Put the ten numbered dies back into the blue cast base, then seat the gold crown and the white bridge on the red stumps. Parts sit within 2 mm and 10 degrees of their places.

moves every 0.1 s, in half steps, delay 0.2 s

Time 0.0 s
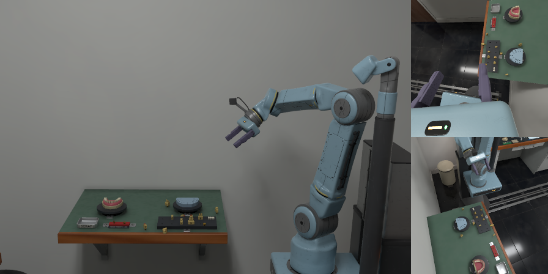C514 R521606651423561479473498596072e608564596

hold
R500496500
R500484500e500484500
R500466500e500466500
R500454500e500456500
R500448500e500456500
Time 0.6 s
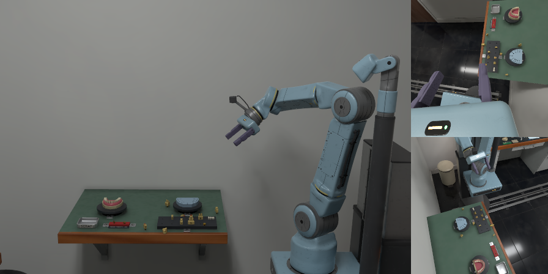C514 R521602651423561479473498596072e608561596

R500452500e500458500
R500458500e500460500
R500460500e500460500
R500458500e500458500
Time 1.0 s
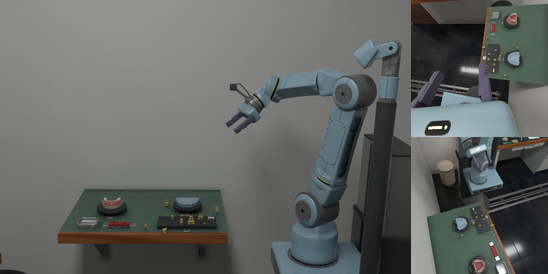C514 R521591651423561479473499596072e608552596

R500460500e500458500
R500468500e498458501
R500486500e498470501
R500496500
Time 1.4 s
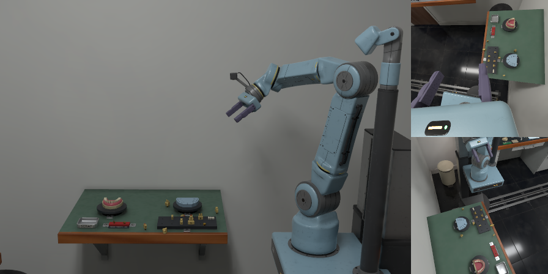C514 R521583651423561479473498596072e608543596

hold
hold
hold
hold
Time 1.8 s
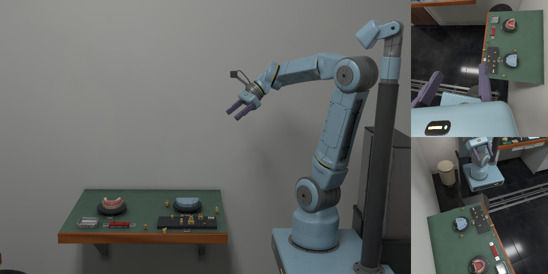C514 R521583651423561479473498596072e607541596

B500506500
B500519500
B499534500
B499544500
B500544500
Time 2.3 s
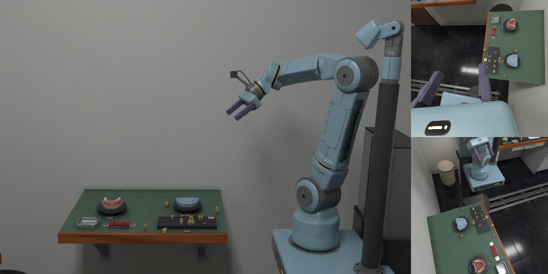C514 R521583646423561479473499596072e608541588

B500536500
B500520500
hold
hold
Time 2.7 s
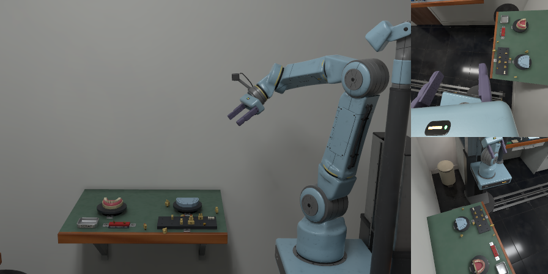C514 R521582628423561479473498596072e608541573

hold
hold
hold
hold
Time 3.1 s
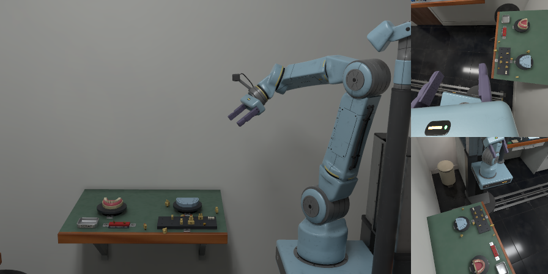C514 R521583629423561479473498596072e608541573

R503518505503502493500
R505540511507506489500
R503566517510508482500
R504584521513510478500
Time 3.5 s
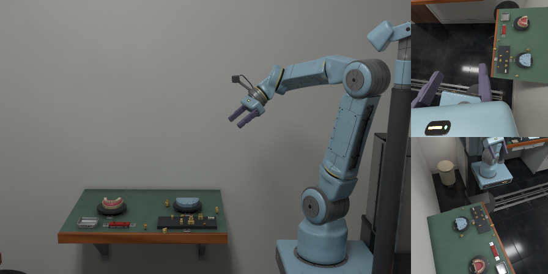C514 R522587630426564482475497597072e607541573

R501596525515512475500
R497602523515514475500
R490604518516514476500
R482604513515512479500
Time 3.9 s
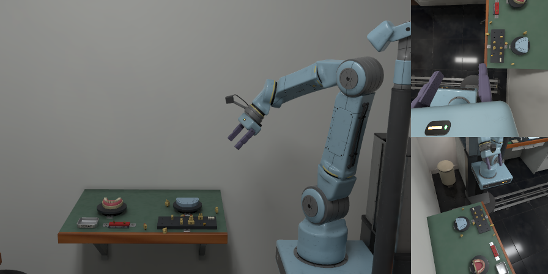C514 R522607634437578495482491598072e602540576

R473600509516512483500
R463598504513510487500
R452594499512510493500
R449584493508508498500
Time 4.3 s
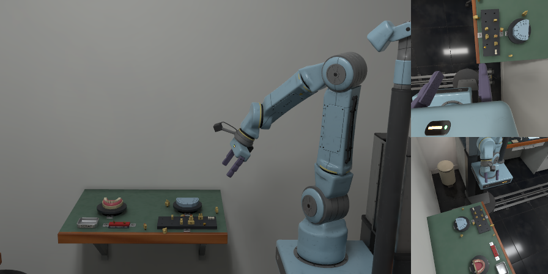C514 R516629636448585509488482598072e593537588

R451574488505506501500
R456560489504504502500
R460556489504502502500
R453562489501502506500e439530612
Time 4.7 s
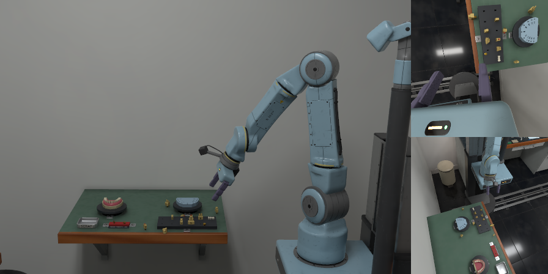C514 R506645635450585516492477597072e580539608

R446572484501504509500e417546614
R440582478502502511500e398562606
R443584479500502512500e393574598
R449580482499502510500e399582587
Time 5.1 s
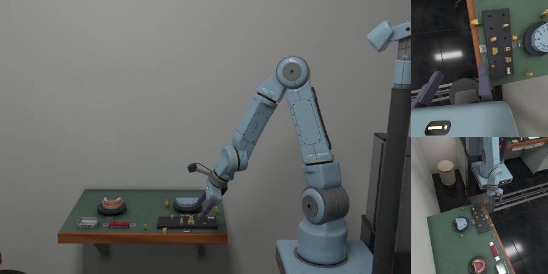C514 R495661632446582519496475597072e563548631

R456574485499500510500e413582569
R466560486499500510500e431572549
R474548488e446558535
R483532492500500504500e465540524
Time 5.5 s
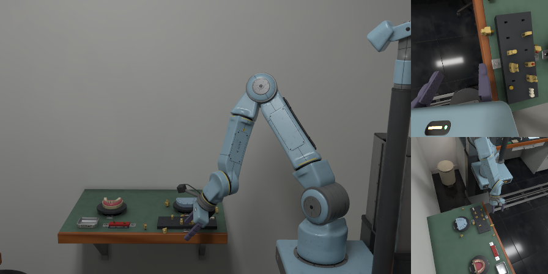C514 R486676628440578518498476597072e544565647

R488526496499500503500e474532516
R493516497
hold
R500500500
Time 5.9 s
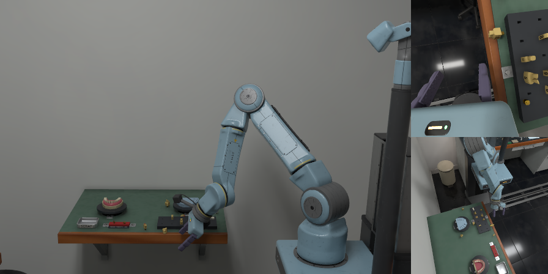C514 R483682627438577518499476597072e538572650

hold
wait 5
R500476500497500499460
R502452503492500498460
R513444525486500497460
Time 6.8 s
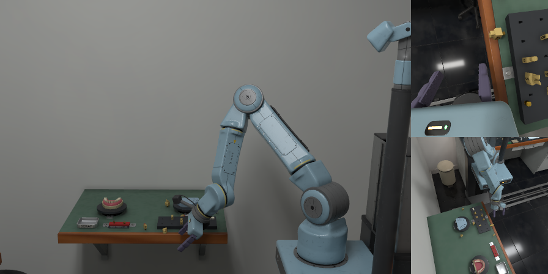C514 R483682627439577518499476597072e540570649

R524452551481498495460
R534474575477500493469
R540494585479500492500
R537506580482500494500
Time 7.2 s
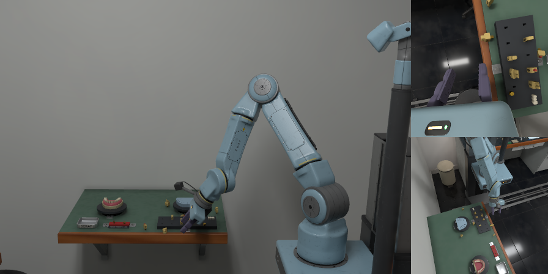C514 R486671634441580509498487599033e558561651

R532508567486500497500
R519510542
R510512524
R503508510
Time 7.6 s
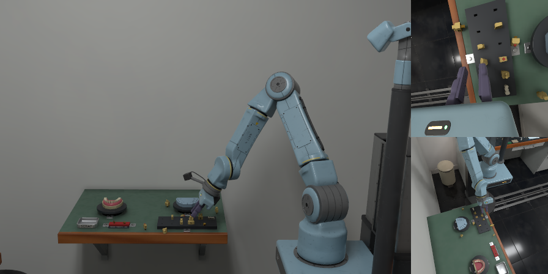C514 R494672650444583499498500600022e569563660

hold
R500500500
hold
hold
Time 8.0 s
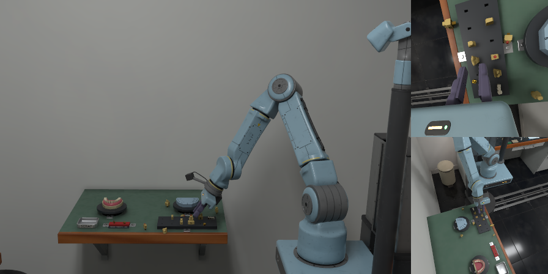C514 R495673652444583499498500600023e569564661

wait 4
R492514498
R482526497
R482528497
R487524498
R492518498
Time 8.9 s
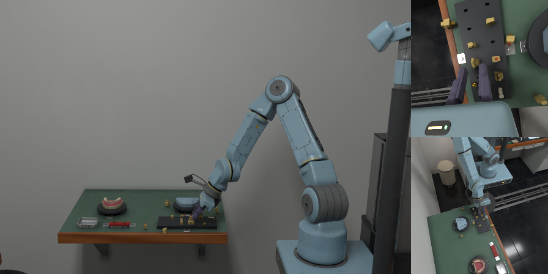C514 R492677651444583499498500600023e565568664

R495512499
R497504499
R499502498
hold
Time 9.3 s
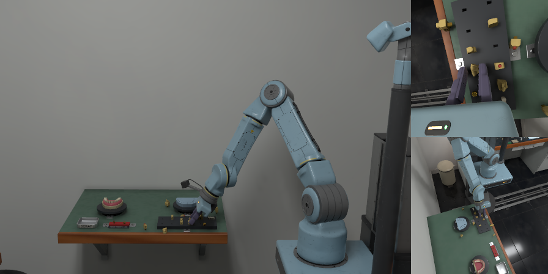C514 R491680651444583499498499600023e563570666

R500500500499500498491
hold
R500500500
R501500502501500502497
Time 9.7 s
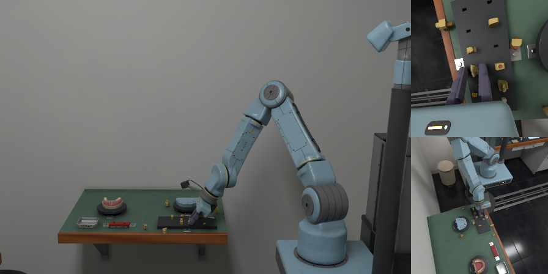C514 R490680651445583499498500600016e563570665

hold
R500500500
hold
hold
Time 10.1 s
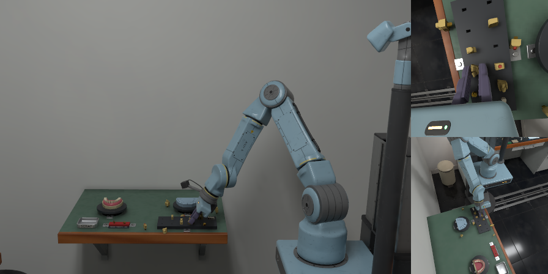C514 R490680651444583499498499600015e563570666

R500486500
R500470500
R500446507
R498430520
R495438553
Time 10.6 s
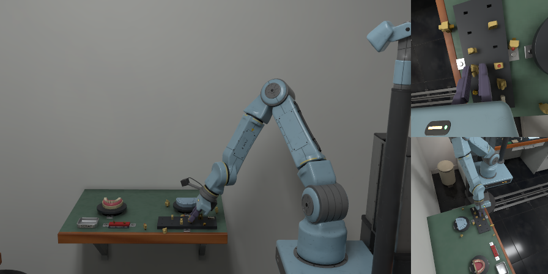C514 R491676651444583499498500600015e566565661

R491462585
R487482606
R487494606
R488506592
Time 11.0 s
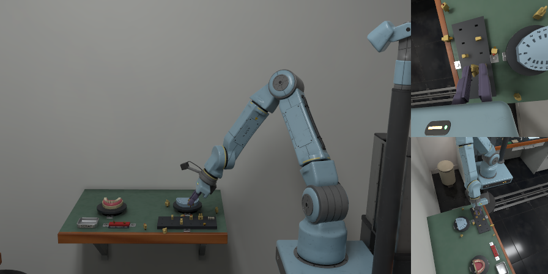C514 R489665665444583499498500600015e569560656

R490512576
R494516548500500500500
R499518522
R500512507
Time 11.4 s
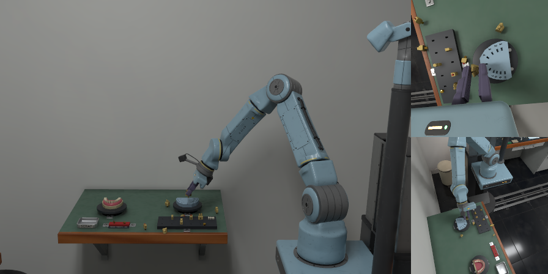C514 R487666683444583499498500600015e568565662

hold
hold
hold
hold
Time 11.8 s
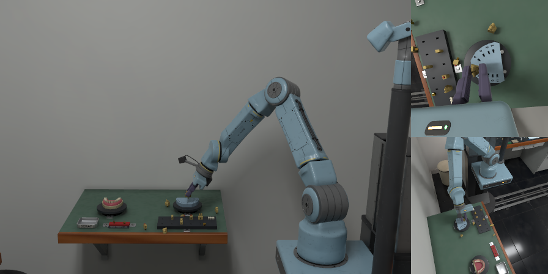C514 R487668685444583499498500600015e567566663

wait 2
R500508500
R498514501
R498516501
R497512499
R499508498
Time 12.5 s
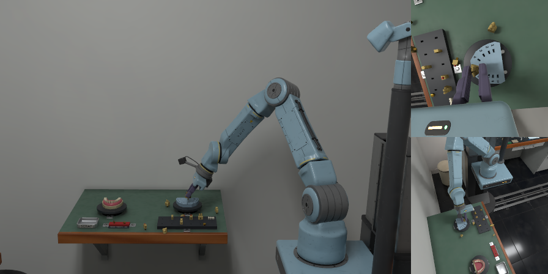C514 R486670685444583499498500600015e567568665

R500506500
R500504500
R500506500
R500508500
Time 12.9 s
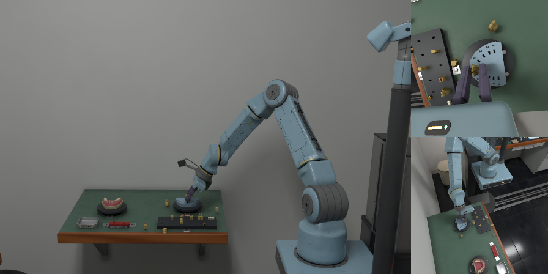C514 R486672685444583499498500600015e567569666

R500508500
R500504500
hold
hold
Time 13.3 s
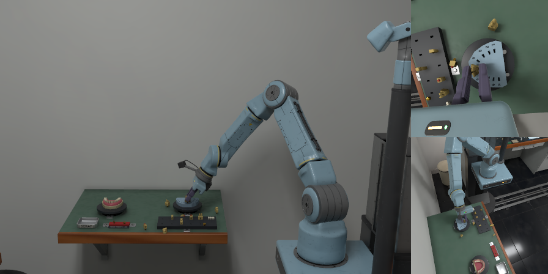C514 R486673685444583499498500600015e566570667

R500504500
R500508500
R500508500
R500504500
R500502500
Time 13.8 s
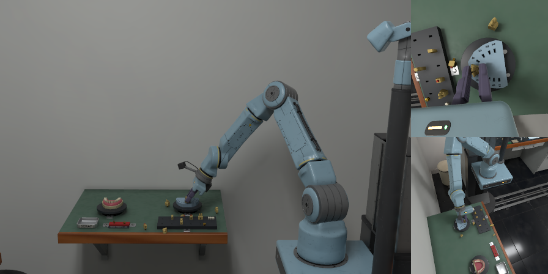C514 R486674685444583499498500600015e566571667

hold
hold
R500502500500500500504
hold
R500502500
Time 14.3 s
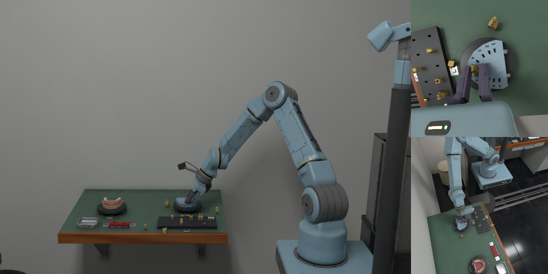C514 R486675685444583499498500600018e566571668

hold
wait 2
R501498502
R499494503
R499480503
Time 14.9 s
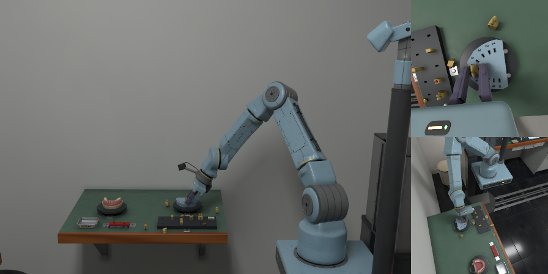C514 R486675685444583499498500600019e566571668

R502468496500500500503
R520464471
R540468447
R556484426
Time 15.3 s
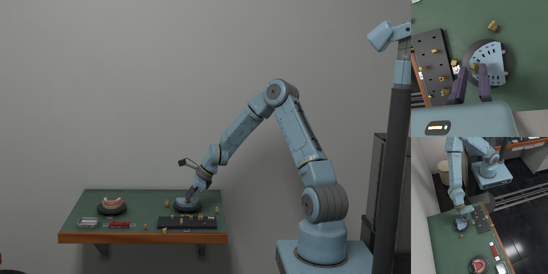C514 R488669683444583499498500600022e568566664

R559502420499500498500
R554518427
R543528443
R527530467
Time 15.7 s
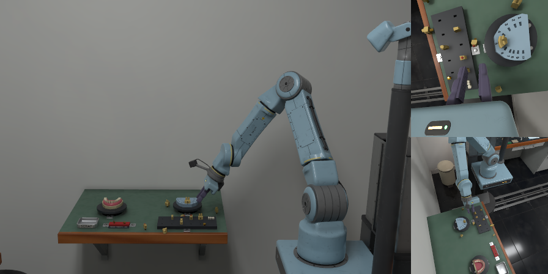C514 R500668667444583499498500600022e578561661

R511524484
R503514493
hold
hold
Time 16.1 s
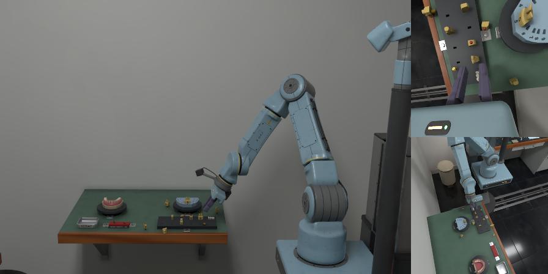C514 R503673662444583499498500600022e581565666

hold
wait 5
R491514501
R483526499e472518515
R482530497e470520516
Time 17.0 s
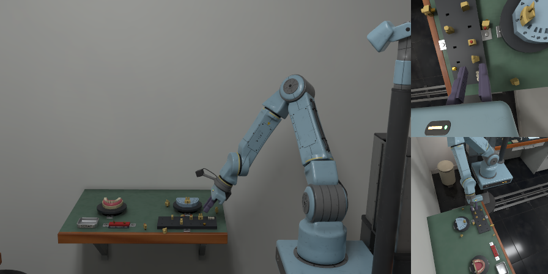C514 R503673662444583499498500600022e580566666

R486524497e479520515
R492518498e487516513
R495512499e492510507
Re498506504
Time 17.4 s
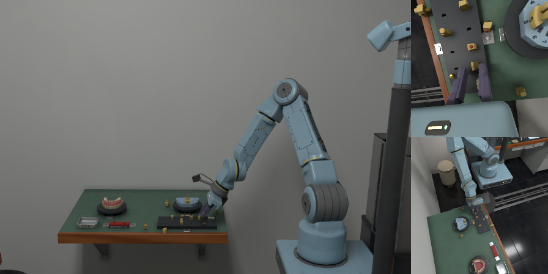C514 R500679661444583498498500600022e575570670

hold
hold
R500500500500500500491
hold
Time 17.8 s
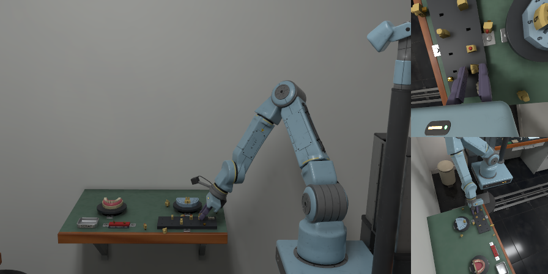C514 R499680661444583499498500600022e574571670

hold
hold
R500500500500500500497
hold
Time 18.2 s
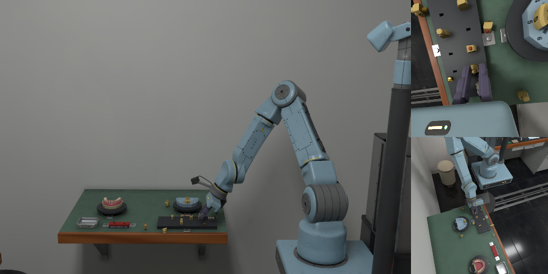C514 R499680661444583499498500600015e574571670

hold
hold
R500486500
R500470500
R499450503502492499500
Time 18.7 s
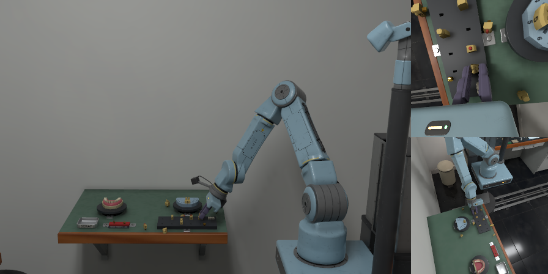C514 R499680661445583498498500600015e575570669

R495438508500480500500
R491444520500470500500
R488458533500466500500
R484474540500462500500
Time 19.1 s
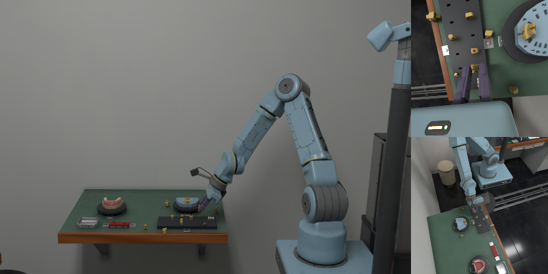C514 R499669662445583493488500599015e578562661

R484484543500462500500
R483494545500462500500
R482498544500462500500
R483500545500462500500
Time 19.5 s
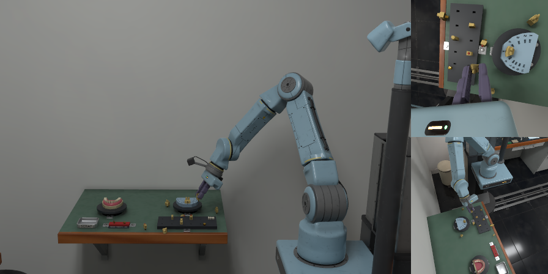C514 R495664671449583479461500592015e577565665

R482502548500462500500
R483510545500466500500
R484518540500474500500
R489522528500484500500
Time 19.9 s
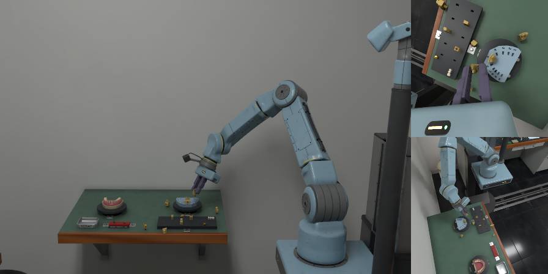C514 R492664681457583465437500577015e573574673

R497522514
R499514503500498500500
hold
R498500501
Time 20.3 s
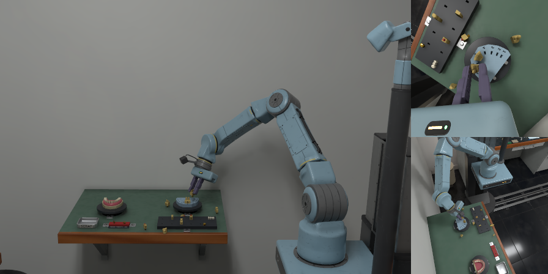C514 R490668686461583460429500570015e571580677

hold
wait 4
R499504498
R497510495
R495512496
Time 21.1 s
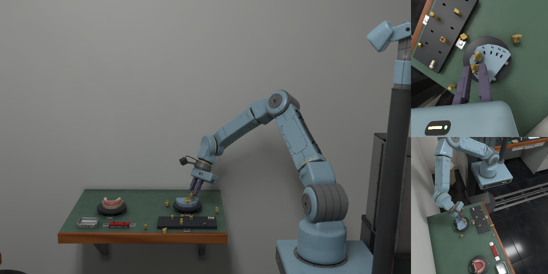C514 R490669686461583460429500570015e570580677

R496510498
R499508498
R499506498
R500506500
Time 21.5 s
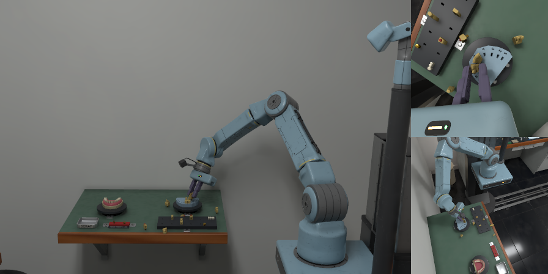C514 R489671685461583460429500570015e569581677

R500506500
R500508500
R500508500
hold
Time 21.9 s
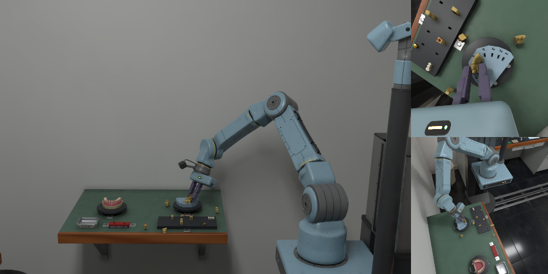C514 R489672685461583460429500570015e569582678

hold
hold
R500504500e503504505
R500508500e503506505
R500508500e500506504
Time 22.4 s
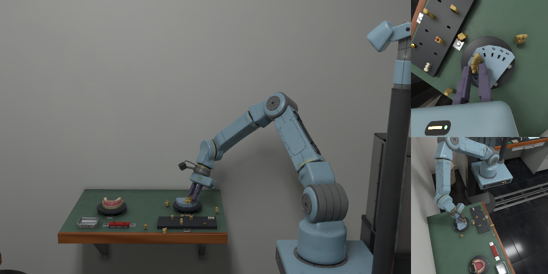C514 R489673685461583460429500570015e569583678

R500506500e499504503
Re498502501
hold
hold
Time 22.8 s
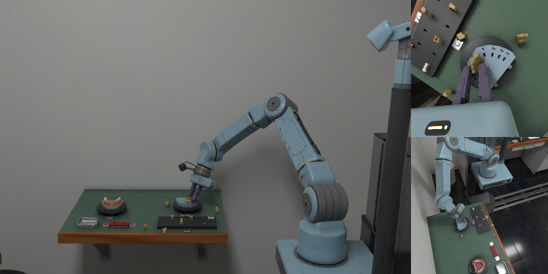C514 R489674685461583460429500570015e569583679

R500504500502500499504
hold
hold
hold
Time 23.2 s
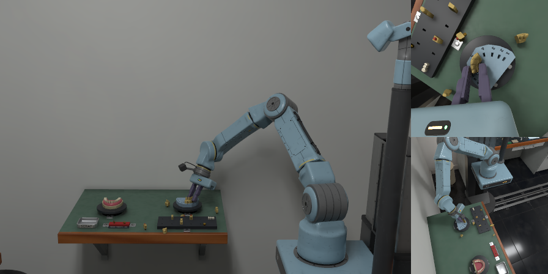C514 R489675686461583461429500570019e569583679

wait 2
R500500500
R498496501
R498482501
R495466496500502500503
R477462474498504501500
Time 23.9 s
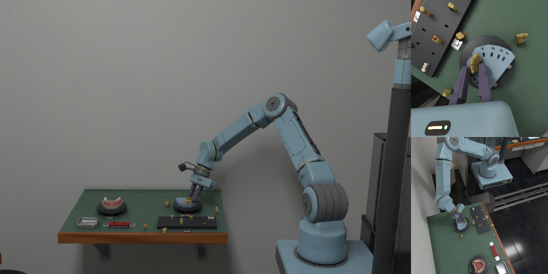C514 R489673686461583461429500570019e569582678

R457466449497506502500
R439480427496512505500e473484479
R434494418494516506500
R430502416494516509500
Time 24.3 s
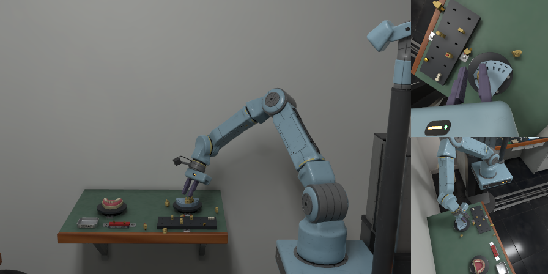C514 R481666676458582462433500574022e566578673

R428502417494516509500
R431502418494518509500
R431508418495516508500
R445522433497512507500
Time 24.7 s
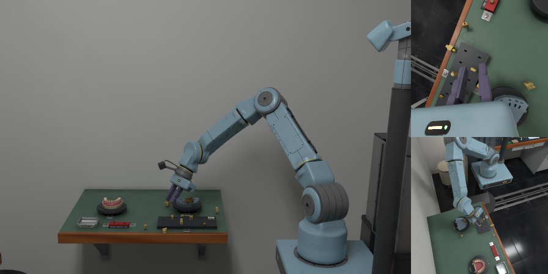C514 R465667658448577464443500582022e556577669

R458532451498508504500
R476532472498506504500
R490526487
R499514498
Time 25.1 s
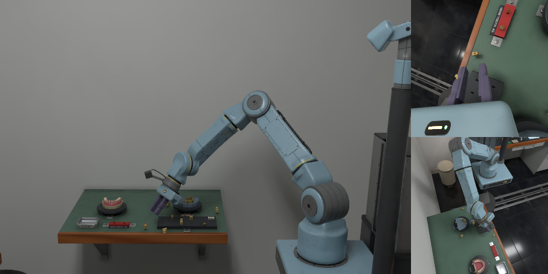C514 R456672647443575466449500586022e547581667

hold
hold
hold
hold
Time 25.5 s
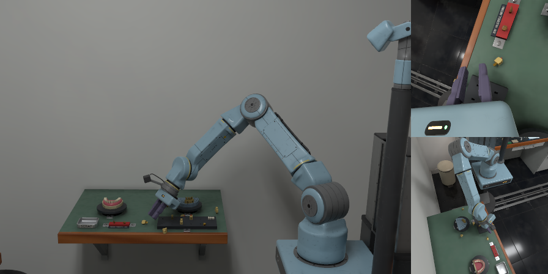C514 R456674646443575466449500586022e547583668

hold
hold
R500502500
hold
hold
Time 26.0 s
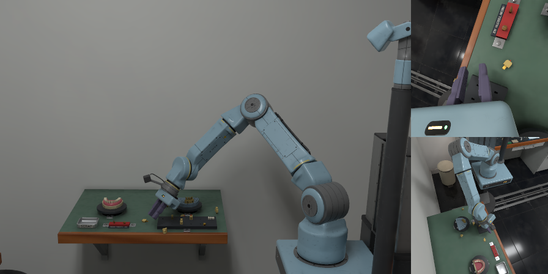C514 R456674646443575466449500586022e547583668

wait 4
R500478500
R499460503501502497500
R496462509504512491500
R490478515507524484500
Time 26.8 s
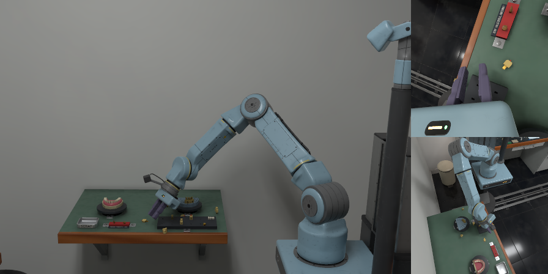C514 R456671647443575466449500586022e548579666

R490488518509530480500
R492494517510530478500
R492498517508530479500
R492500517508530479500e458484423
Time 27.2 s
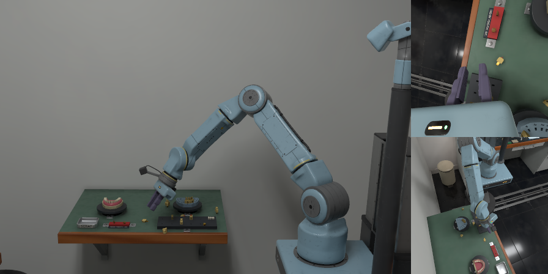C514 R454667650448583480465501594022e540569649

R494500518505530478500
R492500514504532476500
R492500514503532477500
R493502516500530477500
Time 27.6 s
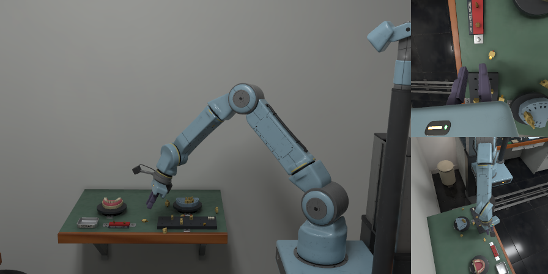C514 R453667654459591494487500599022e531567633

R494504518499530475500
R493506516499530475500
R493508516498530478500
R494514520496530479500
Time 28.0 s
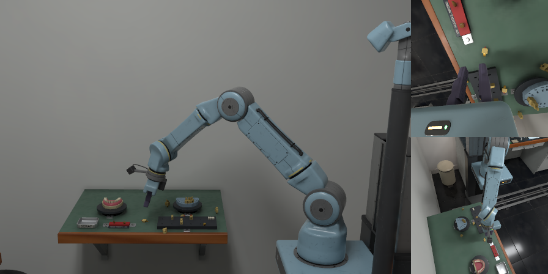C514 R451667657476597502510501599022e522572624

R493530516497522483500
R496544509498514489500
R499542505499508494500
R499532503
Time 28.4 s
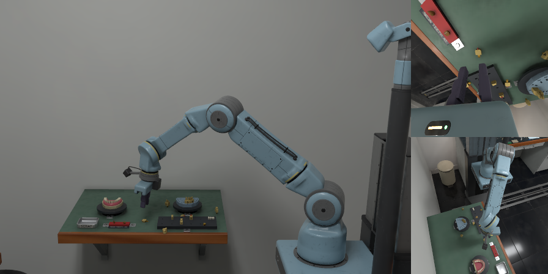C514 R450672661490599503529500596022e514580622

R500516500
hold
hold
hold
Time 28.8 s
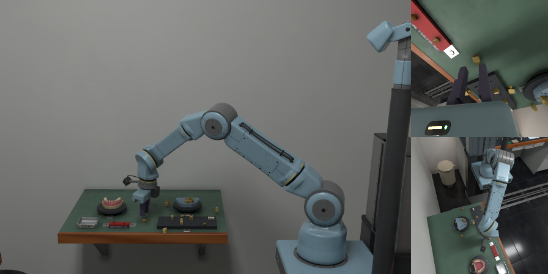C514 R450677661492600503531500595022e513582623

hold
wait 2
R499514503
R499526503
R499530503
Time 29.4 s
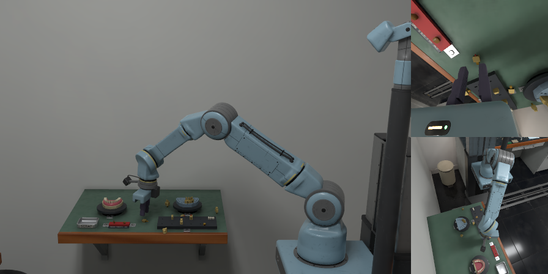C514 R450678661492600503531500595022e512583623

R498524501
R497518499
R499514498
hold
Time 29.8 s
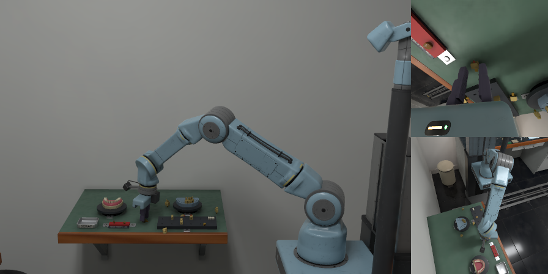C514 R449684661492600503531500595022e511586624

hold
R500500500500500500489
hold
hold
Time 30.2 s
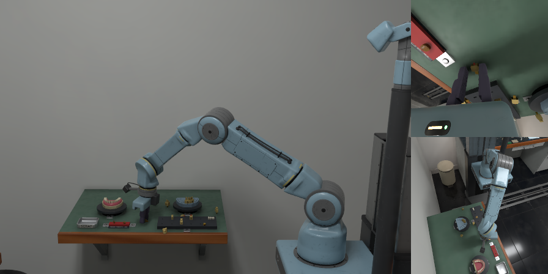C514 R450684661492600503531500595020e510586624

hold
hold
R500500500500500500495
hold
hold
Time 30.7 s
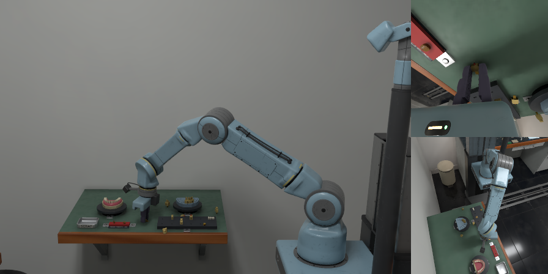C514 R450685661492600503531500595014e510586624

R500478500e509486504
R500454500
R501430497500496500500
R500422488500490500500
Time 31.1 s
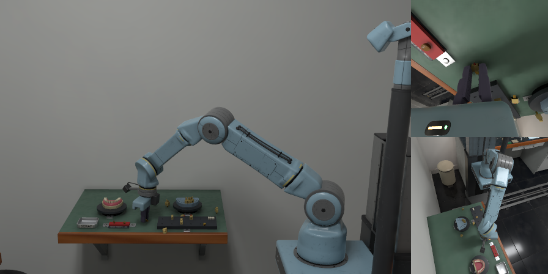C514 R449681661492600503531500595014e512584624

R507440473500478500500
R513472457500468500500
R513502445500462500500
R511518449500464500500
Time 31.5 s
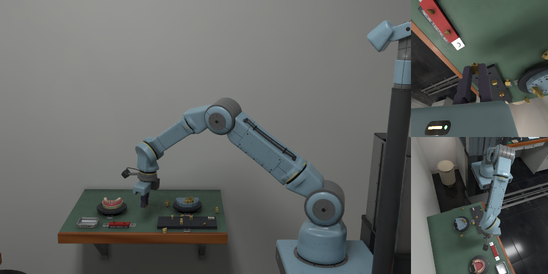C514 R450668657491600502519500598014e517575621

R507544470500478500500
R503564489500492500500
R501558497
R500536500
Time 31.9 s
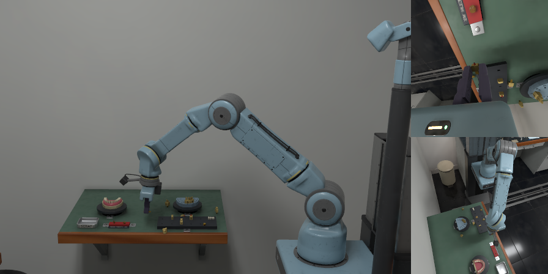C514 R453674649491600500499500600014e516576620

R502514499
Re502502508
hold
hold
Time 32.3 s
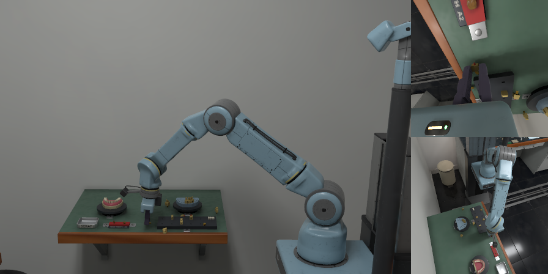C514 R453681648491600500498500600014e515579621

R498500501
hold
hold
hold
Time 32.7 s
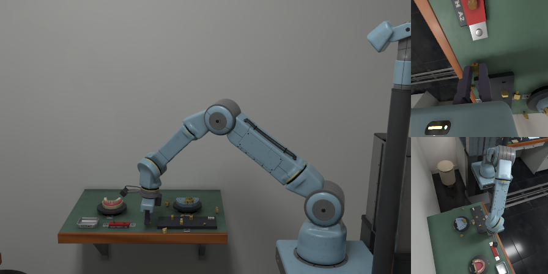C514 R453681649491600500498500600014e515579621

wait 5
R500506500
R500510500
R500514500
R500512500
hold
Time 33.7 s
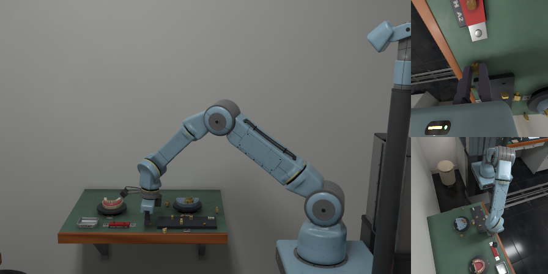C514 R453683649491600500499500600014e514580622

R500502500
hold
hold
R500502500
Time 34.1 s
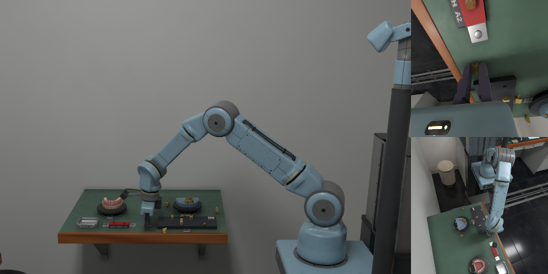C514 R453684649491600500499500600014e514580622

hold
R500502500
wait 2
R500502500
hold
R500502500
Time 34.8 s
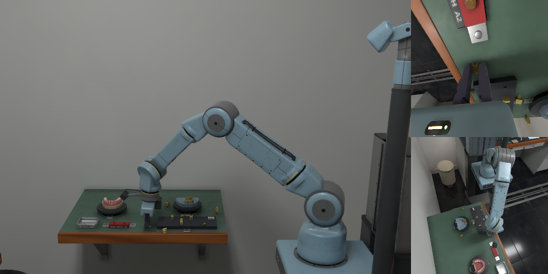C514 R453684649491600500499500600014e514580622

hold
hold
R500502500
hold
R500504500
hold
hold
R500502500
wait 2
R500500500500500500510
R500500500500500500506
hold
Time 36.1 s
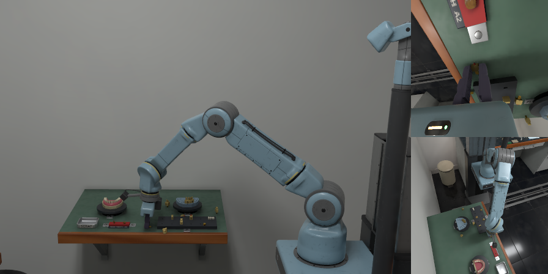C514 R453685649491600500499500600014e514581622

hold
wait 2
R501500502
R499496503
R499480503
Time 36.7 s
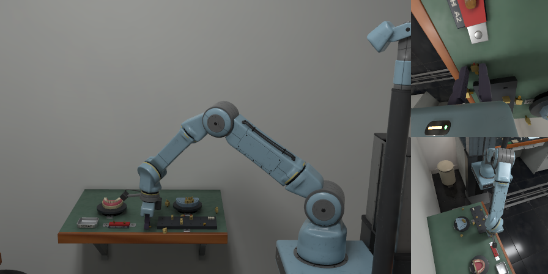C514 R453685649491600500499500600020e514581622

R500462500
R502446499500500496500
R500438500501500490500
R500454500501500478500
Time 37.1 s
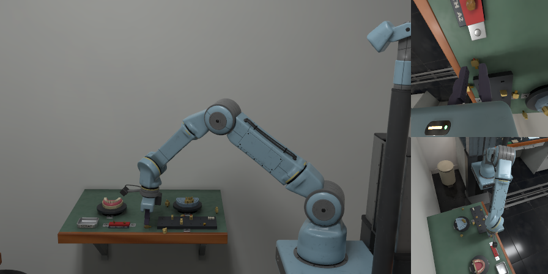C514 R453677649492600500499500600020e516577621

R500474500500502469500
R498488501500502465500
R497490499500502465500
R497496499500504465500
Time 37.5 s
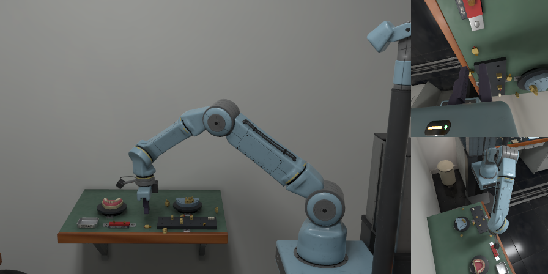C514 R453670649512599500499500600020e512581618

R496508500501504467500
R496526500501502474500
R497540499500500484500
R500538500500500493500
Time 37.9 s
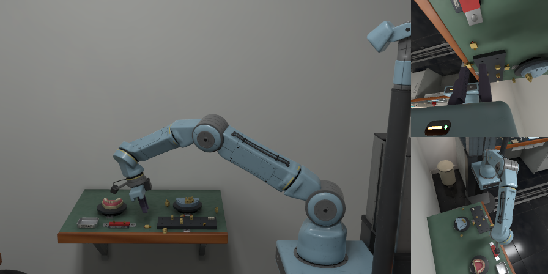C514 R452671649534594500501500600020e504594618

R500526500
R500514500
hold
hold
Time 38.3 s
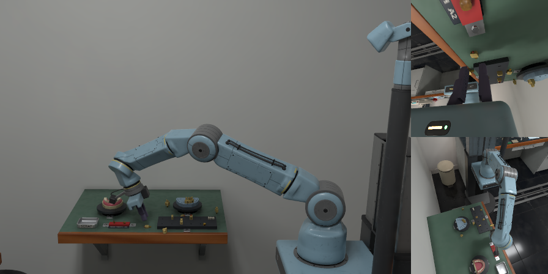C514 R452677649537593500501500600020e502599618

hold
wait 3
R500512500
R500522500
R500526500
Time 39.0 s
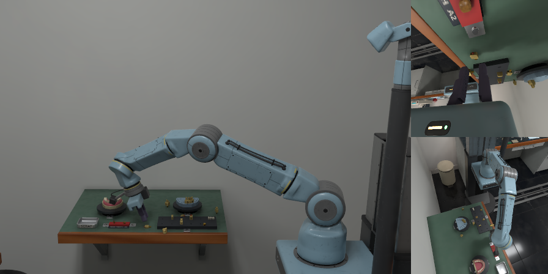C514 R452678649537593500502500600020e502600618

R500522500
R501518497
R501512497
R502506499
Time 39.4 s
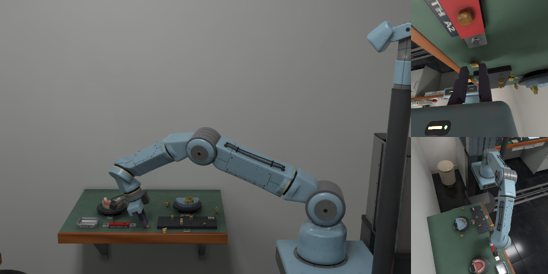C514 R452683649537593500501500600020e501602618

hold
hold
R500500500500500500490
hold
hold
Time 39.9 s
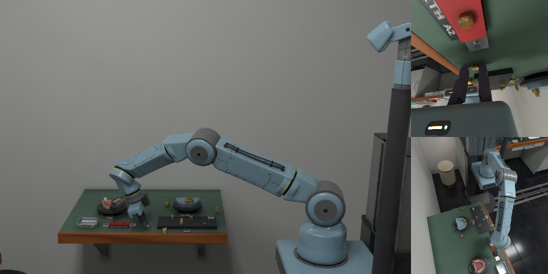C514 R452684649537593500501500600020e501602618

hold
hold
hold
hold
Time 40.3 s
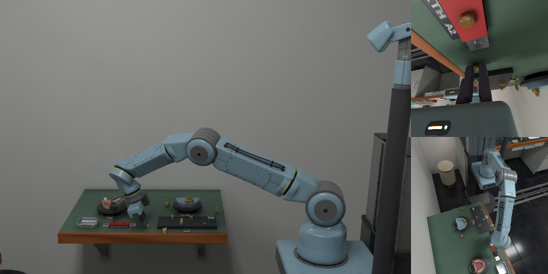C514 R452683649537593500501500600011e501602618

hold
hold
R500502500500500500511
Re501500509
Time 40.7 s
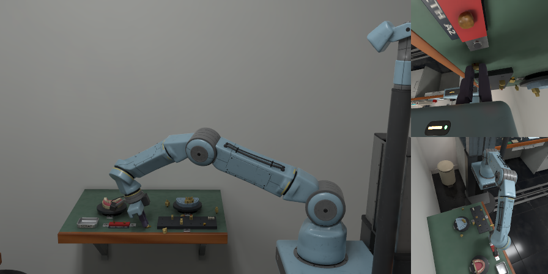C514 R452683649537593500501500600011e501602618

R500502500
hold
hold
R504500500
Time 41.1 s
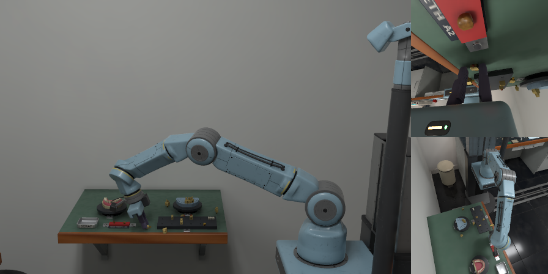C514 R452684649537593499501500600022e501602619

R510500501
R508502502
R503506501
R500508500
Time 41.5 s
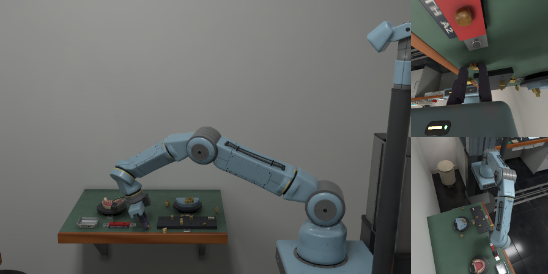C514 R453684649537593500501500600022e502601619

hold
hold
hold
R500504500
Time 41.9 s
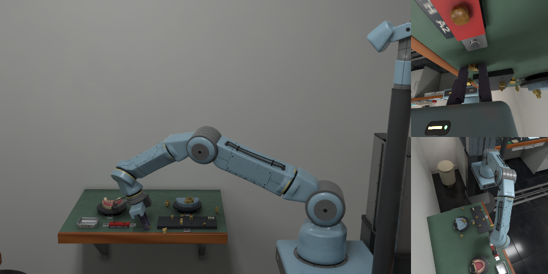C514 R453685649537593500501500600022e501601619

hold
hold
hold
R499502498500500500489
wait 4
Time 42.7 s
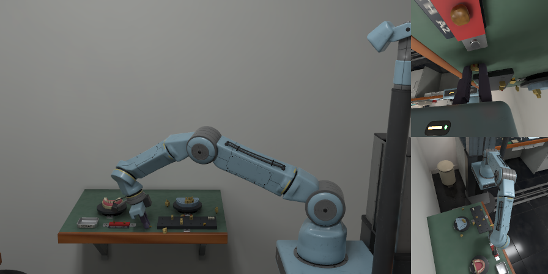C514 R453685649537593500502500600014e501601619

R499502498500500500495
hold
hold
R500480500
R500456500
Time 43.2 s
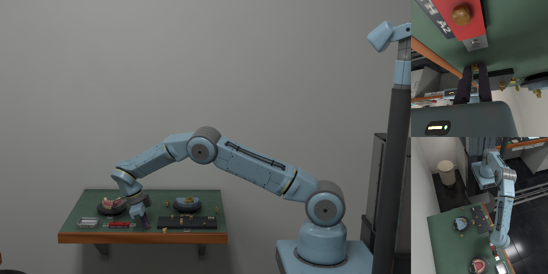C514 R453685649537593500501500600014e501601619

R505430501499500505500
R512424504500498512500
R529444508500498523500
R538474509501498532500
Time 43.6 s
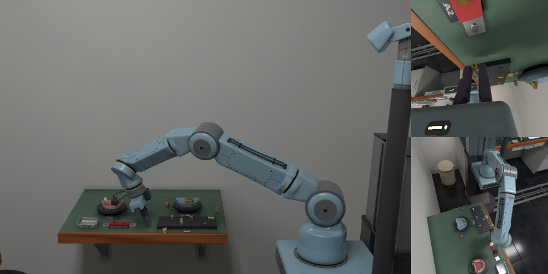C514 R454674649534594500501500600014e506591618

R542490512501498537500
R542494512500498538500
R540496511498498539500
R537496510499498540500
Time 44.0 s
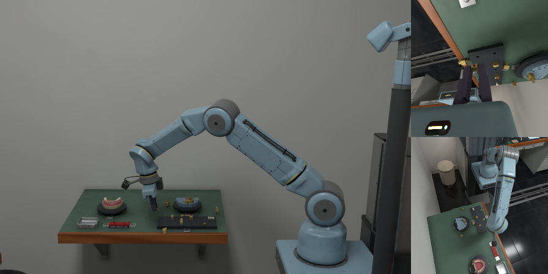C514 R462668651511599501500499600014e520572618

R537496510501498539500
R534496510500496538500e570458546
R529498508499496536500e568468557
R527498509497498534500e562478556
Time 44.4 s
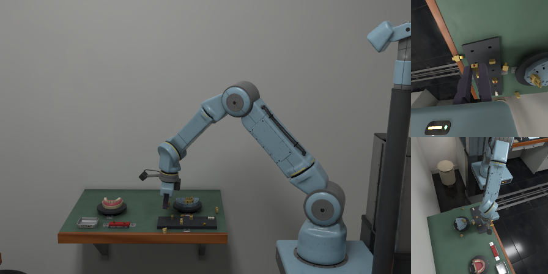C514 R470668653482598500498500600014e534561625

R526498508499498529500e561486559
R521498508498498524500e560494564
R519498507500498523500
R520500506499498522500
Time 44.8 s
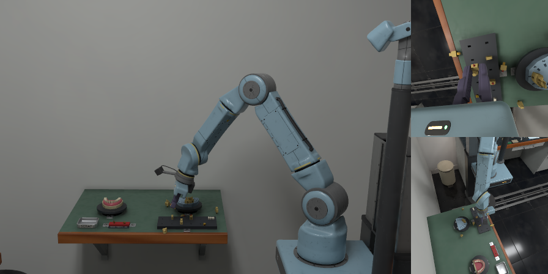C514 R476667655460592499496500600014e547558637

R520500506499498522500
R520500506499498522500
R520500506497498523500
R523498507498498524500
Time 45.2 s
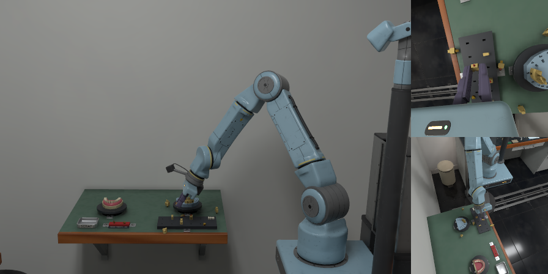C514 R480667656445584498495499600014e561561654

R529498508499498529500e588560591
R533500508496496533500e599578597
R538500512497496537500
R542500512496498540500
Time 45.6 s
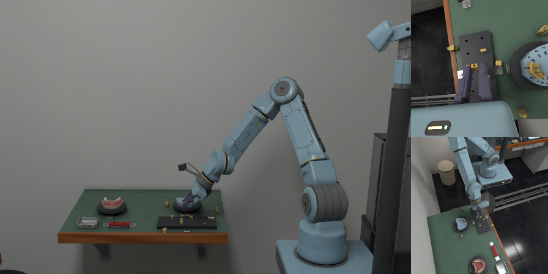C514 R486667657430571496494499600014e580574674

R548502513496498540500
R551508514497496537500
R540530511497496530500
R525552506498498520500
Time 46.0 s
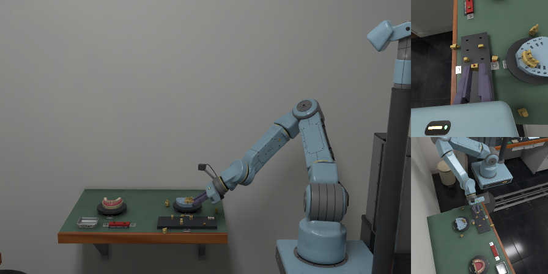C514 R495666660413549493492500600014e606601690

R510552501
R504538500
R500518500
R500506500
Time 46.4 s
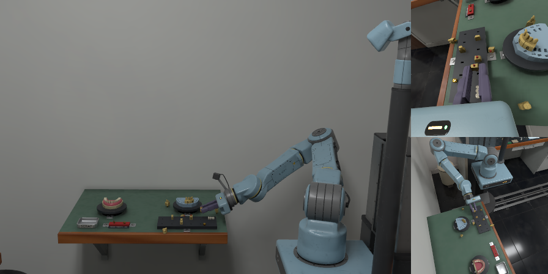C514 R500675661408537492491500600014e614621695

hold
hold
hold
hold
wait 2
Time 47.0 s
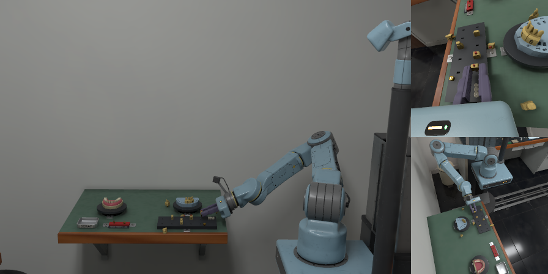C514 R500676661408538491491500600014e614621695

hold
R499500503
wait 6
R497506499505504504500
R495510496510508508500
R496510498
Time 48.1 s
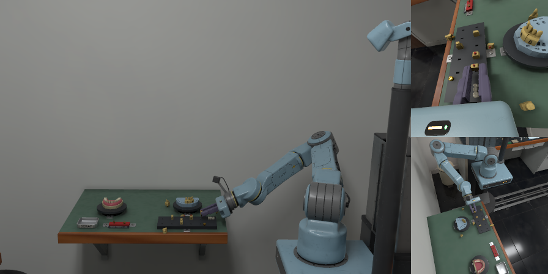C514 R500677661408538492491500600014e614622695

R499506498
R500506500
hold
R500506500
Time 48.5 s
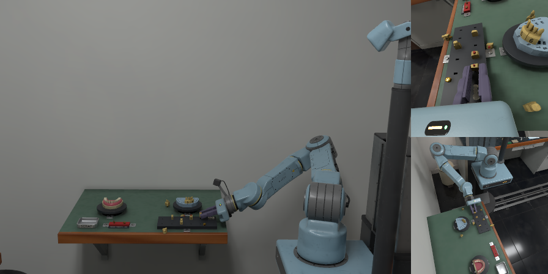C514 R499678661406535496494495600014e613626696

hold
hold
R500500500
R500496500
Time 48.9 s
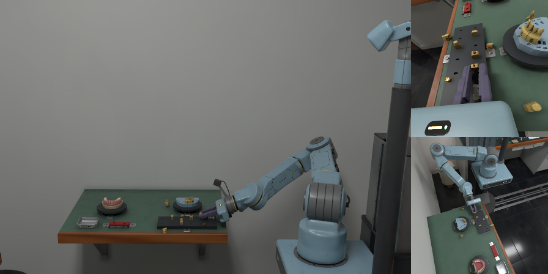C514 R499678661406534496494495600014e613627696

R499496498
R497498499
R497502499
R500504500
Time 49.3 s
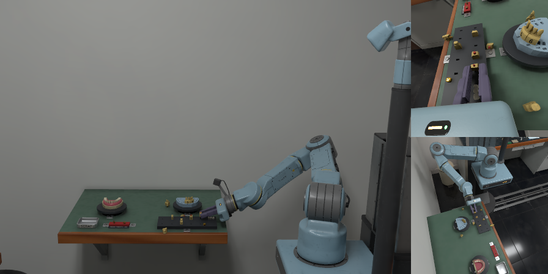C514 R499678661406535496494496600014e613625696

R500506500
R500506500
hold
hold
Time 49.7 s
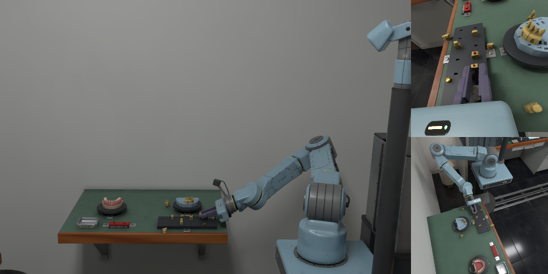C514 R499678661406534496494495600014e613626696

R500500500
R500496500
R503496501
R504498500
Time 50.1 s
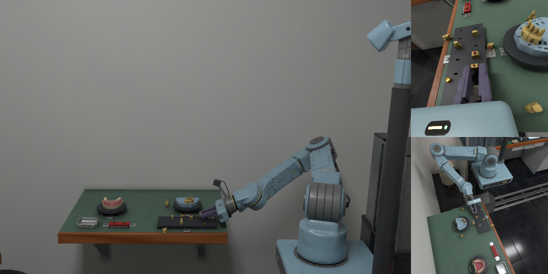C514 R499678661406535496494496600014e613626696

R503502501
R500506500
R500506500
R500506500
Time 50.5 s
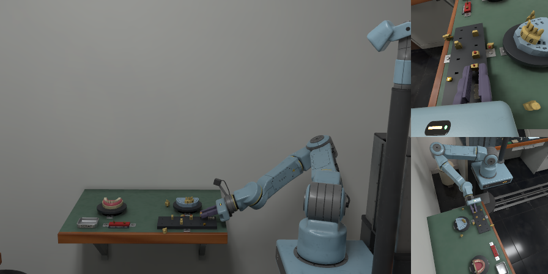C514 R499678661406535496494496600014e613626696

hold
hold
R500500500e495488499
R500496500e495482499
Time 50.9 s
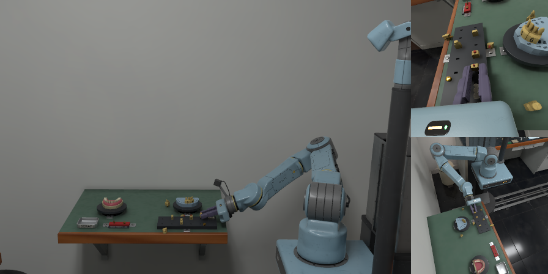C514 R499678661406534496494495600014e614627696

Re497488499
R499498498
R499502498
R499504498
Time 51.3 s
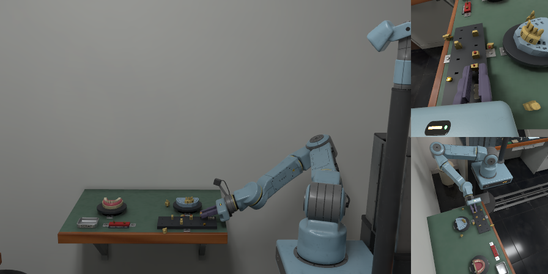C514 R499678661406535496494496600014e613625696

R500506500
R498506501
R500504500
hold
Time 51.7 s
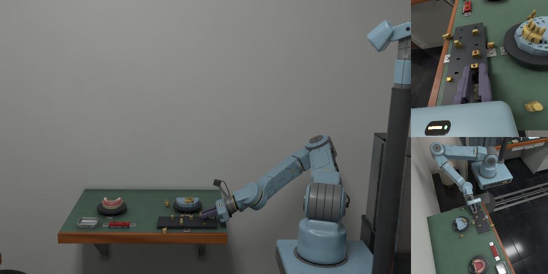C514 R499679660406535496494496600014e613626696

hold
R500504500
R500506500
R500508500
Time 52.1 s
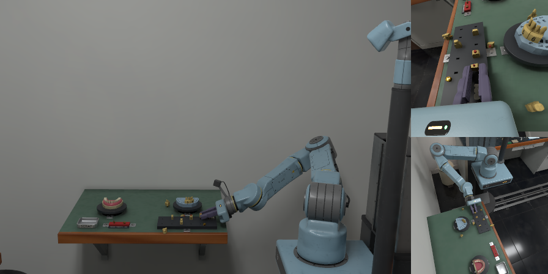C514 R499679660406534496494495600014e613626696

hold
hold
hold
R500502500500500500510
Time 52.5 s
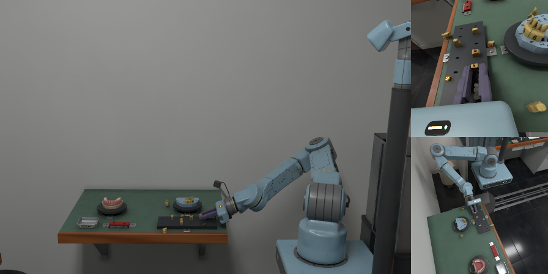C514 R499679660406534496494496600014e613627696

R500502500500500500506
hold
hold
hold
R499502498
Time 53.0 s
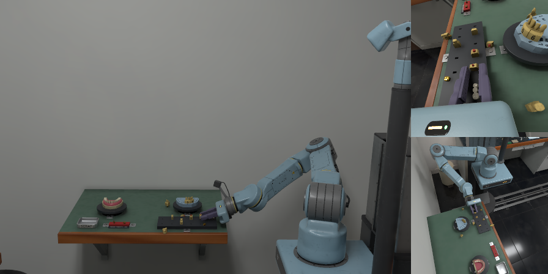C514 R499679661406534496495496600019e613627696

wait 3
R500498500
R500484500
R500466500501500497500
R500460500500502488500
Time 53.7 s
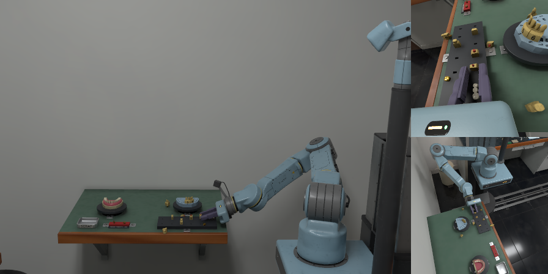C514 R499678661406534496494496600020e613626696

R497460499500502477500
R495466499499502468500
R497472499500502465500
R502478499500502465500
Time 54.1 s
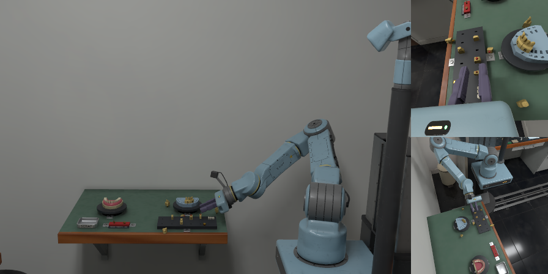C514 R499670661413548497495497600020e606601690

R507484500499504463500
R510500501499504463500
R510514501500502465500
R507522500497502469500
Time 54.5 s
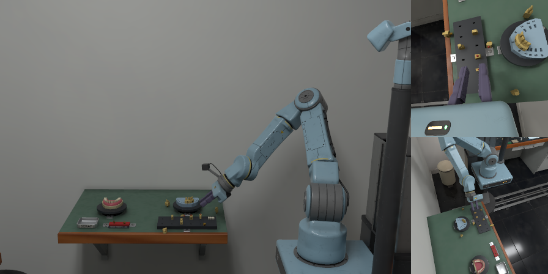C514 R500667661429570499497499600020e592573675

R503522501499502475500
R500520500500502481500
R500516500
hold
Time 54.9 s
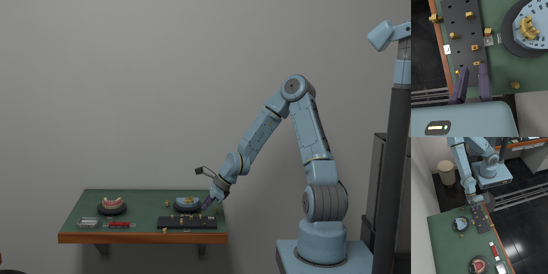C514 R501672661443582499498500600020e579564665

R503504501499500498500
hold
hold
hold
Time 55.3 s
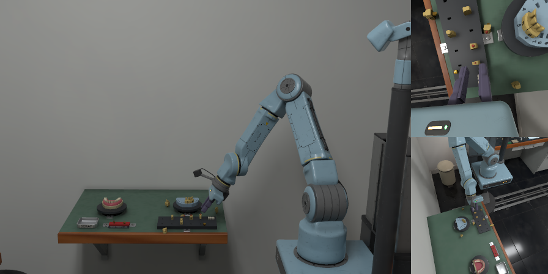C514 R501673661445583499498500600020e577564664

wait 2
R491512501506504499500
R483522499512506497500
R483524499511504498500
R490518499506502499500
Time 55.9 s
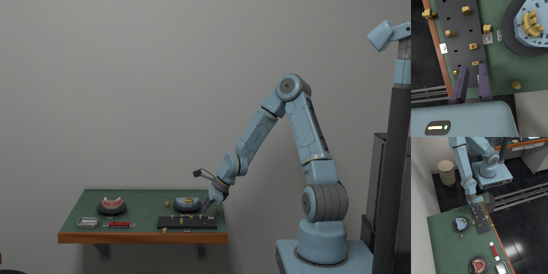C514 R500675661445584502500497600020e573565664

R495514499
R495510499
R498506501
hold
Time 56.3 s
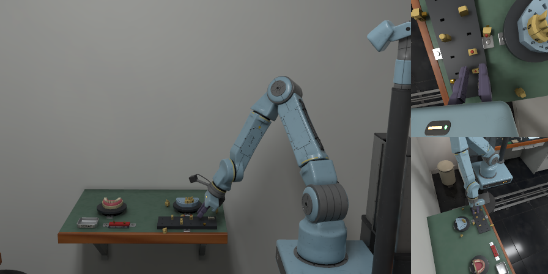C514 R498679661446584506501493600020e569567665

hold
R500500500500500500492
hold
hold
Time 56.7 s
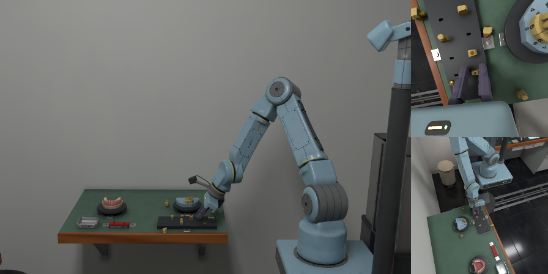C514 R498679661446584506501493600020e569567665

hold
hold
R500500500500500500497
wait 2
R500486500
R500470500500502500500
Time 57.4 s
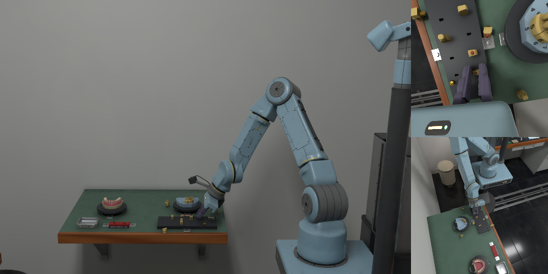C514 R498679661446584506501493600014e569567665

R501458502500510500500
R502456503498520501500
R500464507498528501500
R501472509500534500500
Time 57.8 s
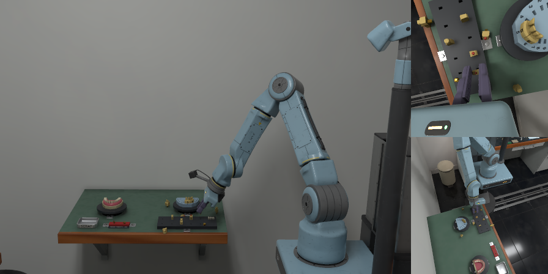C514 R498671661447584510508494599014e570560657

R499478514500538500500
R499482517498538501500
R498486520498538501500e476484456
R499490517498538501500e470486455
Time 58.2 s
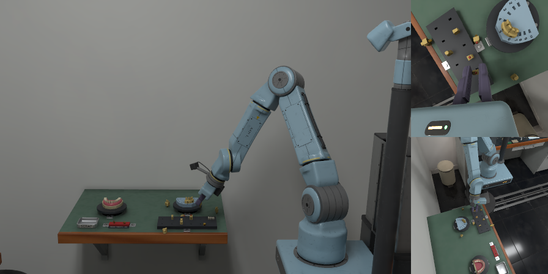C514 R498666664451584523535495594014e567555648

R499492517500536500500e472490461
R498494520500536500500e471494468
R498494520499538503500e470496469
R499496517499538503500e472498473
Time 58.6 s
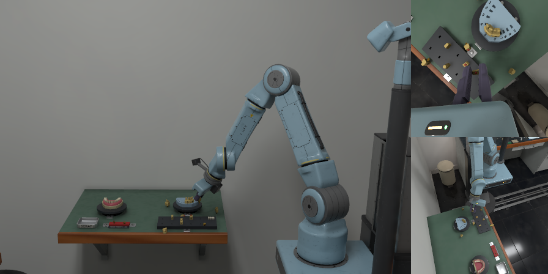C514 R498665669459584535559496580014e561552639

R500498516500538500500e472500477
R499498517500538500500
R498500515498538501500
R499500517498538501500
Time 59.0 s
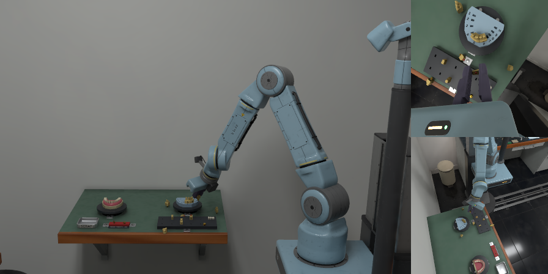C514 R497664672469584545580496560014e555552634

R498500515500536500500
R498500515501536502500
R498500515501538502500
R500500516500538500500
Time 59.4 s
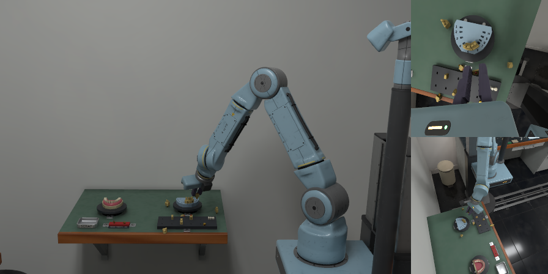C514 R497664676482584552593498536014e550554632

R498500515498536501500
R499500517499536503500
R499500517501538502500e482516509
R498500515500538500500
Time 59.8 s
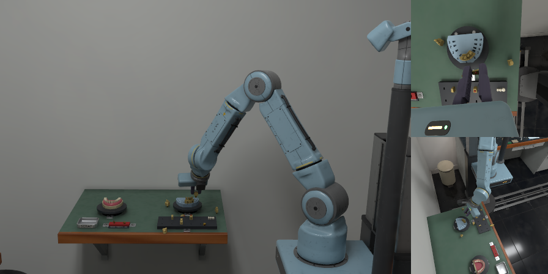C514 R497664680497584555600499508014e545556632

R497502518500536500500
R495502519500536500500
R496504521501538502500
R496506521501538502500
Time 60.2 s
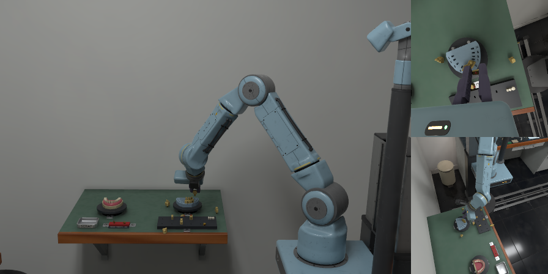C514 R496664683512583554598499480014e541560634

R495510519500532500500
R496516516500526500500
R496520509500516500500
R499518505
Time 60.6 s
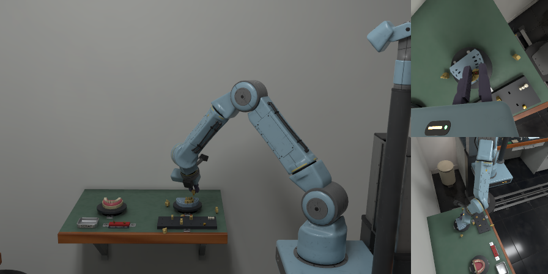C514 R495666687524583550590500457014e535566637

R499512503
R501504502501500502500
R500500500
hold
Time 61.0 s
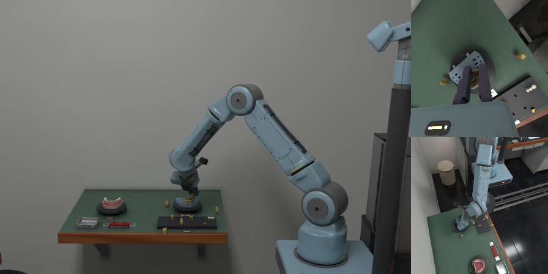C514 R495669688525583549589500454014e533567637

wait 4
R499504498
R498508497
R498512497
R499512498
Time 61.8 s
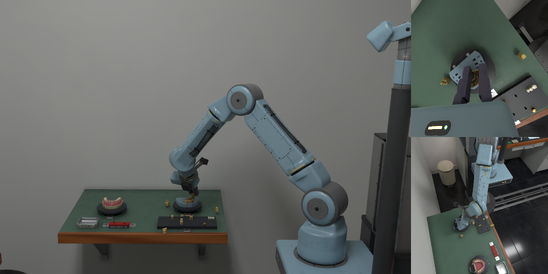C514 R495669688525583549589500454014e533568637

R499510498
R499506498
R500504500
R500506500
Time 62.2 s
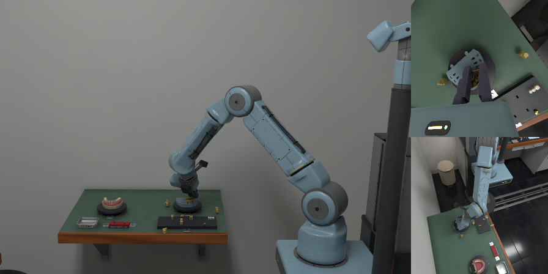C514 R495672687525583549589500454014e532569637

R500508500
R500508500
hold
hold
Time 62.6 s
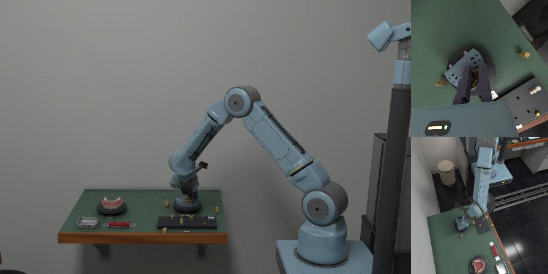C514 R495673687525583549589500454014e531570638

hold
R500504500
R500508500e498506508
R500508500
R500508500
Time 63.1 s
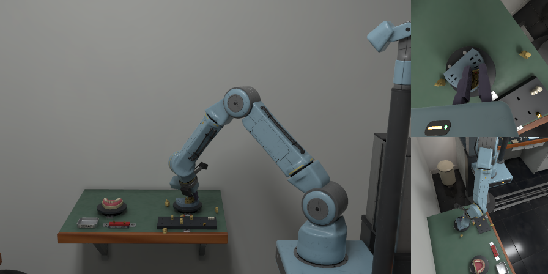C514 R495674687525583549589500454014e531570638

hold
hold
R500504500
hold
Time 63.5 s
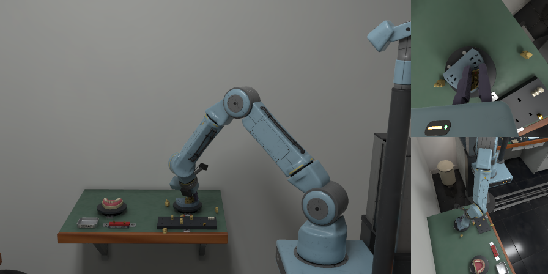C514 R495674688525583550589500454014e531570639

R500502500
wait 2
R500502500499500498504
hold
R500502500
hold
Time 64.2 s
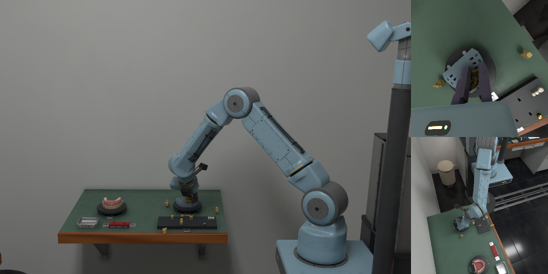C514 R495674688526583549589500454018e531570639

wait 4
R502498499
R502496499
R502482499
R501468497500498500503
R495464491501488502500
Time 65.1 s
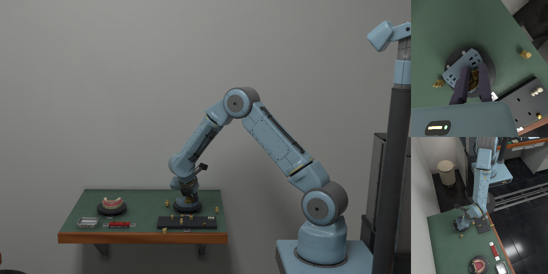C514 R495674687526583549589499454018e532569638

R492472486502476499500
R487482482502468499500
R486492481502464499500
R486496481503462501500
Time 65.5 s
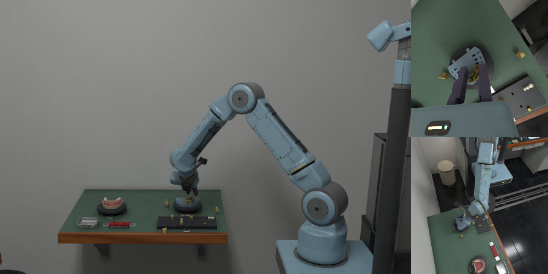C514 R494667685520583552594500465021e535564635

R487498482503462501500e517486497
R488500484502462499500
R489500486500464500500
R490500483500462500500
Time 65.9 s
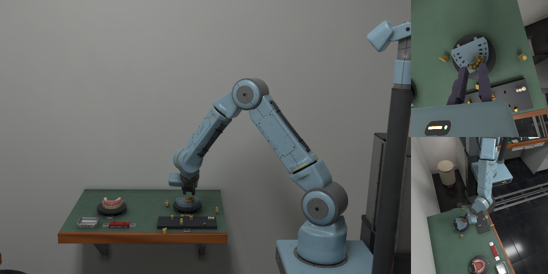C514 R491666681504582557600500493021e539561634

R491500485503462501500
R490500487503464501500
R489502486501464502500
R491500485501462502500
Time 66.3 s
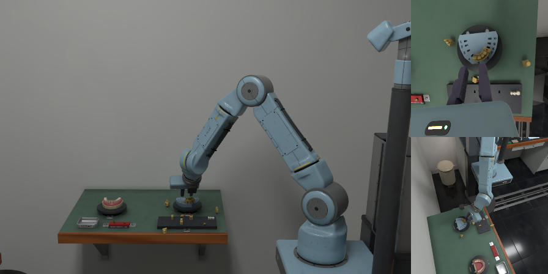C514 R489666678488581557598500521021e541559633

R491500485503462501500e519494512
R490500487502464499500
R491502489500462500500
R492500486501462502500
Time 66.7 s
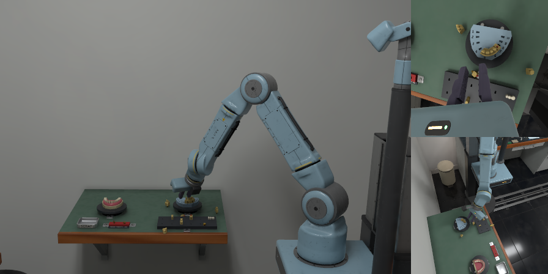C514 R486667675472581552588500547021e545557634

R491502485501462502500
R491502485501464502500
R492502486501464502500
R491502485501462502500
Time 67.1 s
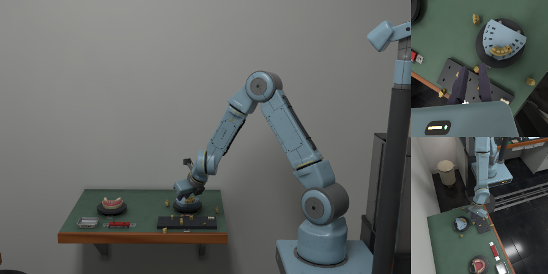C514 R484667672458580543571500570021e550557640

R489504486501462502500
R491504485501464502500
R491504485501464502500
R490506483500462500500
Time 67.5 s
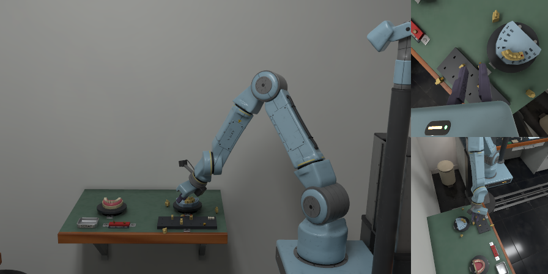C514 R482667668447580530549500587021e555559648

R491506485500462500500
R491510485501462502500
R491512485499464503500
R492516486499468503500
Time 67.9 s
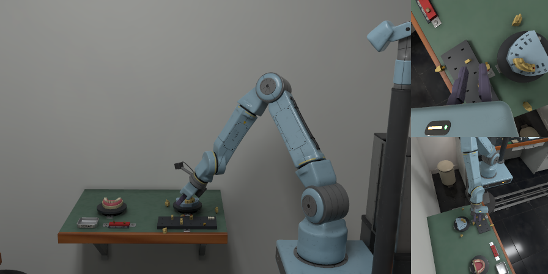C514 R480669665441579514523500597021e560563656

R494516487501474502500
R496516493500482500500
R498514497500490500500
R499510498
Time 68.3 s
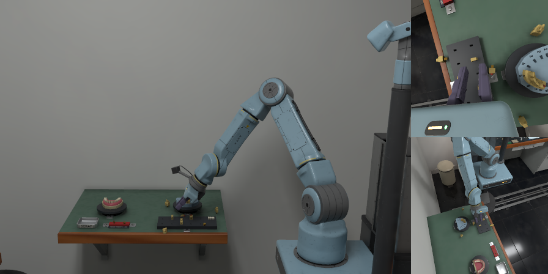C514 R479672662438578501501499600021e562569664

hold
hold
hold
hold
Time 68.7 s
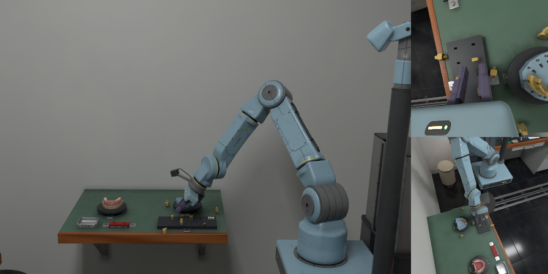C514 R478674661438578499498500600021e562570665

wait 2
R490512499
R482524497500502500500
R480528498
R485522498
R489516497
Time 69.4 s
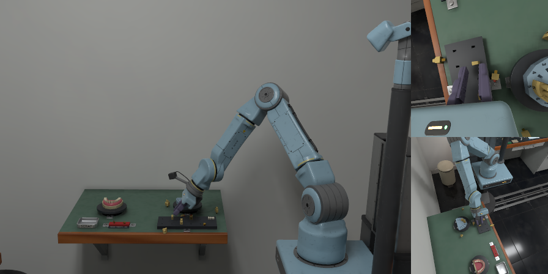C514 R475678661438578500499500600021e558573666

R495512499
R498506501
hold
hold
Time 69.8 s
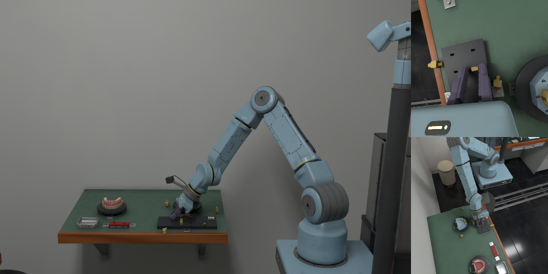C514 R474680661438578500499500600021e556576667

R500500500500500500491
hold
hold
hold
hold
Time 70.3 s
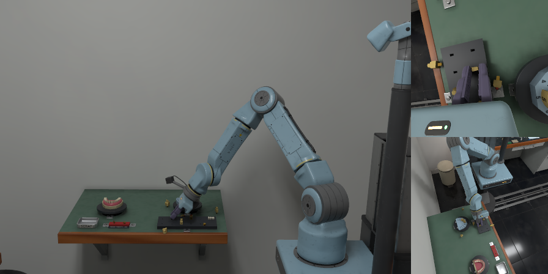C514 R474680661438578500499500600014e556576667

R500500500500500500497
hold
hold
R500486500
R500470500
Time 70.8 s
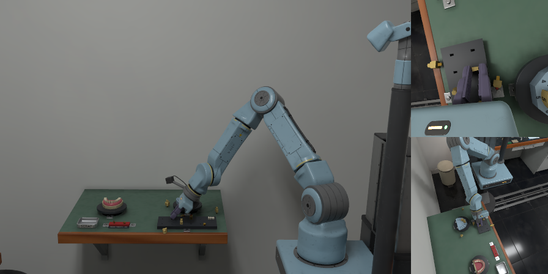C514 R474680661438578500499500600014e556576667

R501452502500490500500
R503440505500478500500
R509444515500470500500
R514458522500464500500
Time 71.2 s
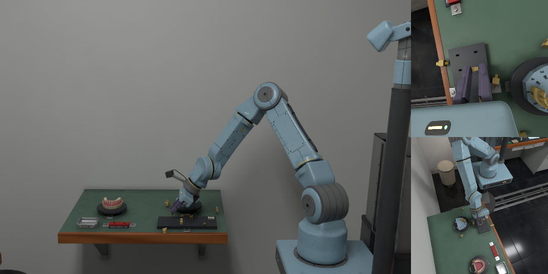C514 R474671661438578495492500600014e560570664

R516472530500462500500
R518482533500460500500
R519492535500460500500
R518498533499462498500
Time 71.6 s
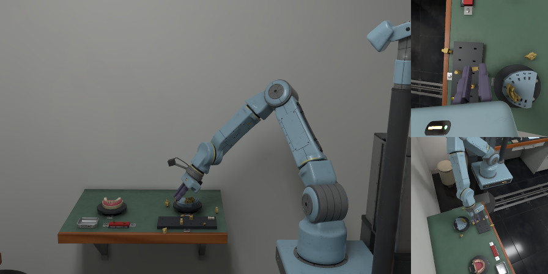C514 R477664667442578478465499594014e569571669

R519498531499462498500
R518500529500462500500
R520502532500462500500e511542533
R519500531500462500500
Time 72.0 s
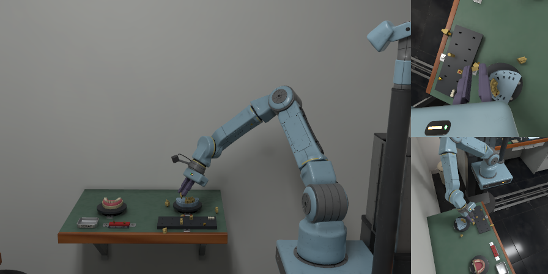C514 R482663674451578462439500579014e573578676

R520500532500462500500
R520500532500462500500
R521502534500462500500
R524504535499462498500
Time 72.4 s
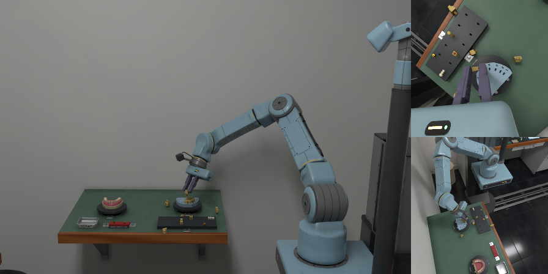C514 R486663681463578450419500559014e573586682

R525510537499466498500
R520518532500472500500
R512522520500482500500
R506522510502492499500
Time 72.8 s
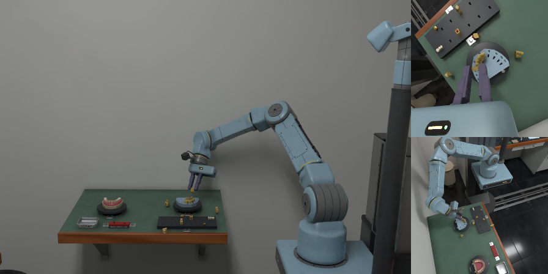C514 R491665689477578442407500536014e570594685

R504514502
R501504502500500500500
R500500500
hold
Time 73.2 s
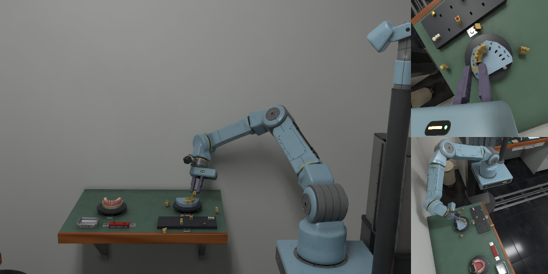C514 R492668690480578441406500533014e569596686

hold
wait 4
R498506497
R496510493
R496512493e499510505
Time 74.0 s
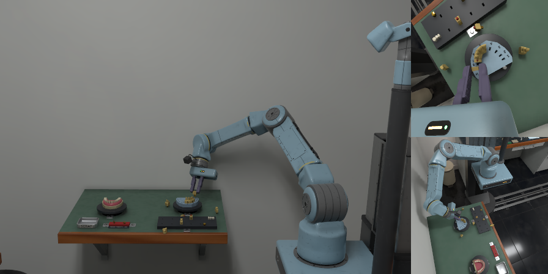C514 R492669690479578441406500533014e569596686

R496510493
R497508495
R498506497
R500506500
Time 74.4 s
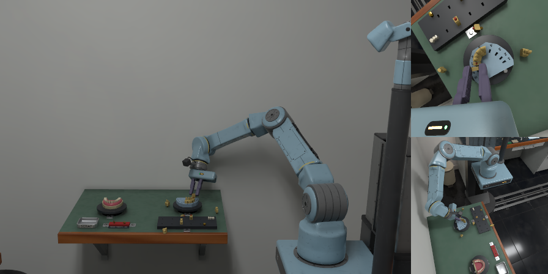C514 R491671688480578441406500533014e569597687

R501508502
R500510500
R500512500
R499512498
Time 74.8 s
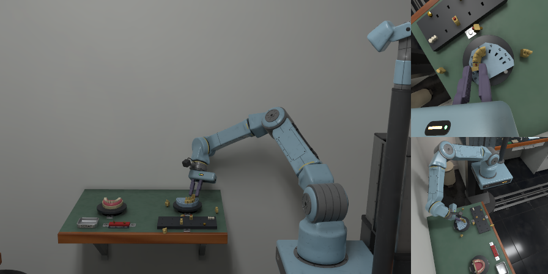C514 R491672688479578441406500533015e569598687

hold
hold
R499492498
R500476500
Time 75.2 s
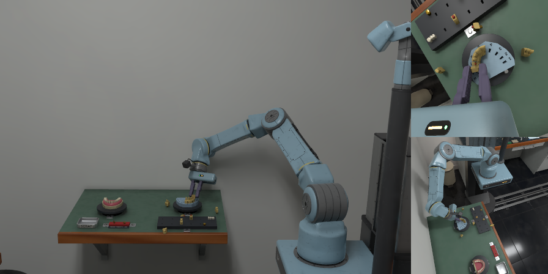C514 R491673688480578441406500533014e568599687

R502476503
R502486508
R501494506
hold
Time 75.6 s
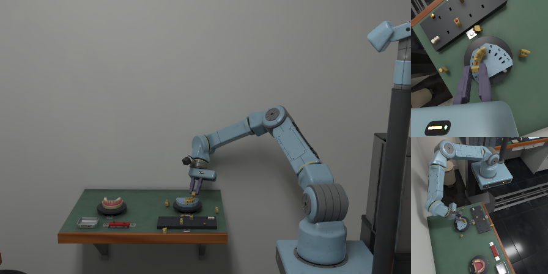C514 R491669689479578441406500533014e569596686

hold
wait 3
R500500500511500495500
R500500500524500493500
R498498497530500491500
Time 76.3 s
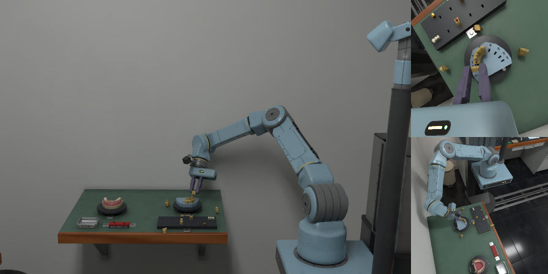C514 R491669689480580444406500533014e568595685

R499500498527502491500e487462475
R499504498516502492500
R501510497
R501512497
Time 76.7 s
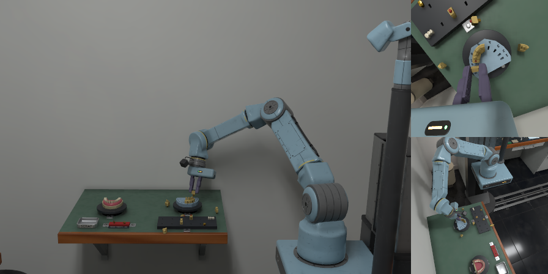C514 R491669689485590459406500534014e566587680

R500510496
R498508497
R499508498
R500506500
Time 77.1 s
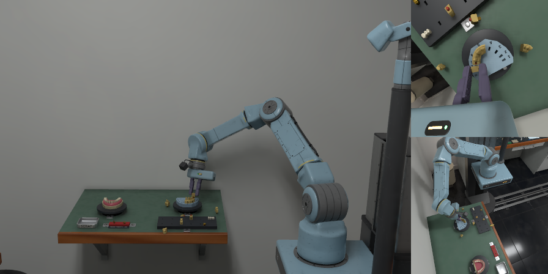C514 R491671688486590459406500534014e565588680

R500506500
R500506500
R500508500
hold
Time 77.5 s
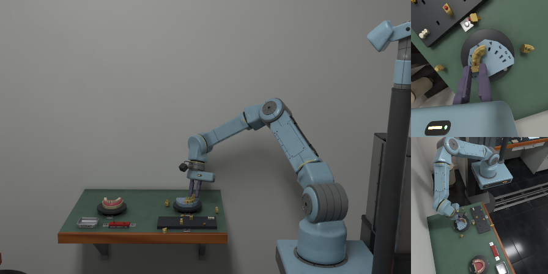C514 R491672688486590459406500534014e565588681

R500508500
hold
hold
hold
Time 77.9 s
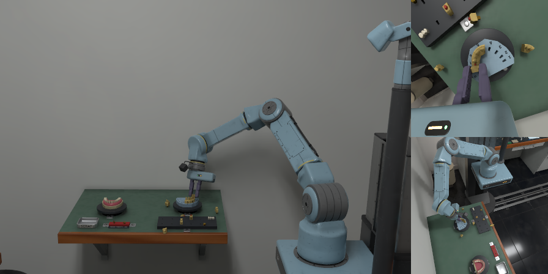C514 R491672688486590459406500534014e565589681

hold
R499502498
R499496498
R499496498
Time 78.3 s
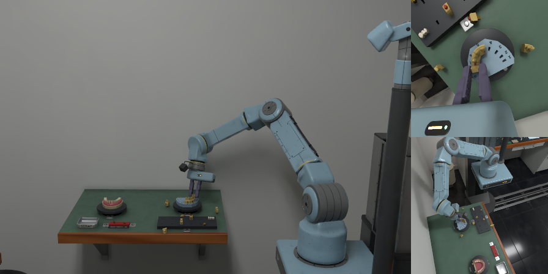C514 R491672688486590459406500534014e565589681

R501496497
hold
hold
hold
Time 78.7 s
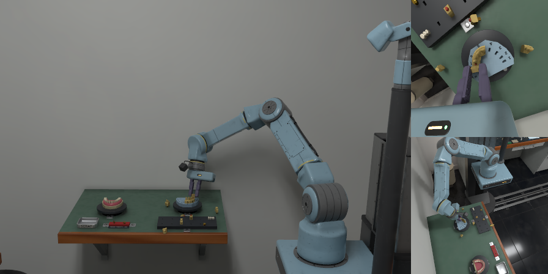C514 R491671688486590459406500534014e565588680

R498504501
R500506500
R500508500
R500508500
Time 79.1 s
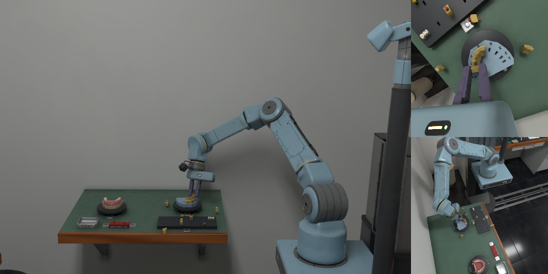C514 R491672688486590459406500534014e565588681

hold
hold
hold
R499502498
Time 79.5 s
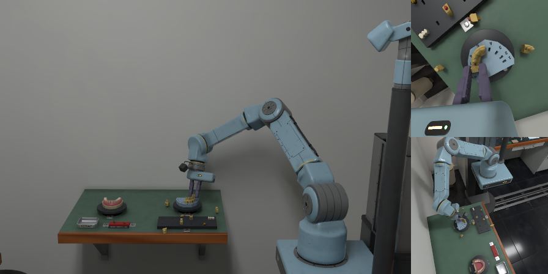C514 R491672688486590459406500534014e565588681

R500496500
R501496502
R502496503
hold
hold
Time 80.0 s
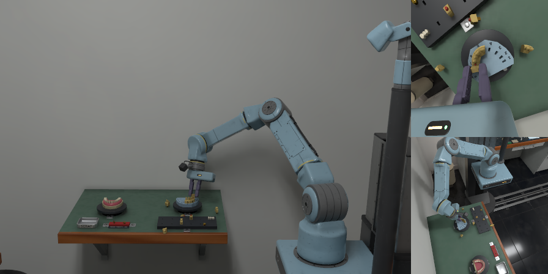C514 R491672688486590459406500534014e565588680

hold
R500504500
R500508500
R500508500
R500506500
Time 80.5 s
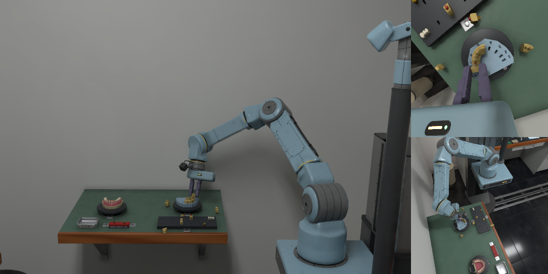C514 R491672688486590459406500534014e565588681

R500504500
hold
hold
hold
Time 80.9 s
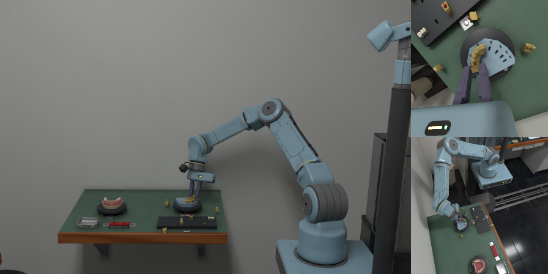C514 R491673688486590459406500534014e565589681

R500504500
R500508500
R500510500
hold
R500504500
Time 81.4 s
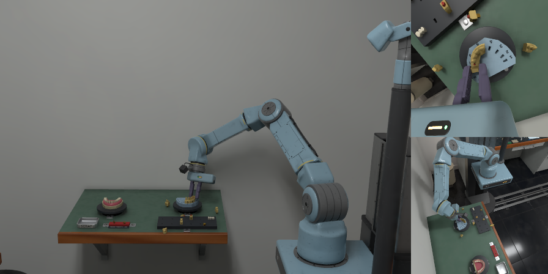C514 R491674689486590459406500534014e565589681

hold
hold
R500504500500500500504
hold
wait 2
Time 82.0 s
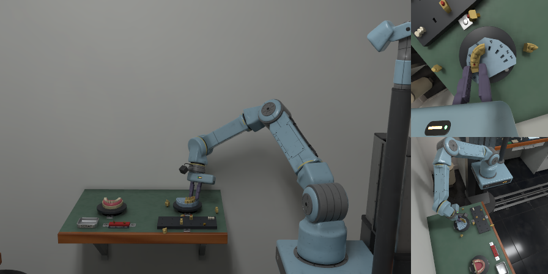C514 R491674689486590459406500534018e565590681

hold
hold
hold
R497498499
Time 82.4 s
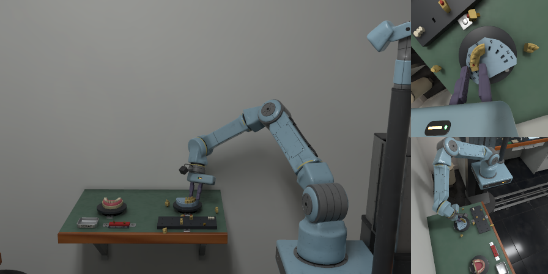C514 R491675688486590459406500534018e565590681

R497494499
R498480501
R499468498500502500503e510486494
R502466485498512501500
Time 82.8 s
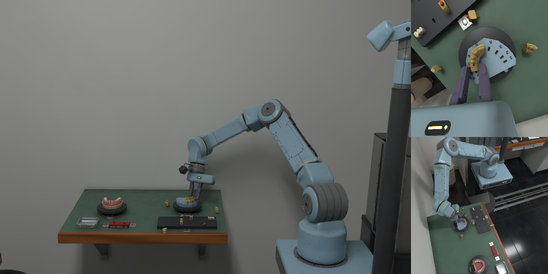C514 R491674688486590459406500534018e564589681

R505472474497524502500
R506480468497532502500
R504492467497536502500
R505500469495536503500
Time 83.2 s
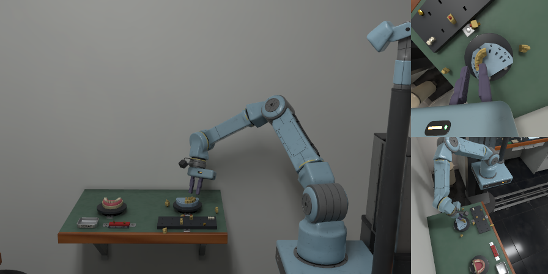C514 R491667685480590460411500545018e569582678

R504500472495536503500
R503500475496538505500
R503500475496538505500e522476486
R506500475496536505500
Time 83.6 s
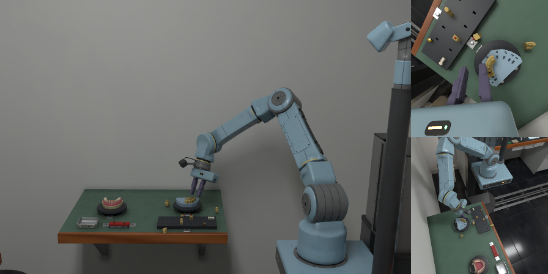C514 R492667678468588465426500568021e574576674

R504502476496536505500
R503502475498536504500
R503502475498536504500
R505504474499536505500
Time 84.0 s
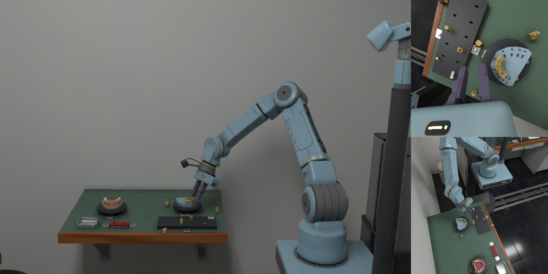C514 R493667673456586473448500586021e576570670

R505506474499538505500
R507508473499538505500
R506512471499536505500
R506516475499532505500
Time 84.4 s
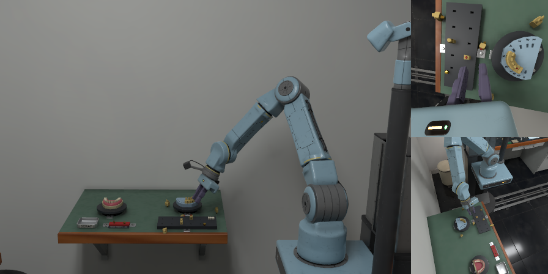C514 R494668667447584486474500597021e576565665

R504520479498526504500
R502520487499516503500
R501518495501508502500
R501512497
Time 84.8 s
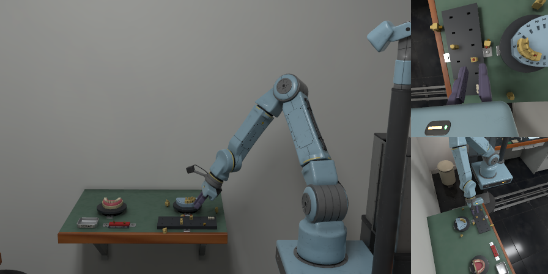C514 R495672662443582497496500600021e573565664

hold
hold
hold
hold
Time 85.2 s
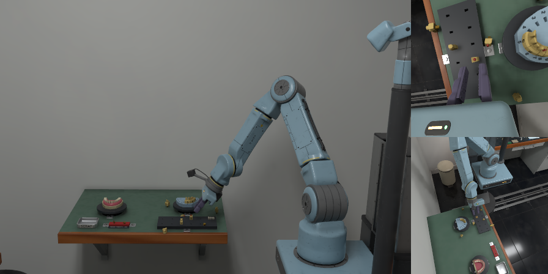C514 R495674662442582499498500600021e572566664

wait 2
R490512499500502500500
R483524499
R480528498
R486522497
R492516498
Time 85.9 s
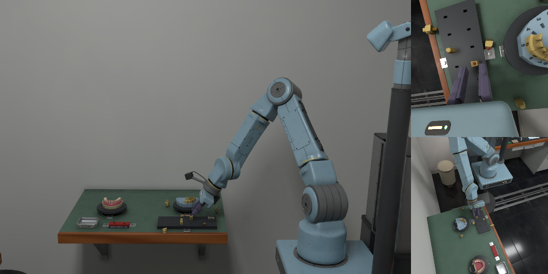C514 R492678661442582500499500600021e568569666

R495510499
R497504499
hold
hold
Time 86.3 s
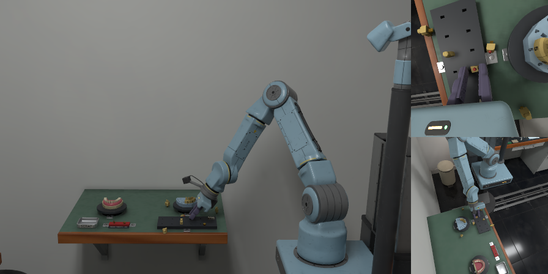C514 R491680661442582500499500600021e566571667

R500500500500500500491
hold
hold
hold
hold
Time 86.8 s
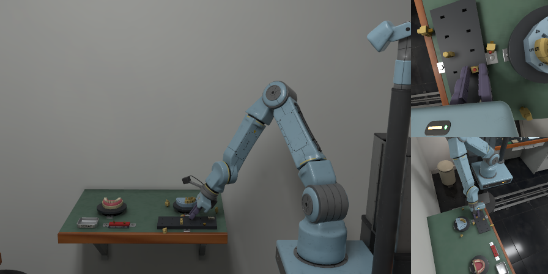C514 R491680661442582500499500600014e566571667

R500500500500500500497
hold
hold
R500486500
R500470500
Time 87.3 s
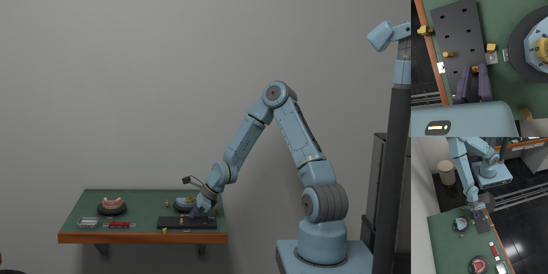C514 R491680661442582500499500600014e566571667

R501454502500490500500
R500448504500480500500
R500450512500470500500
R500462519500464500500
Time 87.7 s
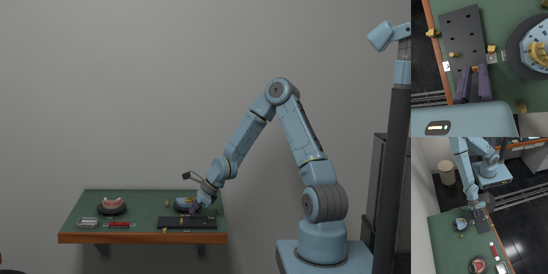C514 R491673661442582497494500600014e571565663

R499472526500460500500
R499482529500462500500e528528534
R500488531499462498500e522534540
R501492532499462498500
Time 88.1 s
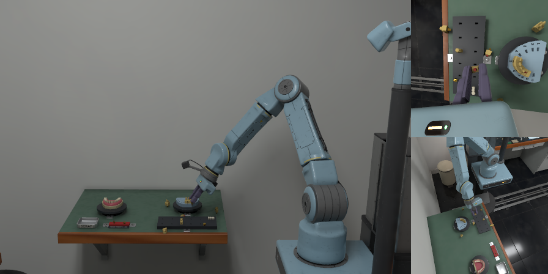C514 R490665665445582482468499595014e578568668

R500496531500460500500
R501498528500462500500
R501500528500462500500
R501500528500462500500
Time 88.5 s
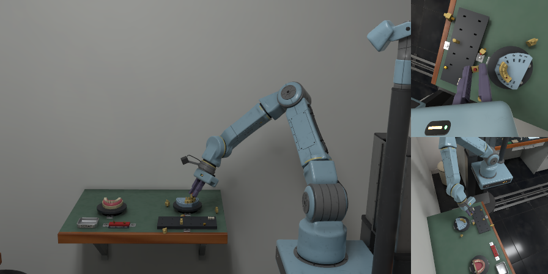C514 R491664672453582466442500581014e580575675

R499500529500462500500
R501500528500462500500
R502500529500462500500e480540521
R500500531500462500500e476542519
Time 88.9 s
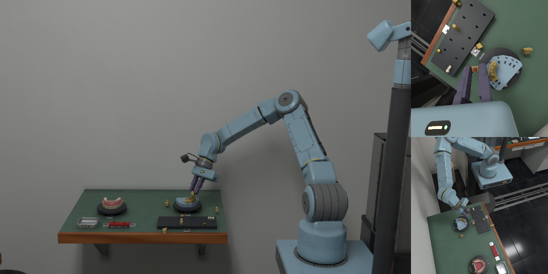C514 R491663678465582454421500561014e577583681

R499502533500462500500e470540516
R502506534500464500500e466538514
R503512536502466499500e465538512
R503518531502472499500
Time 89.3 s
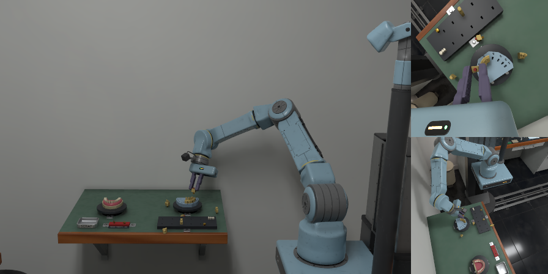C514 R491663685479581446407500536014e571592685

R500520519500482500500
R501520509500492500500
R502514503
hold
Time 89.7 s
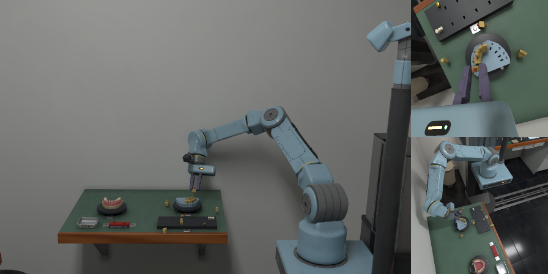C514 R491667691489582443402500519014e566598686

R500500500
hold
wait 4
R499506498
R498510497
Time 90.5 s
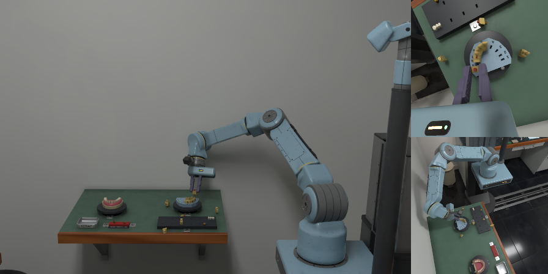C514 R491668691489582444402500519014e566598686

R499512494
R499510494
R500508496
R499506498
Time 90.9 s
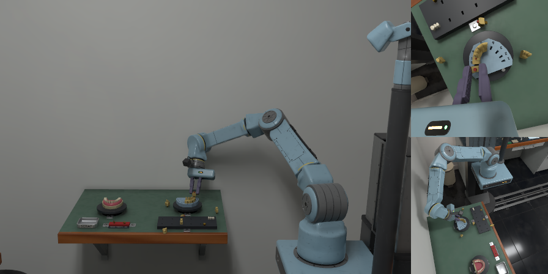C514 R491671690489582444402500519014e566599687

R500506500
R500508500
R500508500
R500506500
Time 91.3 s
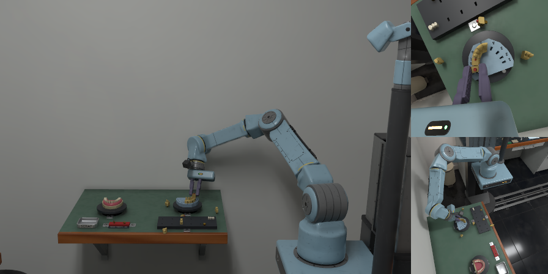C514 R491672690489582444402500519014e566600687

R500504500
hold
hold
hold
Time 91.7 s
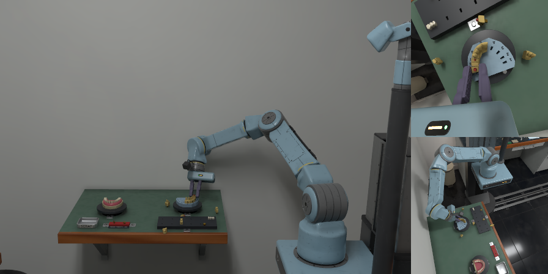C514 R491673690489582443402500519014e566600687

R500504500
R500506500
R500508500
R500506500
hold
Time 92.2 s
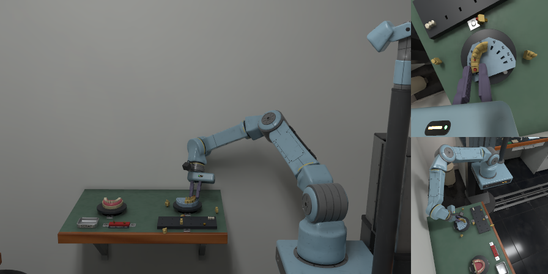C514 R491674690489582444402500519014e565601687

hold
R500502500500500500504
hold
hold
hold
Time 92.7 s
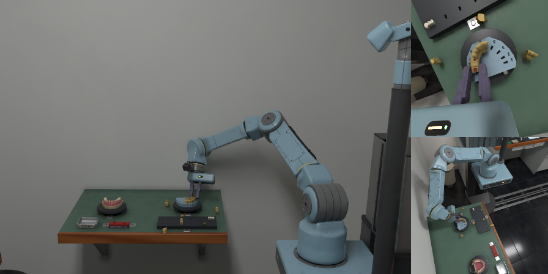C514 R491674690489582443402500519018e565601687

hold
hold
R498500501
R498496501
R498480501
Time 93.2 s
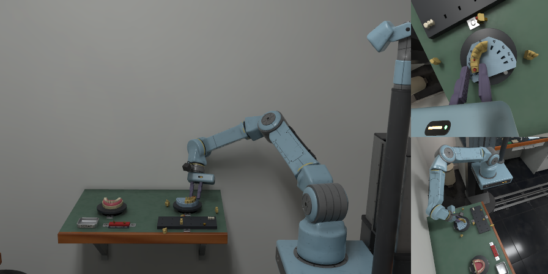C514 R491675690489582443402500519018e565601687

R498466497500502500503
R497464480502512499500
R497470464502524499500e530462491
R496480458502532499500
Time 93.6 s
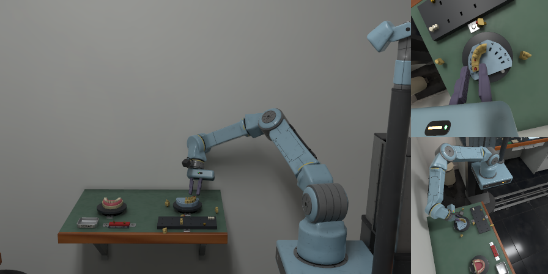C514 R490669688487582444403500522021e566597686

R496492458502536499500
R494498459502538499500
R496500463502538499500
R496502467502538499500
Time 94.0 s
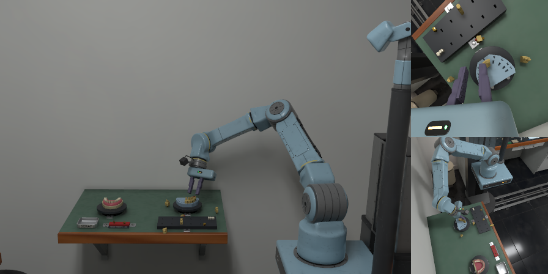C514 R489666679474583451412500547021e573588683

R496500467502536499500
R496500467503538498500
R496500467503538498500e501462471
R496502467502536499500e498464471
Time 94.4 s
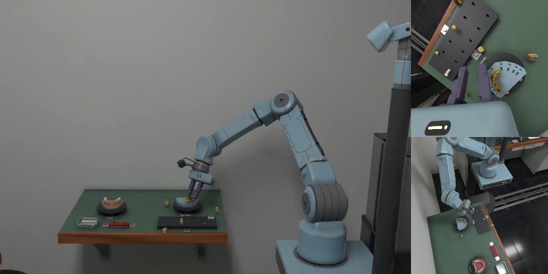C514 R489667672463584462428500570021e575579677

R496502470502536499500e490460464
R495500468501538497500
R496500467501538497500
R498502466501538497500
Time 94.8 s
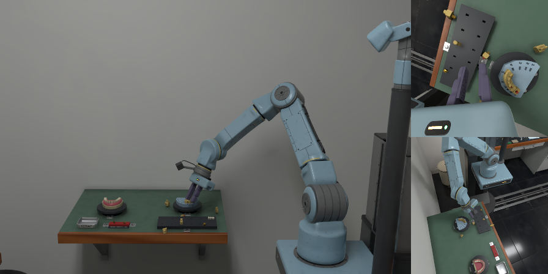C514 R488667665455585474451500587021e572570669

R497504464501536497500
R496508463501536497500
R495512461501536497500
R497516464501532497500
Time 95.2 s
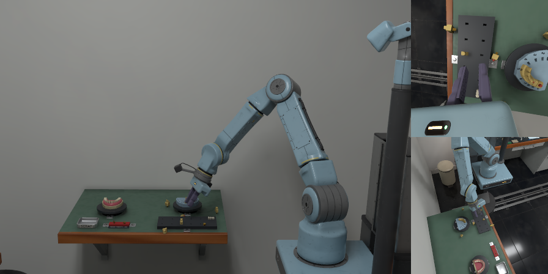C514 R487668658451587488477500597021e565562658

R498522471502528499500
R499522482502518499500
R499520491500508500500
R501512497
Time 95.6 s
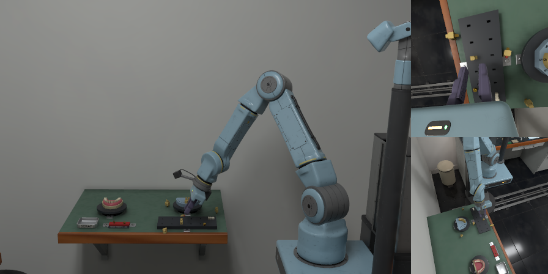C514 R486672651451587499497500600021e557559648

hold
hold
hold
hold
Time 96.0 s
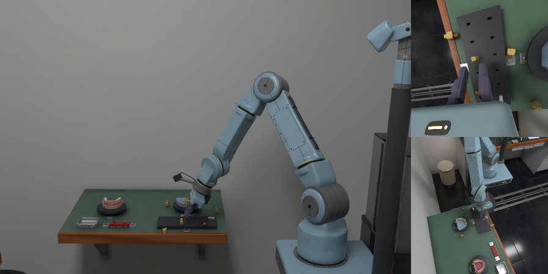C514 R487674651451587499498500600021e556560649

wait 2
R493512500
R486526499
R485528498
R489522497
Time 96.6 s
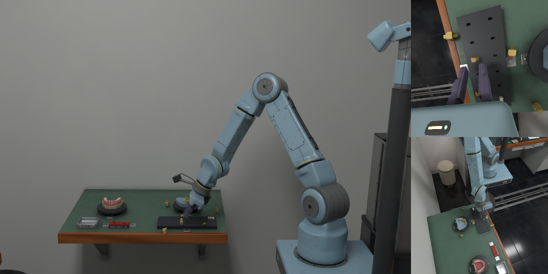C514 R485676651451587499498500600021e553562650

R493516497
R495512499
hold
hold
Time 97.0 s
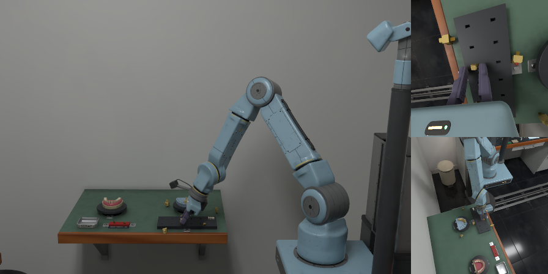C514 R483680651451587499498500600021e550565652

R500500500500500500491
hold
hold
hold
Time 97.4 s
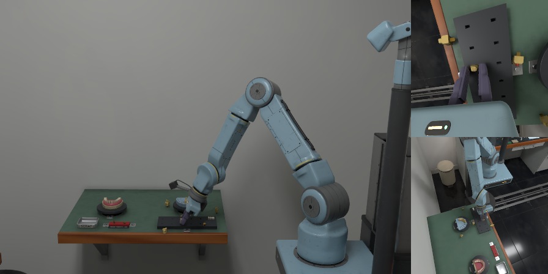C514 R483680650451587499498500600014e550565652

hold
R500500500500500500497
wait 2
R500486500
R500468500
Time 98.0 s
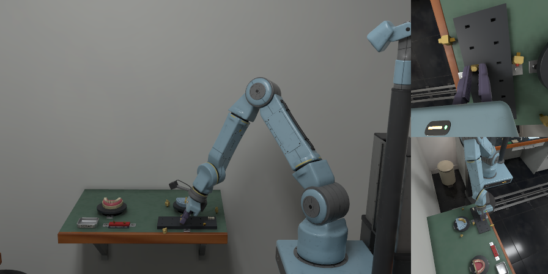C514 R483680650451587499498500600014e550565652

R502450503500490500500
R501440509500478500500
R504446521500470500500
R505458532500464500500
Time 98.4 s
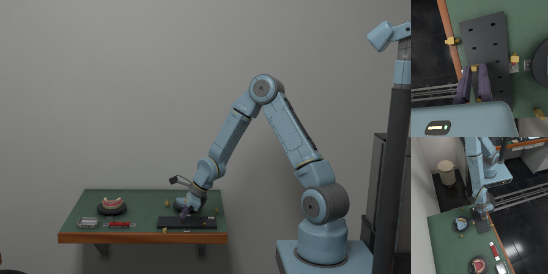C514 R483673651451587497493500600014e556560650

R507474538500462500500
R506484541500462500500e539528556
R506492541499462498500e532534556
R506498541499462498500e524538551
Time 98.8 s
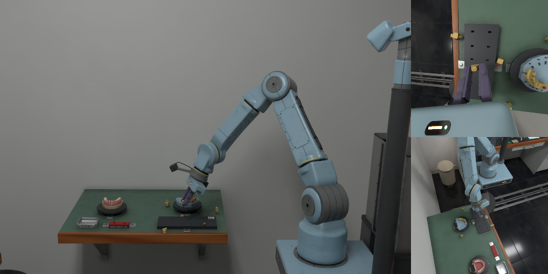C514 R484664658454587484466500594014e566563659

R506500536500462500500e516538546
R506500536500462500500e514538543
R507500535500464500500e510538539
R507502535500464500500e505538535
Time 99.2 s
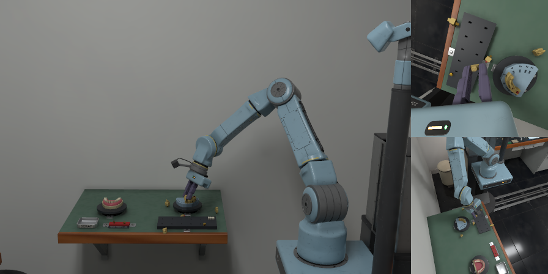C514 R486664666461587471441500581014e570571669

R506502536500462500500e498538532
R505500535500462500500e493536527
R506500534502462499500e491534524
R508500537502462499500
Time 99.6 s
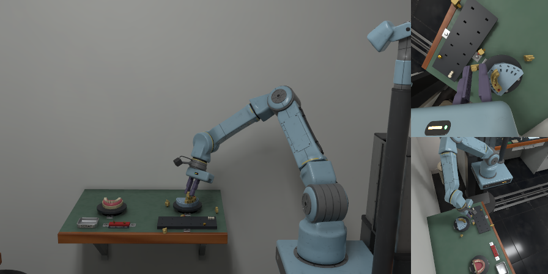C514 R487664674470587461421500561014e571579676

R507502538500464500500
R508500540500462500500
R509500541500462500500
R510502543500464500500
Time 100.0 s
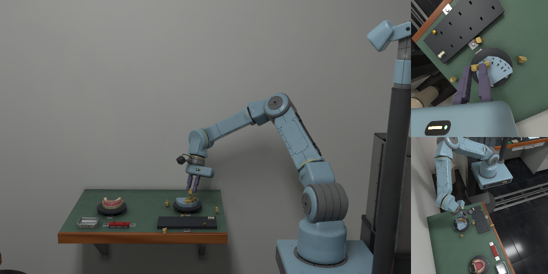C514 R489664682483587455407500536014e567586680

R510512543500466500500
R508518540500472500500
R504522526500484500500
R503522512502494499500
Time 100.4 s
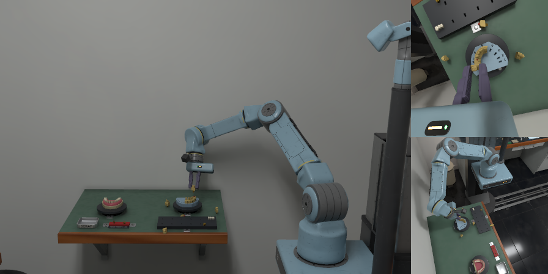C514 R491665691495587451401500510014e562594683

R502514503502498499500
hold
R500500500
hold
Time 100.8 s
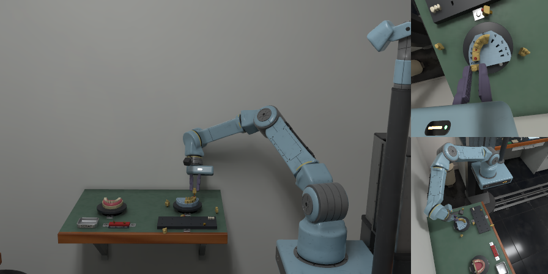C514 R492669694498587451400500505014e561596683

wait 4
R501506497
R500510496
R500512496e503510505
R500510496
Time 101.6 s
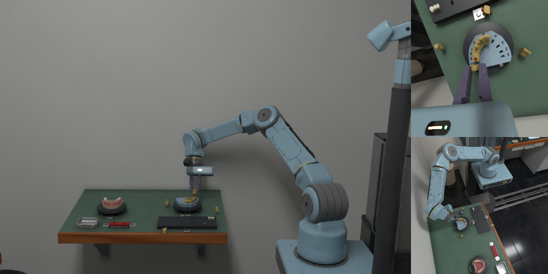C514 R492670693498587452400500505014e561596684

R501508497
R500506500
R500508500
R500508500
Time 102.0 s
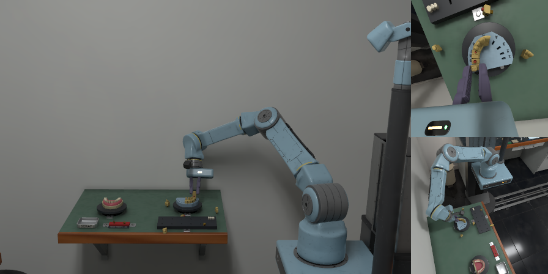C514 R492672693498587452400500505014e561598684

R500506500
R500506500
R500504500
hold
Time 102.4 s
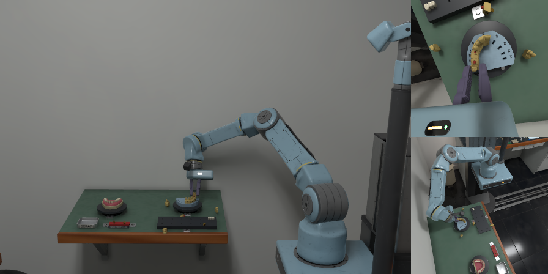C514 R491673693498587452400500505014e561598684

hold
R500504500
R500508500
R500508500
R500506500
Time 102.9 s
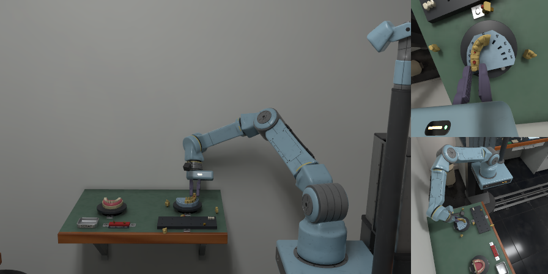C514 R492674693498587452400500505014e561599685

hold
hold
R500502500500500500504
hold
hold
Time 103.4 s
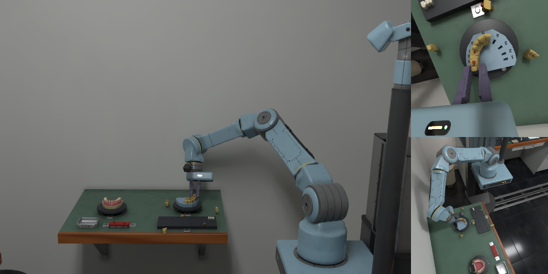C514 R492675693498587451400500505014e561599685

R500502500
hold
hold
hold
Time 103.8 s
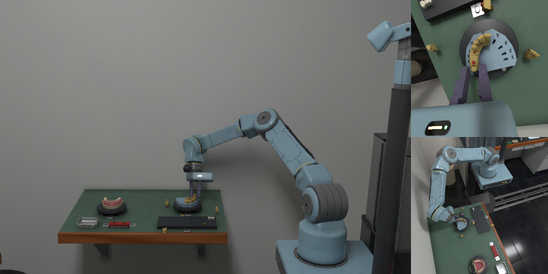C514 R491675693498587451400500505018e561599685

hold
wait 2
R498498501
R498494501
R497480499
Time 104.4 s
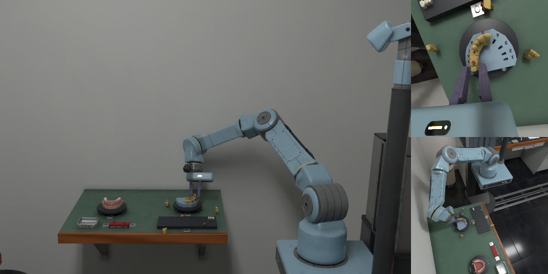C514 R491675693498587451400500505018e561599685

R497466499500502500504
R495466499500512500500
R490476499500526500500
R486486499500534500500e519486500
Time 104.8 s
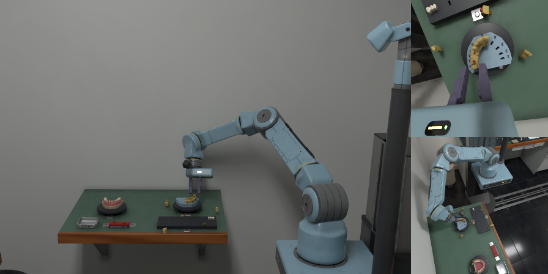C514 R491669693496587452400500508022e561596683

R483492499500538500500e520490502
R483496499500538500500
R485496498498538501500
R486498499500540500500
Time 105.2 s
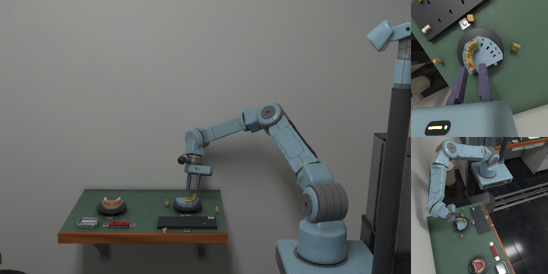C514 R487667692483588455406500535022e565593683

R487500501500540500500
R486500499501538502500
R487498501501538502500
R487498501500540500500
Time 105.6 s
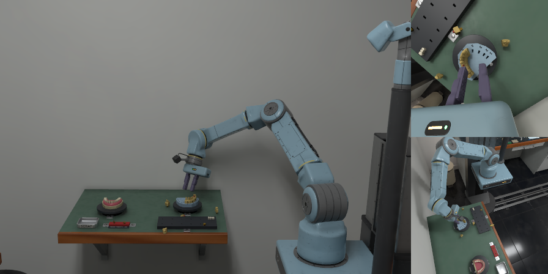C514 R484667692471588461420500561022e567589681

R488500500500538500500e508482490
R488500500500538500500e505482490
R489500502500538500500e500476484
R488500500500538500500
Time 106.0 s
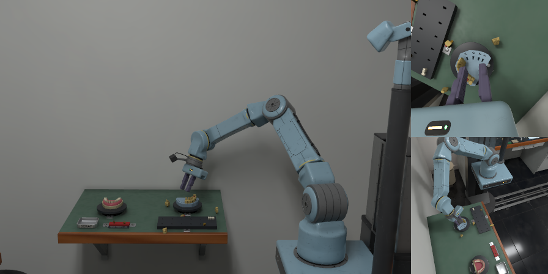C514 R481667692461588472442500581022e568584679

R488502500501538502500
R488502500501538502500
R489502502500538500500
R488500500498540501500
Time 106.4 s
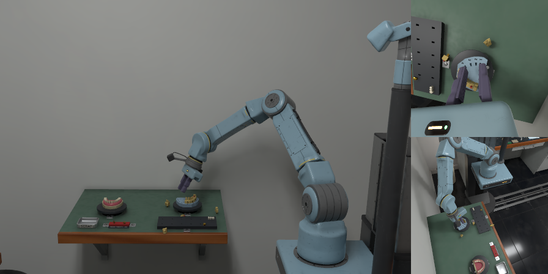C514 R479667693454588484467500594022e566578674

R488500500500538500500
R491502501500538500500
R488504500500538500500
R490504499500538500500
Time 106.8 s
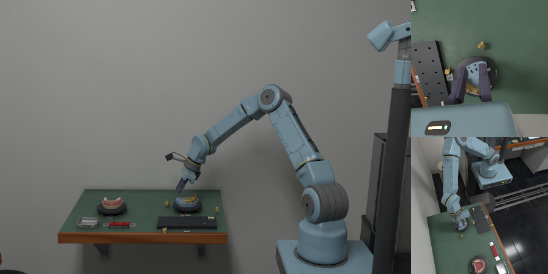C514 R476667693452587498496500600022e560573667

R488504500500538500500
R489506502500538500500
R491508501500538500500
R490508499500538500500
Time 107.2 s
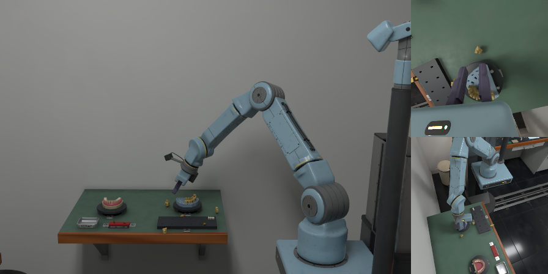C514 R474669693453588512525500597022e551569658

R490508499500538500500e441492438
R493512500500538500500e436498434
R493512500500538500500e437504435
R496514500502534499500e444510443
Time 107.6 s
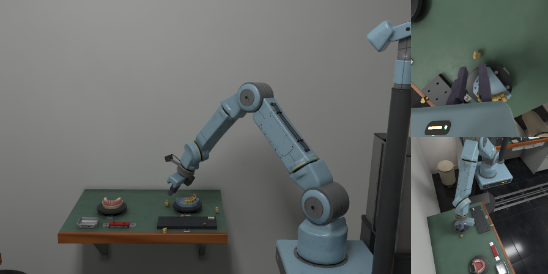C514 R472671693458588524552501586022e539567645

R496516500502528499500e452512452
R497516499500518500500e464512468
R498512501500510500500
R500508500
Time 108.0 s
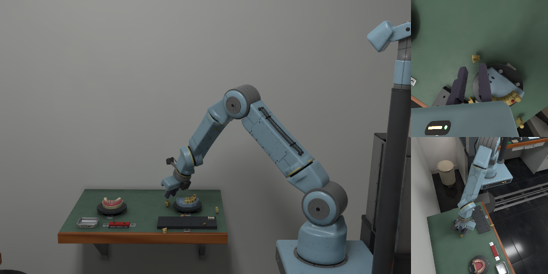C514 R471674693465587533568500573022e529570636

hold
hold
hold
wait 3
R499500503495502496500
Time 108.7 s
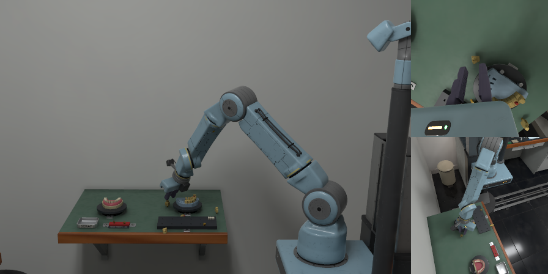C514 R471675693465588534570500572022e528570635

R498500504489502490500
R495500503483502484500e465524477
R496500505480504479500
R493502504481504481500
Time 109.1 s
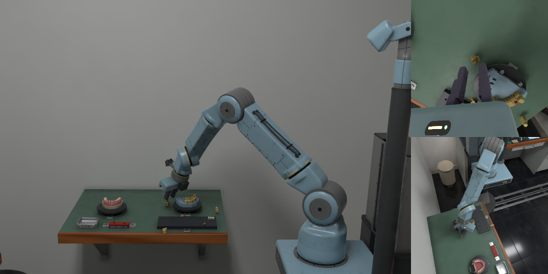C514 R471675694472592528571500571022e524573632

R496502505486504485500
R499502505489502490500
R498504501494500494500
hold
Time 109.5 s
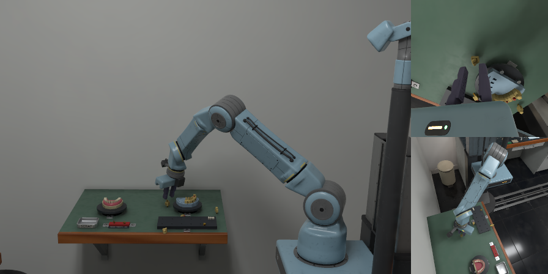C514 R470675695483597518572500569022e519579631

hold
hold
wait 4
R496514505
R492526507499498498500
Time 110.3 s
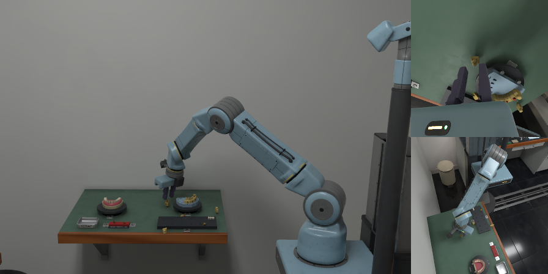C514 R470675695484597517572500569022e518579632

R492528507
R493520504500498500500
R497516502
R497512502
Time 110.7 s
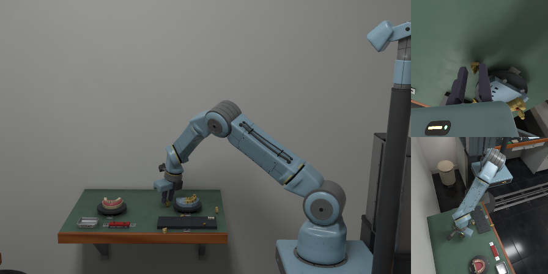C514 R469680696485598516572500570022e516584634

hold
hold
R499500498500500500490
hold
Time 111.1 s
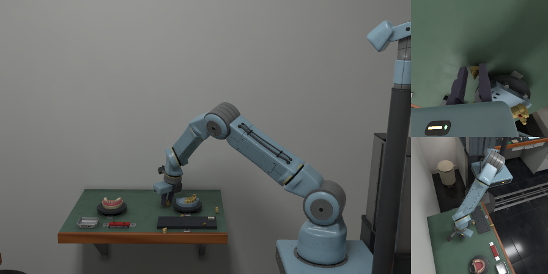C514 R468682697485597516571500570022e516585634

R500500500
hold
hold
R500500500500500500497
hold
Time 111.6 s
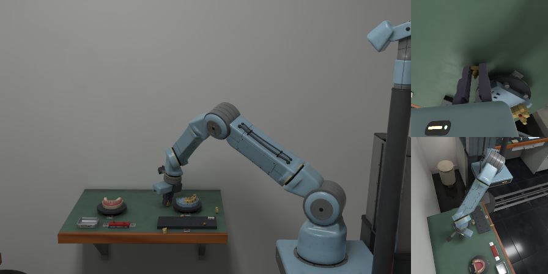C514 R468682696485597516571500570015e516585634

hold
R500482500
R502458499
R507432496501498502500
R517422490500496500500
R541438475500496500500e543440478
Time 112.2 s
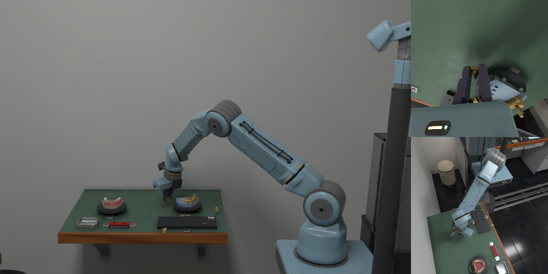C514 R469674696484597516571500570015e518580632

R560464464500496500500e549436477
R560494464500496500500
R547516469
R527524483
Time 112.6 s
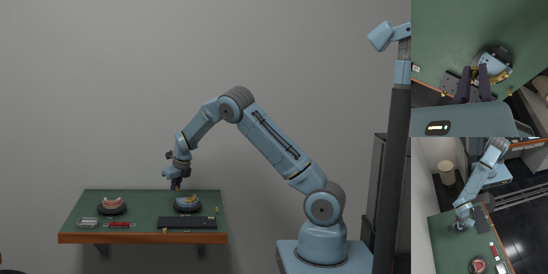C514 R479665690483597516569500573015e527568627

R511520495
R503512498
hold
hold
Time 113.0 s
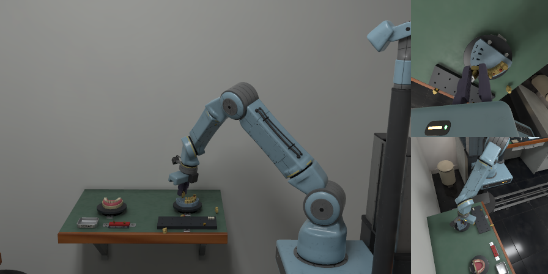C514 R483669687483597516569500573015e528567627

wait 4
R502506499
R504510500
R504510500
R504510500
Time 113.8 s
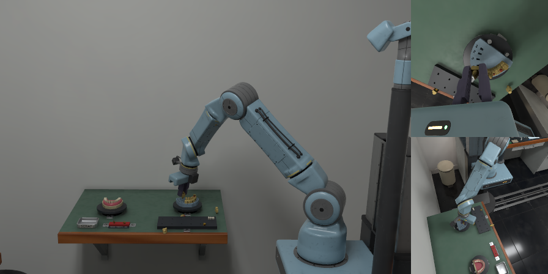C514 R483670687483597516569500573015e528567628

R503508498
R502506499
R500506500
R500508500
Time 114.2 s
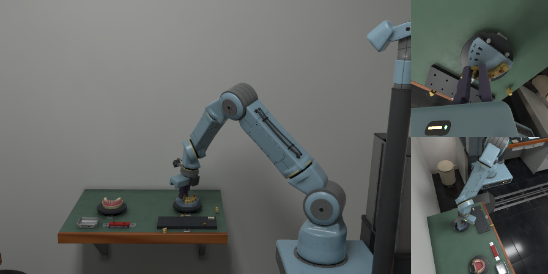C514 R484672687483597516569500573015e528568628

R500508500
R500506500
hold
hold
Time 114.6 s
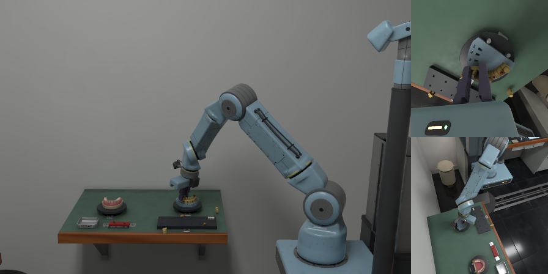C514 R484673687483597516569500573015e527568629

hold
R500504500
R500508500
R500508500
R500506500
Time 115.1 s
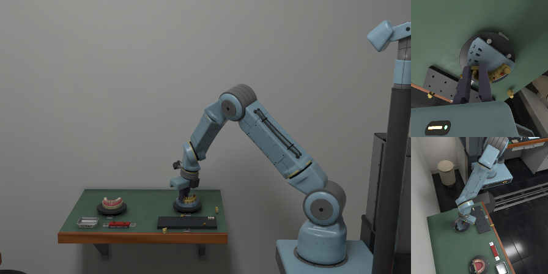C514 R484674687483597516569500573015e527569629

hold
hold
R500502500500500500504
hold
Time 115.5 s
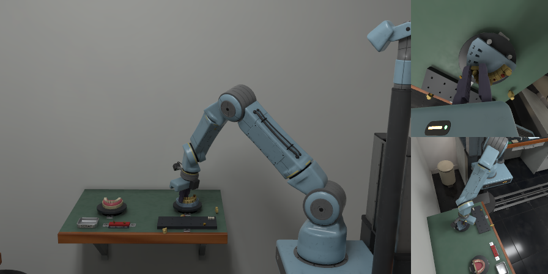C514 R484675687483597516569500573015e527569629

hold
hold
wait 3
R501496502
R501476502
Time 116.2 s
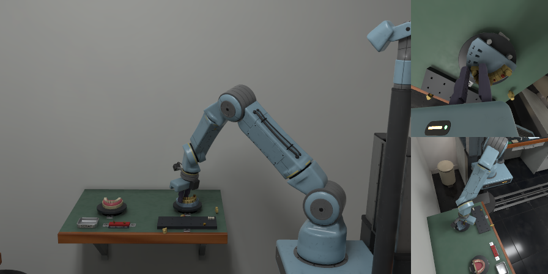C514 R484675687483597516569500573019e526569629

R500458496499496498500
R493462481497484495500
R486480469495472491505
R483492464495466491500
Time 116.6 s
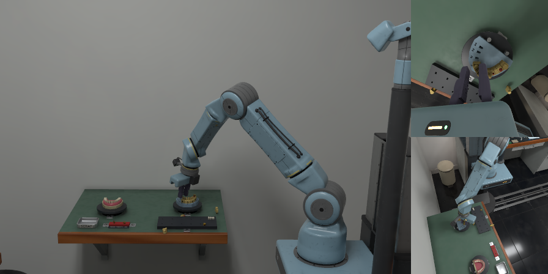C514 R484669685484598514565500576019e528566627

R485496464495464491500
R487500468494464490500
R488502470494464490500e500504507
R488502470495462489500e499504505
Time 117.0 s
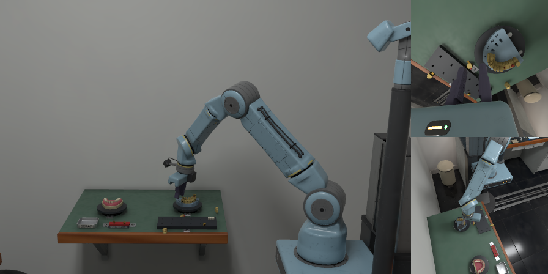C514 R480667678488599506542500591024e528566626

R489500474497464488500
R489502474497464488500
R489500474498464489500
R492500475498464489500
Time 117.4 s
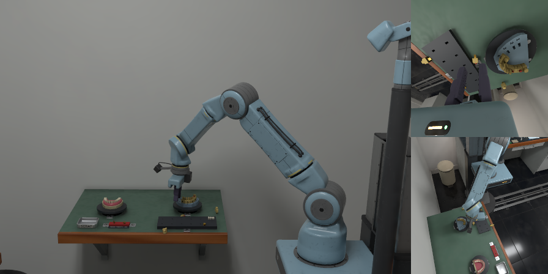C514 R478668672496600501515500599024e527567626

R492500475500464488500
R491502473502464487500
R491502473502464487500
R493502476503464489500
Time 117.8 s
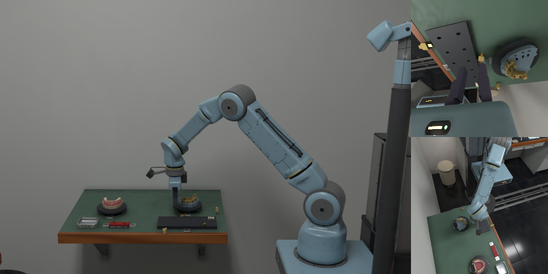C514 R476668666505600501488500599024e525568624

R493500476503464489500
R493500476504464488500
R491502477505464490500
R492502475505466490500
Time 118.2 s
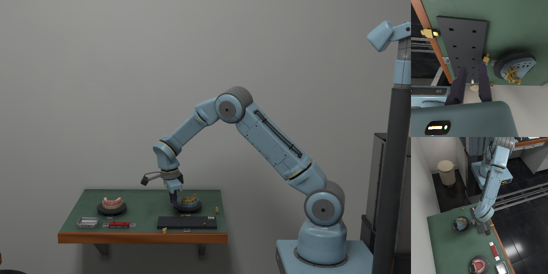C514 R474668661512599505461500592024e523569621

R494500475505464490500
R493500476506464491500
R493500476509464492500e497498480
R492500475509464492500
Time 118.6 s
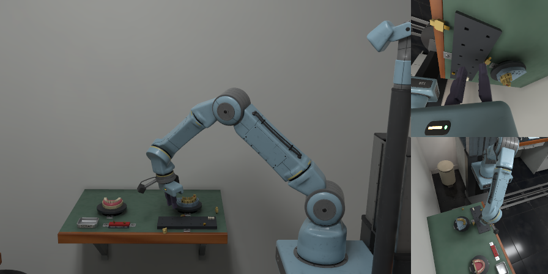C514 R473668656517598513438500578024e521569616

R493500476509464492500
R492500475509464492500
R493502474509464492500
R492502472510464494500
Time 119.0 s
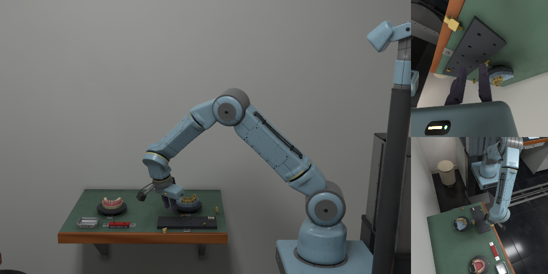C514 R471668651517595525419500559024e521569611

R492500472511464495500
R492500472511464495500
R490502471511464495500
R489504467512464497500
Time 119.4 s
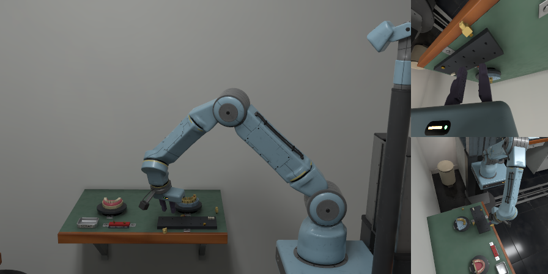C514 R469668645513592536406500535024e521568604

R489506467511466498500
R491522473508472498500
R492538479506478499500
R494540487
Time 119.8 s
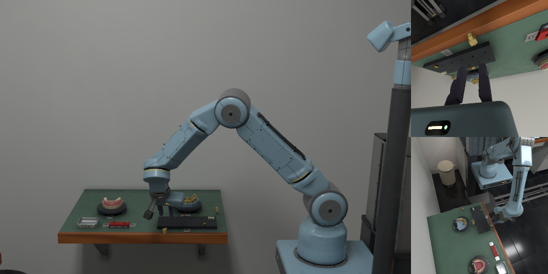C514 R467670638505589545400500510024e520568597

R499528494
R501514502
R501506502
hold
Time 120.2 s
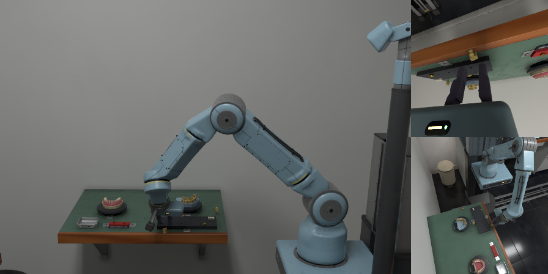C514 R466677636503588547400500505024e517571595

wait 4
R501512502
R501522506
R502528508
R502524508
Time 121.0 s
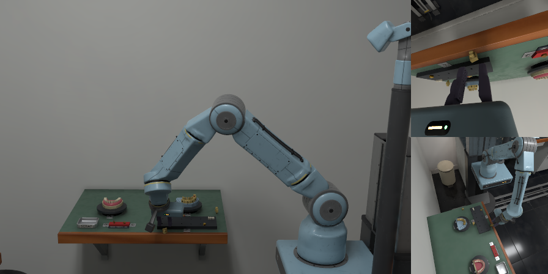C514 R467679637503588547400500505024e516573595

R501518506
R502512503
R503506501
hold
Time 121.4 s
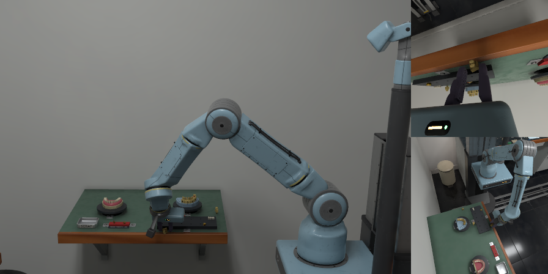C514 R467683638503588547400500505024e514575595

hold
R498500501500500500487
hold
hold
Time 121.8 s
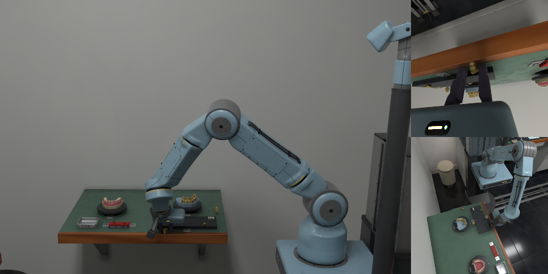C514 R467684638503588547400500505022e514575595

hold
hold
R500500500500500500495
hold
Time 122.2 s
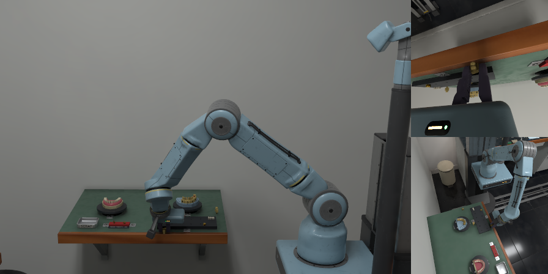C514 R467684638503588547400500505015e514575595

hold
R500478500e513484506
R502456499e525470510
R503440501496504500500
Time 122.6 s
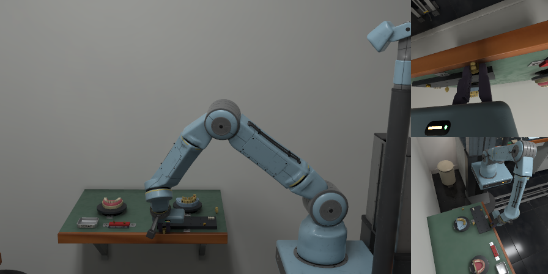C514 R467682638503588547400500505014e515574595

R500442500489510502500
R499460503482518501500
R500476504476524503500
R501488506474528504500
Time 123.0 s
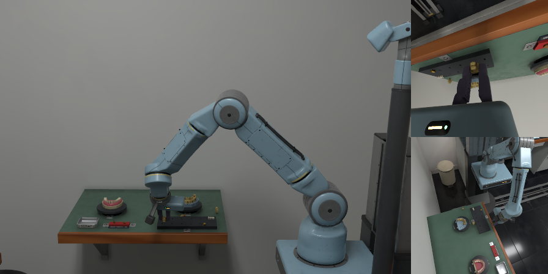C514 R467671638505592540401500513014e521567601

R503490505474528507500
R504494507475526508500
R502496508473528509500
R502496508474528511500
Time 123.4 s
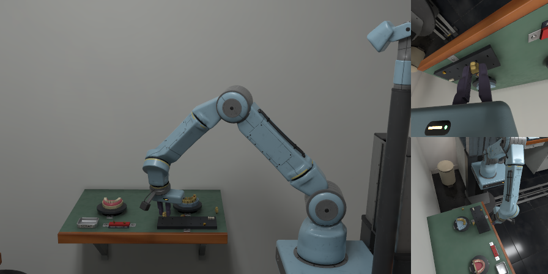C514 R468669640507598520406500533014e524566610

R502496508475528513500
R504496507475526513500
R504496507478526514500
R503496510479528515500
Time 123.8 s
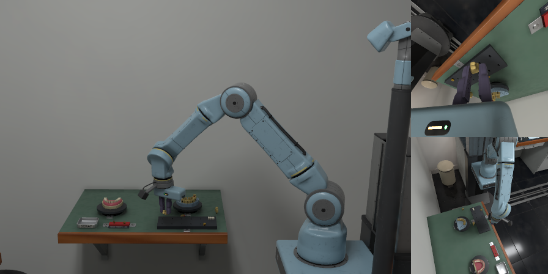C514 R468668641500600501415500552014e528564620

R502498508479526515500
R502500508480526517500
R504498507479528520500
R505496509482528520500
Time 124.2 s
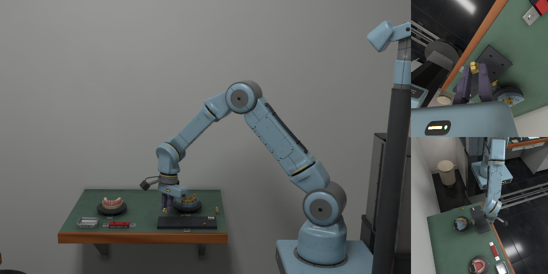C514 R469668643487598487427500569014e533563627

R505496509482526520500
R504498507483526522500e539496549
R503498510486528523500e542498554
R503498510486528523500e545500555
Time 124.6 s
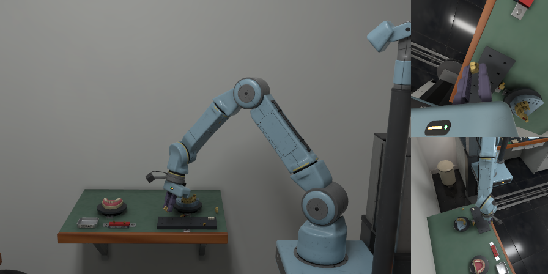C514 R470667644469593478443500582014e540561636

R505500509487526524500
R505500509488526526500
R505498509490528525500
R507500508490526522500
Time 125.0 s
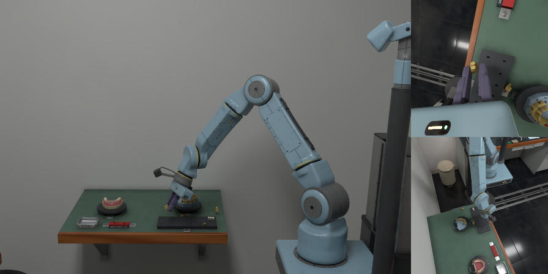C514 R471667646449583479461500592014e551563650

R507502508493524523500
R506500510496524524500
R506500510494526525500
R505500509495526526500
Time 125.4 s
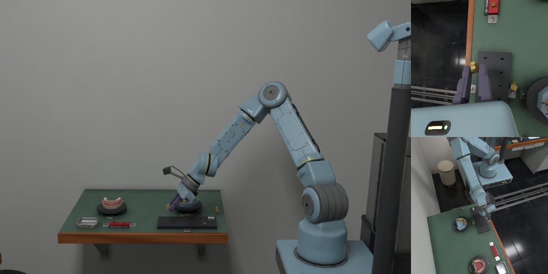C514 R472667648432572486480500598014e566577673

R506502510498528527500
R505506509501528528500
R506508506502528529500
R504522507502522522500
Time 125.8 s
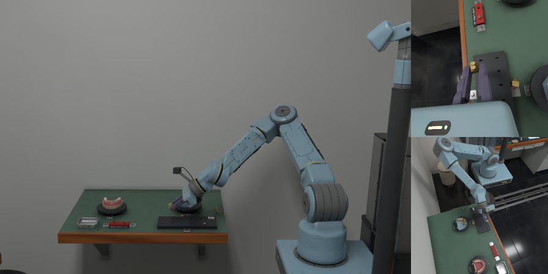C514 R473667649418557500500500600014e576602690

R503540505502514515500
R501548502502508508500
R502538499
R502524499
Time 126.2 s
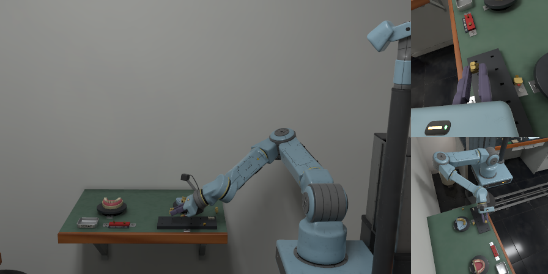C514 R474674650412546511512500599014e576623696

hold
R500502500
hold
hold
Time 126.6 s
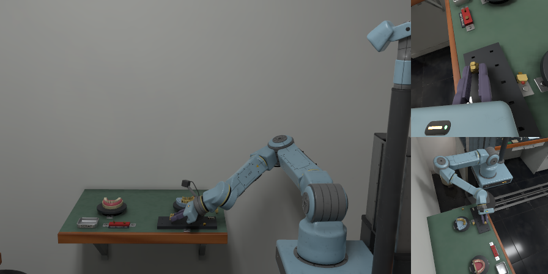C514 R474677650412546511512500599014e576626696

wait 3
R497504499498486501500
R496508498498472504500
R500508500499478503500
R500508500
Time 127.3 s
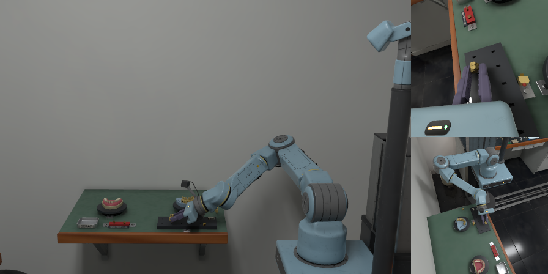C514 R474678650411545502503501600014e579626697

R500506500
R500504500
R500502500
hold
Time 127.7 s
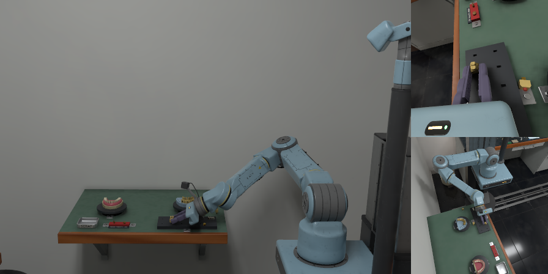C514 R474679650411545499499501600014e580627697

hold
hold
R500502500
R500506500
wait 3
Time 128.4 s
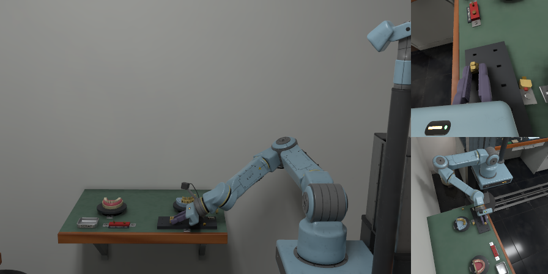C514 R474680650411545499499501600014e580628697

R500500500500500500510
R500500500500500500506
hold
hold
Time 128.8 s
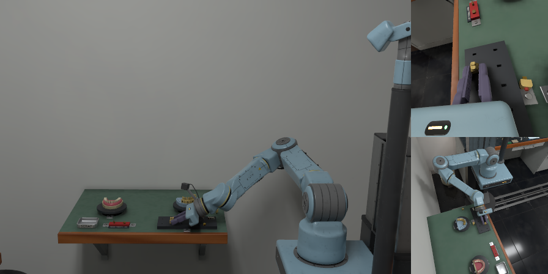C514 R474680650411545499499501600020e580628697

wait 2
R501498502
R499494503
R499482503
R500470500
R499458498499498491500
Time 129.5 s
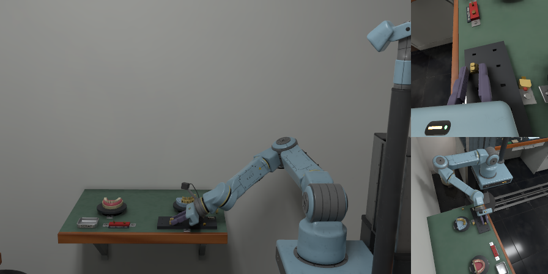C514 R474679650411545499499501600020e580626697

R499454498499498479500
R499456498501500471500e473354451
R502466499503500466500e469354437
R511484498501498464500e465360423
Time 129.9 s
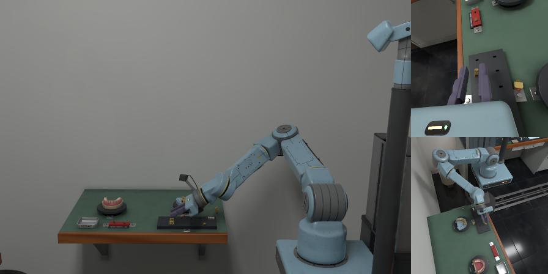C514 R474670650416553498498501600020e577603691

R517502501501498467500e462376418
R514518501501500471500e456414428
R505526501500500477500
R503524501500500484500
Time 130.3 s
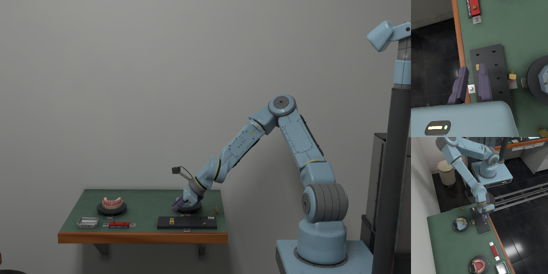C514 R476668650431573499498500600020e569579675

R501518502
R500512500501500497500
hold
hold
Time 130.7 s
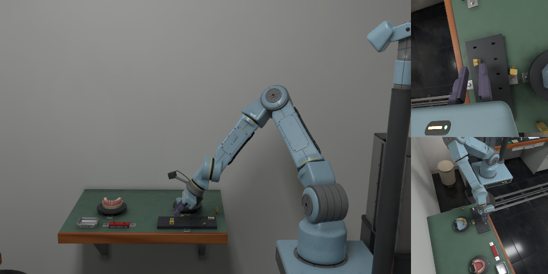C514 R477673650439579498498500600020e564576671

hold
hold
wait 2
R493512500500502500500
R484524500500506500500
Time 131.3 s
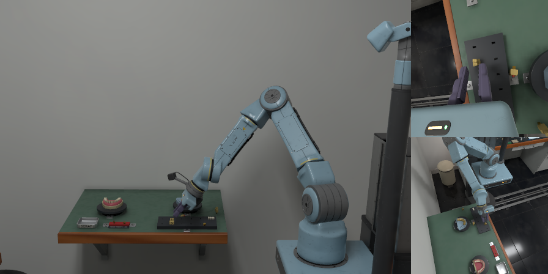C514 R477673650439579499498500600020e564576671

R481528500
R485524498
R492518498
R495512499
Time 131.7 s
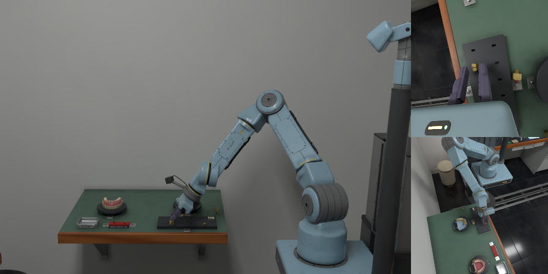C514 R474678650439579500500500600020e560582674

hold
hold
R500500500500502500492
hold
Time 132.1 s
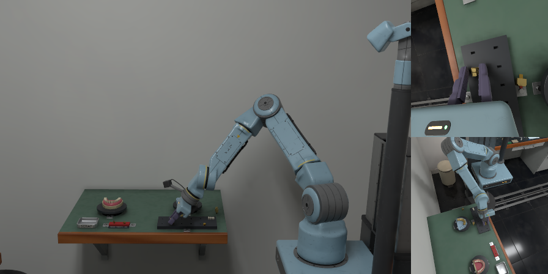C514 R473680650439579500500500600020e559584675

hold
hold
hold
R500500500500500500497
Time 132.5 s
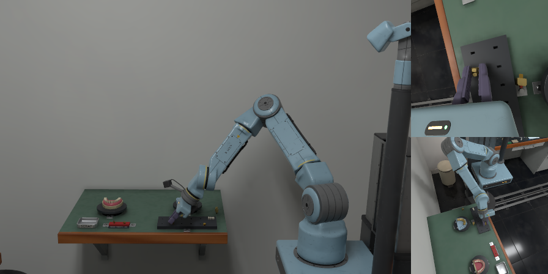C514 R473680650439579501501500600015e558584675

hold
hold
R500488500
R500472500
R501452502500508500500
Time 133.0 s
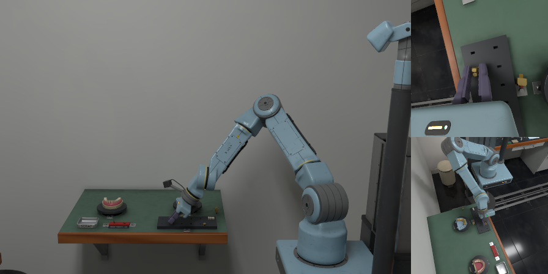C514 R473680650439579501501500600014e559583675

R502440508500516500500
R505442520500526500500
R509454534500532500500
R510470543500536500500
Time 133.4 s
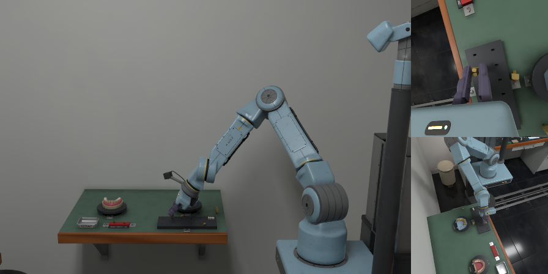C514 R473669651439579506509500600014e561571665

R510484548500536500500
R509492546500536500500e501494495
R511496545500536500500e498498497
R510500543500536500500e492498495
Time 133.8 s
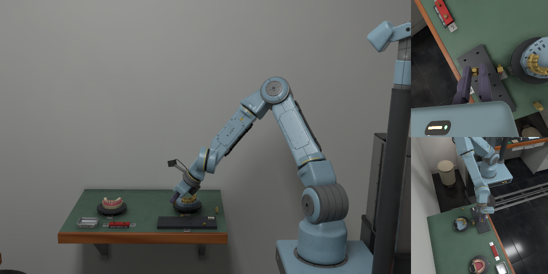C514 R475663661443579521535500594014e563566661

R510500543500536500500e489498493
R510500543500536500500
R510500543500534500500
R510500543500536500500
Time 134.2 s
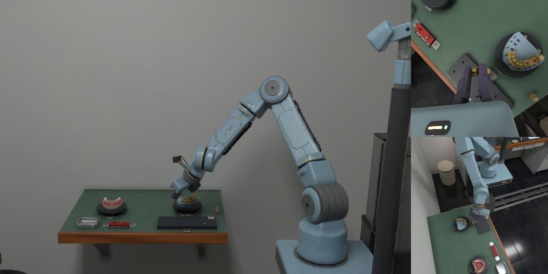C514 R478663670451579536559500581014e561566660

R511500545500536500500
R513500548500536500500e487504498
R512502551500534500500e488508503
R511510549500530500500e485514507
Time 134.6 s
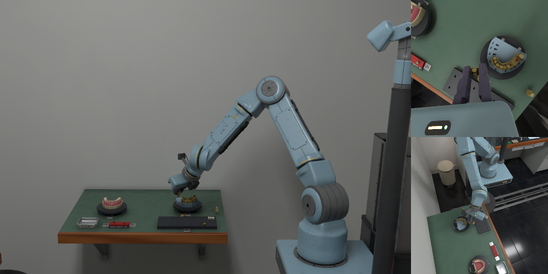C514 R480663680462579547578501562014e558566659

R507518542502524499500e483518510
R506522529502516499500e486520511
R503522512
hold
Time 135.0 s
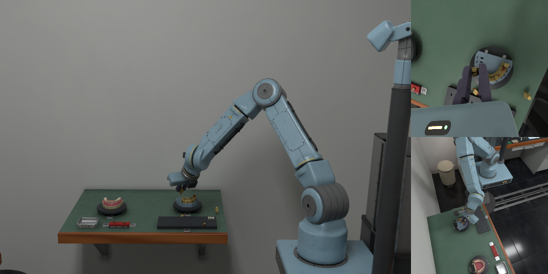C514 R482666690473579555590500544014e555569661

R500504500500500500500
hold
hold
hold
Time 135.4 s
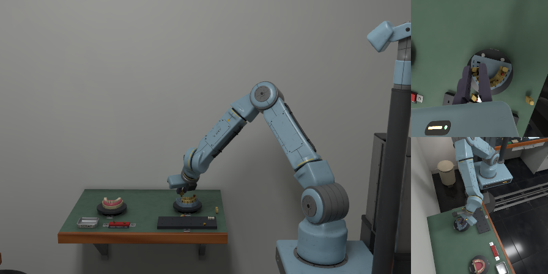C514 R482668691474579555590500543014e554571661

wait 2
R500498500510500505500
R502498499522500510500
R501498497526500512500
R501500497524500513500
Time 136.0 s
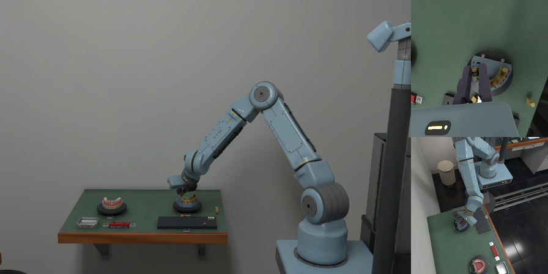C514 R483668691471574561590499543014e553570660

R501504497517500508500
R500508496
R501510495
R502512496
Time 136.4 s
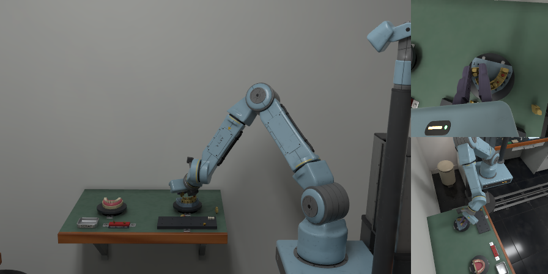C514 R482669690467564569590500543014e550572660

R501510497
R500506500
R500504500
R500506500
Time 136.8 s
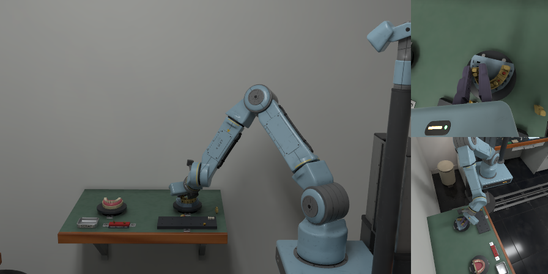C514 R483671689467564569590500543014e549573660

R500508500
R500508500e502508511
hold
hold
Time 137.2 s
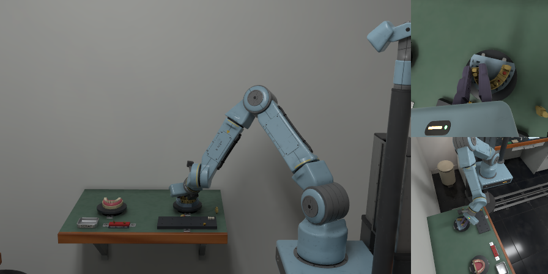C514 R483672689467563570590500543014e549574661

R500492500
R500482500
R498478504
R498484508
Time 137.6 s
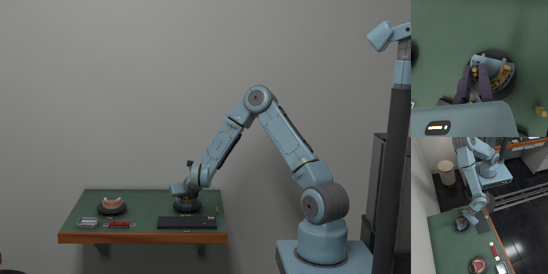C514 R483670689467564569590500543014e550573661

R497492507
R499498503
hold
hold
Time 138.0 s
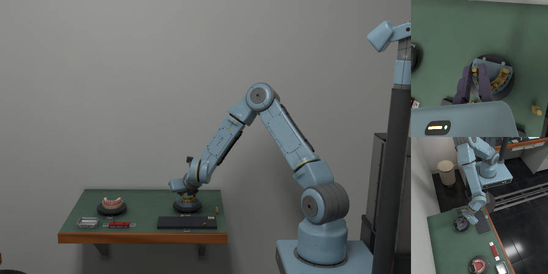C514 R482668691467564569590500543014e551572660

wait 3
R501506497
R501510495
R501512495
R501510497
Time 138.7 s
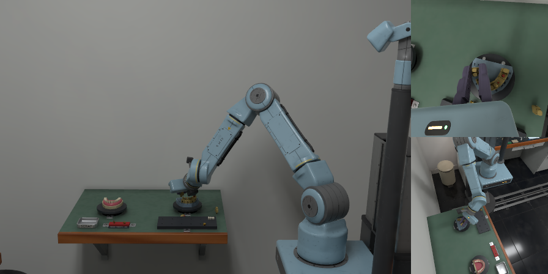C514 R482669690467564569590500543014e550572660

R502508499
R502506499
R500506500
R500506500
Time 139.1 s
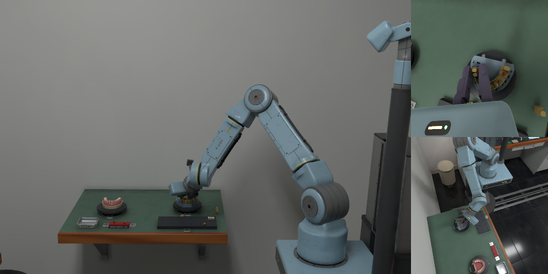C514 R483671690467564569590500543014e549573661

R500506500
R500506500
R500506500
hold
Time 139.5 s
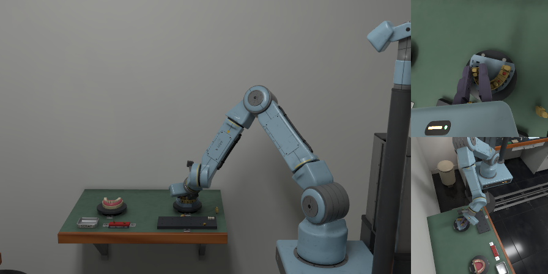C514 R483672690467564570590500543014e549574661

hold
R500500500
R500494500
R501492497
hold
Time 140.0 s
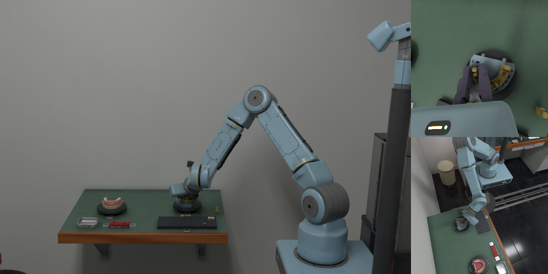C514 R483672690467564570590500543014e549574661

R501500497
hold
hold
hold
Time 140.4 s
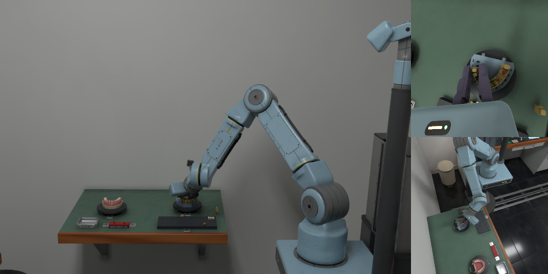C514 R483671689467564569590500543014e549573661

R500502500
R500506500
R500508500
R500508500
hold
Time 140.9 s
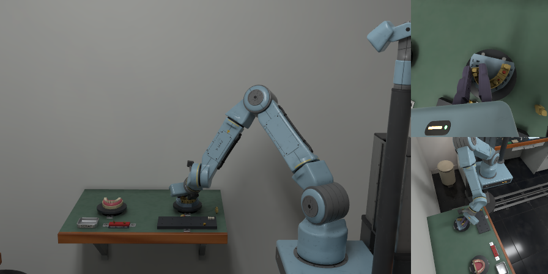C514 R483672689467564570590500543014e549574661

hold
R500500500
R500494500
R498492501
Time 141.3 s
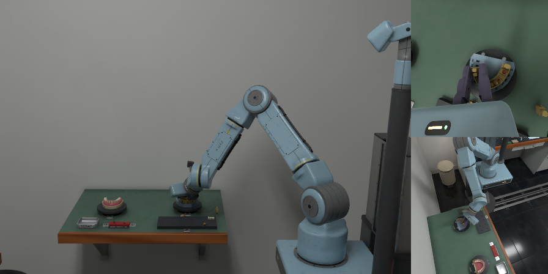C514 R483672689467564570590500543014e549574661

Re506500506
R498500501
hold
hold
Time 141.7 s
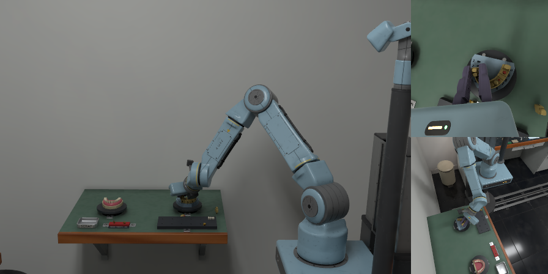C514 R483671689467564569590500543014e549573661

hold
R500504500
R500506500
R500508500
R500506500
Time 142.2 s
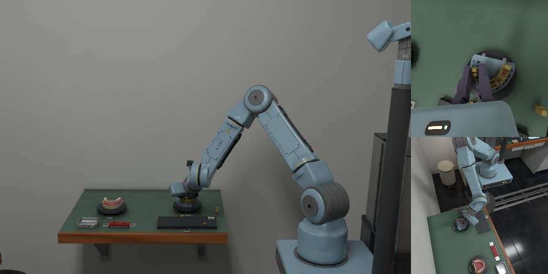C514 R482671689467564569590500543014e549574662

R500506500
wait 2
R500500500
R500494500
R503492501
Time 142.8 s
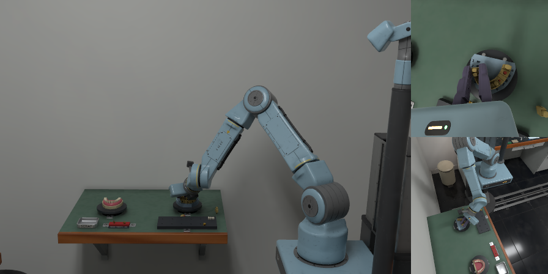C514 R483672689467563570590500543014e549574662

hold
R503500501
hold
hold
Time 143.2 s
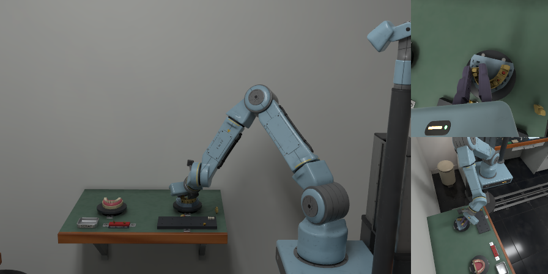C514 R483671689467564569590500543014e550573661

hold
R498502501
R500506500
R500508500
R500508500
hold
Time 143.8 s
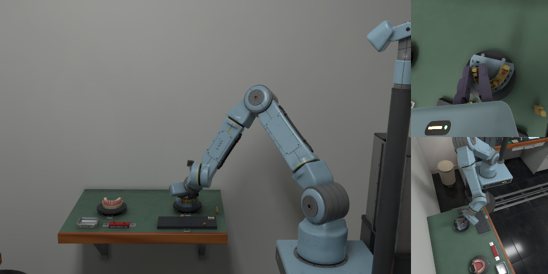C514 R483671689467564569590500543014e549574662

hold
R500500500
R500494500
R498492501
R495496503
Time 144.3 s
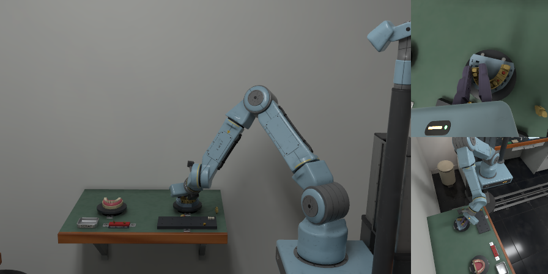C514 R483671689467564570590500543014e549574661

hold
hold
hold
R500502500
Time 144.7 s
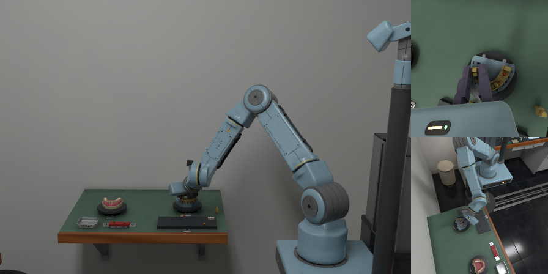C514 R482671690467564569590500543014e549573661

R500506500
R500508500
R500508500
hold
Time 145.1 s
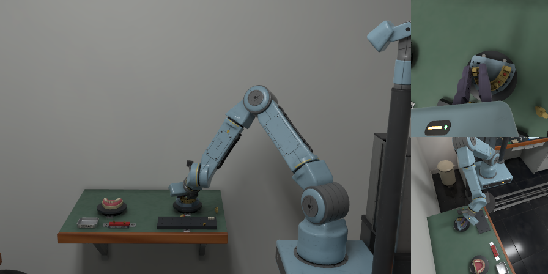C514 R482672690467564570590500543014e549574661

hold
R500500500
R502494499
R502492496
R503496493
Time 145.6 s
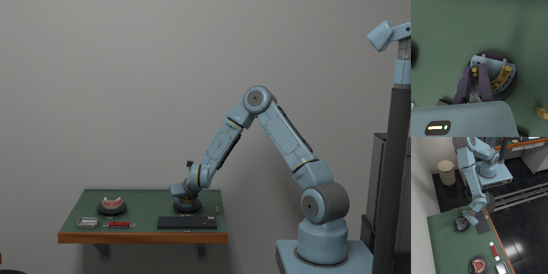C514 R482671690467564570590500543014e549574661

R501500495
hold
hold
hold
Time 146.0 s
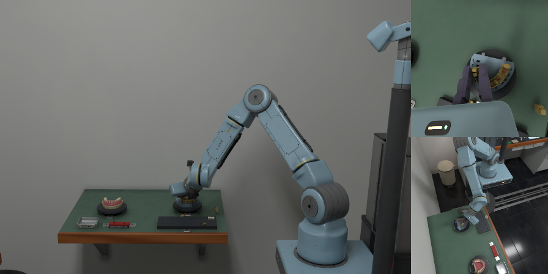C514 R483671689467564569590500543014e549573660

R500502500
R500506500
R500508500
R500508500
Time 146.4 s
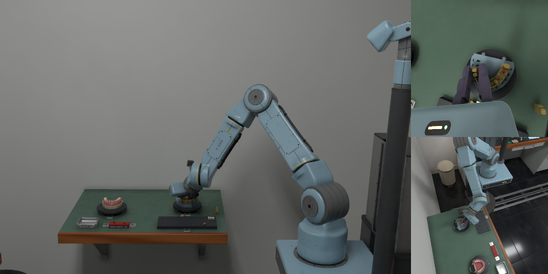C514 R483671689467564569590500543014e549573661

hold
hold
R500498500
R500494500
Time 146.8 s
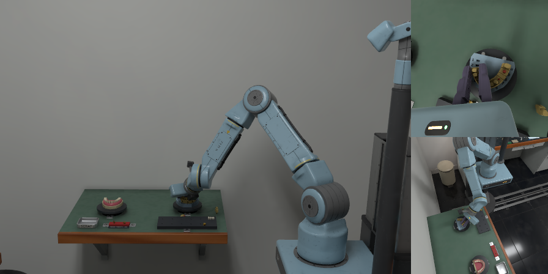C514 R483672689467563570590500543014e548574661

R499494503
R496496505
hold
hold
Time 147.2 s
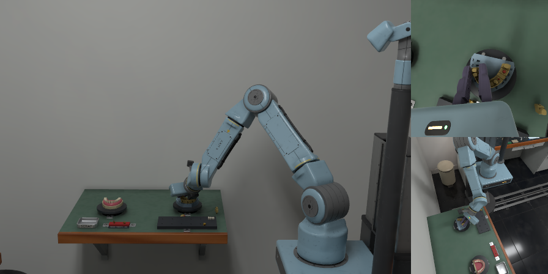C514 R483671689467564569590500543014e549573660

hold
R500504500
R500506500
R500508500e502508511
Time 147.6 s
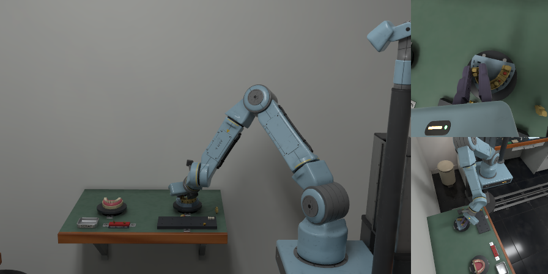C514 R482671689467564569590500543014e549573661

R500508500
hold
hold
R500500500
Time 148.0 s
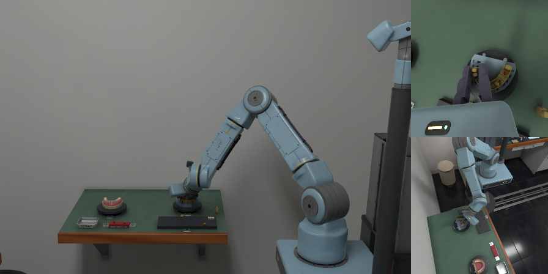C514 R482672689467563570590500543014e549574662

R500494500
R504492500
R506496499
R504500500
hold
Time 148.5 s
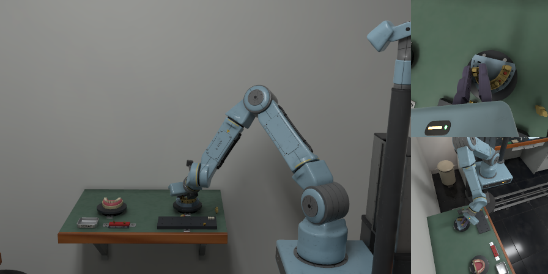C514 R483671689467564569590500543014e549573661

hold
R500502500
R500506500
R500508500
R500508500
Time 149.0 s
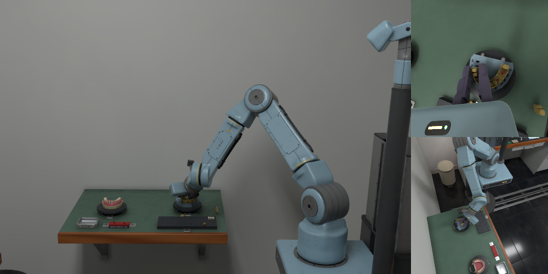C514 R483671689467564569590500543014e549574661

hold
hold
R500500500
R500494500
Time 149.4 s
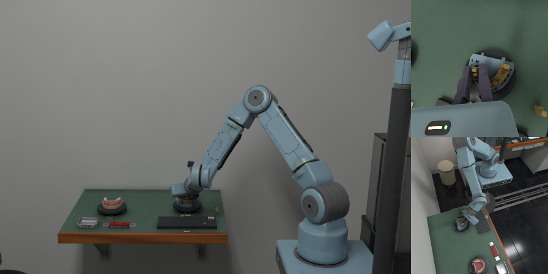C514 R483672689467563570590500543014e549574662

R498492501
R498496504
hold
hold
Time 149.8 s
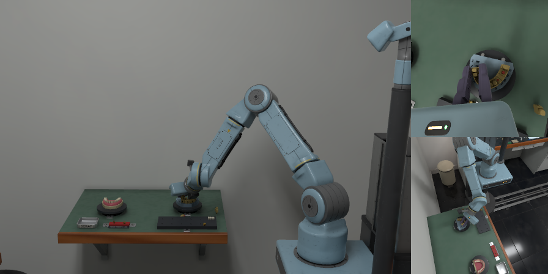C514 R483671690467564569590500543014e549573661

hold
R500502500
R500506500
R500508500
R500508500
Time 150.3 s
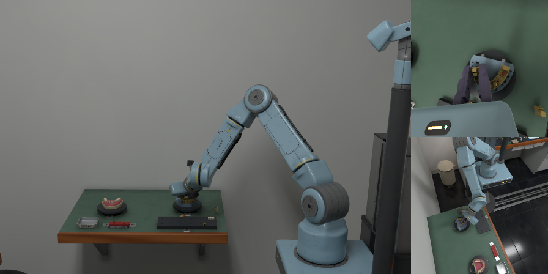C514 R483671690467564569590500543014e549574661

hold
hold
R500500500
R500494500
R498492497
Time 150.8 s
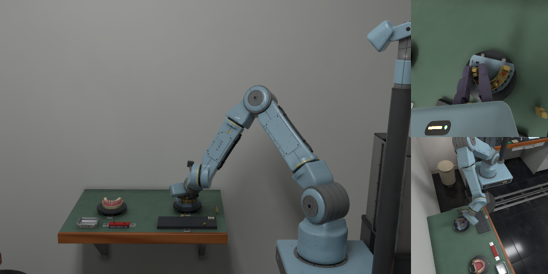C514 R483672690467563570590500543014e549574661

R499496494
hold
hold
hold
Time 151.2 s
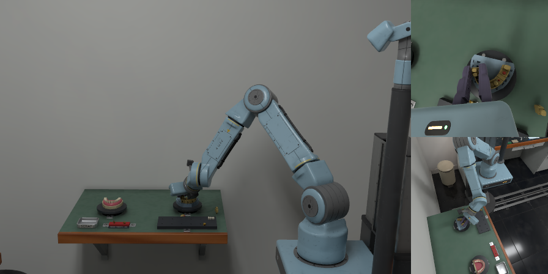C514 R483671689467564569590500543014e549573661

R500502500
R500506500
R500508500
R499508498
hold
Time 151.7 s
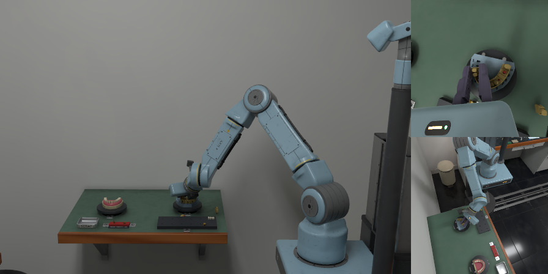C514 R483672689467564569590500543014e548574661

hold
hold
hold
hold
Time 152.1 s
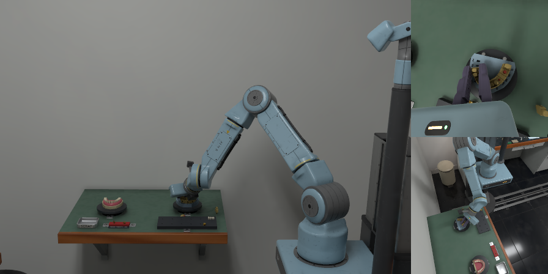C514 R483672689467563570590500543014e548574661

R500496500493500497500
R498488501487500494500
R499482503480500491500e524482497
R499484503474500488500
R500490507477500488500
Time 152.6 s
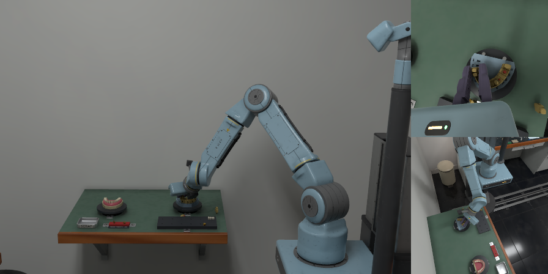C514 R483670689469569566590500543014e551571660

R497494507484500493500
R498498504
hold
hold
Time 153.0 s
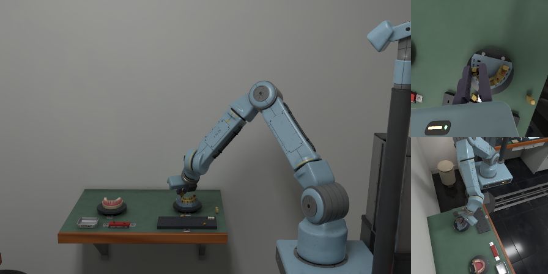C514 R482668690474579555590500543014e553570660

hold
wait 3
R502506499
R502510496
R502512496
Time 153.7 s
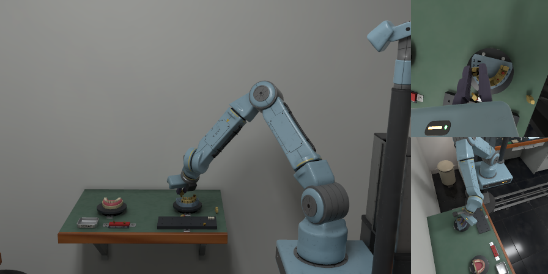C514 R482669690474579555590500543014e553570660

R502510496
R502508496
R502506499
R500506500
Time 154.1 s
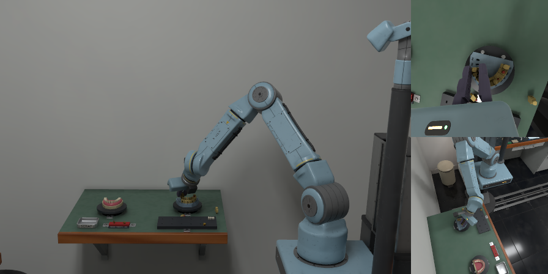C514 R483671689474579555590500543014e552571661

R500508500
R500508500
R500508500
hold
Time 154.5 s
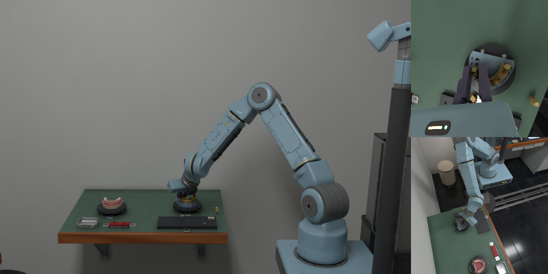C514 R483672689474579555590500543014e552572661

hold
hold
R500504500
R500508500
R500508500
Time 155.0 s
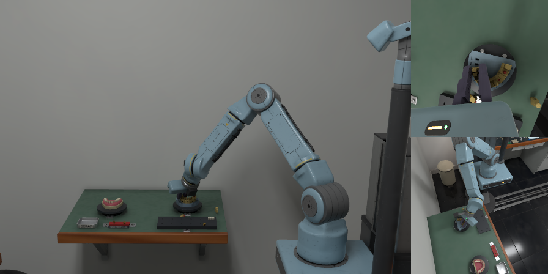C514 R483673689474579555590500543014e551572662

R500504500
R500502500
hold
hold
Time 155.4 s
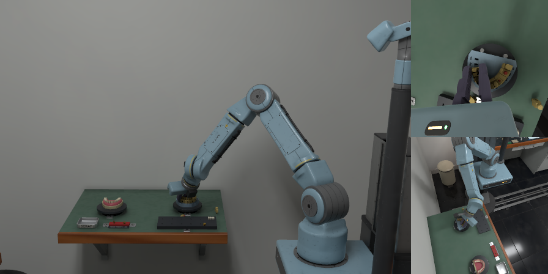C514 R483674689474579555590500543014e551573662

R500502500500500500504
hold
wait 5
R501494502
R503478501
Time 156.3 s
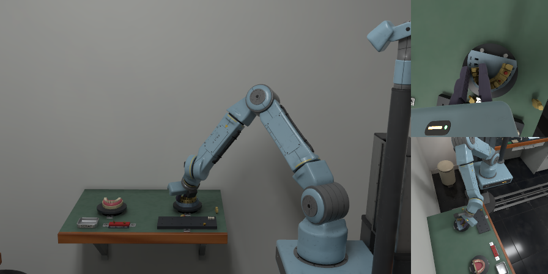C514 R483674689474579555590500543018e551573662

R502462496498502501500
R504464479497514499500e503474475
R504474465496526498515
R506488459493532497500
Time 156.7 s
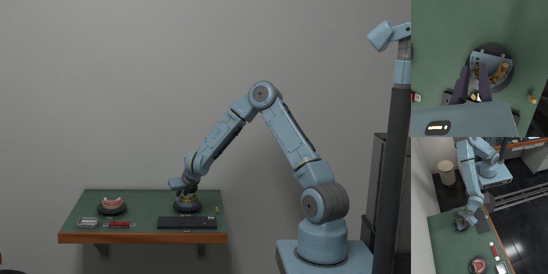C514 R484668688476580556592500539018e552569658

R506496464492536498500
R507500465492536498500
R505500466495536499500
R506500468495536499500e477502481
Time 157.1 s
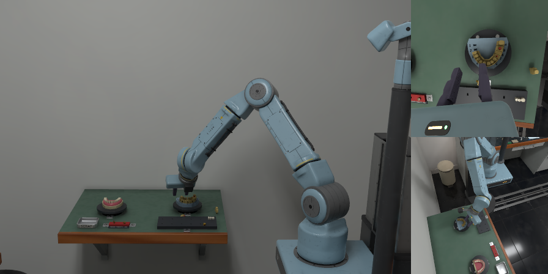C514 R485667680492583555599500514033e547566651

R506502464493536500500
R508506463491536501500
R507512461494534501500
R504534472496524500500
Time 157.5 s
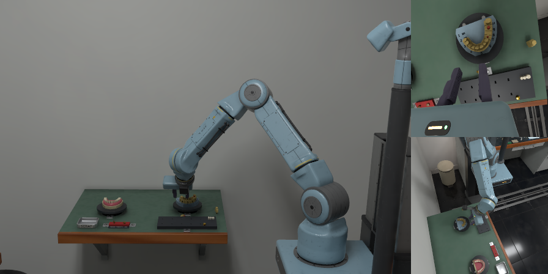C514 R486667672506586551599500488033e542566647

R501554486497514499500e469532510
R501550497
R502530499
R501512497
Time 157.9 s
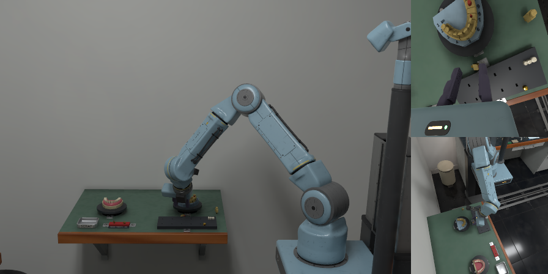C514 R487676668513586549597500475034e536571647

hold
hold
R500500500
hold
hold
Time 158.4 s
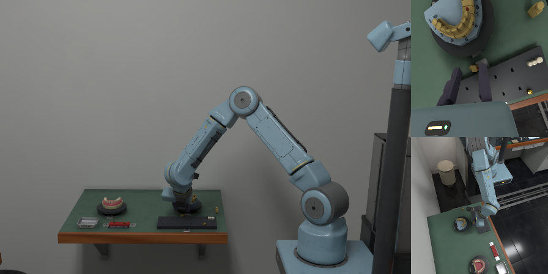C514 R487677668512586549597500475033e535572647

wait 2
R499508503
R499516505
R500520504
R500516500
R500510500
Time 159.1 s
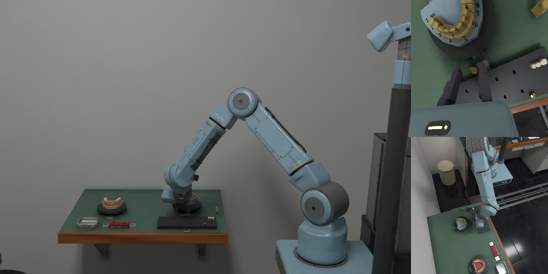C514 R487680669513586549597500475034e534574648

R500506500
hold
R500502500
hold
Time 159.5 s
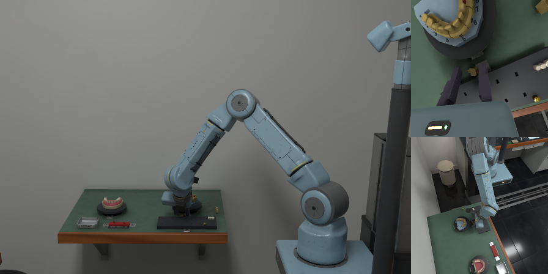C514 R487682669512586549597500475033e533575648

hold
R494500501
R489500505
R484500505
R484500505
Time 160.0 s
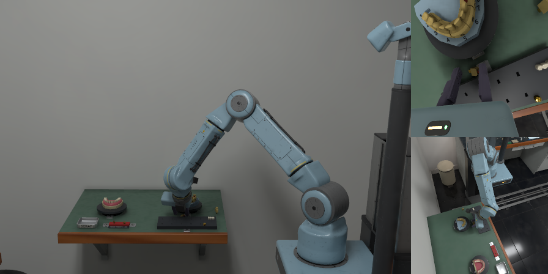C514 R486682669512586549597500475034e532576648

R483498506
R483500506e496510509
R484500505
R490502503
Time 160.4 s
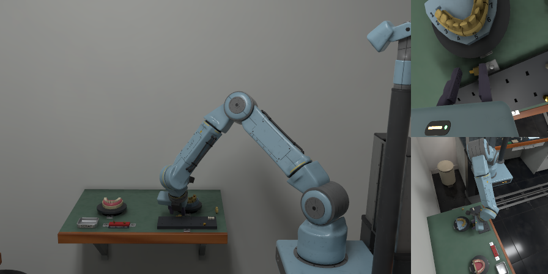C514 R482682670512586549597500475034e531577649

R500502500
R506502499
R508500498
hold
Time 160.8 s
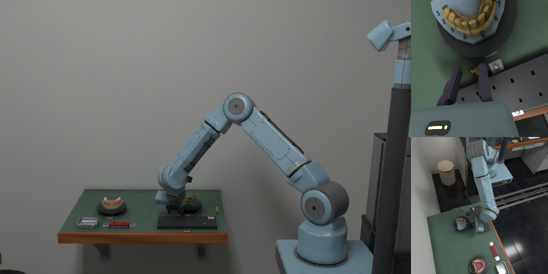C514 R481682670512586549597500475033e531578649

hold
R500502500
hold
hold
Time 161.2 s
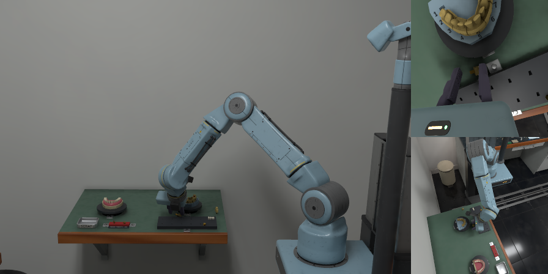C514 R482682670512586549597500475033e531577649

R500500500
R500496500
R500494500
R500494500
R506496499
R511498495
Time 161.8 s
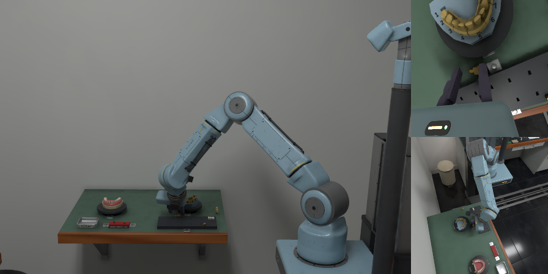C514 R482681670512586549597500475033e531577649

R510500497
hold
hold
hold
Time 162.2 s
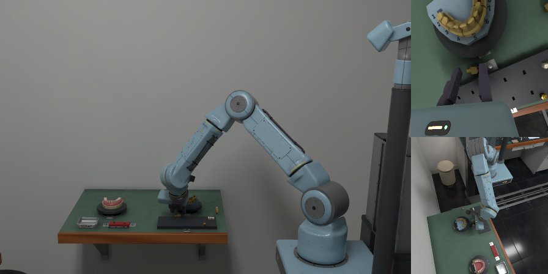C514 R483681670512586549597500475033e532576649

R498502501488496500497
R498506501477494497500
R500508504476492496500
R498508501478492495500
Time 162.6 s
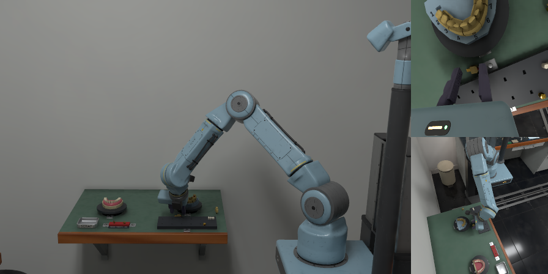C514 R483681670512590542597497478030e534577652

R498506501486496497500
R498506501
R497506499
hold
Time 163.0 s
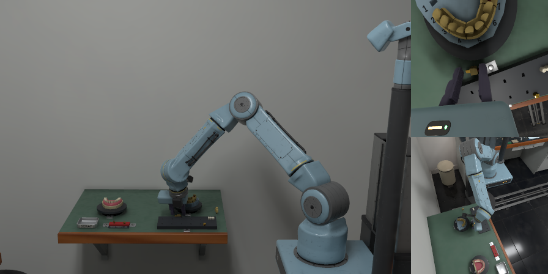C514 R483683670513594533598493481030e536579656

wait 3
R500502500
Re504504507
hold
hold
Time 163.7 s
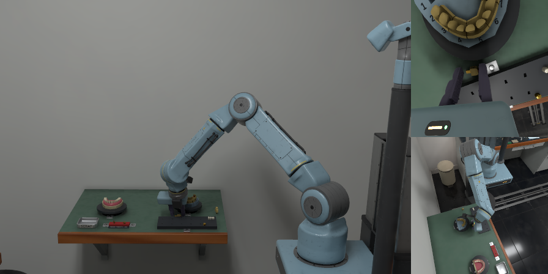C514 R483683670513594533598493481030e536580657

hold
R500502500
hold
R500502500
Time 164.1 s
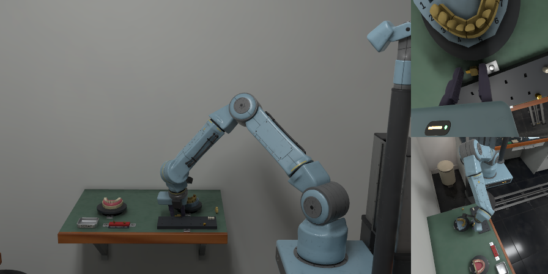C514 R483683670513594533598493481030e536580657

hold
hold
R500502500
hold
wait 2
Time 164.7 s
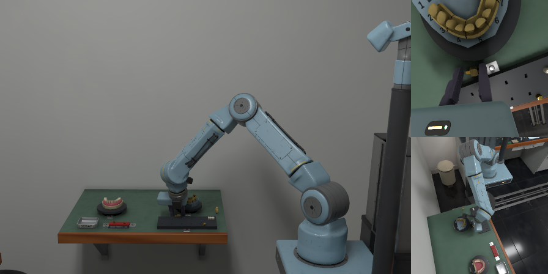C514 R483684670513594533598493481030e536580657

hold
R500500500500500500492
hold
hold
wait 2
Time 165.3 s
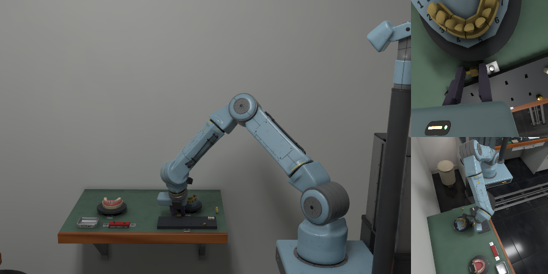C514 R483684670513594533598493481025e536580657

R500500500500500500496
hold
hold
R500478500
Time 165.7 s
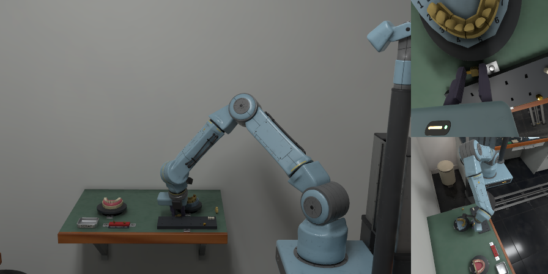C514 R483684670513594533598493481025e536580657

R500454500500498500500
R499432498498494501500
R497428499500490500500e533462489
R488446496500480500500
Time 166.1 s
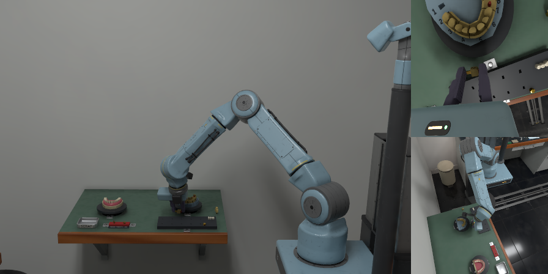C514 R483675670512594533598493484025e539575655

R476470491501468502500
R470488490501462502500
R472494489501462502500
R475500490499462503500e505510516
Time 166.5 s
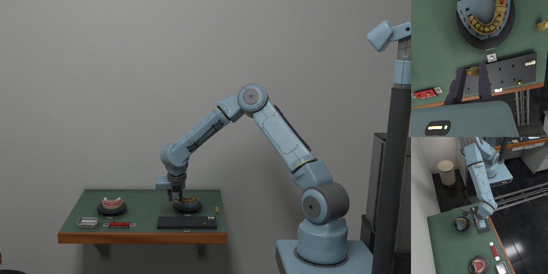C514 R478667668504594535600494505025e543572654

R476500491499462503500e507512519
R477500493500462500500e507512519
R476500491500462500500e506514517
R476500491499462503500e507514519
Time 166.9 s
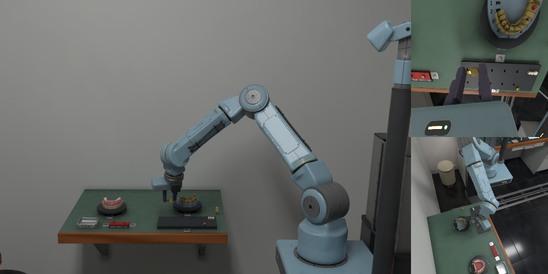C514 R473667666493594534594495533025e544574658

R479500492499462503500e508514521
R479500492498462501500e508514521
R479500492498462501500e507518524
R478500490499462503500e507520524
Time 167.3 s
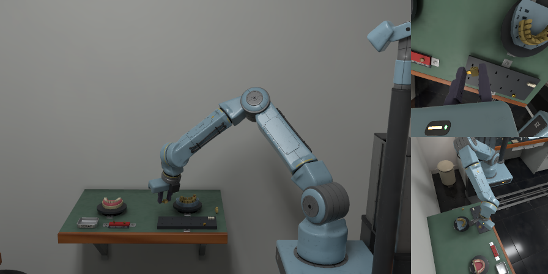C514 R468667664483594530581496558025e546577662

R480502491501464502500e507522524
R479500489500462500500
R478500490498462501500
R479500492498462501500
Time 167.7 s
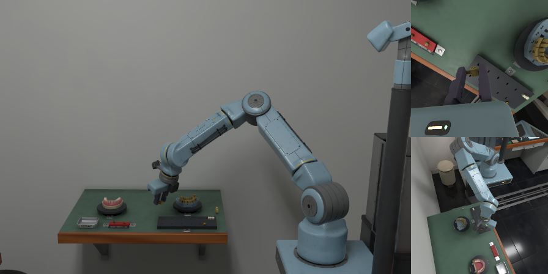C514 R463667662475594523561497579025e547581667

R478500490498462501500
R477500488498462501500e502536527
R475500490498462501500e499540526
R475502490498462501500e496540524
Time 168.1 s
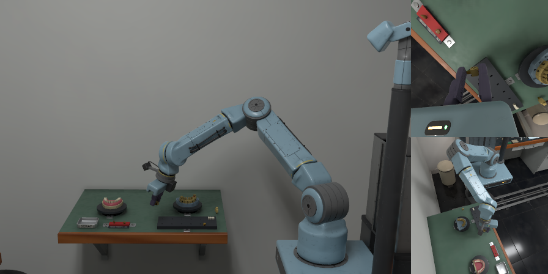C514 R458667660469594514536498593025e548588672

R474504488500464500500e491542520
R477514488500464500500
R479530489498466501500
R487552494498478501500
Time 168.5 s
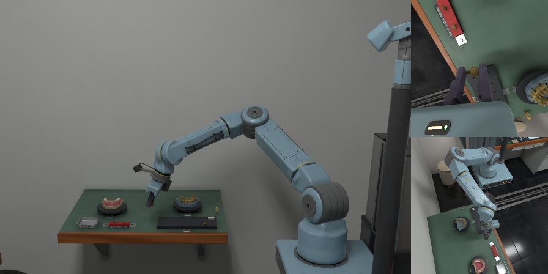C514 R453668657466594504509499600025e546597677

R495566499
R500556500e489536509
R500534500
R500516500
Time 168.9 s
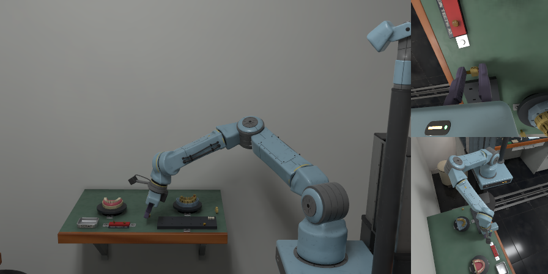C514 R451680657466594500499500600025e543607679

hold
hold
R501500502
hold
hold
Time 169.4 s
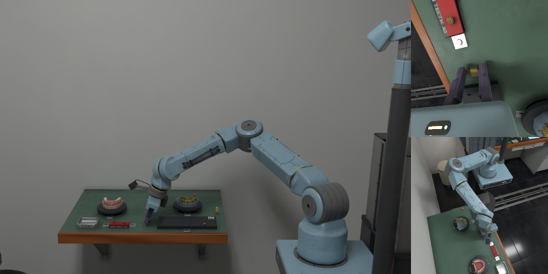C514 R451682657465594500499500600025e543608680

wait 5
R500504500
R500508500
R500510500
R500510500
hold
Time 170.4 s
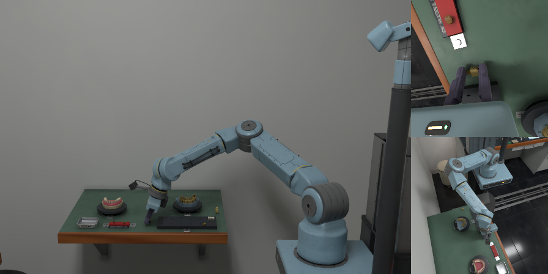C514 R451683657465594500499500600025e543609680

hold
hold
R500502500
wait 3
R500500500500500500510
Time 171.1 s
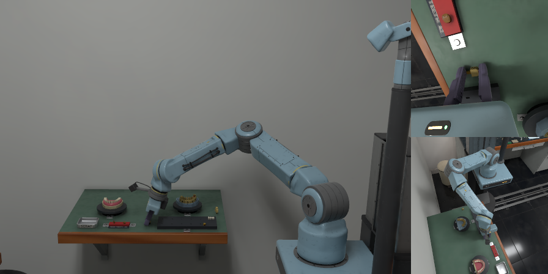C514 R451684657465594500499500600025e542609680

R500500500500500500506
hold
hold
hold
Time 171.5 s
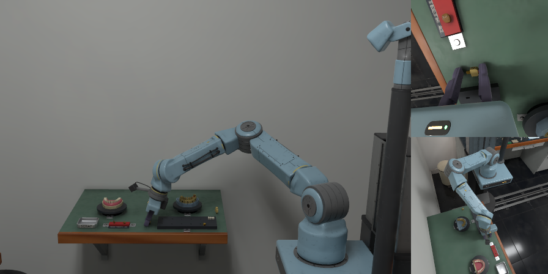C514 R451684657465594500499500600031e543609680

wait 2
R499496503
R499478503
R501456502
R500440500501504497500e505466490
R500440500500510493492
R500458500498520489500
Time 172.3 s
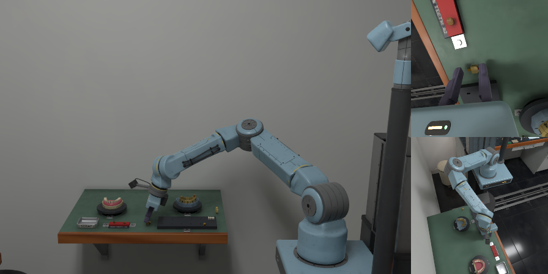C514 R452678657466594500500500600031e544604679

R500480500498528485500
R498494501497532483500
R498494501497534483500
R501494502497534483500
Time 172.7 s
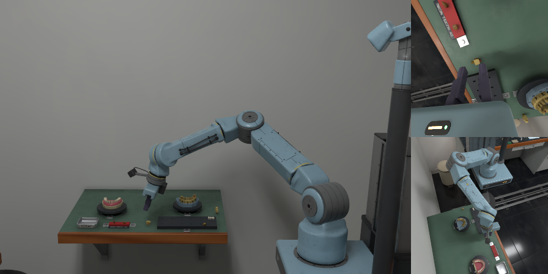C514 R451670657475597504516500599023e540597673

R501494502494534483500
R503496501492534484500e477500481
R503496501492532484500
R502498499491532485500
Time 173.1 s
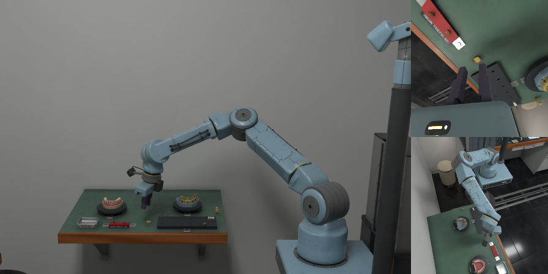C514 R452669658488599505541500591023e534595667

R502498499490532487500
R503498501490532487500
R503496501489534486500
R503498498487534487500e488522503
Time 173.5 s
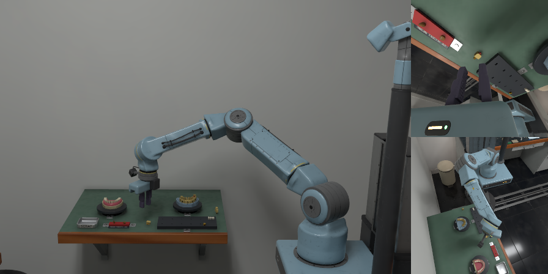C514 R452669658500600500562501579023e530595664

R505500497486532488500e496534516
R504502500486534488500e499540522
R503500498487534489500e501538521
R505500497485534490500e505538523
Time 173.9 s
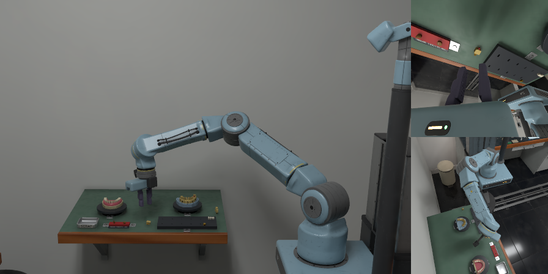C514 R453668657508599489579500561023e528601666

R507502496483532492500e508538525
R505504497484532493500e511538526
R505504497484532493500e514542527
R505504497482534494500e518544529
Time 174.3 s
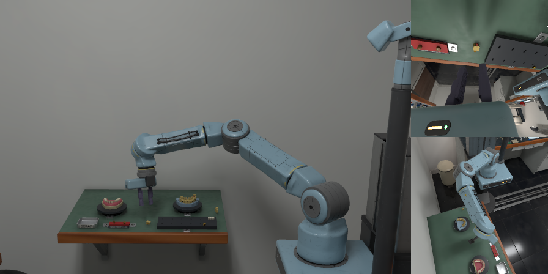C514 R454668657510596476592500539023e530609671

R505506497482534497500e520548532
R505508497482532497500e522540529
R504510495483532499500e522542529
R502522496487526498500e519544524
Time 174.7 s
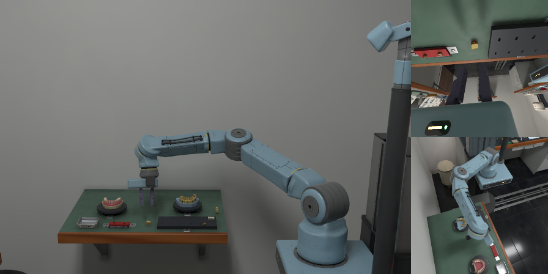C514 R455669656505592462599500515023e534618677

R502534499490518499500e516544518
R500534500
R501526502
R500516500
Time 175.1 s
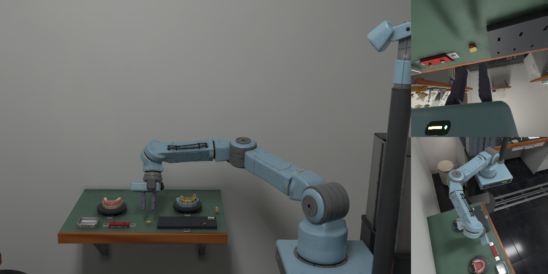C514 R455675655499588453600500497023e537627681

hold
hold
hold
hold
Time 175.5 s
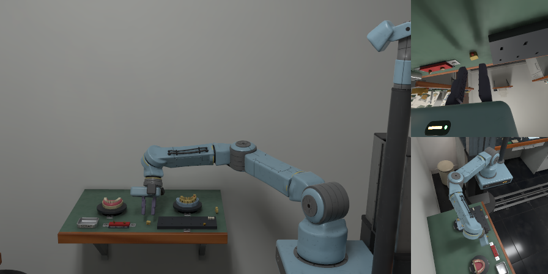C514 R455677655499588453600500498023e537628681

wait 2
R501512497
R500524496
R498528497
R498524497
R498518497
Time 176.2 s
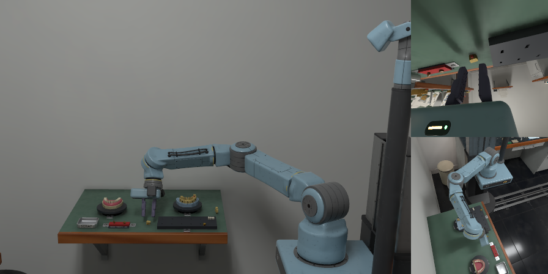C514 R455681655499588453600500498023e537630681

R498512497
hold
R500502500
R500500500500500500487
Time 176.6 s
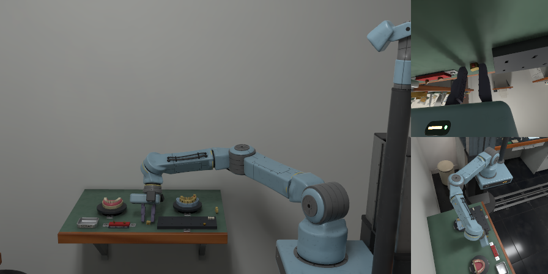C514 R455684654499588453600500498023e537631681

hold
hold
hold
hold
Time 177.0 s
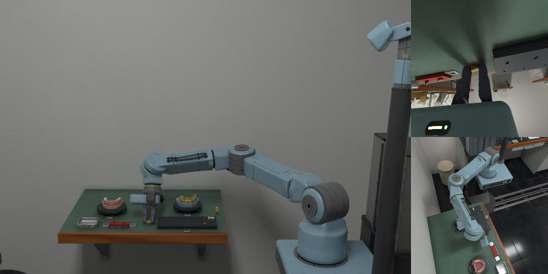C514 R455684654499588453600500498014e537631681

R500500500500500500495
hold
hold
R500480500e503496501
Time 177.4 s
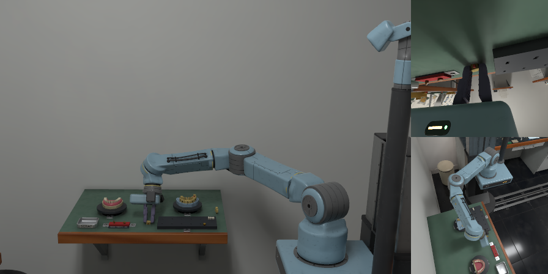C514 R455684654499588453600500498014e537631681

R500456500
R502442499504496500500
R502438499509492499500
R502456499517482501500
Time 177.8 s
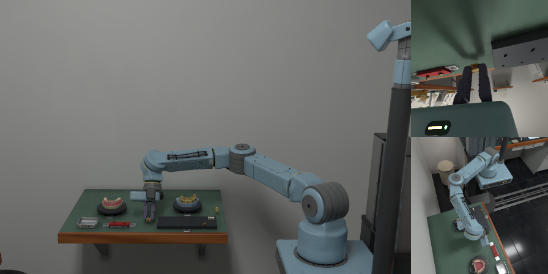C514 R455678654499589453600500498014e537627681

R502476499523476503500
R503490498527474502500e487480487
R504492500527472502500
R506492499526472505500
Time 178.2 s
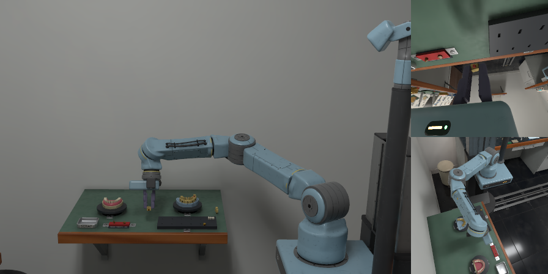C514 R455670654504594466599500512014e534619678

R505494497526474508500
R506494499526472508500
R503496498524472509500
R505496497525472510500e509492504
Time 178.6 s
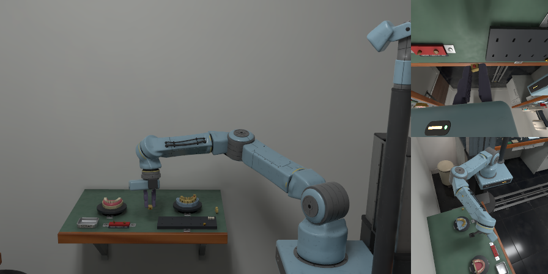C514 R457669653504599486595500532014e534614676

R506496499524474513500
R506498499523474514500
R505498497522474513500e516502511
R505498497521472515500
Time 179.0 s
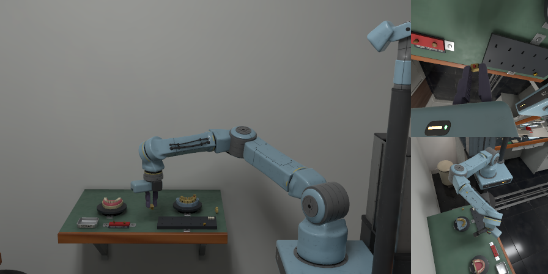C514 R458668653497600505586500551014e537613678

R506500499521472515500
R506498499520474518500
R505498497519474519500e520518518
R508498498519472519500
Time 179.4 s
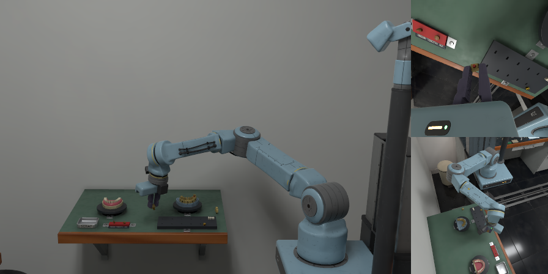C514 R459667653483597519574500568014e541614681

R508498498517472520500
R507498496515474521500e529536525
R505500497515474521500e529544525
R506502499515472524500
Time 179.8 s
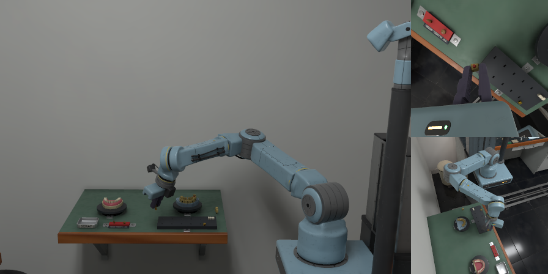C514 R460667652464590525558500581014e547620685

R508500498513472525500
R509500499512472523500e541562524
R508500498510474524500e541568522
R508502498508474525500
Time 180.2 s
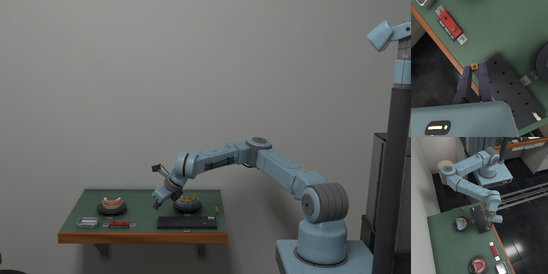C514 R462666651444579524540500592014e555631691

R510502497508472525500e547580516
R511504498507472526500e551590511
R509504499504474526500e554590507
R509506499504474526500e557574505
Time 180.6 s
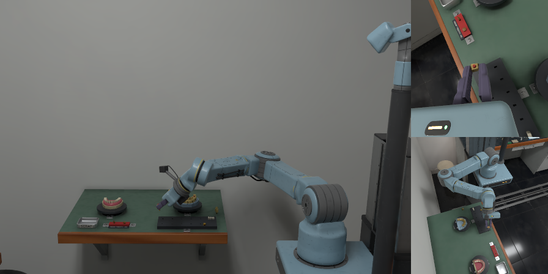C514 R464667650426566516521500598014e565648694

R508512498502474527500e559548504
R506530499500480519500e550524505
R503548501500488512500e532526499
R500546500e518522499
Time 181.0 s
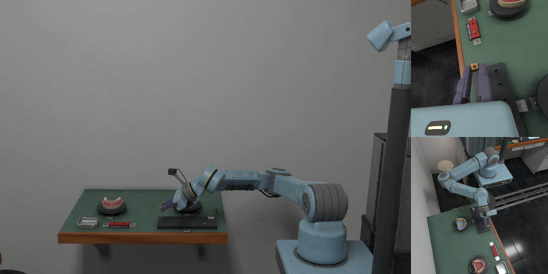C514 R466669650413550502502500600014e576659695

R502532499e510508501
R502516499e503500501
hold
hold
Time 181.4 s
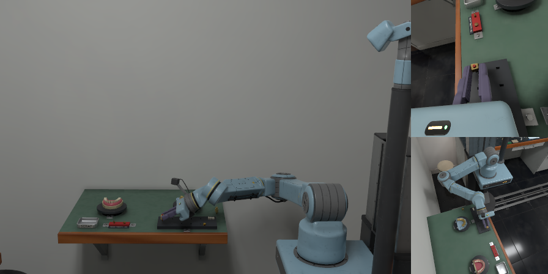C514 R466677650412547499498500600014e579662695

hold
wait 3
R497502499499500498500
R497504499498500497500
R499504498
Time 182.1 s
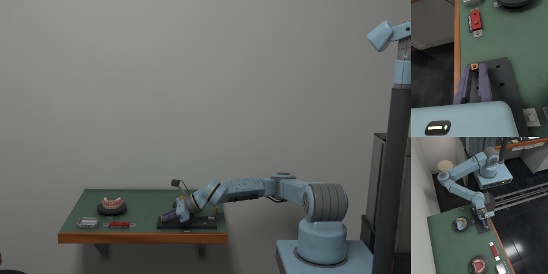C514 R466677650412548499499500600014e578662695

R500504500
R500506500
R500506500e501494502
Re502490503
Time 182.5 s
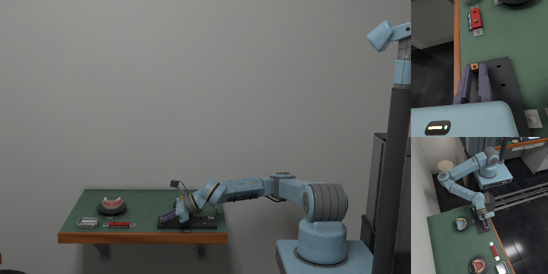C514 R466678649413548498499501600014e578662695

hold
hold
R500504500
R500508500
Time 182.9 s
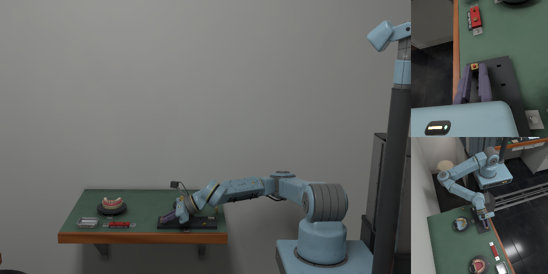C514 R466679649413548498499501600014e578660695

hold
hold
hold
R500500500500500500510
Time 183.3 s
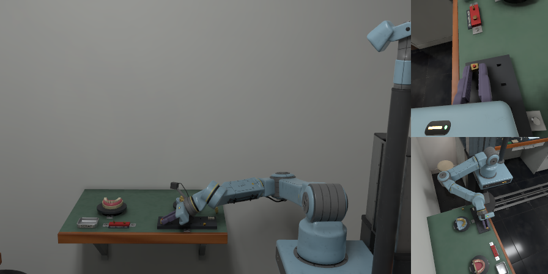C514 R466680649413548498499501600014e578661695

R500500500500500500506
hold
hold
hold
hold
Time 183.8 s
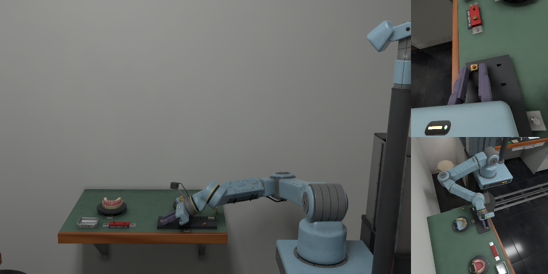C514 R466680649413548498499501600020e578661695

hold
R499496503
R499480503
R501464502501500497500
R499452498502500487500
R499448498502500476500e472376508
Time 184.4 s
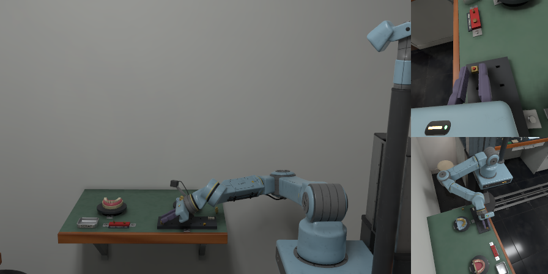C514 R466676650413549498499501600020e578656696

R506458499501500467500e474366499
R514472501500498465500
R513500502501498467500
R509528499501500471500
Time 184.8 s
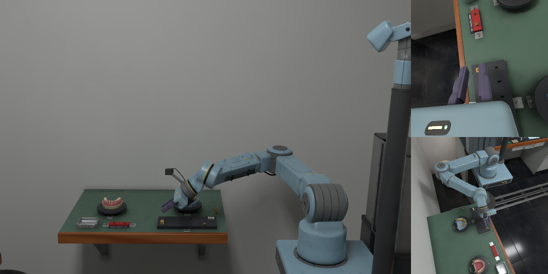C514 R467667650426567499498500600020e573629696

R504530500500500481500
R503524501501500490500e492504498
R501514502e497510499
hold
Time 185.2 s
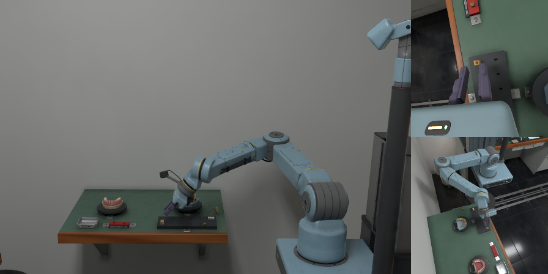C514 R468672650436577499498500600020e569623695

R500498500500500500500
hold
hold
hold
hold
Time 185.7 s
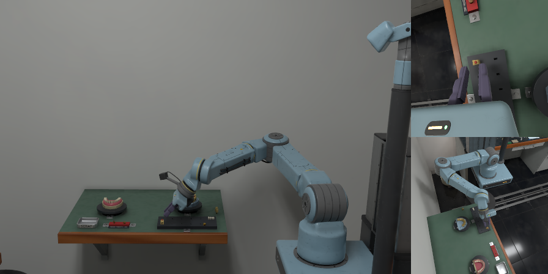C514 R468673650437577499498500600020e569623694

hold
R490514499500502500500
R481526500500504500500
R480528498
R486522499
R490516499e491522501
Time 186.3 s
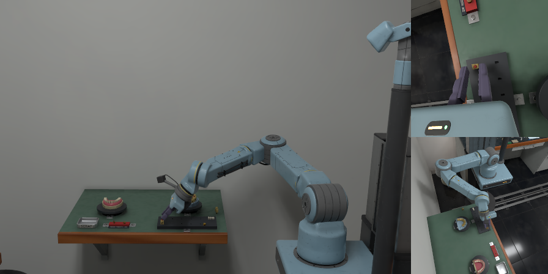C514 R465677650437578500500500600020e565626694

R493512497
hold
hold
hold
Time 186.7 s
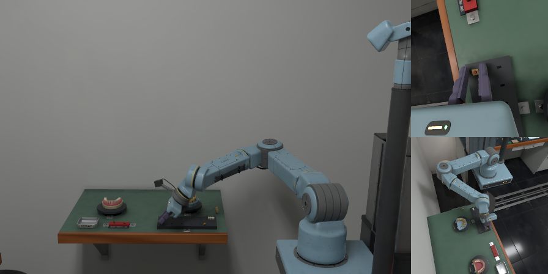C514 R464680650437577500500500600020e564629694

R500500500500500500492
hold
hold
hold
hold
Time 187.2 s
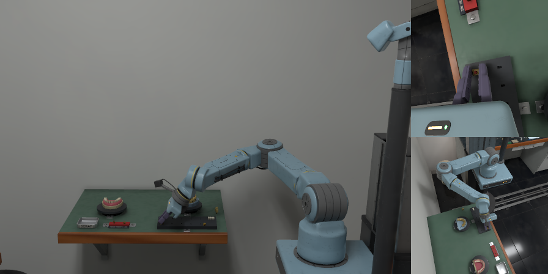C514 R464680650437577500500500600014e564629694

R500500500500500500497
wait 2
R500488500
R501470502500502500500
R502450503500510500500e504452495
R505440509500518500500e501444490
R508444521500528500500e505440490
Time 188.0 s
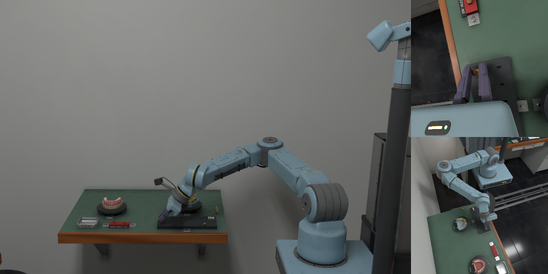C514 R464675650437577501501500600014e564623693

R514456534500536500500e510442489
R516472542500538500500
R518484545500538500500
R518494545500538500500
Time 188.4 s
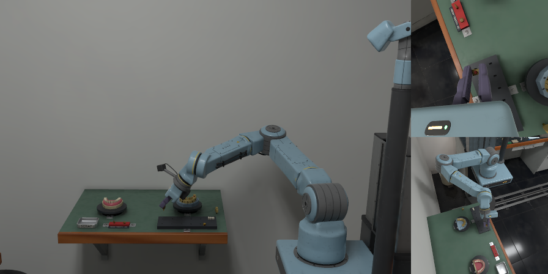C514 R466665655439577515523500597014e566611691

R518498545500538500500e502474492
R517498543500538500500e499476491
R516500542500538500500e495472489
R516500537500538500500e492470486
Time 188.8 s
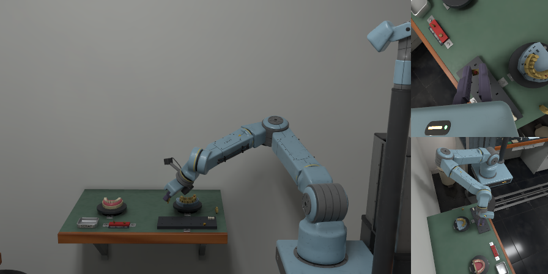C514 R470663665445578531550500587014e567604689

R517500539500538500500e491472485
R518500541500538500500e491472485
R517500539500538500500e488474484
R518500541500538500500e488476484
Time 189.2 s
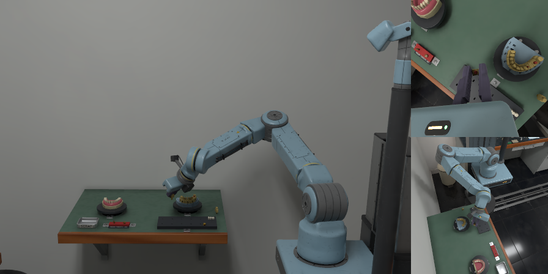C514 R474663674456577546572500569014e565598686

R519500542500538500500e489478486
R520500544499538498500e490480487
R520500549500536500500e491484489
R520510549500534500500e494494494
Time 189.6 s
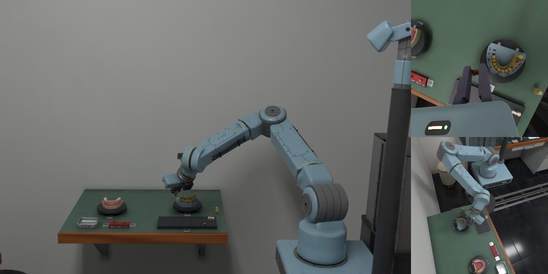C514 R478663683471578556589500546014e563594683

R518518541500528500500e492504498
R509522527500516500500
R506520513500506500500
R502514503
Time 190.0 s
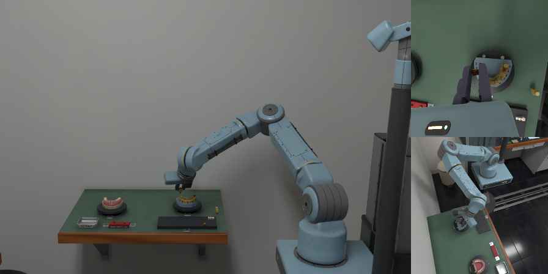C514 R482666692485578561597500524014e561594682

hold
hold
hold
hold
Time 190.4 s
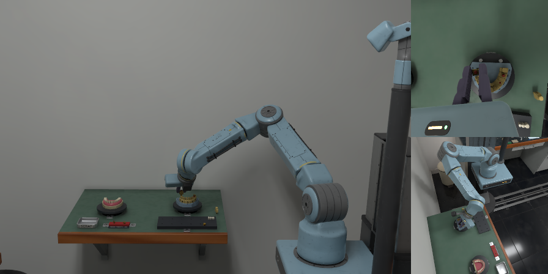C514 R482668693485578561597500523014e561595683

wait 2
R499504498
R500508496
R499512494
R499510494500502500500
R500508496
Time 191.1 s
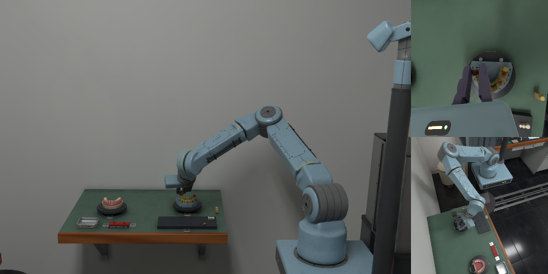C514 R482670693485578561597500523014e560595683

R502506499
R501506502
R500506500
R500508500e499510505
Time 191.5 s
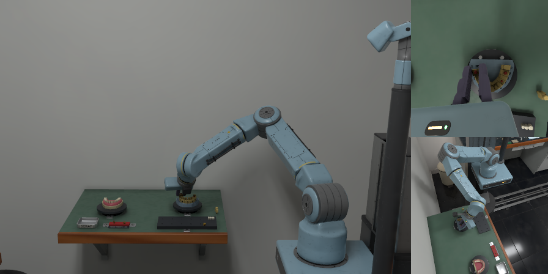C514 R482671692486578561597500523014e559596683

R500508500e499510505
Re499506503
hold
hold
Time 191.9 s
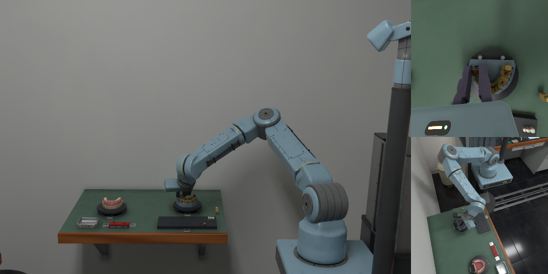C514 R482673692486578561597500523014e559597683

hold
R500504500
R500508500
R500508500
R500506500
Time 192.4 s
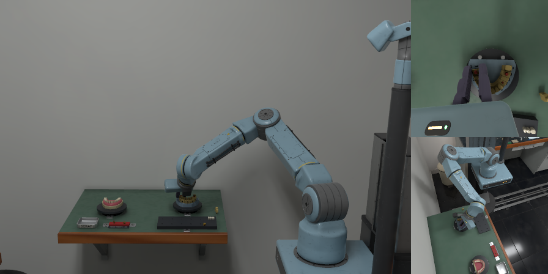C514 R482674692486578561597500522014e559598684

hold
hold
R500504500499500498504
hold
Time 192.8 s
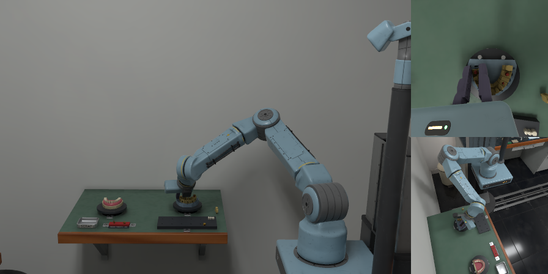C514 R482674692485577562597500522014e559598684

hold
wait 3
R502498499
R503494501
R503482501
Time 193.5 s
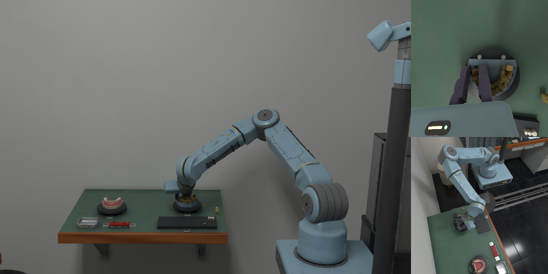C514 R482674692486578561597500522018e559598684

R503468501500498500503e514482496
R514464496500488500500e535482504
R527468495497476499500e559486513
R534480494496468498500e571498520
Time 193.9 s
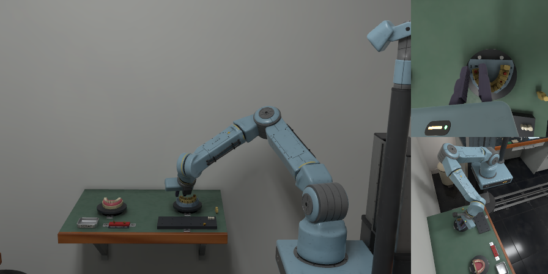C514 R483670692485578561597500524021e562595683

R534494494496464498500e574512525
R531502493496464498500e571520525
R531500493496464498500e570524523
R528502492496464498500e568528519
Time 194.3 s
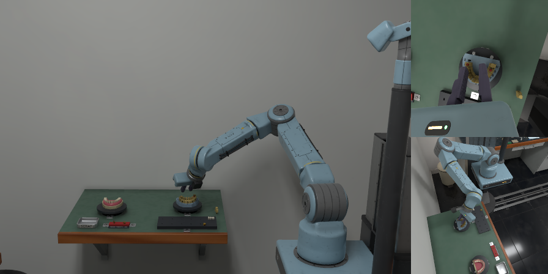C514 R490666690472580554588500547021e578596688

R526502493496464498500e567528518
R526502493496462498500e565530514
R525500494496464498500e561528512
R524502493495464496500e557530510
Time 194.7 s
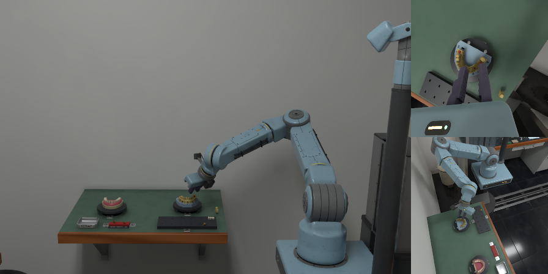C514 R496666689460582542572500569021e592602692

R526502493497464495500e554530507
R526502493497462495500e550528505
R524502493497462495500e547528504
R525502494498464497500e543526502
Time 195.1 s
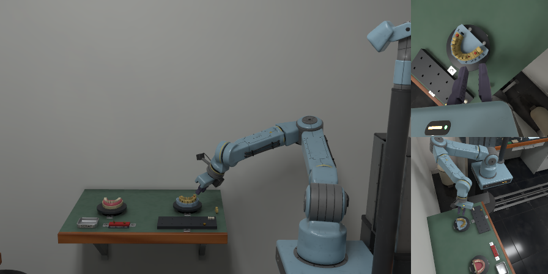C514 R501666687453584528551500586021e604608693

R526502493500464496500e540526501
R527502491500462496500e538528500
R527506491499464494500e533530501
R528506492499464494500
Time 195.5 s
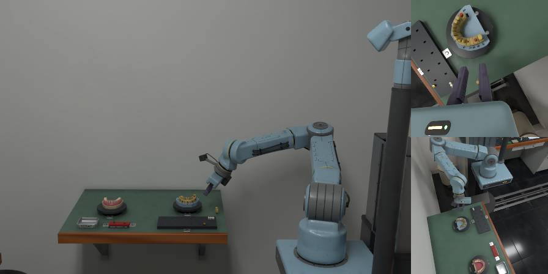C514 R507667685450586513525500597021e613614694

R528508492500464496500
R531510493500462496500
R533514492500464496500e522530498
R526522493501470495500e517534501
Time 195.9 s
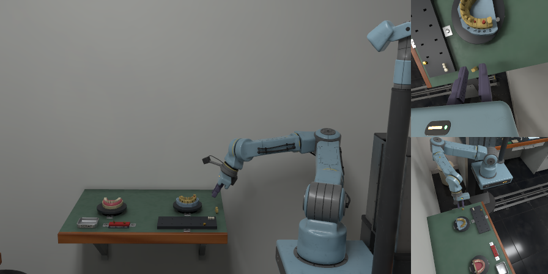C514 R513668683451587499497500600021e619620693

R519526493501474495500
R511524495501482497500
R506518499499492498500
R503510501
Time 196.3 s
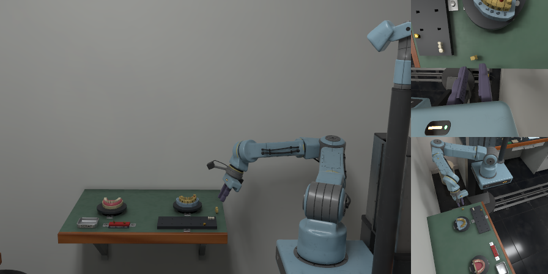C514 R518673682456589489475500597021e622626694

R500504500500498500500
hold
hold
hold
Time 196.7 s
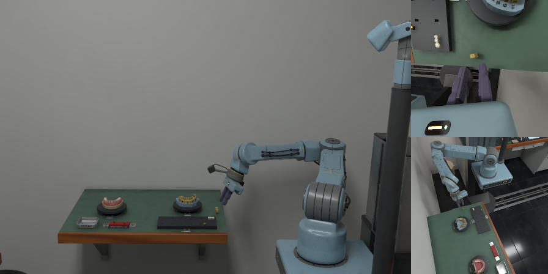C514 R519674682456589487473500596021e622628694

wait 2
R491512496500502500500
R481524493
R480528491e479524508
R486524492
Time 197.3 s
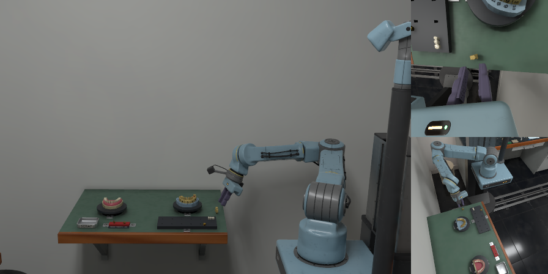C514 R517677681456589488474500596021e620629695

R492518495
R496512498
R497506499
hold
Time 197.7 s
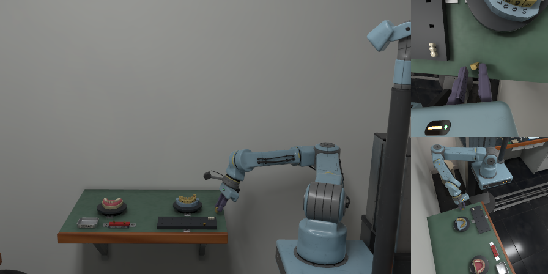C514 R515681680456589488474500596021e618632695

hold
R502500499500500500491
hold
hold
hold
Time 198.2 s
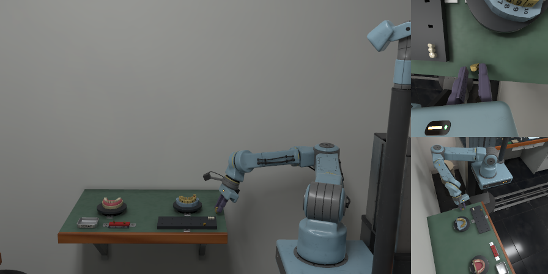C514 R514681680456589488473500596019e618632695

hold
R500500500500500500497
hold
hold
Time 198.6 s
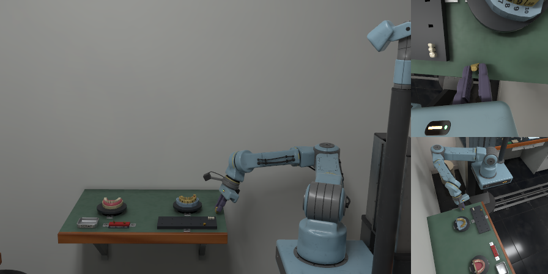C514 R515681680456589488473500596014e618632695

R500476500
R498452501500498500500e501466497
R494442501500484500500e490472499
R489444505500470500500e482480501
R479452508500464500500e468488505
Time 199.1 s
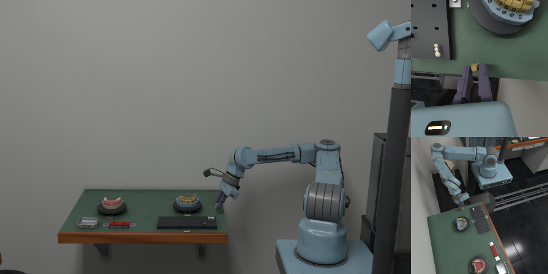C514 R514675680456589487472500596014e617627695

R471464510500462500500e460494508
R467476511500462500500e450504510
R466482514500462500500e445512510
R464492515500462500500
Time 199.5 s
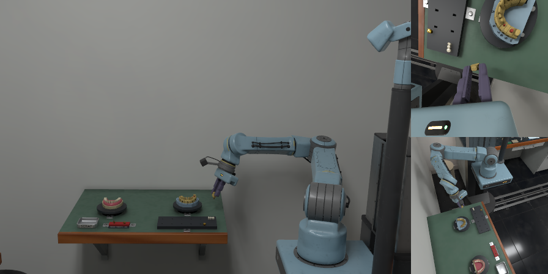C514 R510665682461589476447500585014e609626697

R463496513500462500500
R463498513502462499500
R466500514502462499500
R468502513500464500500
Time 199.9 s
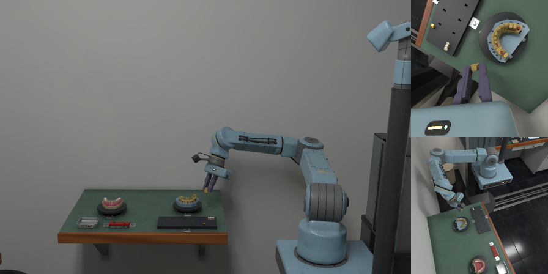C514 R502663685470589465425500566014e596628698

R467500511500464500500e436514499
R465500512500462500500e434510496
R463500513501462502500
R465500512503464501500
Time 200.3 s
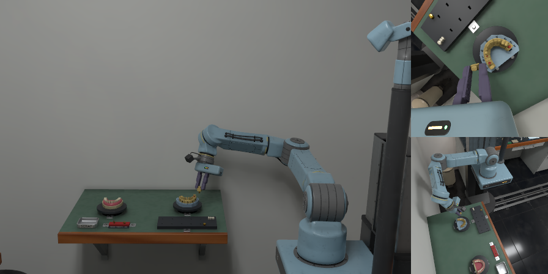C514 R495663687481589458409500542014e582630698

R463500513502464499500
R460502515500464500500
R458504516500464500500
R460510515500466500500e422518475
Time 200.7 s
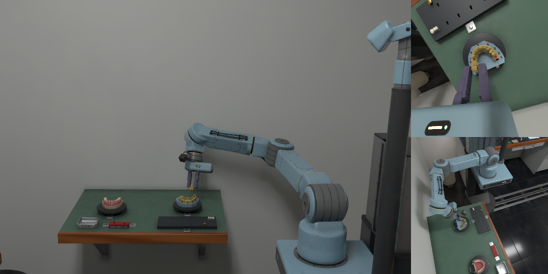C514 R487663690493589455401500515014e567628695

R465516512502474499500e432546476
R477524509502484499500e455542483
R490524503e480528494
R498514501e493512500
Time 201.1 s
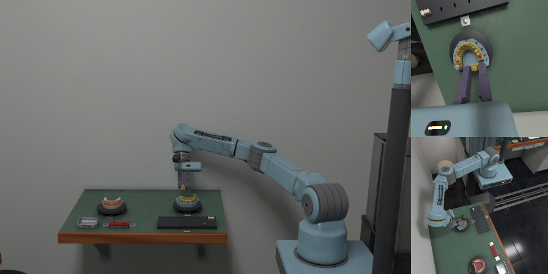C514 R479666693503589454400500492014e552634690

R498506501500500500500
R500500500
hold
hold
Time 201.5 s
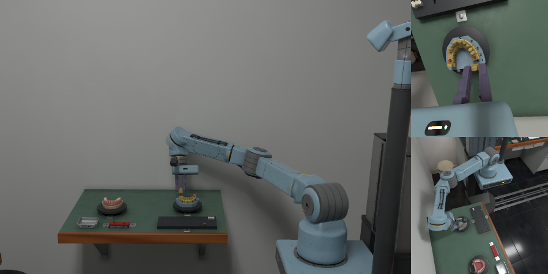C514 R478668694504589455400500491014e551636690

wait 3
R499506498
R500510496
R499512494
R500510496
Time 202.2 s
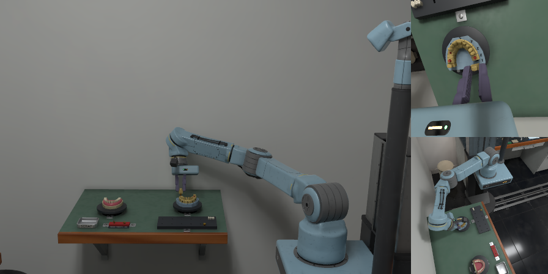C514 R478670693504589455400500491014e552637690

R501508497
R501506497
R499506498
R500506500
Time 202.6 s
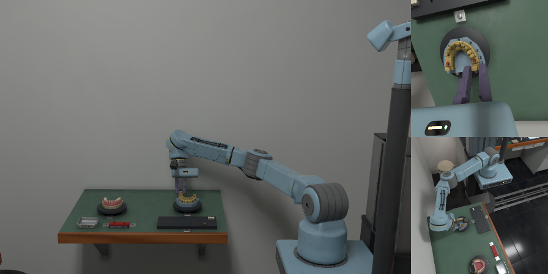C514 R478671692504589455400500491014e552638690

R500508500
R500508500
hold
hold
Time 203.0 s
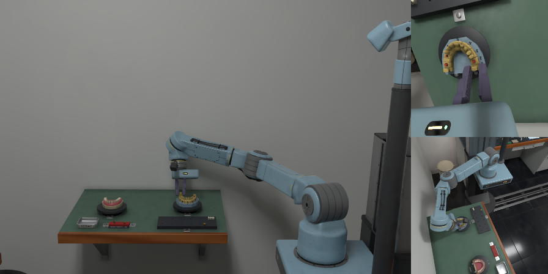C514 R478673692504589455400500491014e552639690

hold
R500504500
R500508500
R500508500
R500506500
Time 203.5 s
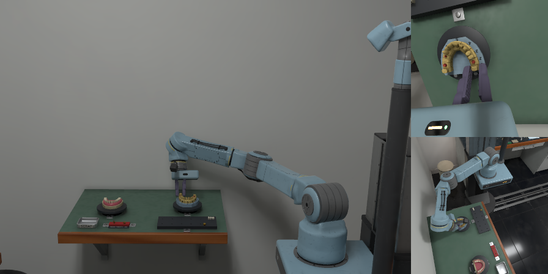C514 R478674692504589455400500491014e552640690

hold
hold
R500502500500500500504
hold
hold
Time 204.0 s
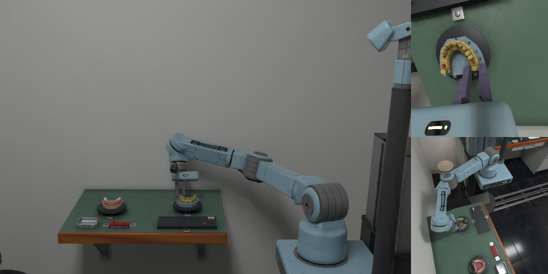C514 R478674692504589455400500491014e552640690

hold
hold
hold
R498500501
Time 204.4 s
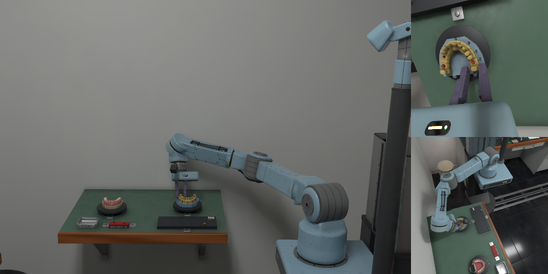C514 R478675692504589455400500491018e552640690

R498496501
R497480499
R501466497500502500500
R510462482500512500500e525482510
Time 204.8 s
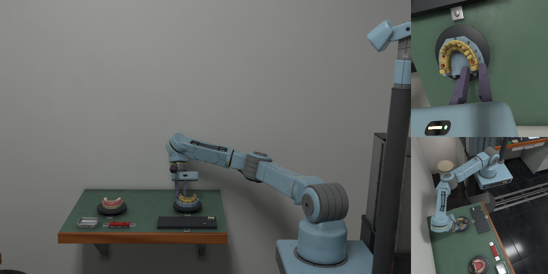C514 R478674693504589455400500491018e552639690

R521468469498524501500e550494521
R525478461498532501500
R526492458497536499500
R523502460497536499500e560522517
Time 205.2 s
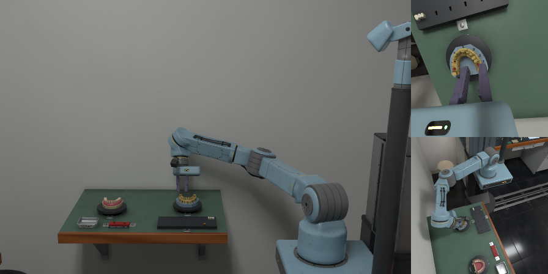C514 R480666688498589454400500503018e561636693

R523500465497536502500
R521500466497538502500
R519500470497536499500
R519502470497536499500
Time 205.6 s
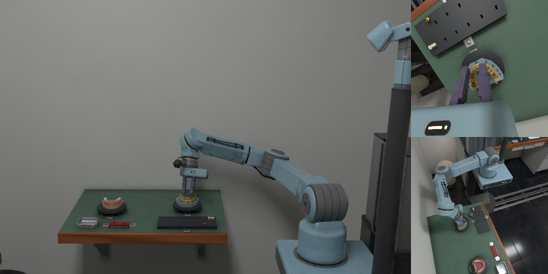C514 R486666680485588455405499530018e573640697

R520500471498536501500
R518500472498536501500
R518500472497538502500
R518500472497538502500
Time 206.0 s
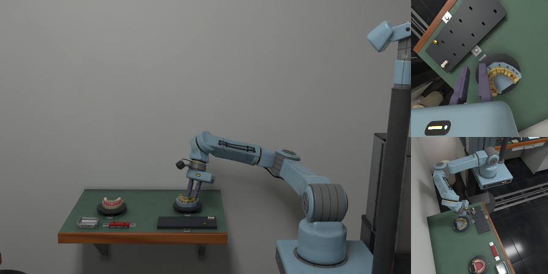C514 R490666673474588460417500555018e583640698

R518500472498536501500
R518502472498534501500
R520500471498536501500e527514502
R518500472498536501500e523516503
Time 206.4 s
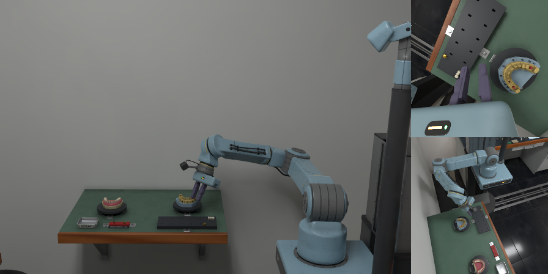C514 R493667667463587468435500576018e592637699

R517502471498536501500e523492500
R520500471499536503500e522474498
R522502470499536503500e520470497
R521504469498538501500e516470500
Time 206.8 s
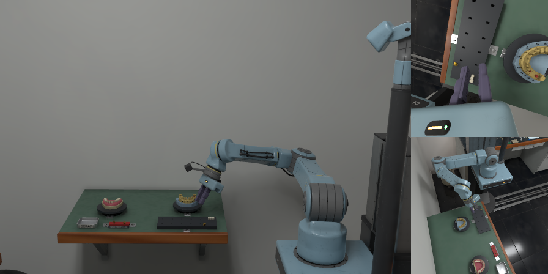C514 R498667661454586479458500591018e597637699

R523506469498536501500e507466496
R522514468500536500500e502470499
R524520467501536502500
R520528471499532503500
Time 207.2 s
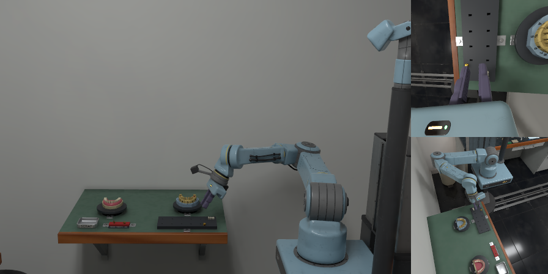C514 R502668654449586492485500599018e599630698

R515532479498526501500
R507530489500518500500e485506502
R504524495500510500500e489518502
R502514499e496510500
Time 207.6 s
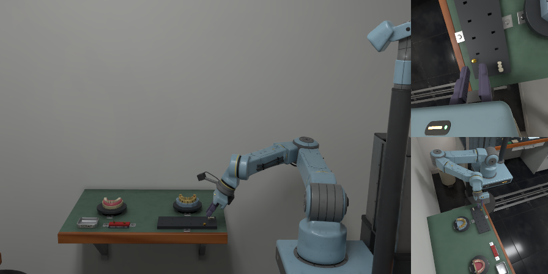C514 R506674649448585503507500600018e596628698

Re497504499
hold
hold
hold
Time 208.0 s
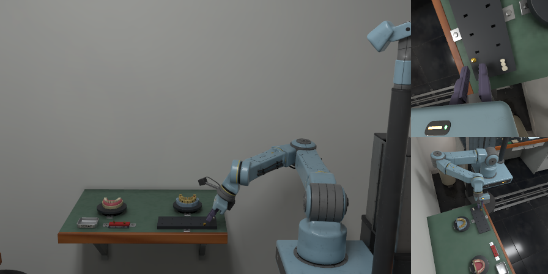C514 R506676648448585505510500600018e595630698

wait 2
R486510497
R473520493
R475522494
R486516497
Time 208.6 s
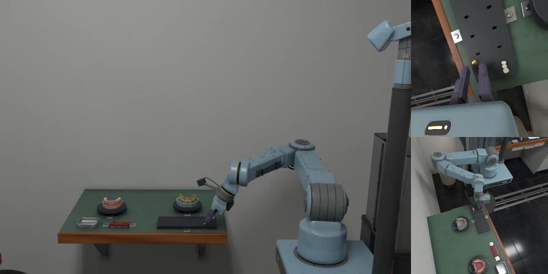C514 R503678648448585505509500600018e592631698

hold
R497502499
R502500499500500500491
hold
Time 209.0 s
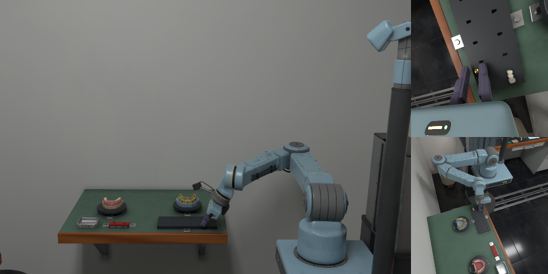C514 R502680647448585505509500600018e589633698

R500500500
R500500500500500500497
hold
R500500500
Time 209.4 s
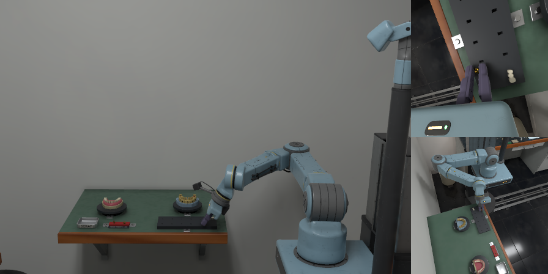C514 R502680647448585505509500600010e589633698

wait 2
R500476500e498484497
R498452501500502500500e499454494
R496438509500516500500e497426490
R491438520500530500500e489416486
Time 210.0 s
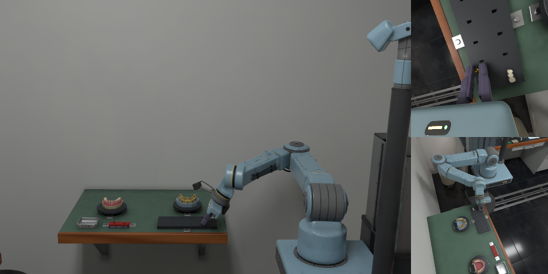C514 R502677647448585505510500600010e590628698

R483452529500536500500e484428486
R477470540500538500500e482442485
R478486544500538500500e480456486
R478492541500538500500e477464488
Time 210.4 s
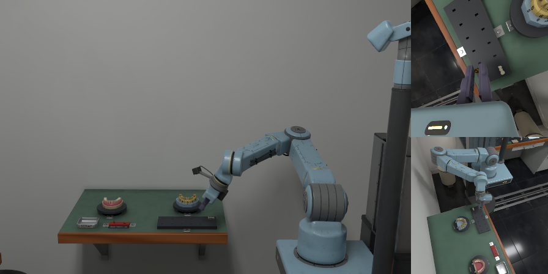C514 R499666652450585516531500595010e587613695

R479496539500538500500e471468487
R479500539500538500500e470468485
R481500538500536500500e470470485
R479498539500538500500e467472485
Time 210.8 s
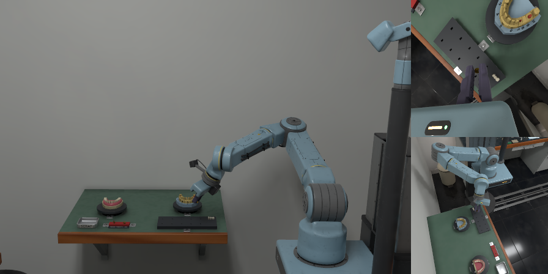C514 R494664661457585529557500582010e581605692

R479498539500538500500e467474485
R479500539500538500500e464474482
R481500538503536501500e464476482
R477500540503536501500e464480482
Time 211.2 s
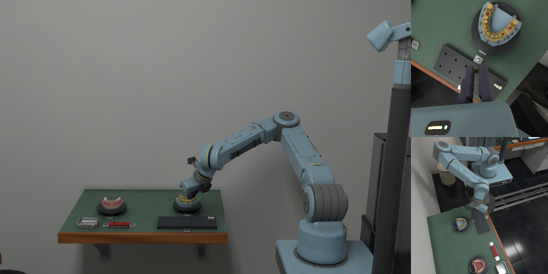C514 R490664670467586540578500563010e574600689

R475500543500536500500e464486482
R474500546500538500500e462490483
R474504546500534500500e462498488
R476510541500526500500e468506494
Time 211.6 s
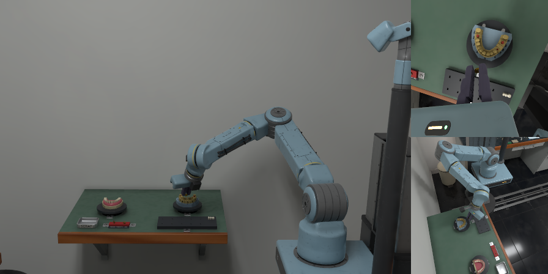C514 R485665679480585548592500539010e565596685

R483516529500516500500e478514499
R492518514
R497512507500502500500
hold
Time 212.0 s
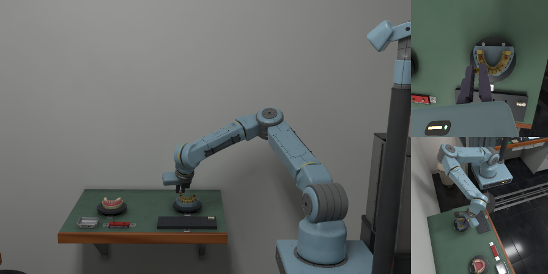C514 R480667686488585551597500523010e560599684

hold
hold
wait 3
R501500506
R503502512
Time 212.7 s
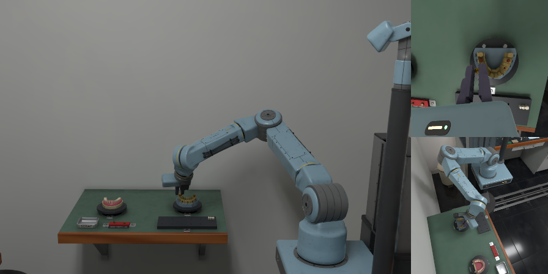C514 R480668687488585551597500523010e560599684

R505502516
R503504517
R504504514
R503506512
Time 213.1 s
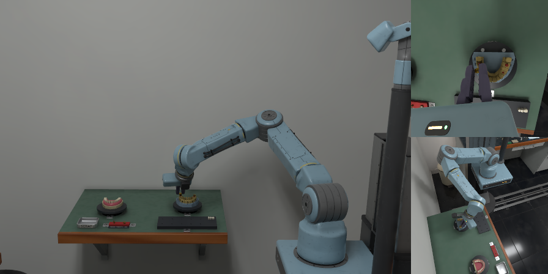C514 R481669690488585551597500523010e561600685

R501506506
R501506502
R499506498
R500506500e501512506
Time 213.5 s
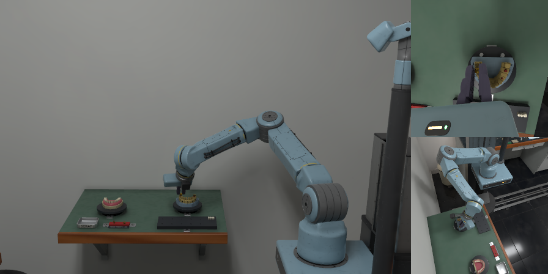C514 R481670691488585551597500523010e562601686

R500506500e501512506
R500506500e502506503
hold
R500502500
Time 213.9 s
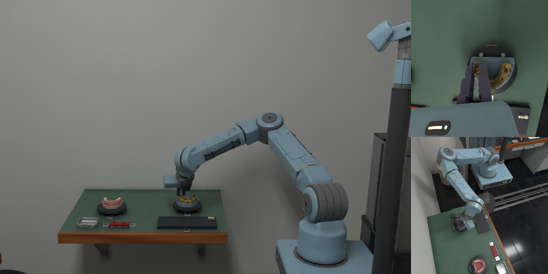C514 R481671691488585551597500523010e562603687

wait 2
R500502500
hold
R500502500
R500502500
hold
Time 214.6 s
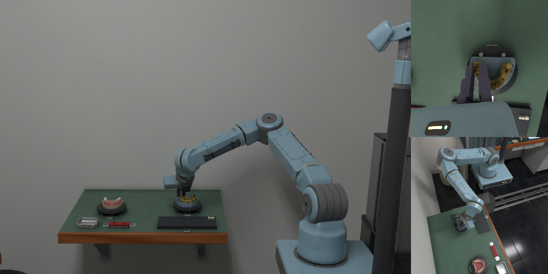C514 R481672691488585551597500523010e562603687

hold
R500502500500500500504
hold
hold
hold
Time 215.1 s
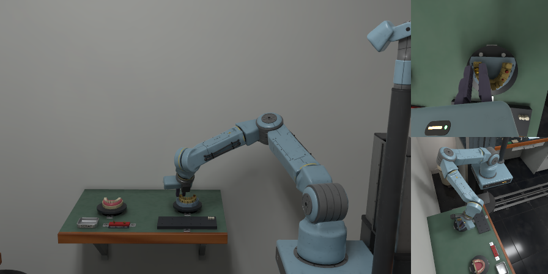C514 R481672691488585551597500523014e562603687

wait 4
R503496501
R505482497
R509470492500498500500
R523474479500488500500e532480502
R534484468500476500500e548490510
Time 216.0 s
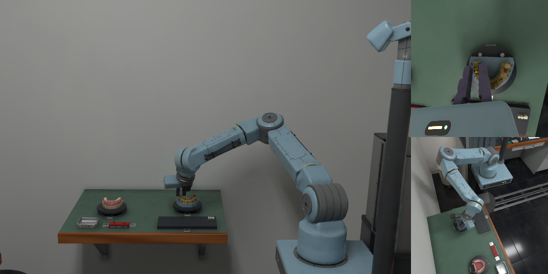C514 R482669691488585551597500523014e563600686

R538492465500468500500e554502516
R533498466500464500500e555512518
R531502470500462500500e554520519
R527502474500462500500e551524518
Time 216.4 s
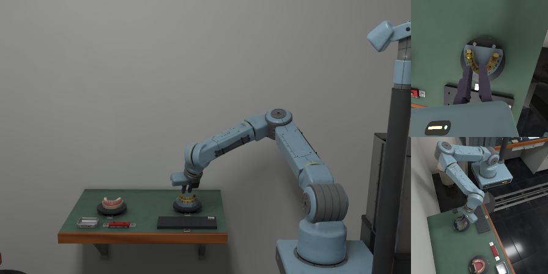C514 R489666684479585548591500541014e574600689

R527502474500462500500e550526516
R525502475500464500500e550530516
R524502474500464500500e546532514
R524502474500464500500e546534514
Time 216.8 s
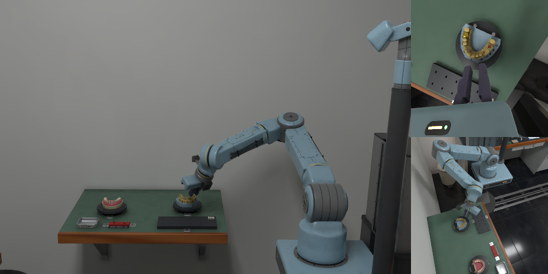C514 R495666678466585540576500565014e585605693

R525502475500462500500e547536511
R523502477500462500500e546536510
R525504475500462500500e545538508
R525504475500464500500e541536506
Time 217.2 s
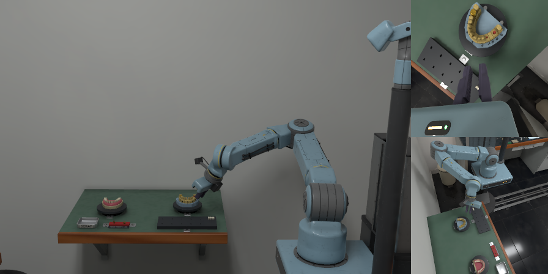C514 R500667673456585529555500584014e595613695

R527506474500464500500e541542506
R526508473500464500500e541542506
R526514473500464500500e537544503
R526520473499464498500e534546503
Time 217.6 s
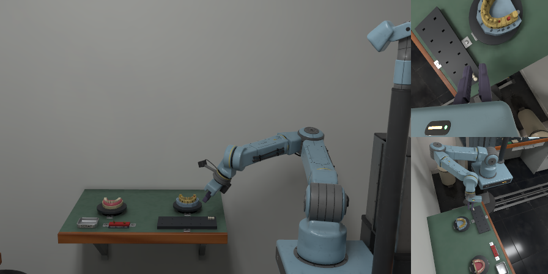C514 R506667667450585516530500595014e604621697

R523528477499468498500e530552503
R517532482500474500500
R510530489500482500500
R503522498500492500500
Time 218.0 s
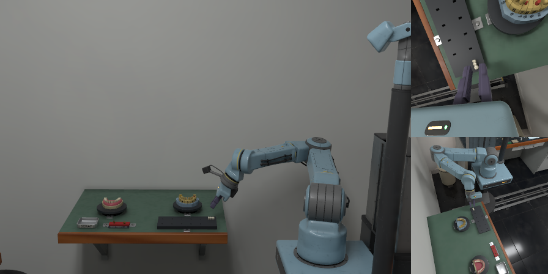C514 R511672661447585503505500600014e611632697

R500514500
hold
hold
hold
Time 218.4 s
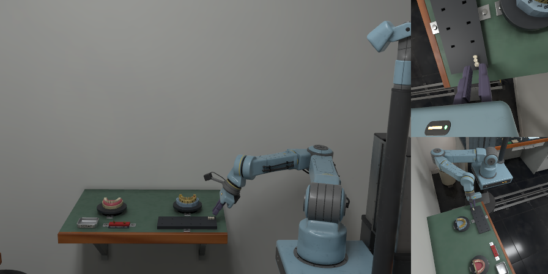C514 R512676661447585500499500600014e612635697

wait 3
R487512498500498500500
R475522497e471526506
R476522496
R488516496
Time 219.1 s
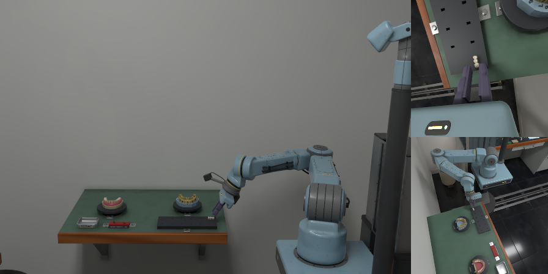C514 R510678660447585499498500600014e608637698

hold
R497502499
R500500500500500500494
R500500500
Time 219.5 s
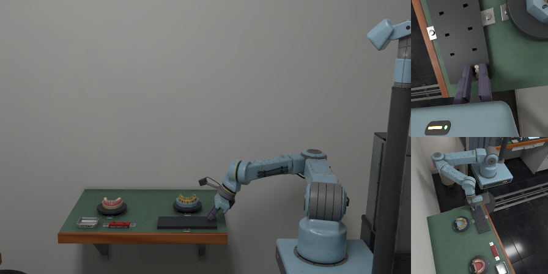C514 R507681660447585499498500600014e606639698

hold
hold
hold
R500500500500500500497
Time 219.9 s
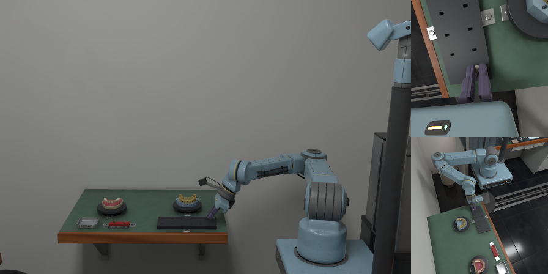C514 R507681660447585499498500600008e606639698

hold
hold
R500476500
R500452500500498500500e502458499
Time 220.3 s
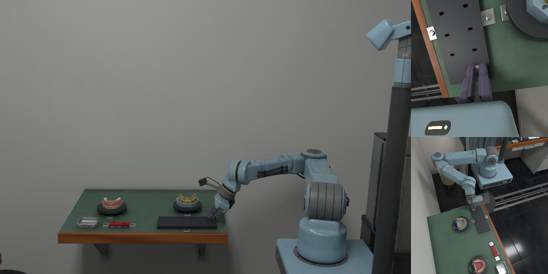C514 R507681660447585499498500600008e606639698

R499440505500484500500e511464498
R494446513500470500500e510478497
R490454522500464500500e506494499
R488468526500464500500e498512501
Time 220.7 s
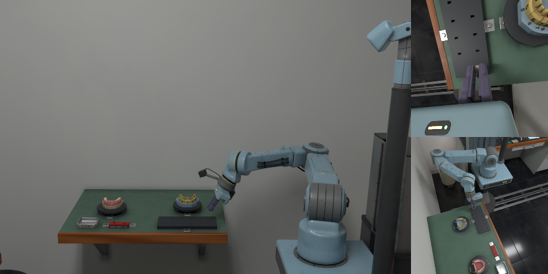C514 R507670661448585494487500599007e608632697

R486482532500464500500
R486490534500462500500
R488494533500462500500
R488498531500464500500
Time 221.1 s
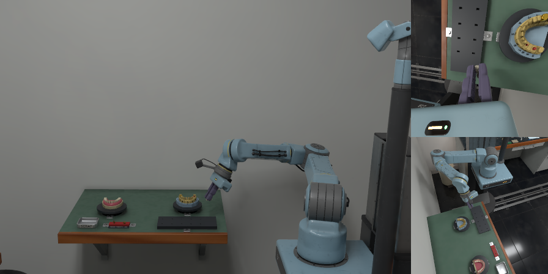C514 R504665668452585479460500592007e606635698

R487500529500464500500e474528504
R488500531500464500500
R488500533500464500500
R488500533500462500500
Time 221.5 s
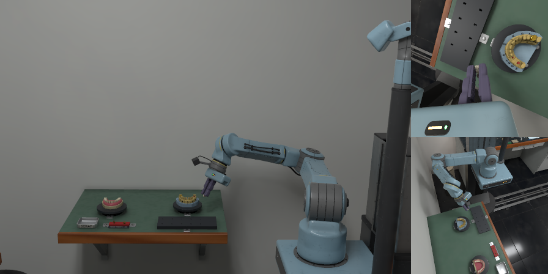C514 R501664674459585466437500577007e601640698

R488502533500462500500
R488502533502464499500e456502501
R487500536502464499500e453500500
R486500539500464500500
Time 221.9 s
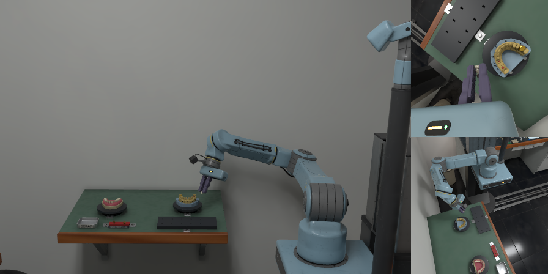C514 R499664682470585456417500556007e593640699

R486506542500468500500
R487512536502476499500
R491518524502486499500
R495518515
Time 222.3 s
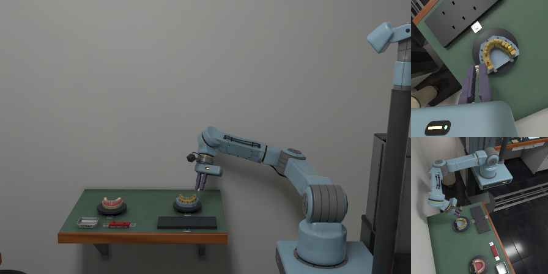C514 R496666690481585450406500535007e583639698

R499514505500498500500
hold
R500500500
hold
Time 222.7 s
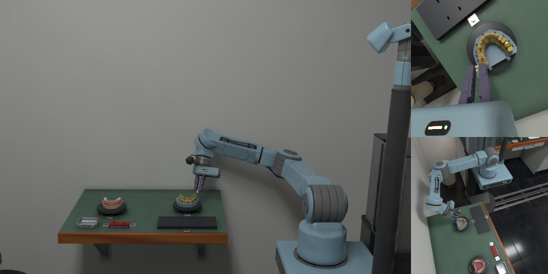C514 R495668692483585450405500532007e581640698

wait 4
R493502492500506500500
R488502484500510500500
R486504481
R486504481e492512498
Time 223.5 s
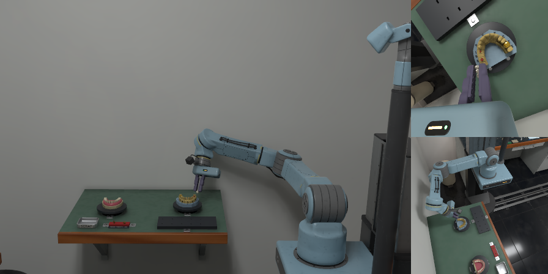C514 R494668691482585450406500535007e581641698

R487504482
R490504487
R496506493
R498508497
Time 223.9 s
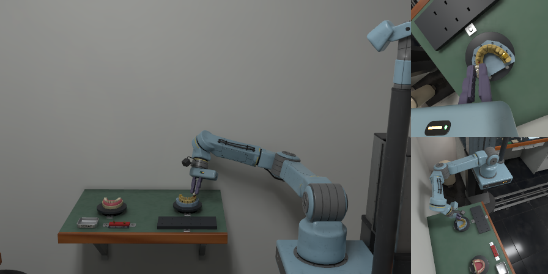C514 R491669687481585451407500537007e579642698

R500506500
R500506500
R500506500
R500506500
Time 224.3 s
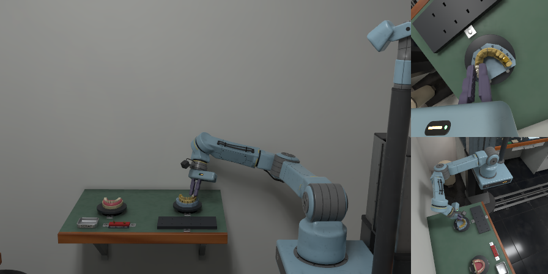C514 R491670686481585451407500537007e579643698

R500504500
hold
hold
hold
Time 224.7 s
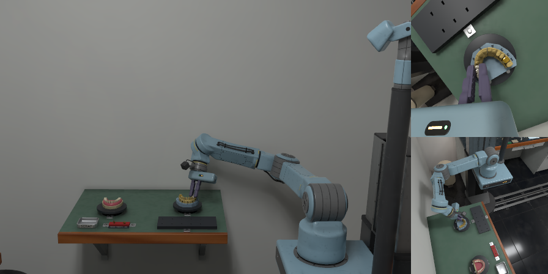C514 R491672686481585451407500537007e579644698

hold
R500502500
hold
R500502500
hold
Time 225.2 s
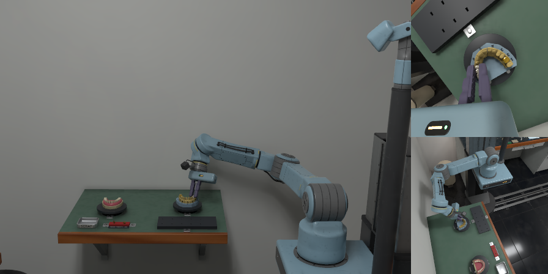C514 R491672686481585451407500537007e579644698

hold
R500502500500500500504
hold
hold
hold
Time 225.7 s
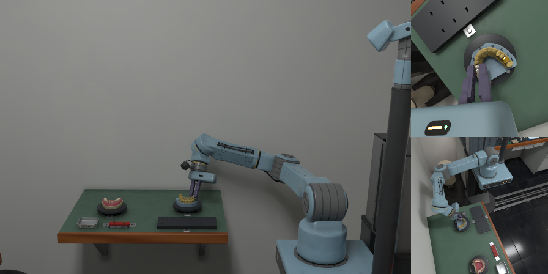C514 R491672686481585451407500537012e579644698

hold
hold
hold
hold
hold
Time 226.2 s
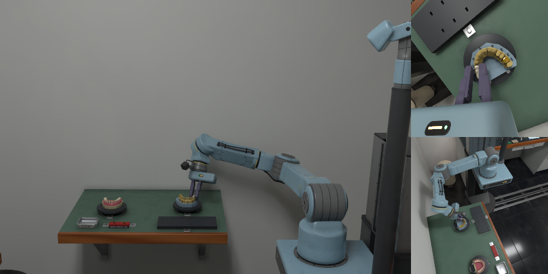C514 R491672686481585451407500537012e579644698

R498498501
R498486501
R498472501
R502454503
R503444510500500500519e502464499
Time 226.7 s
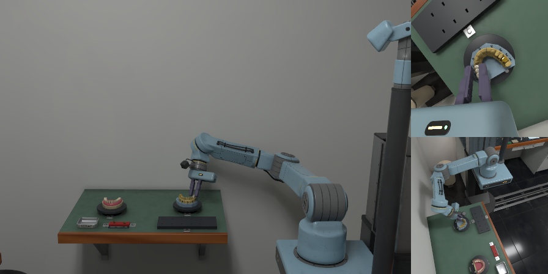C514 R491669687481585451407500537012e579641698

R508452521
R512466530
R512480528
R510490520
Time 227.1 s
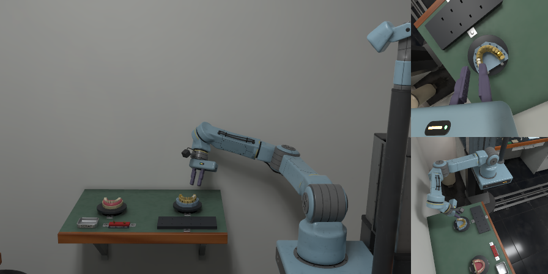C514 R492659691481585451407500537030e579634698

R503498510
hold
hold
hold
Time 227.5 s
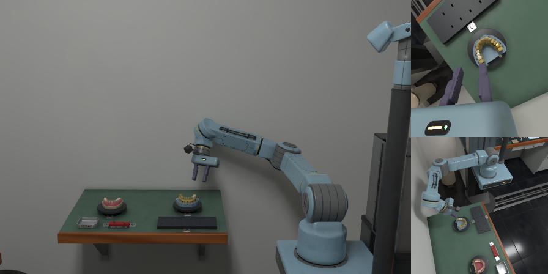C514 R494658694481585451407500537031e580633698

hold
hold
hold
hold
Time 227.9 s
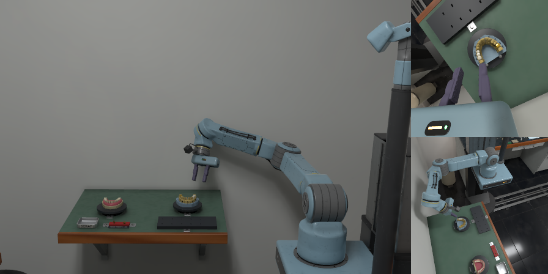C514 R493658694481585451407500537031e580633698

hold
hold
hold
hold
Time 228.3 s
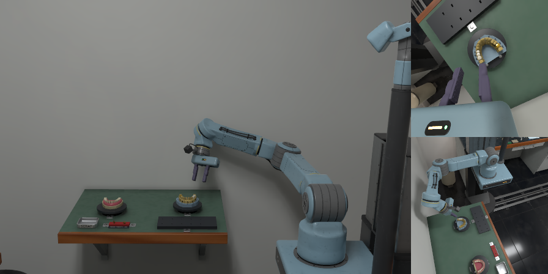C514 R493658693481585451407500537031e580633698

done
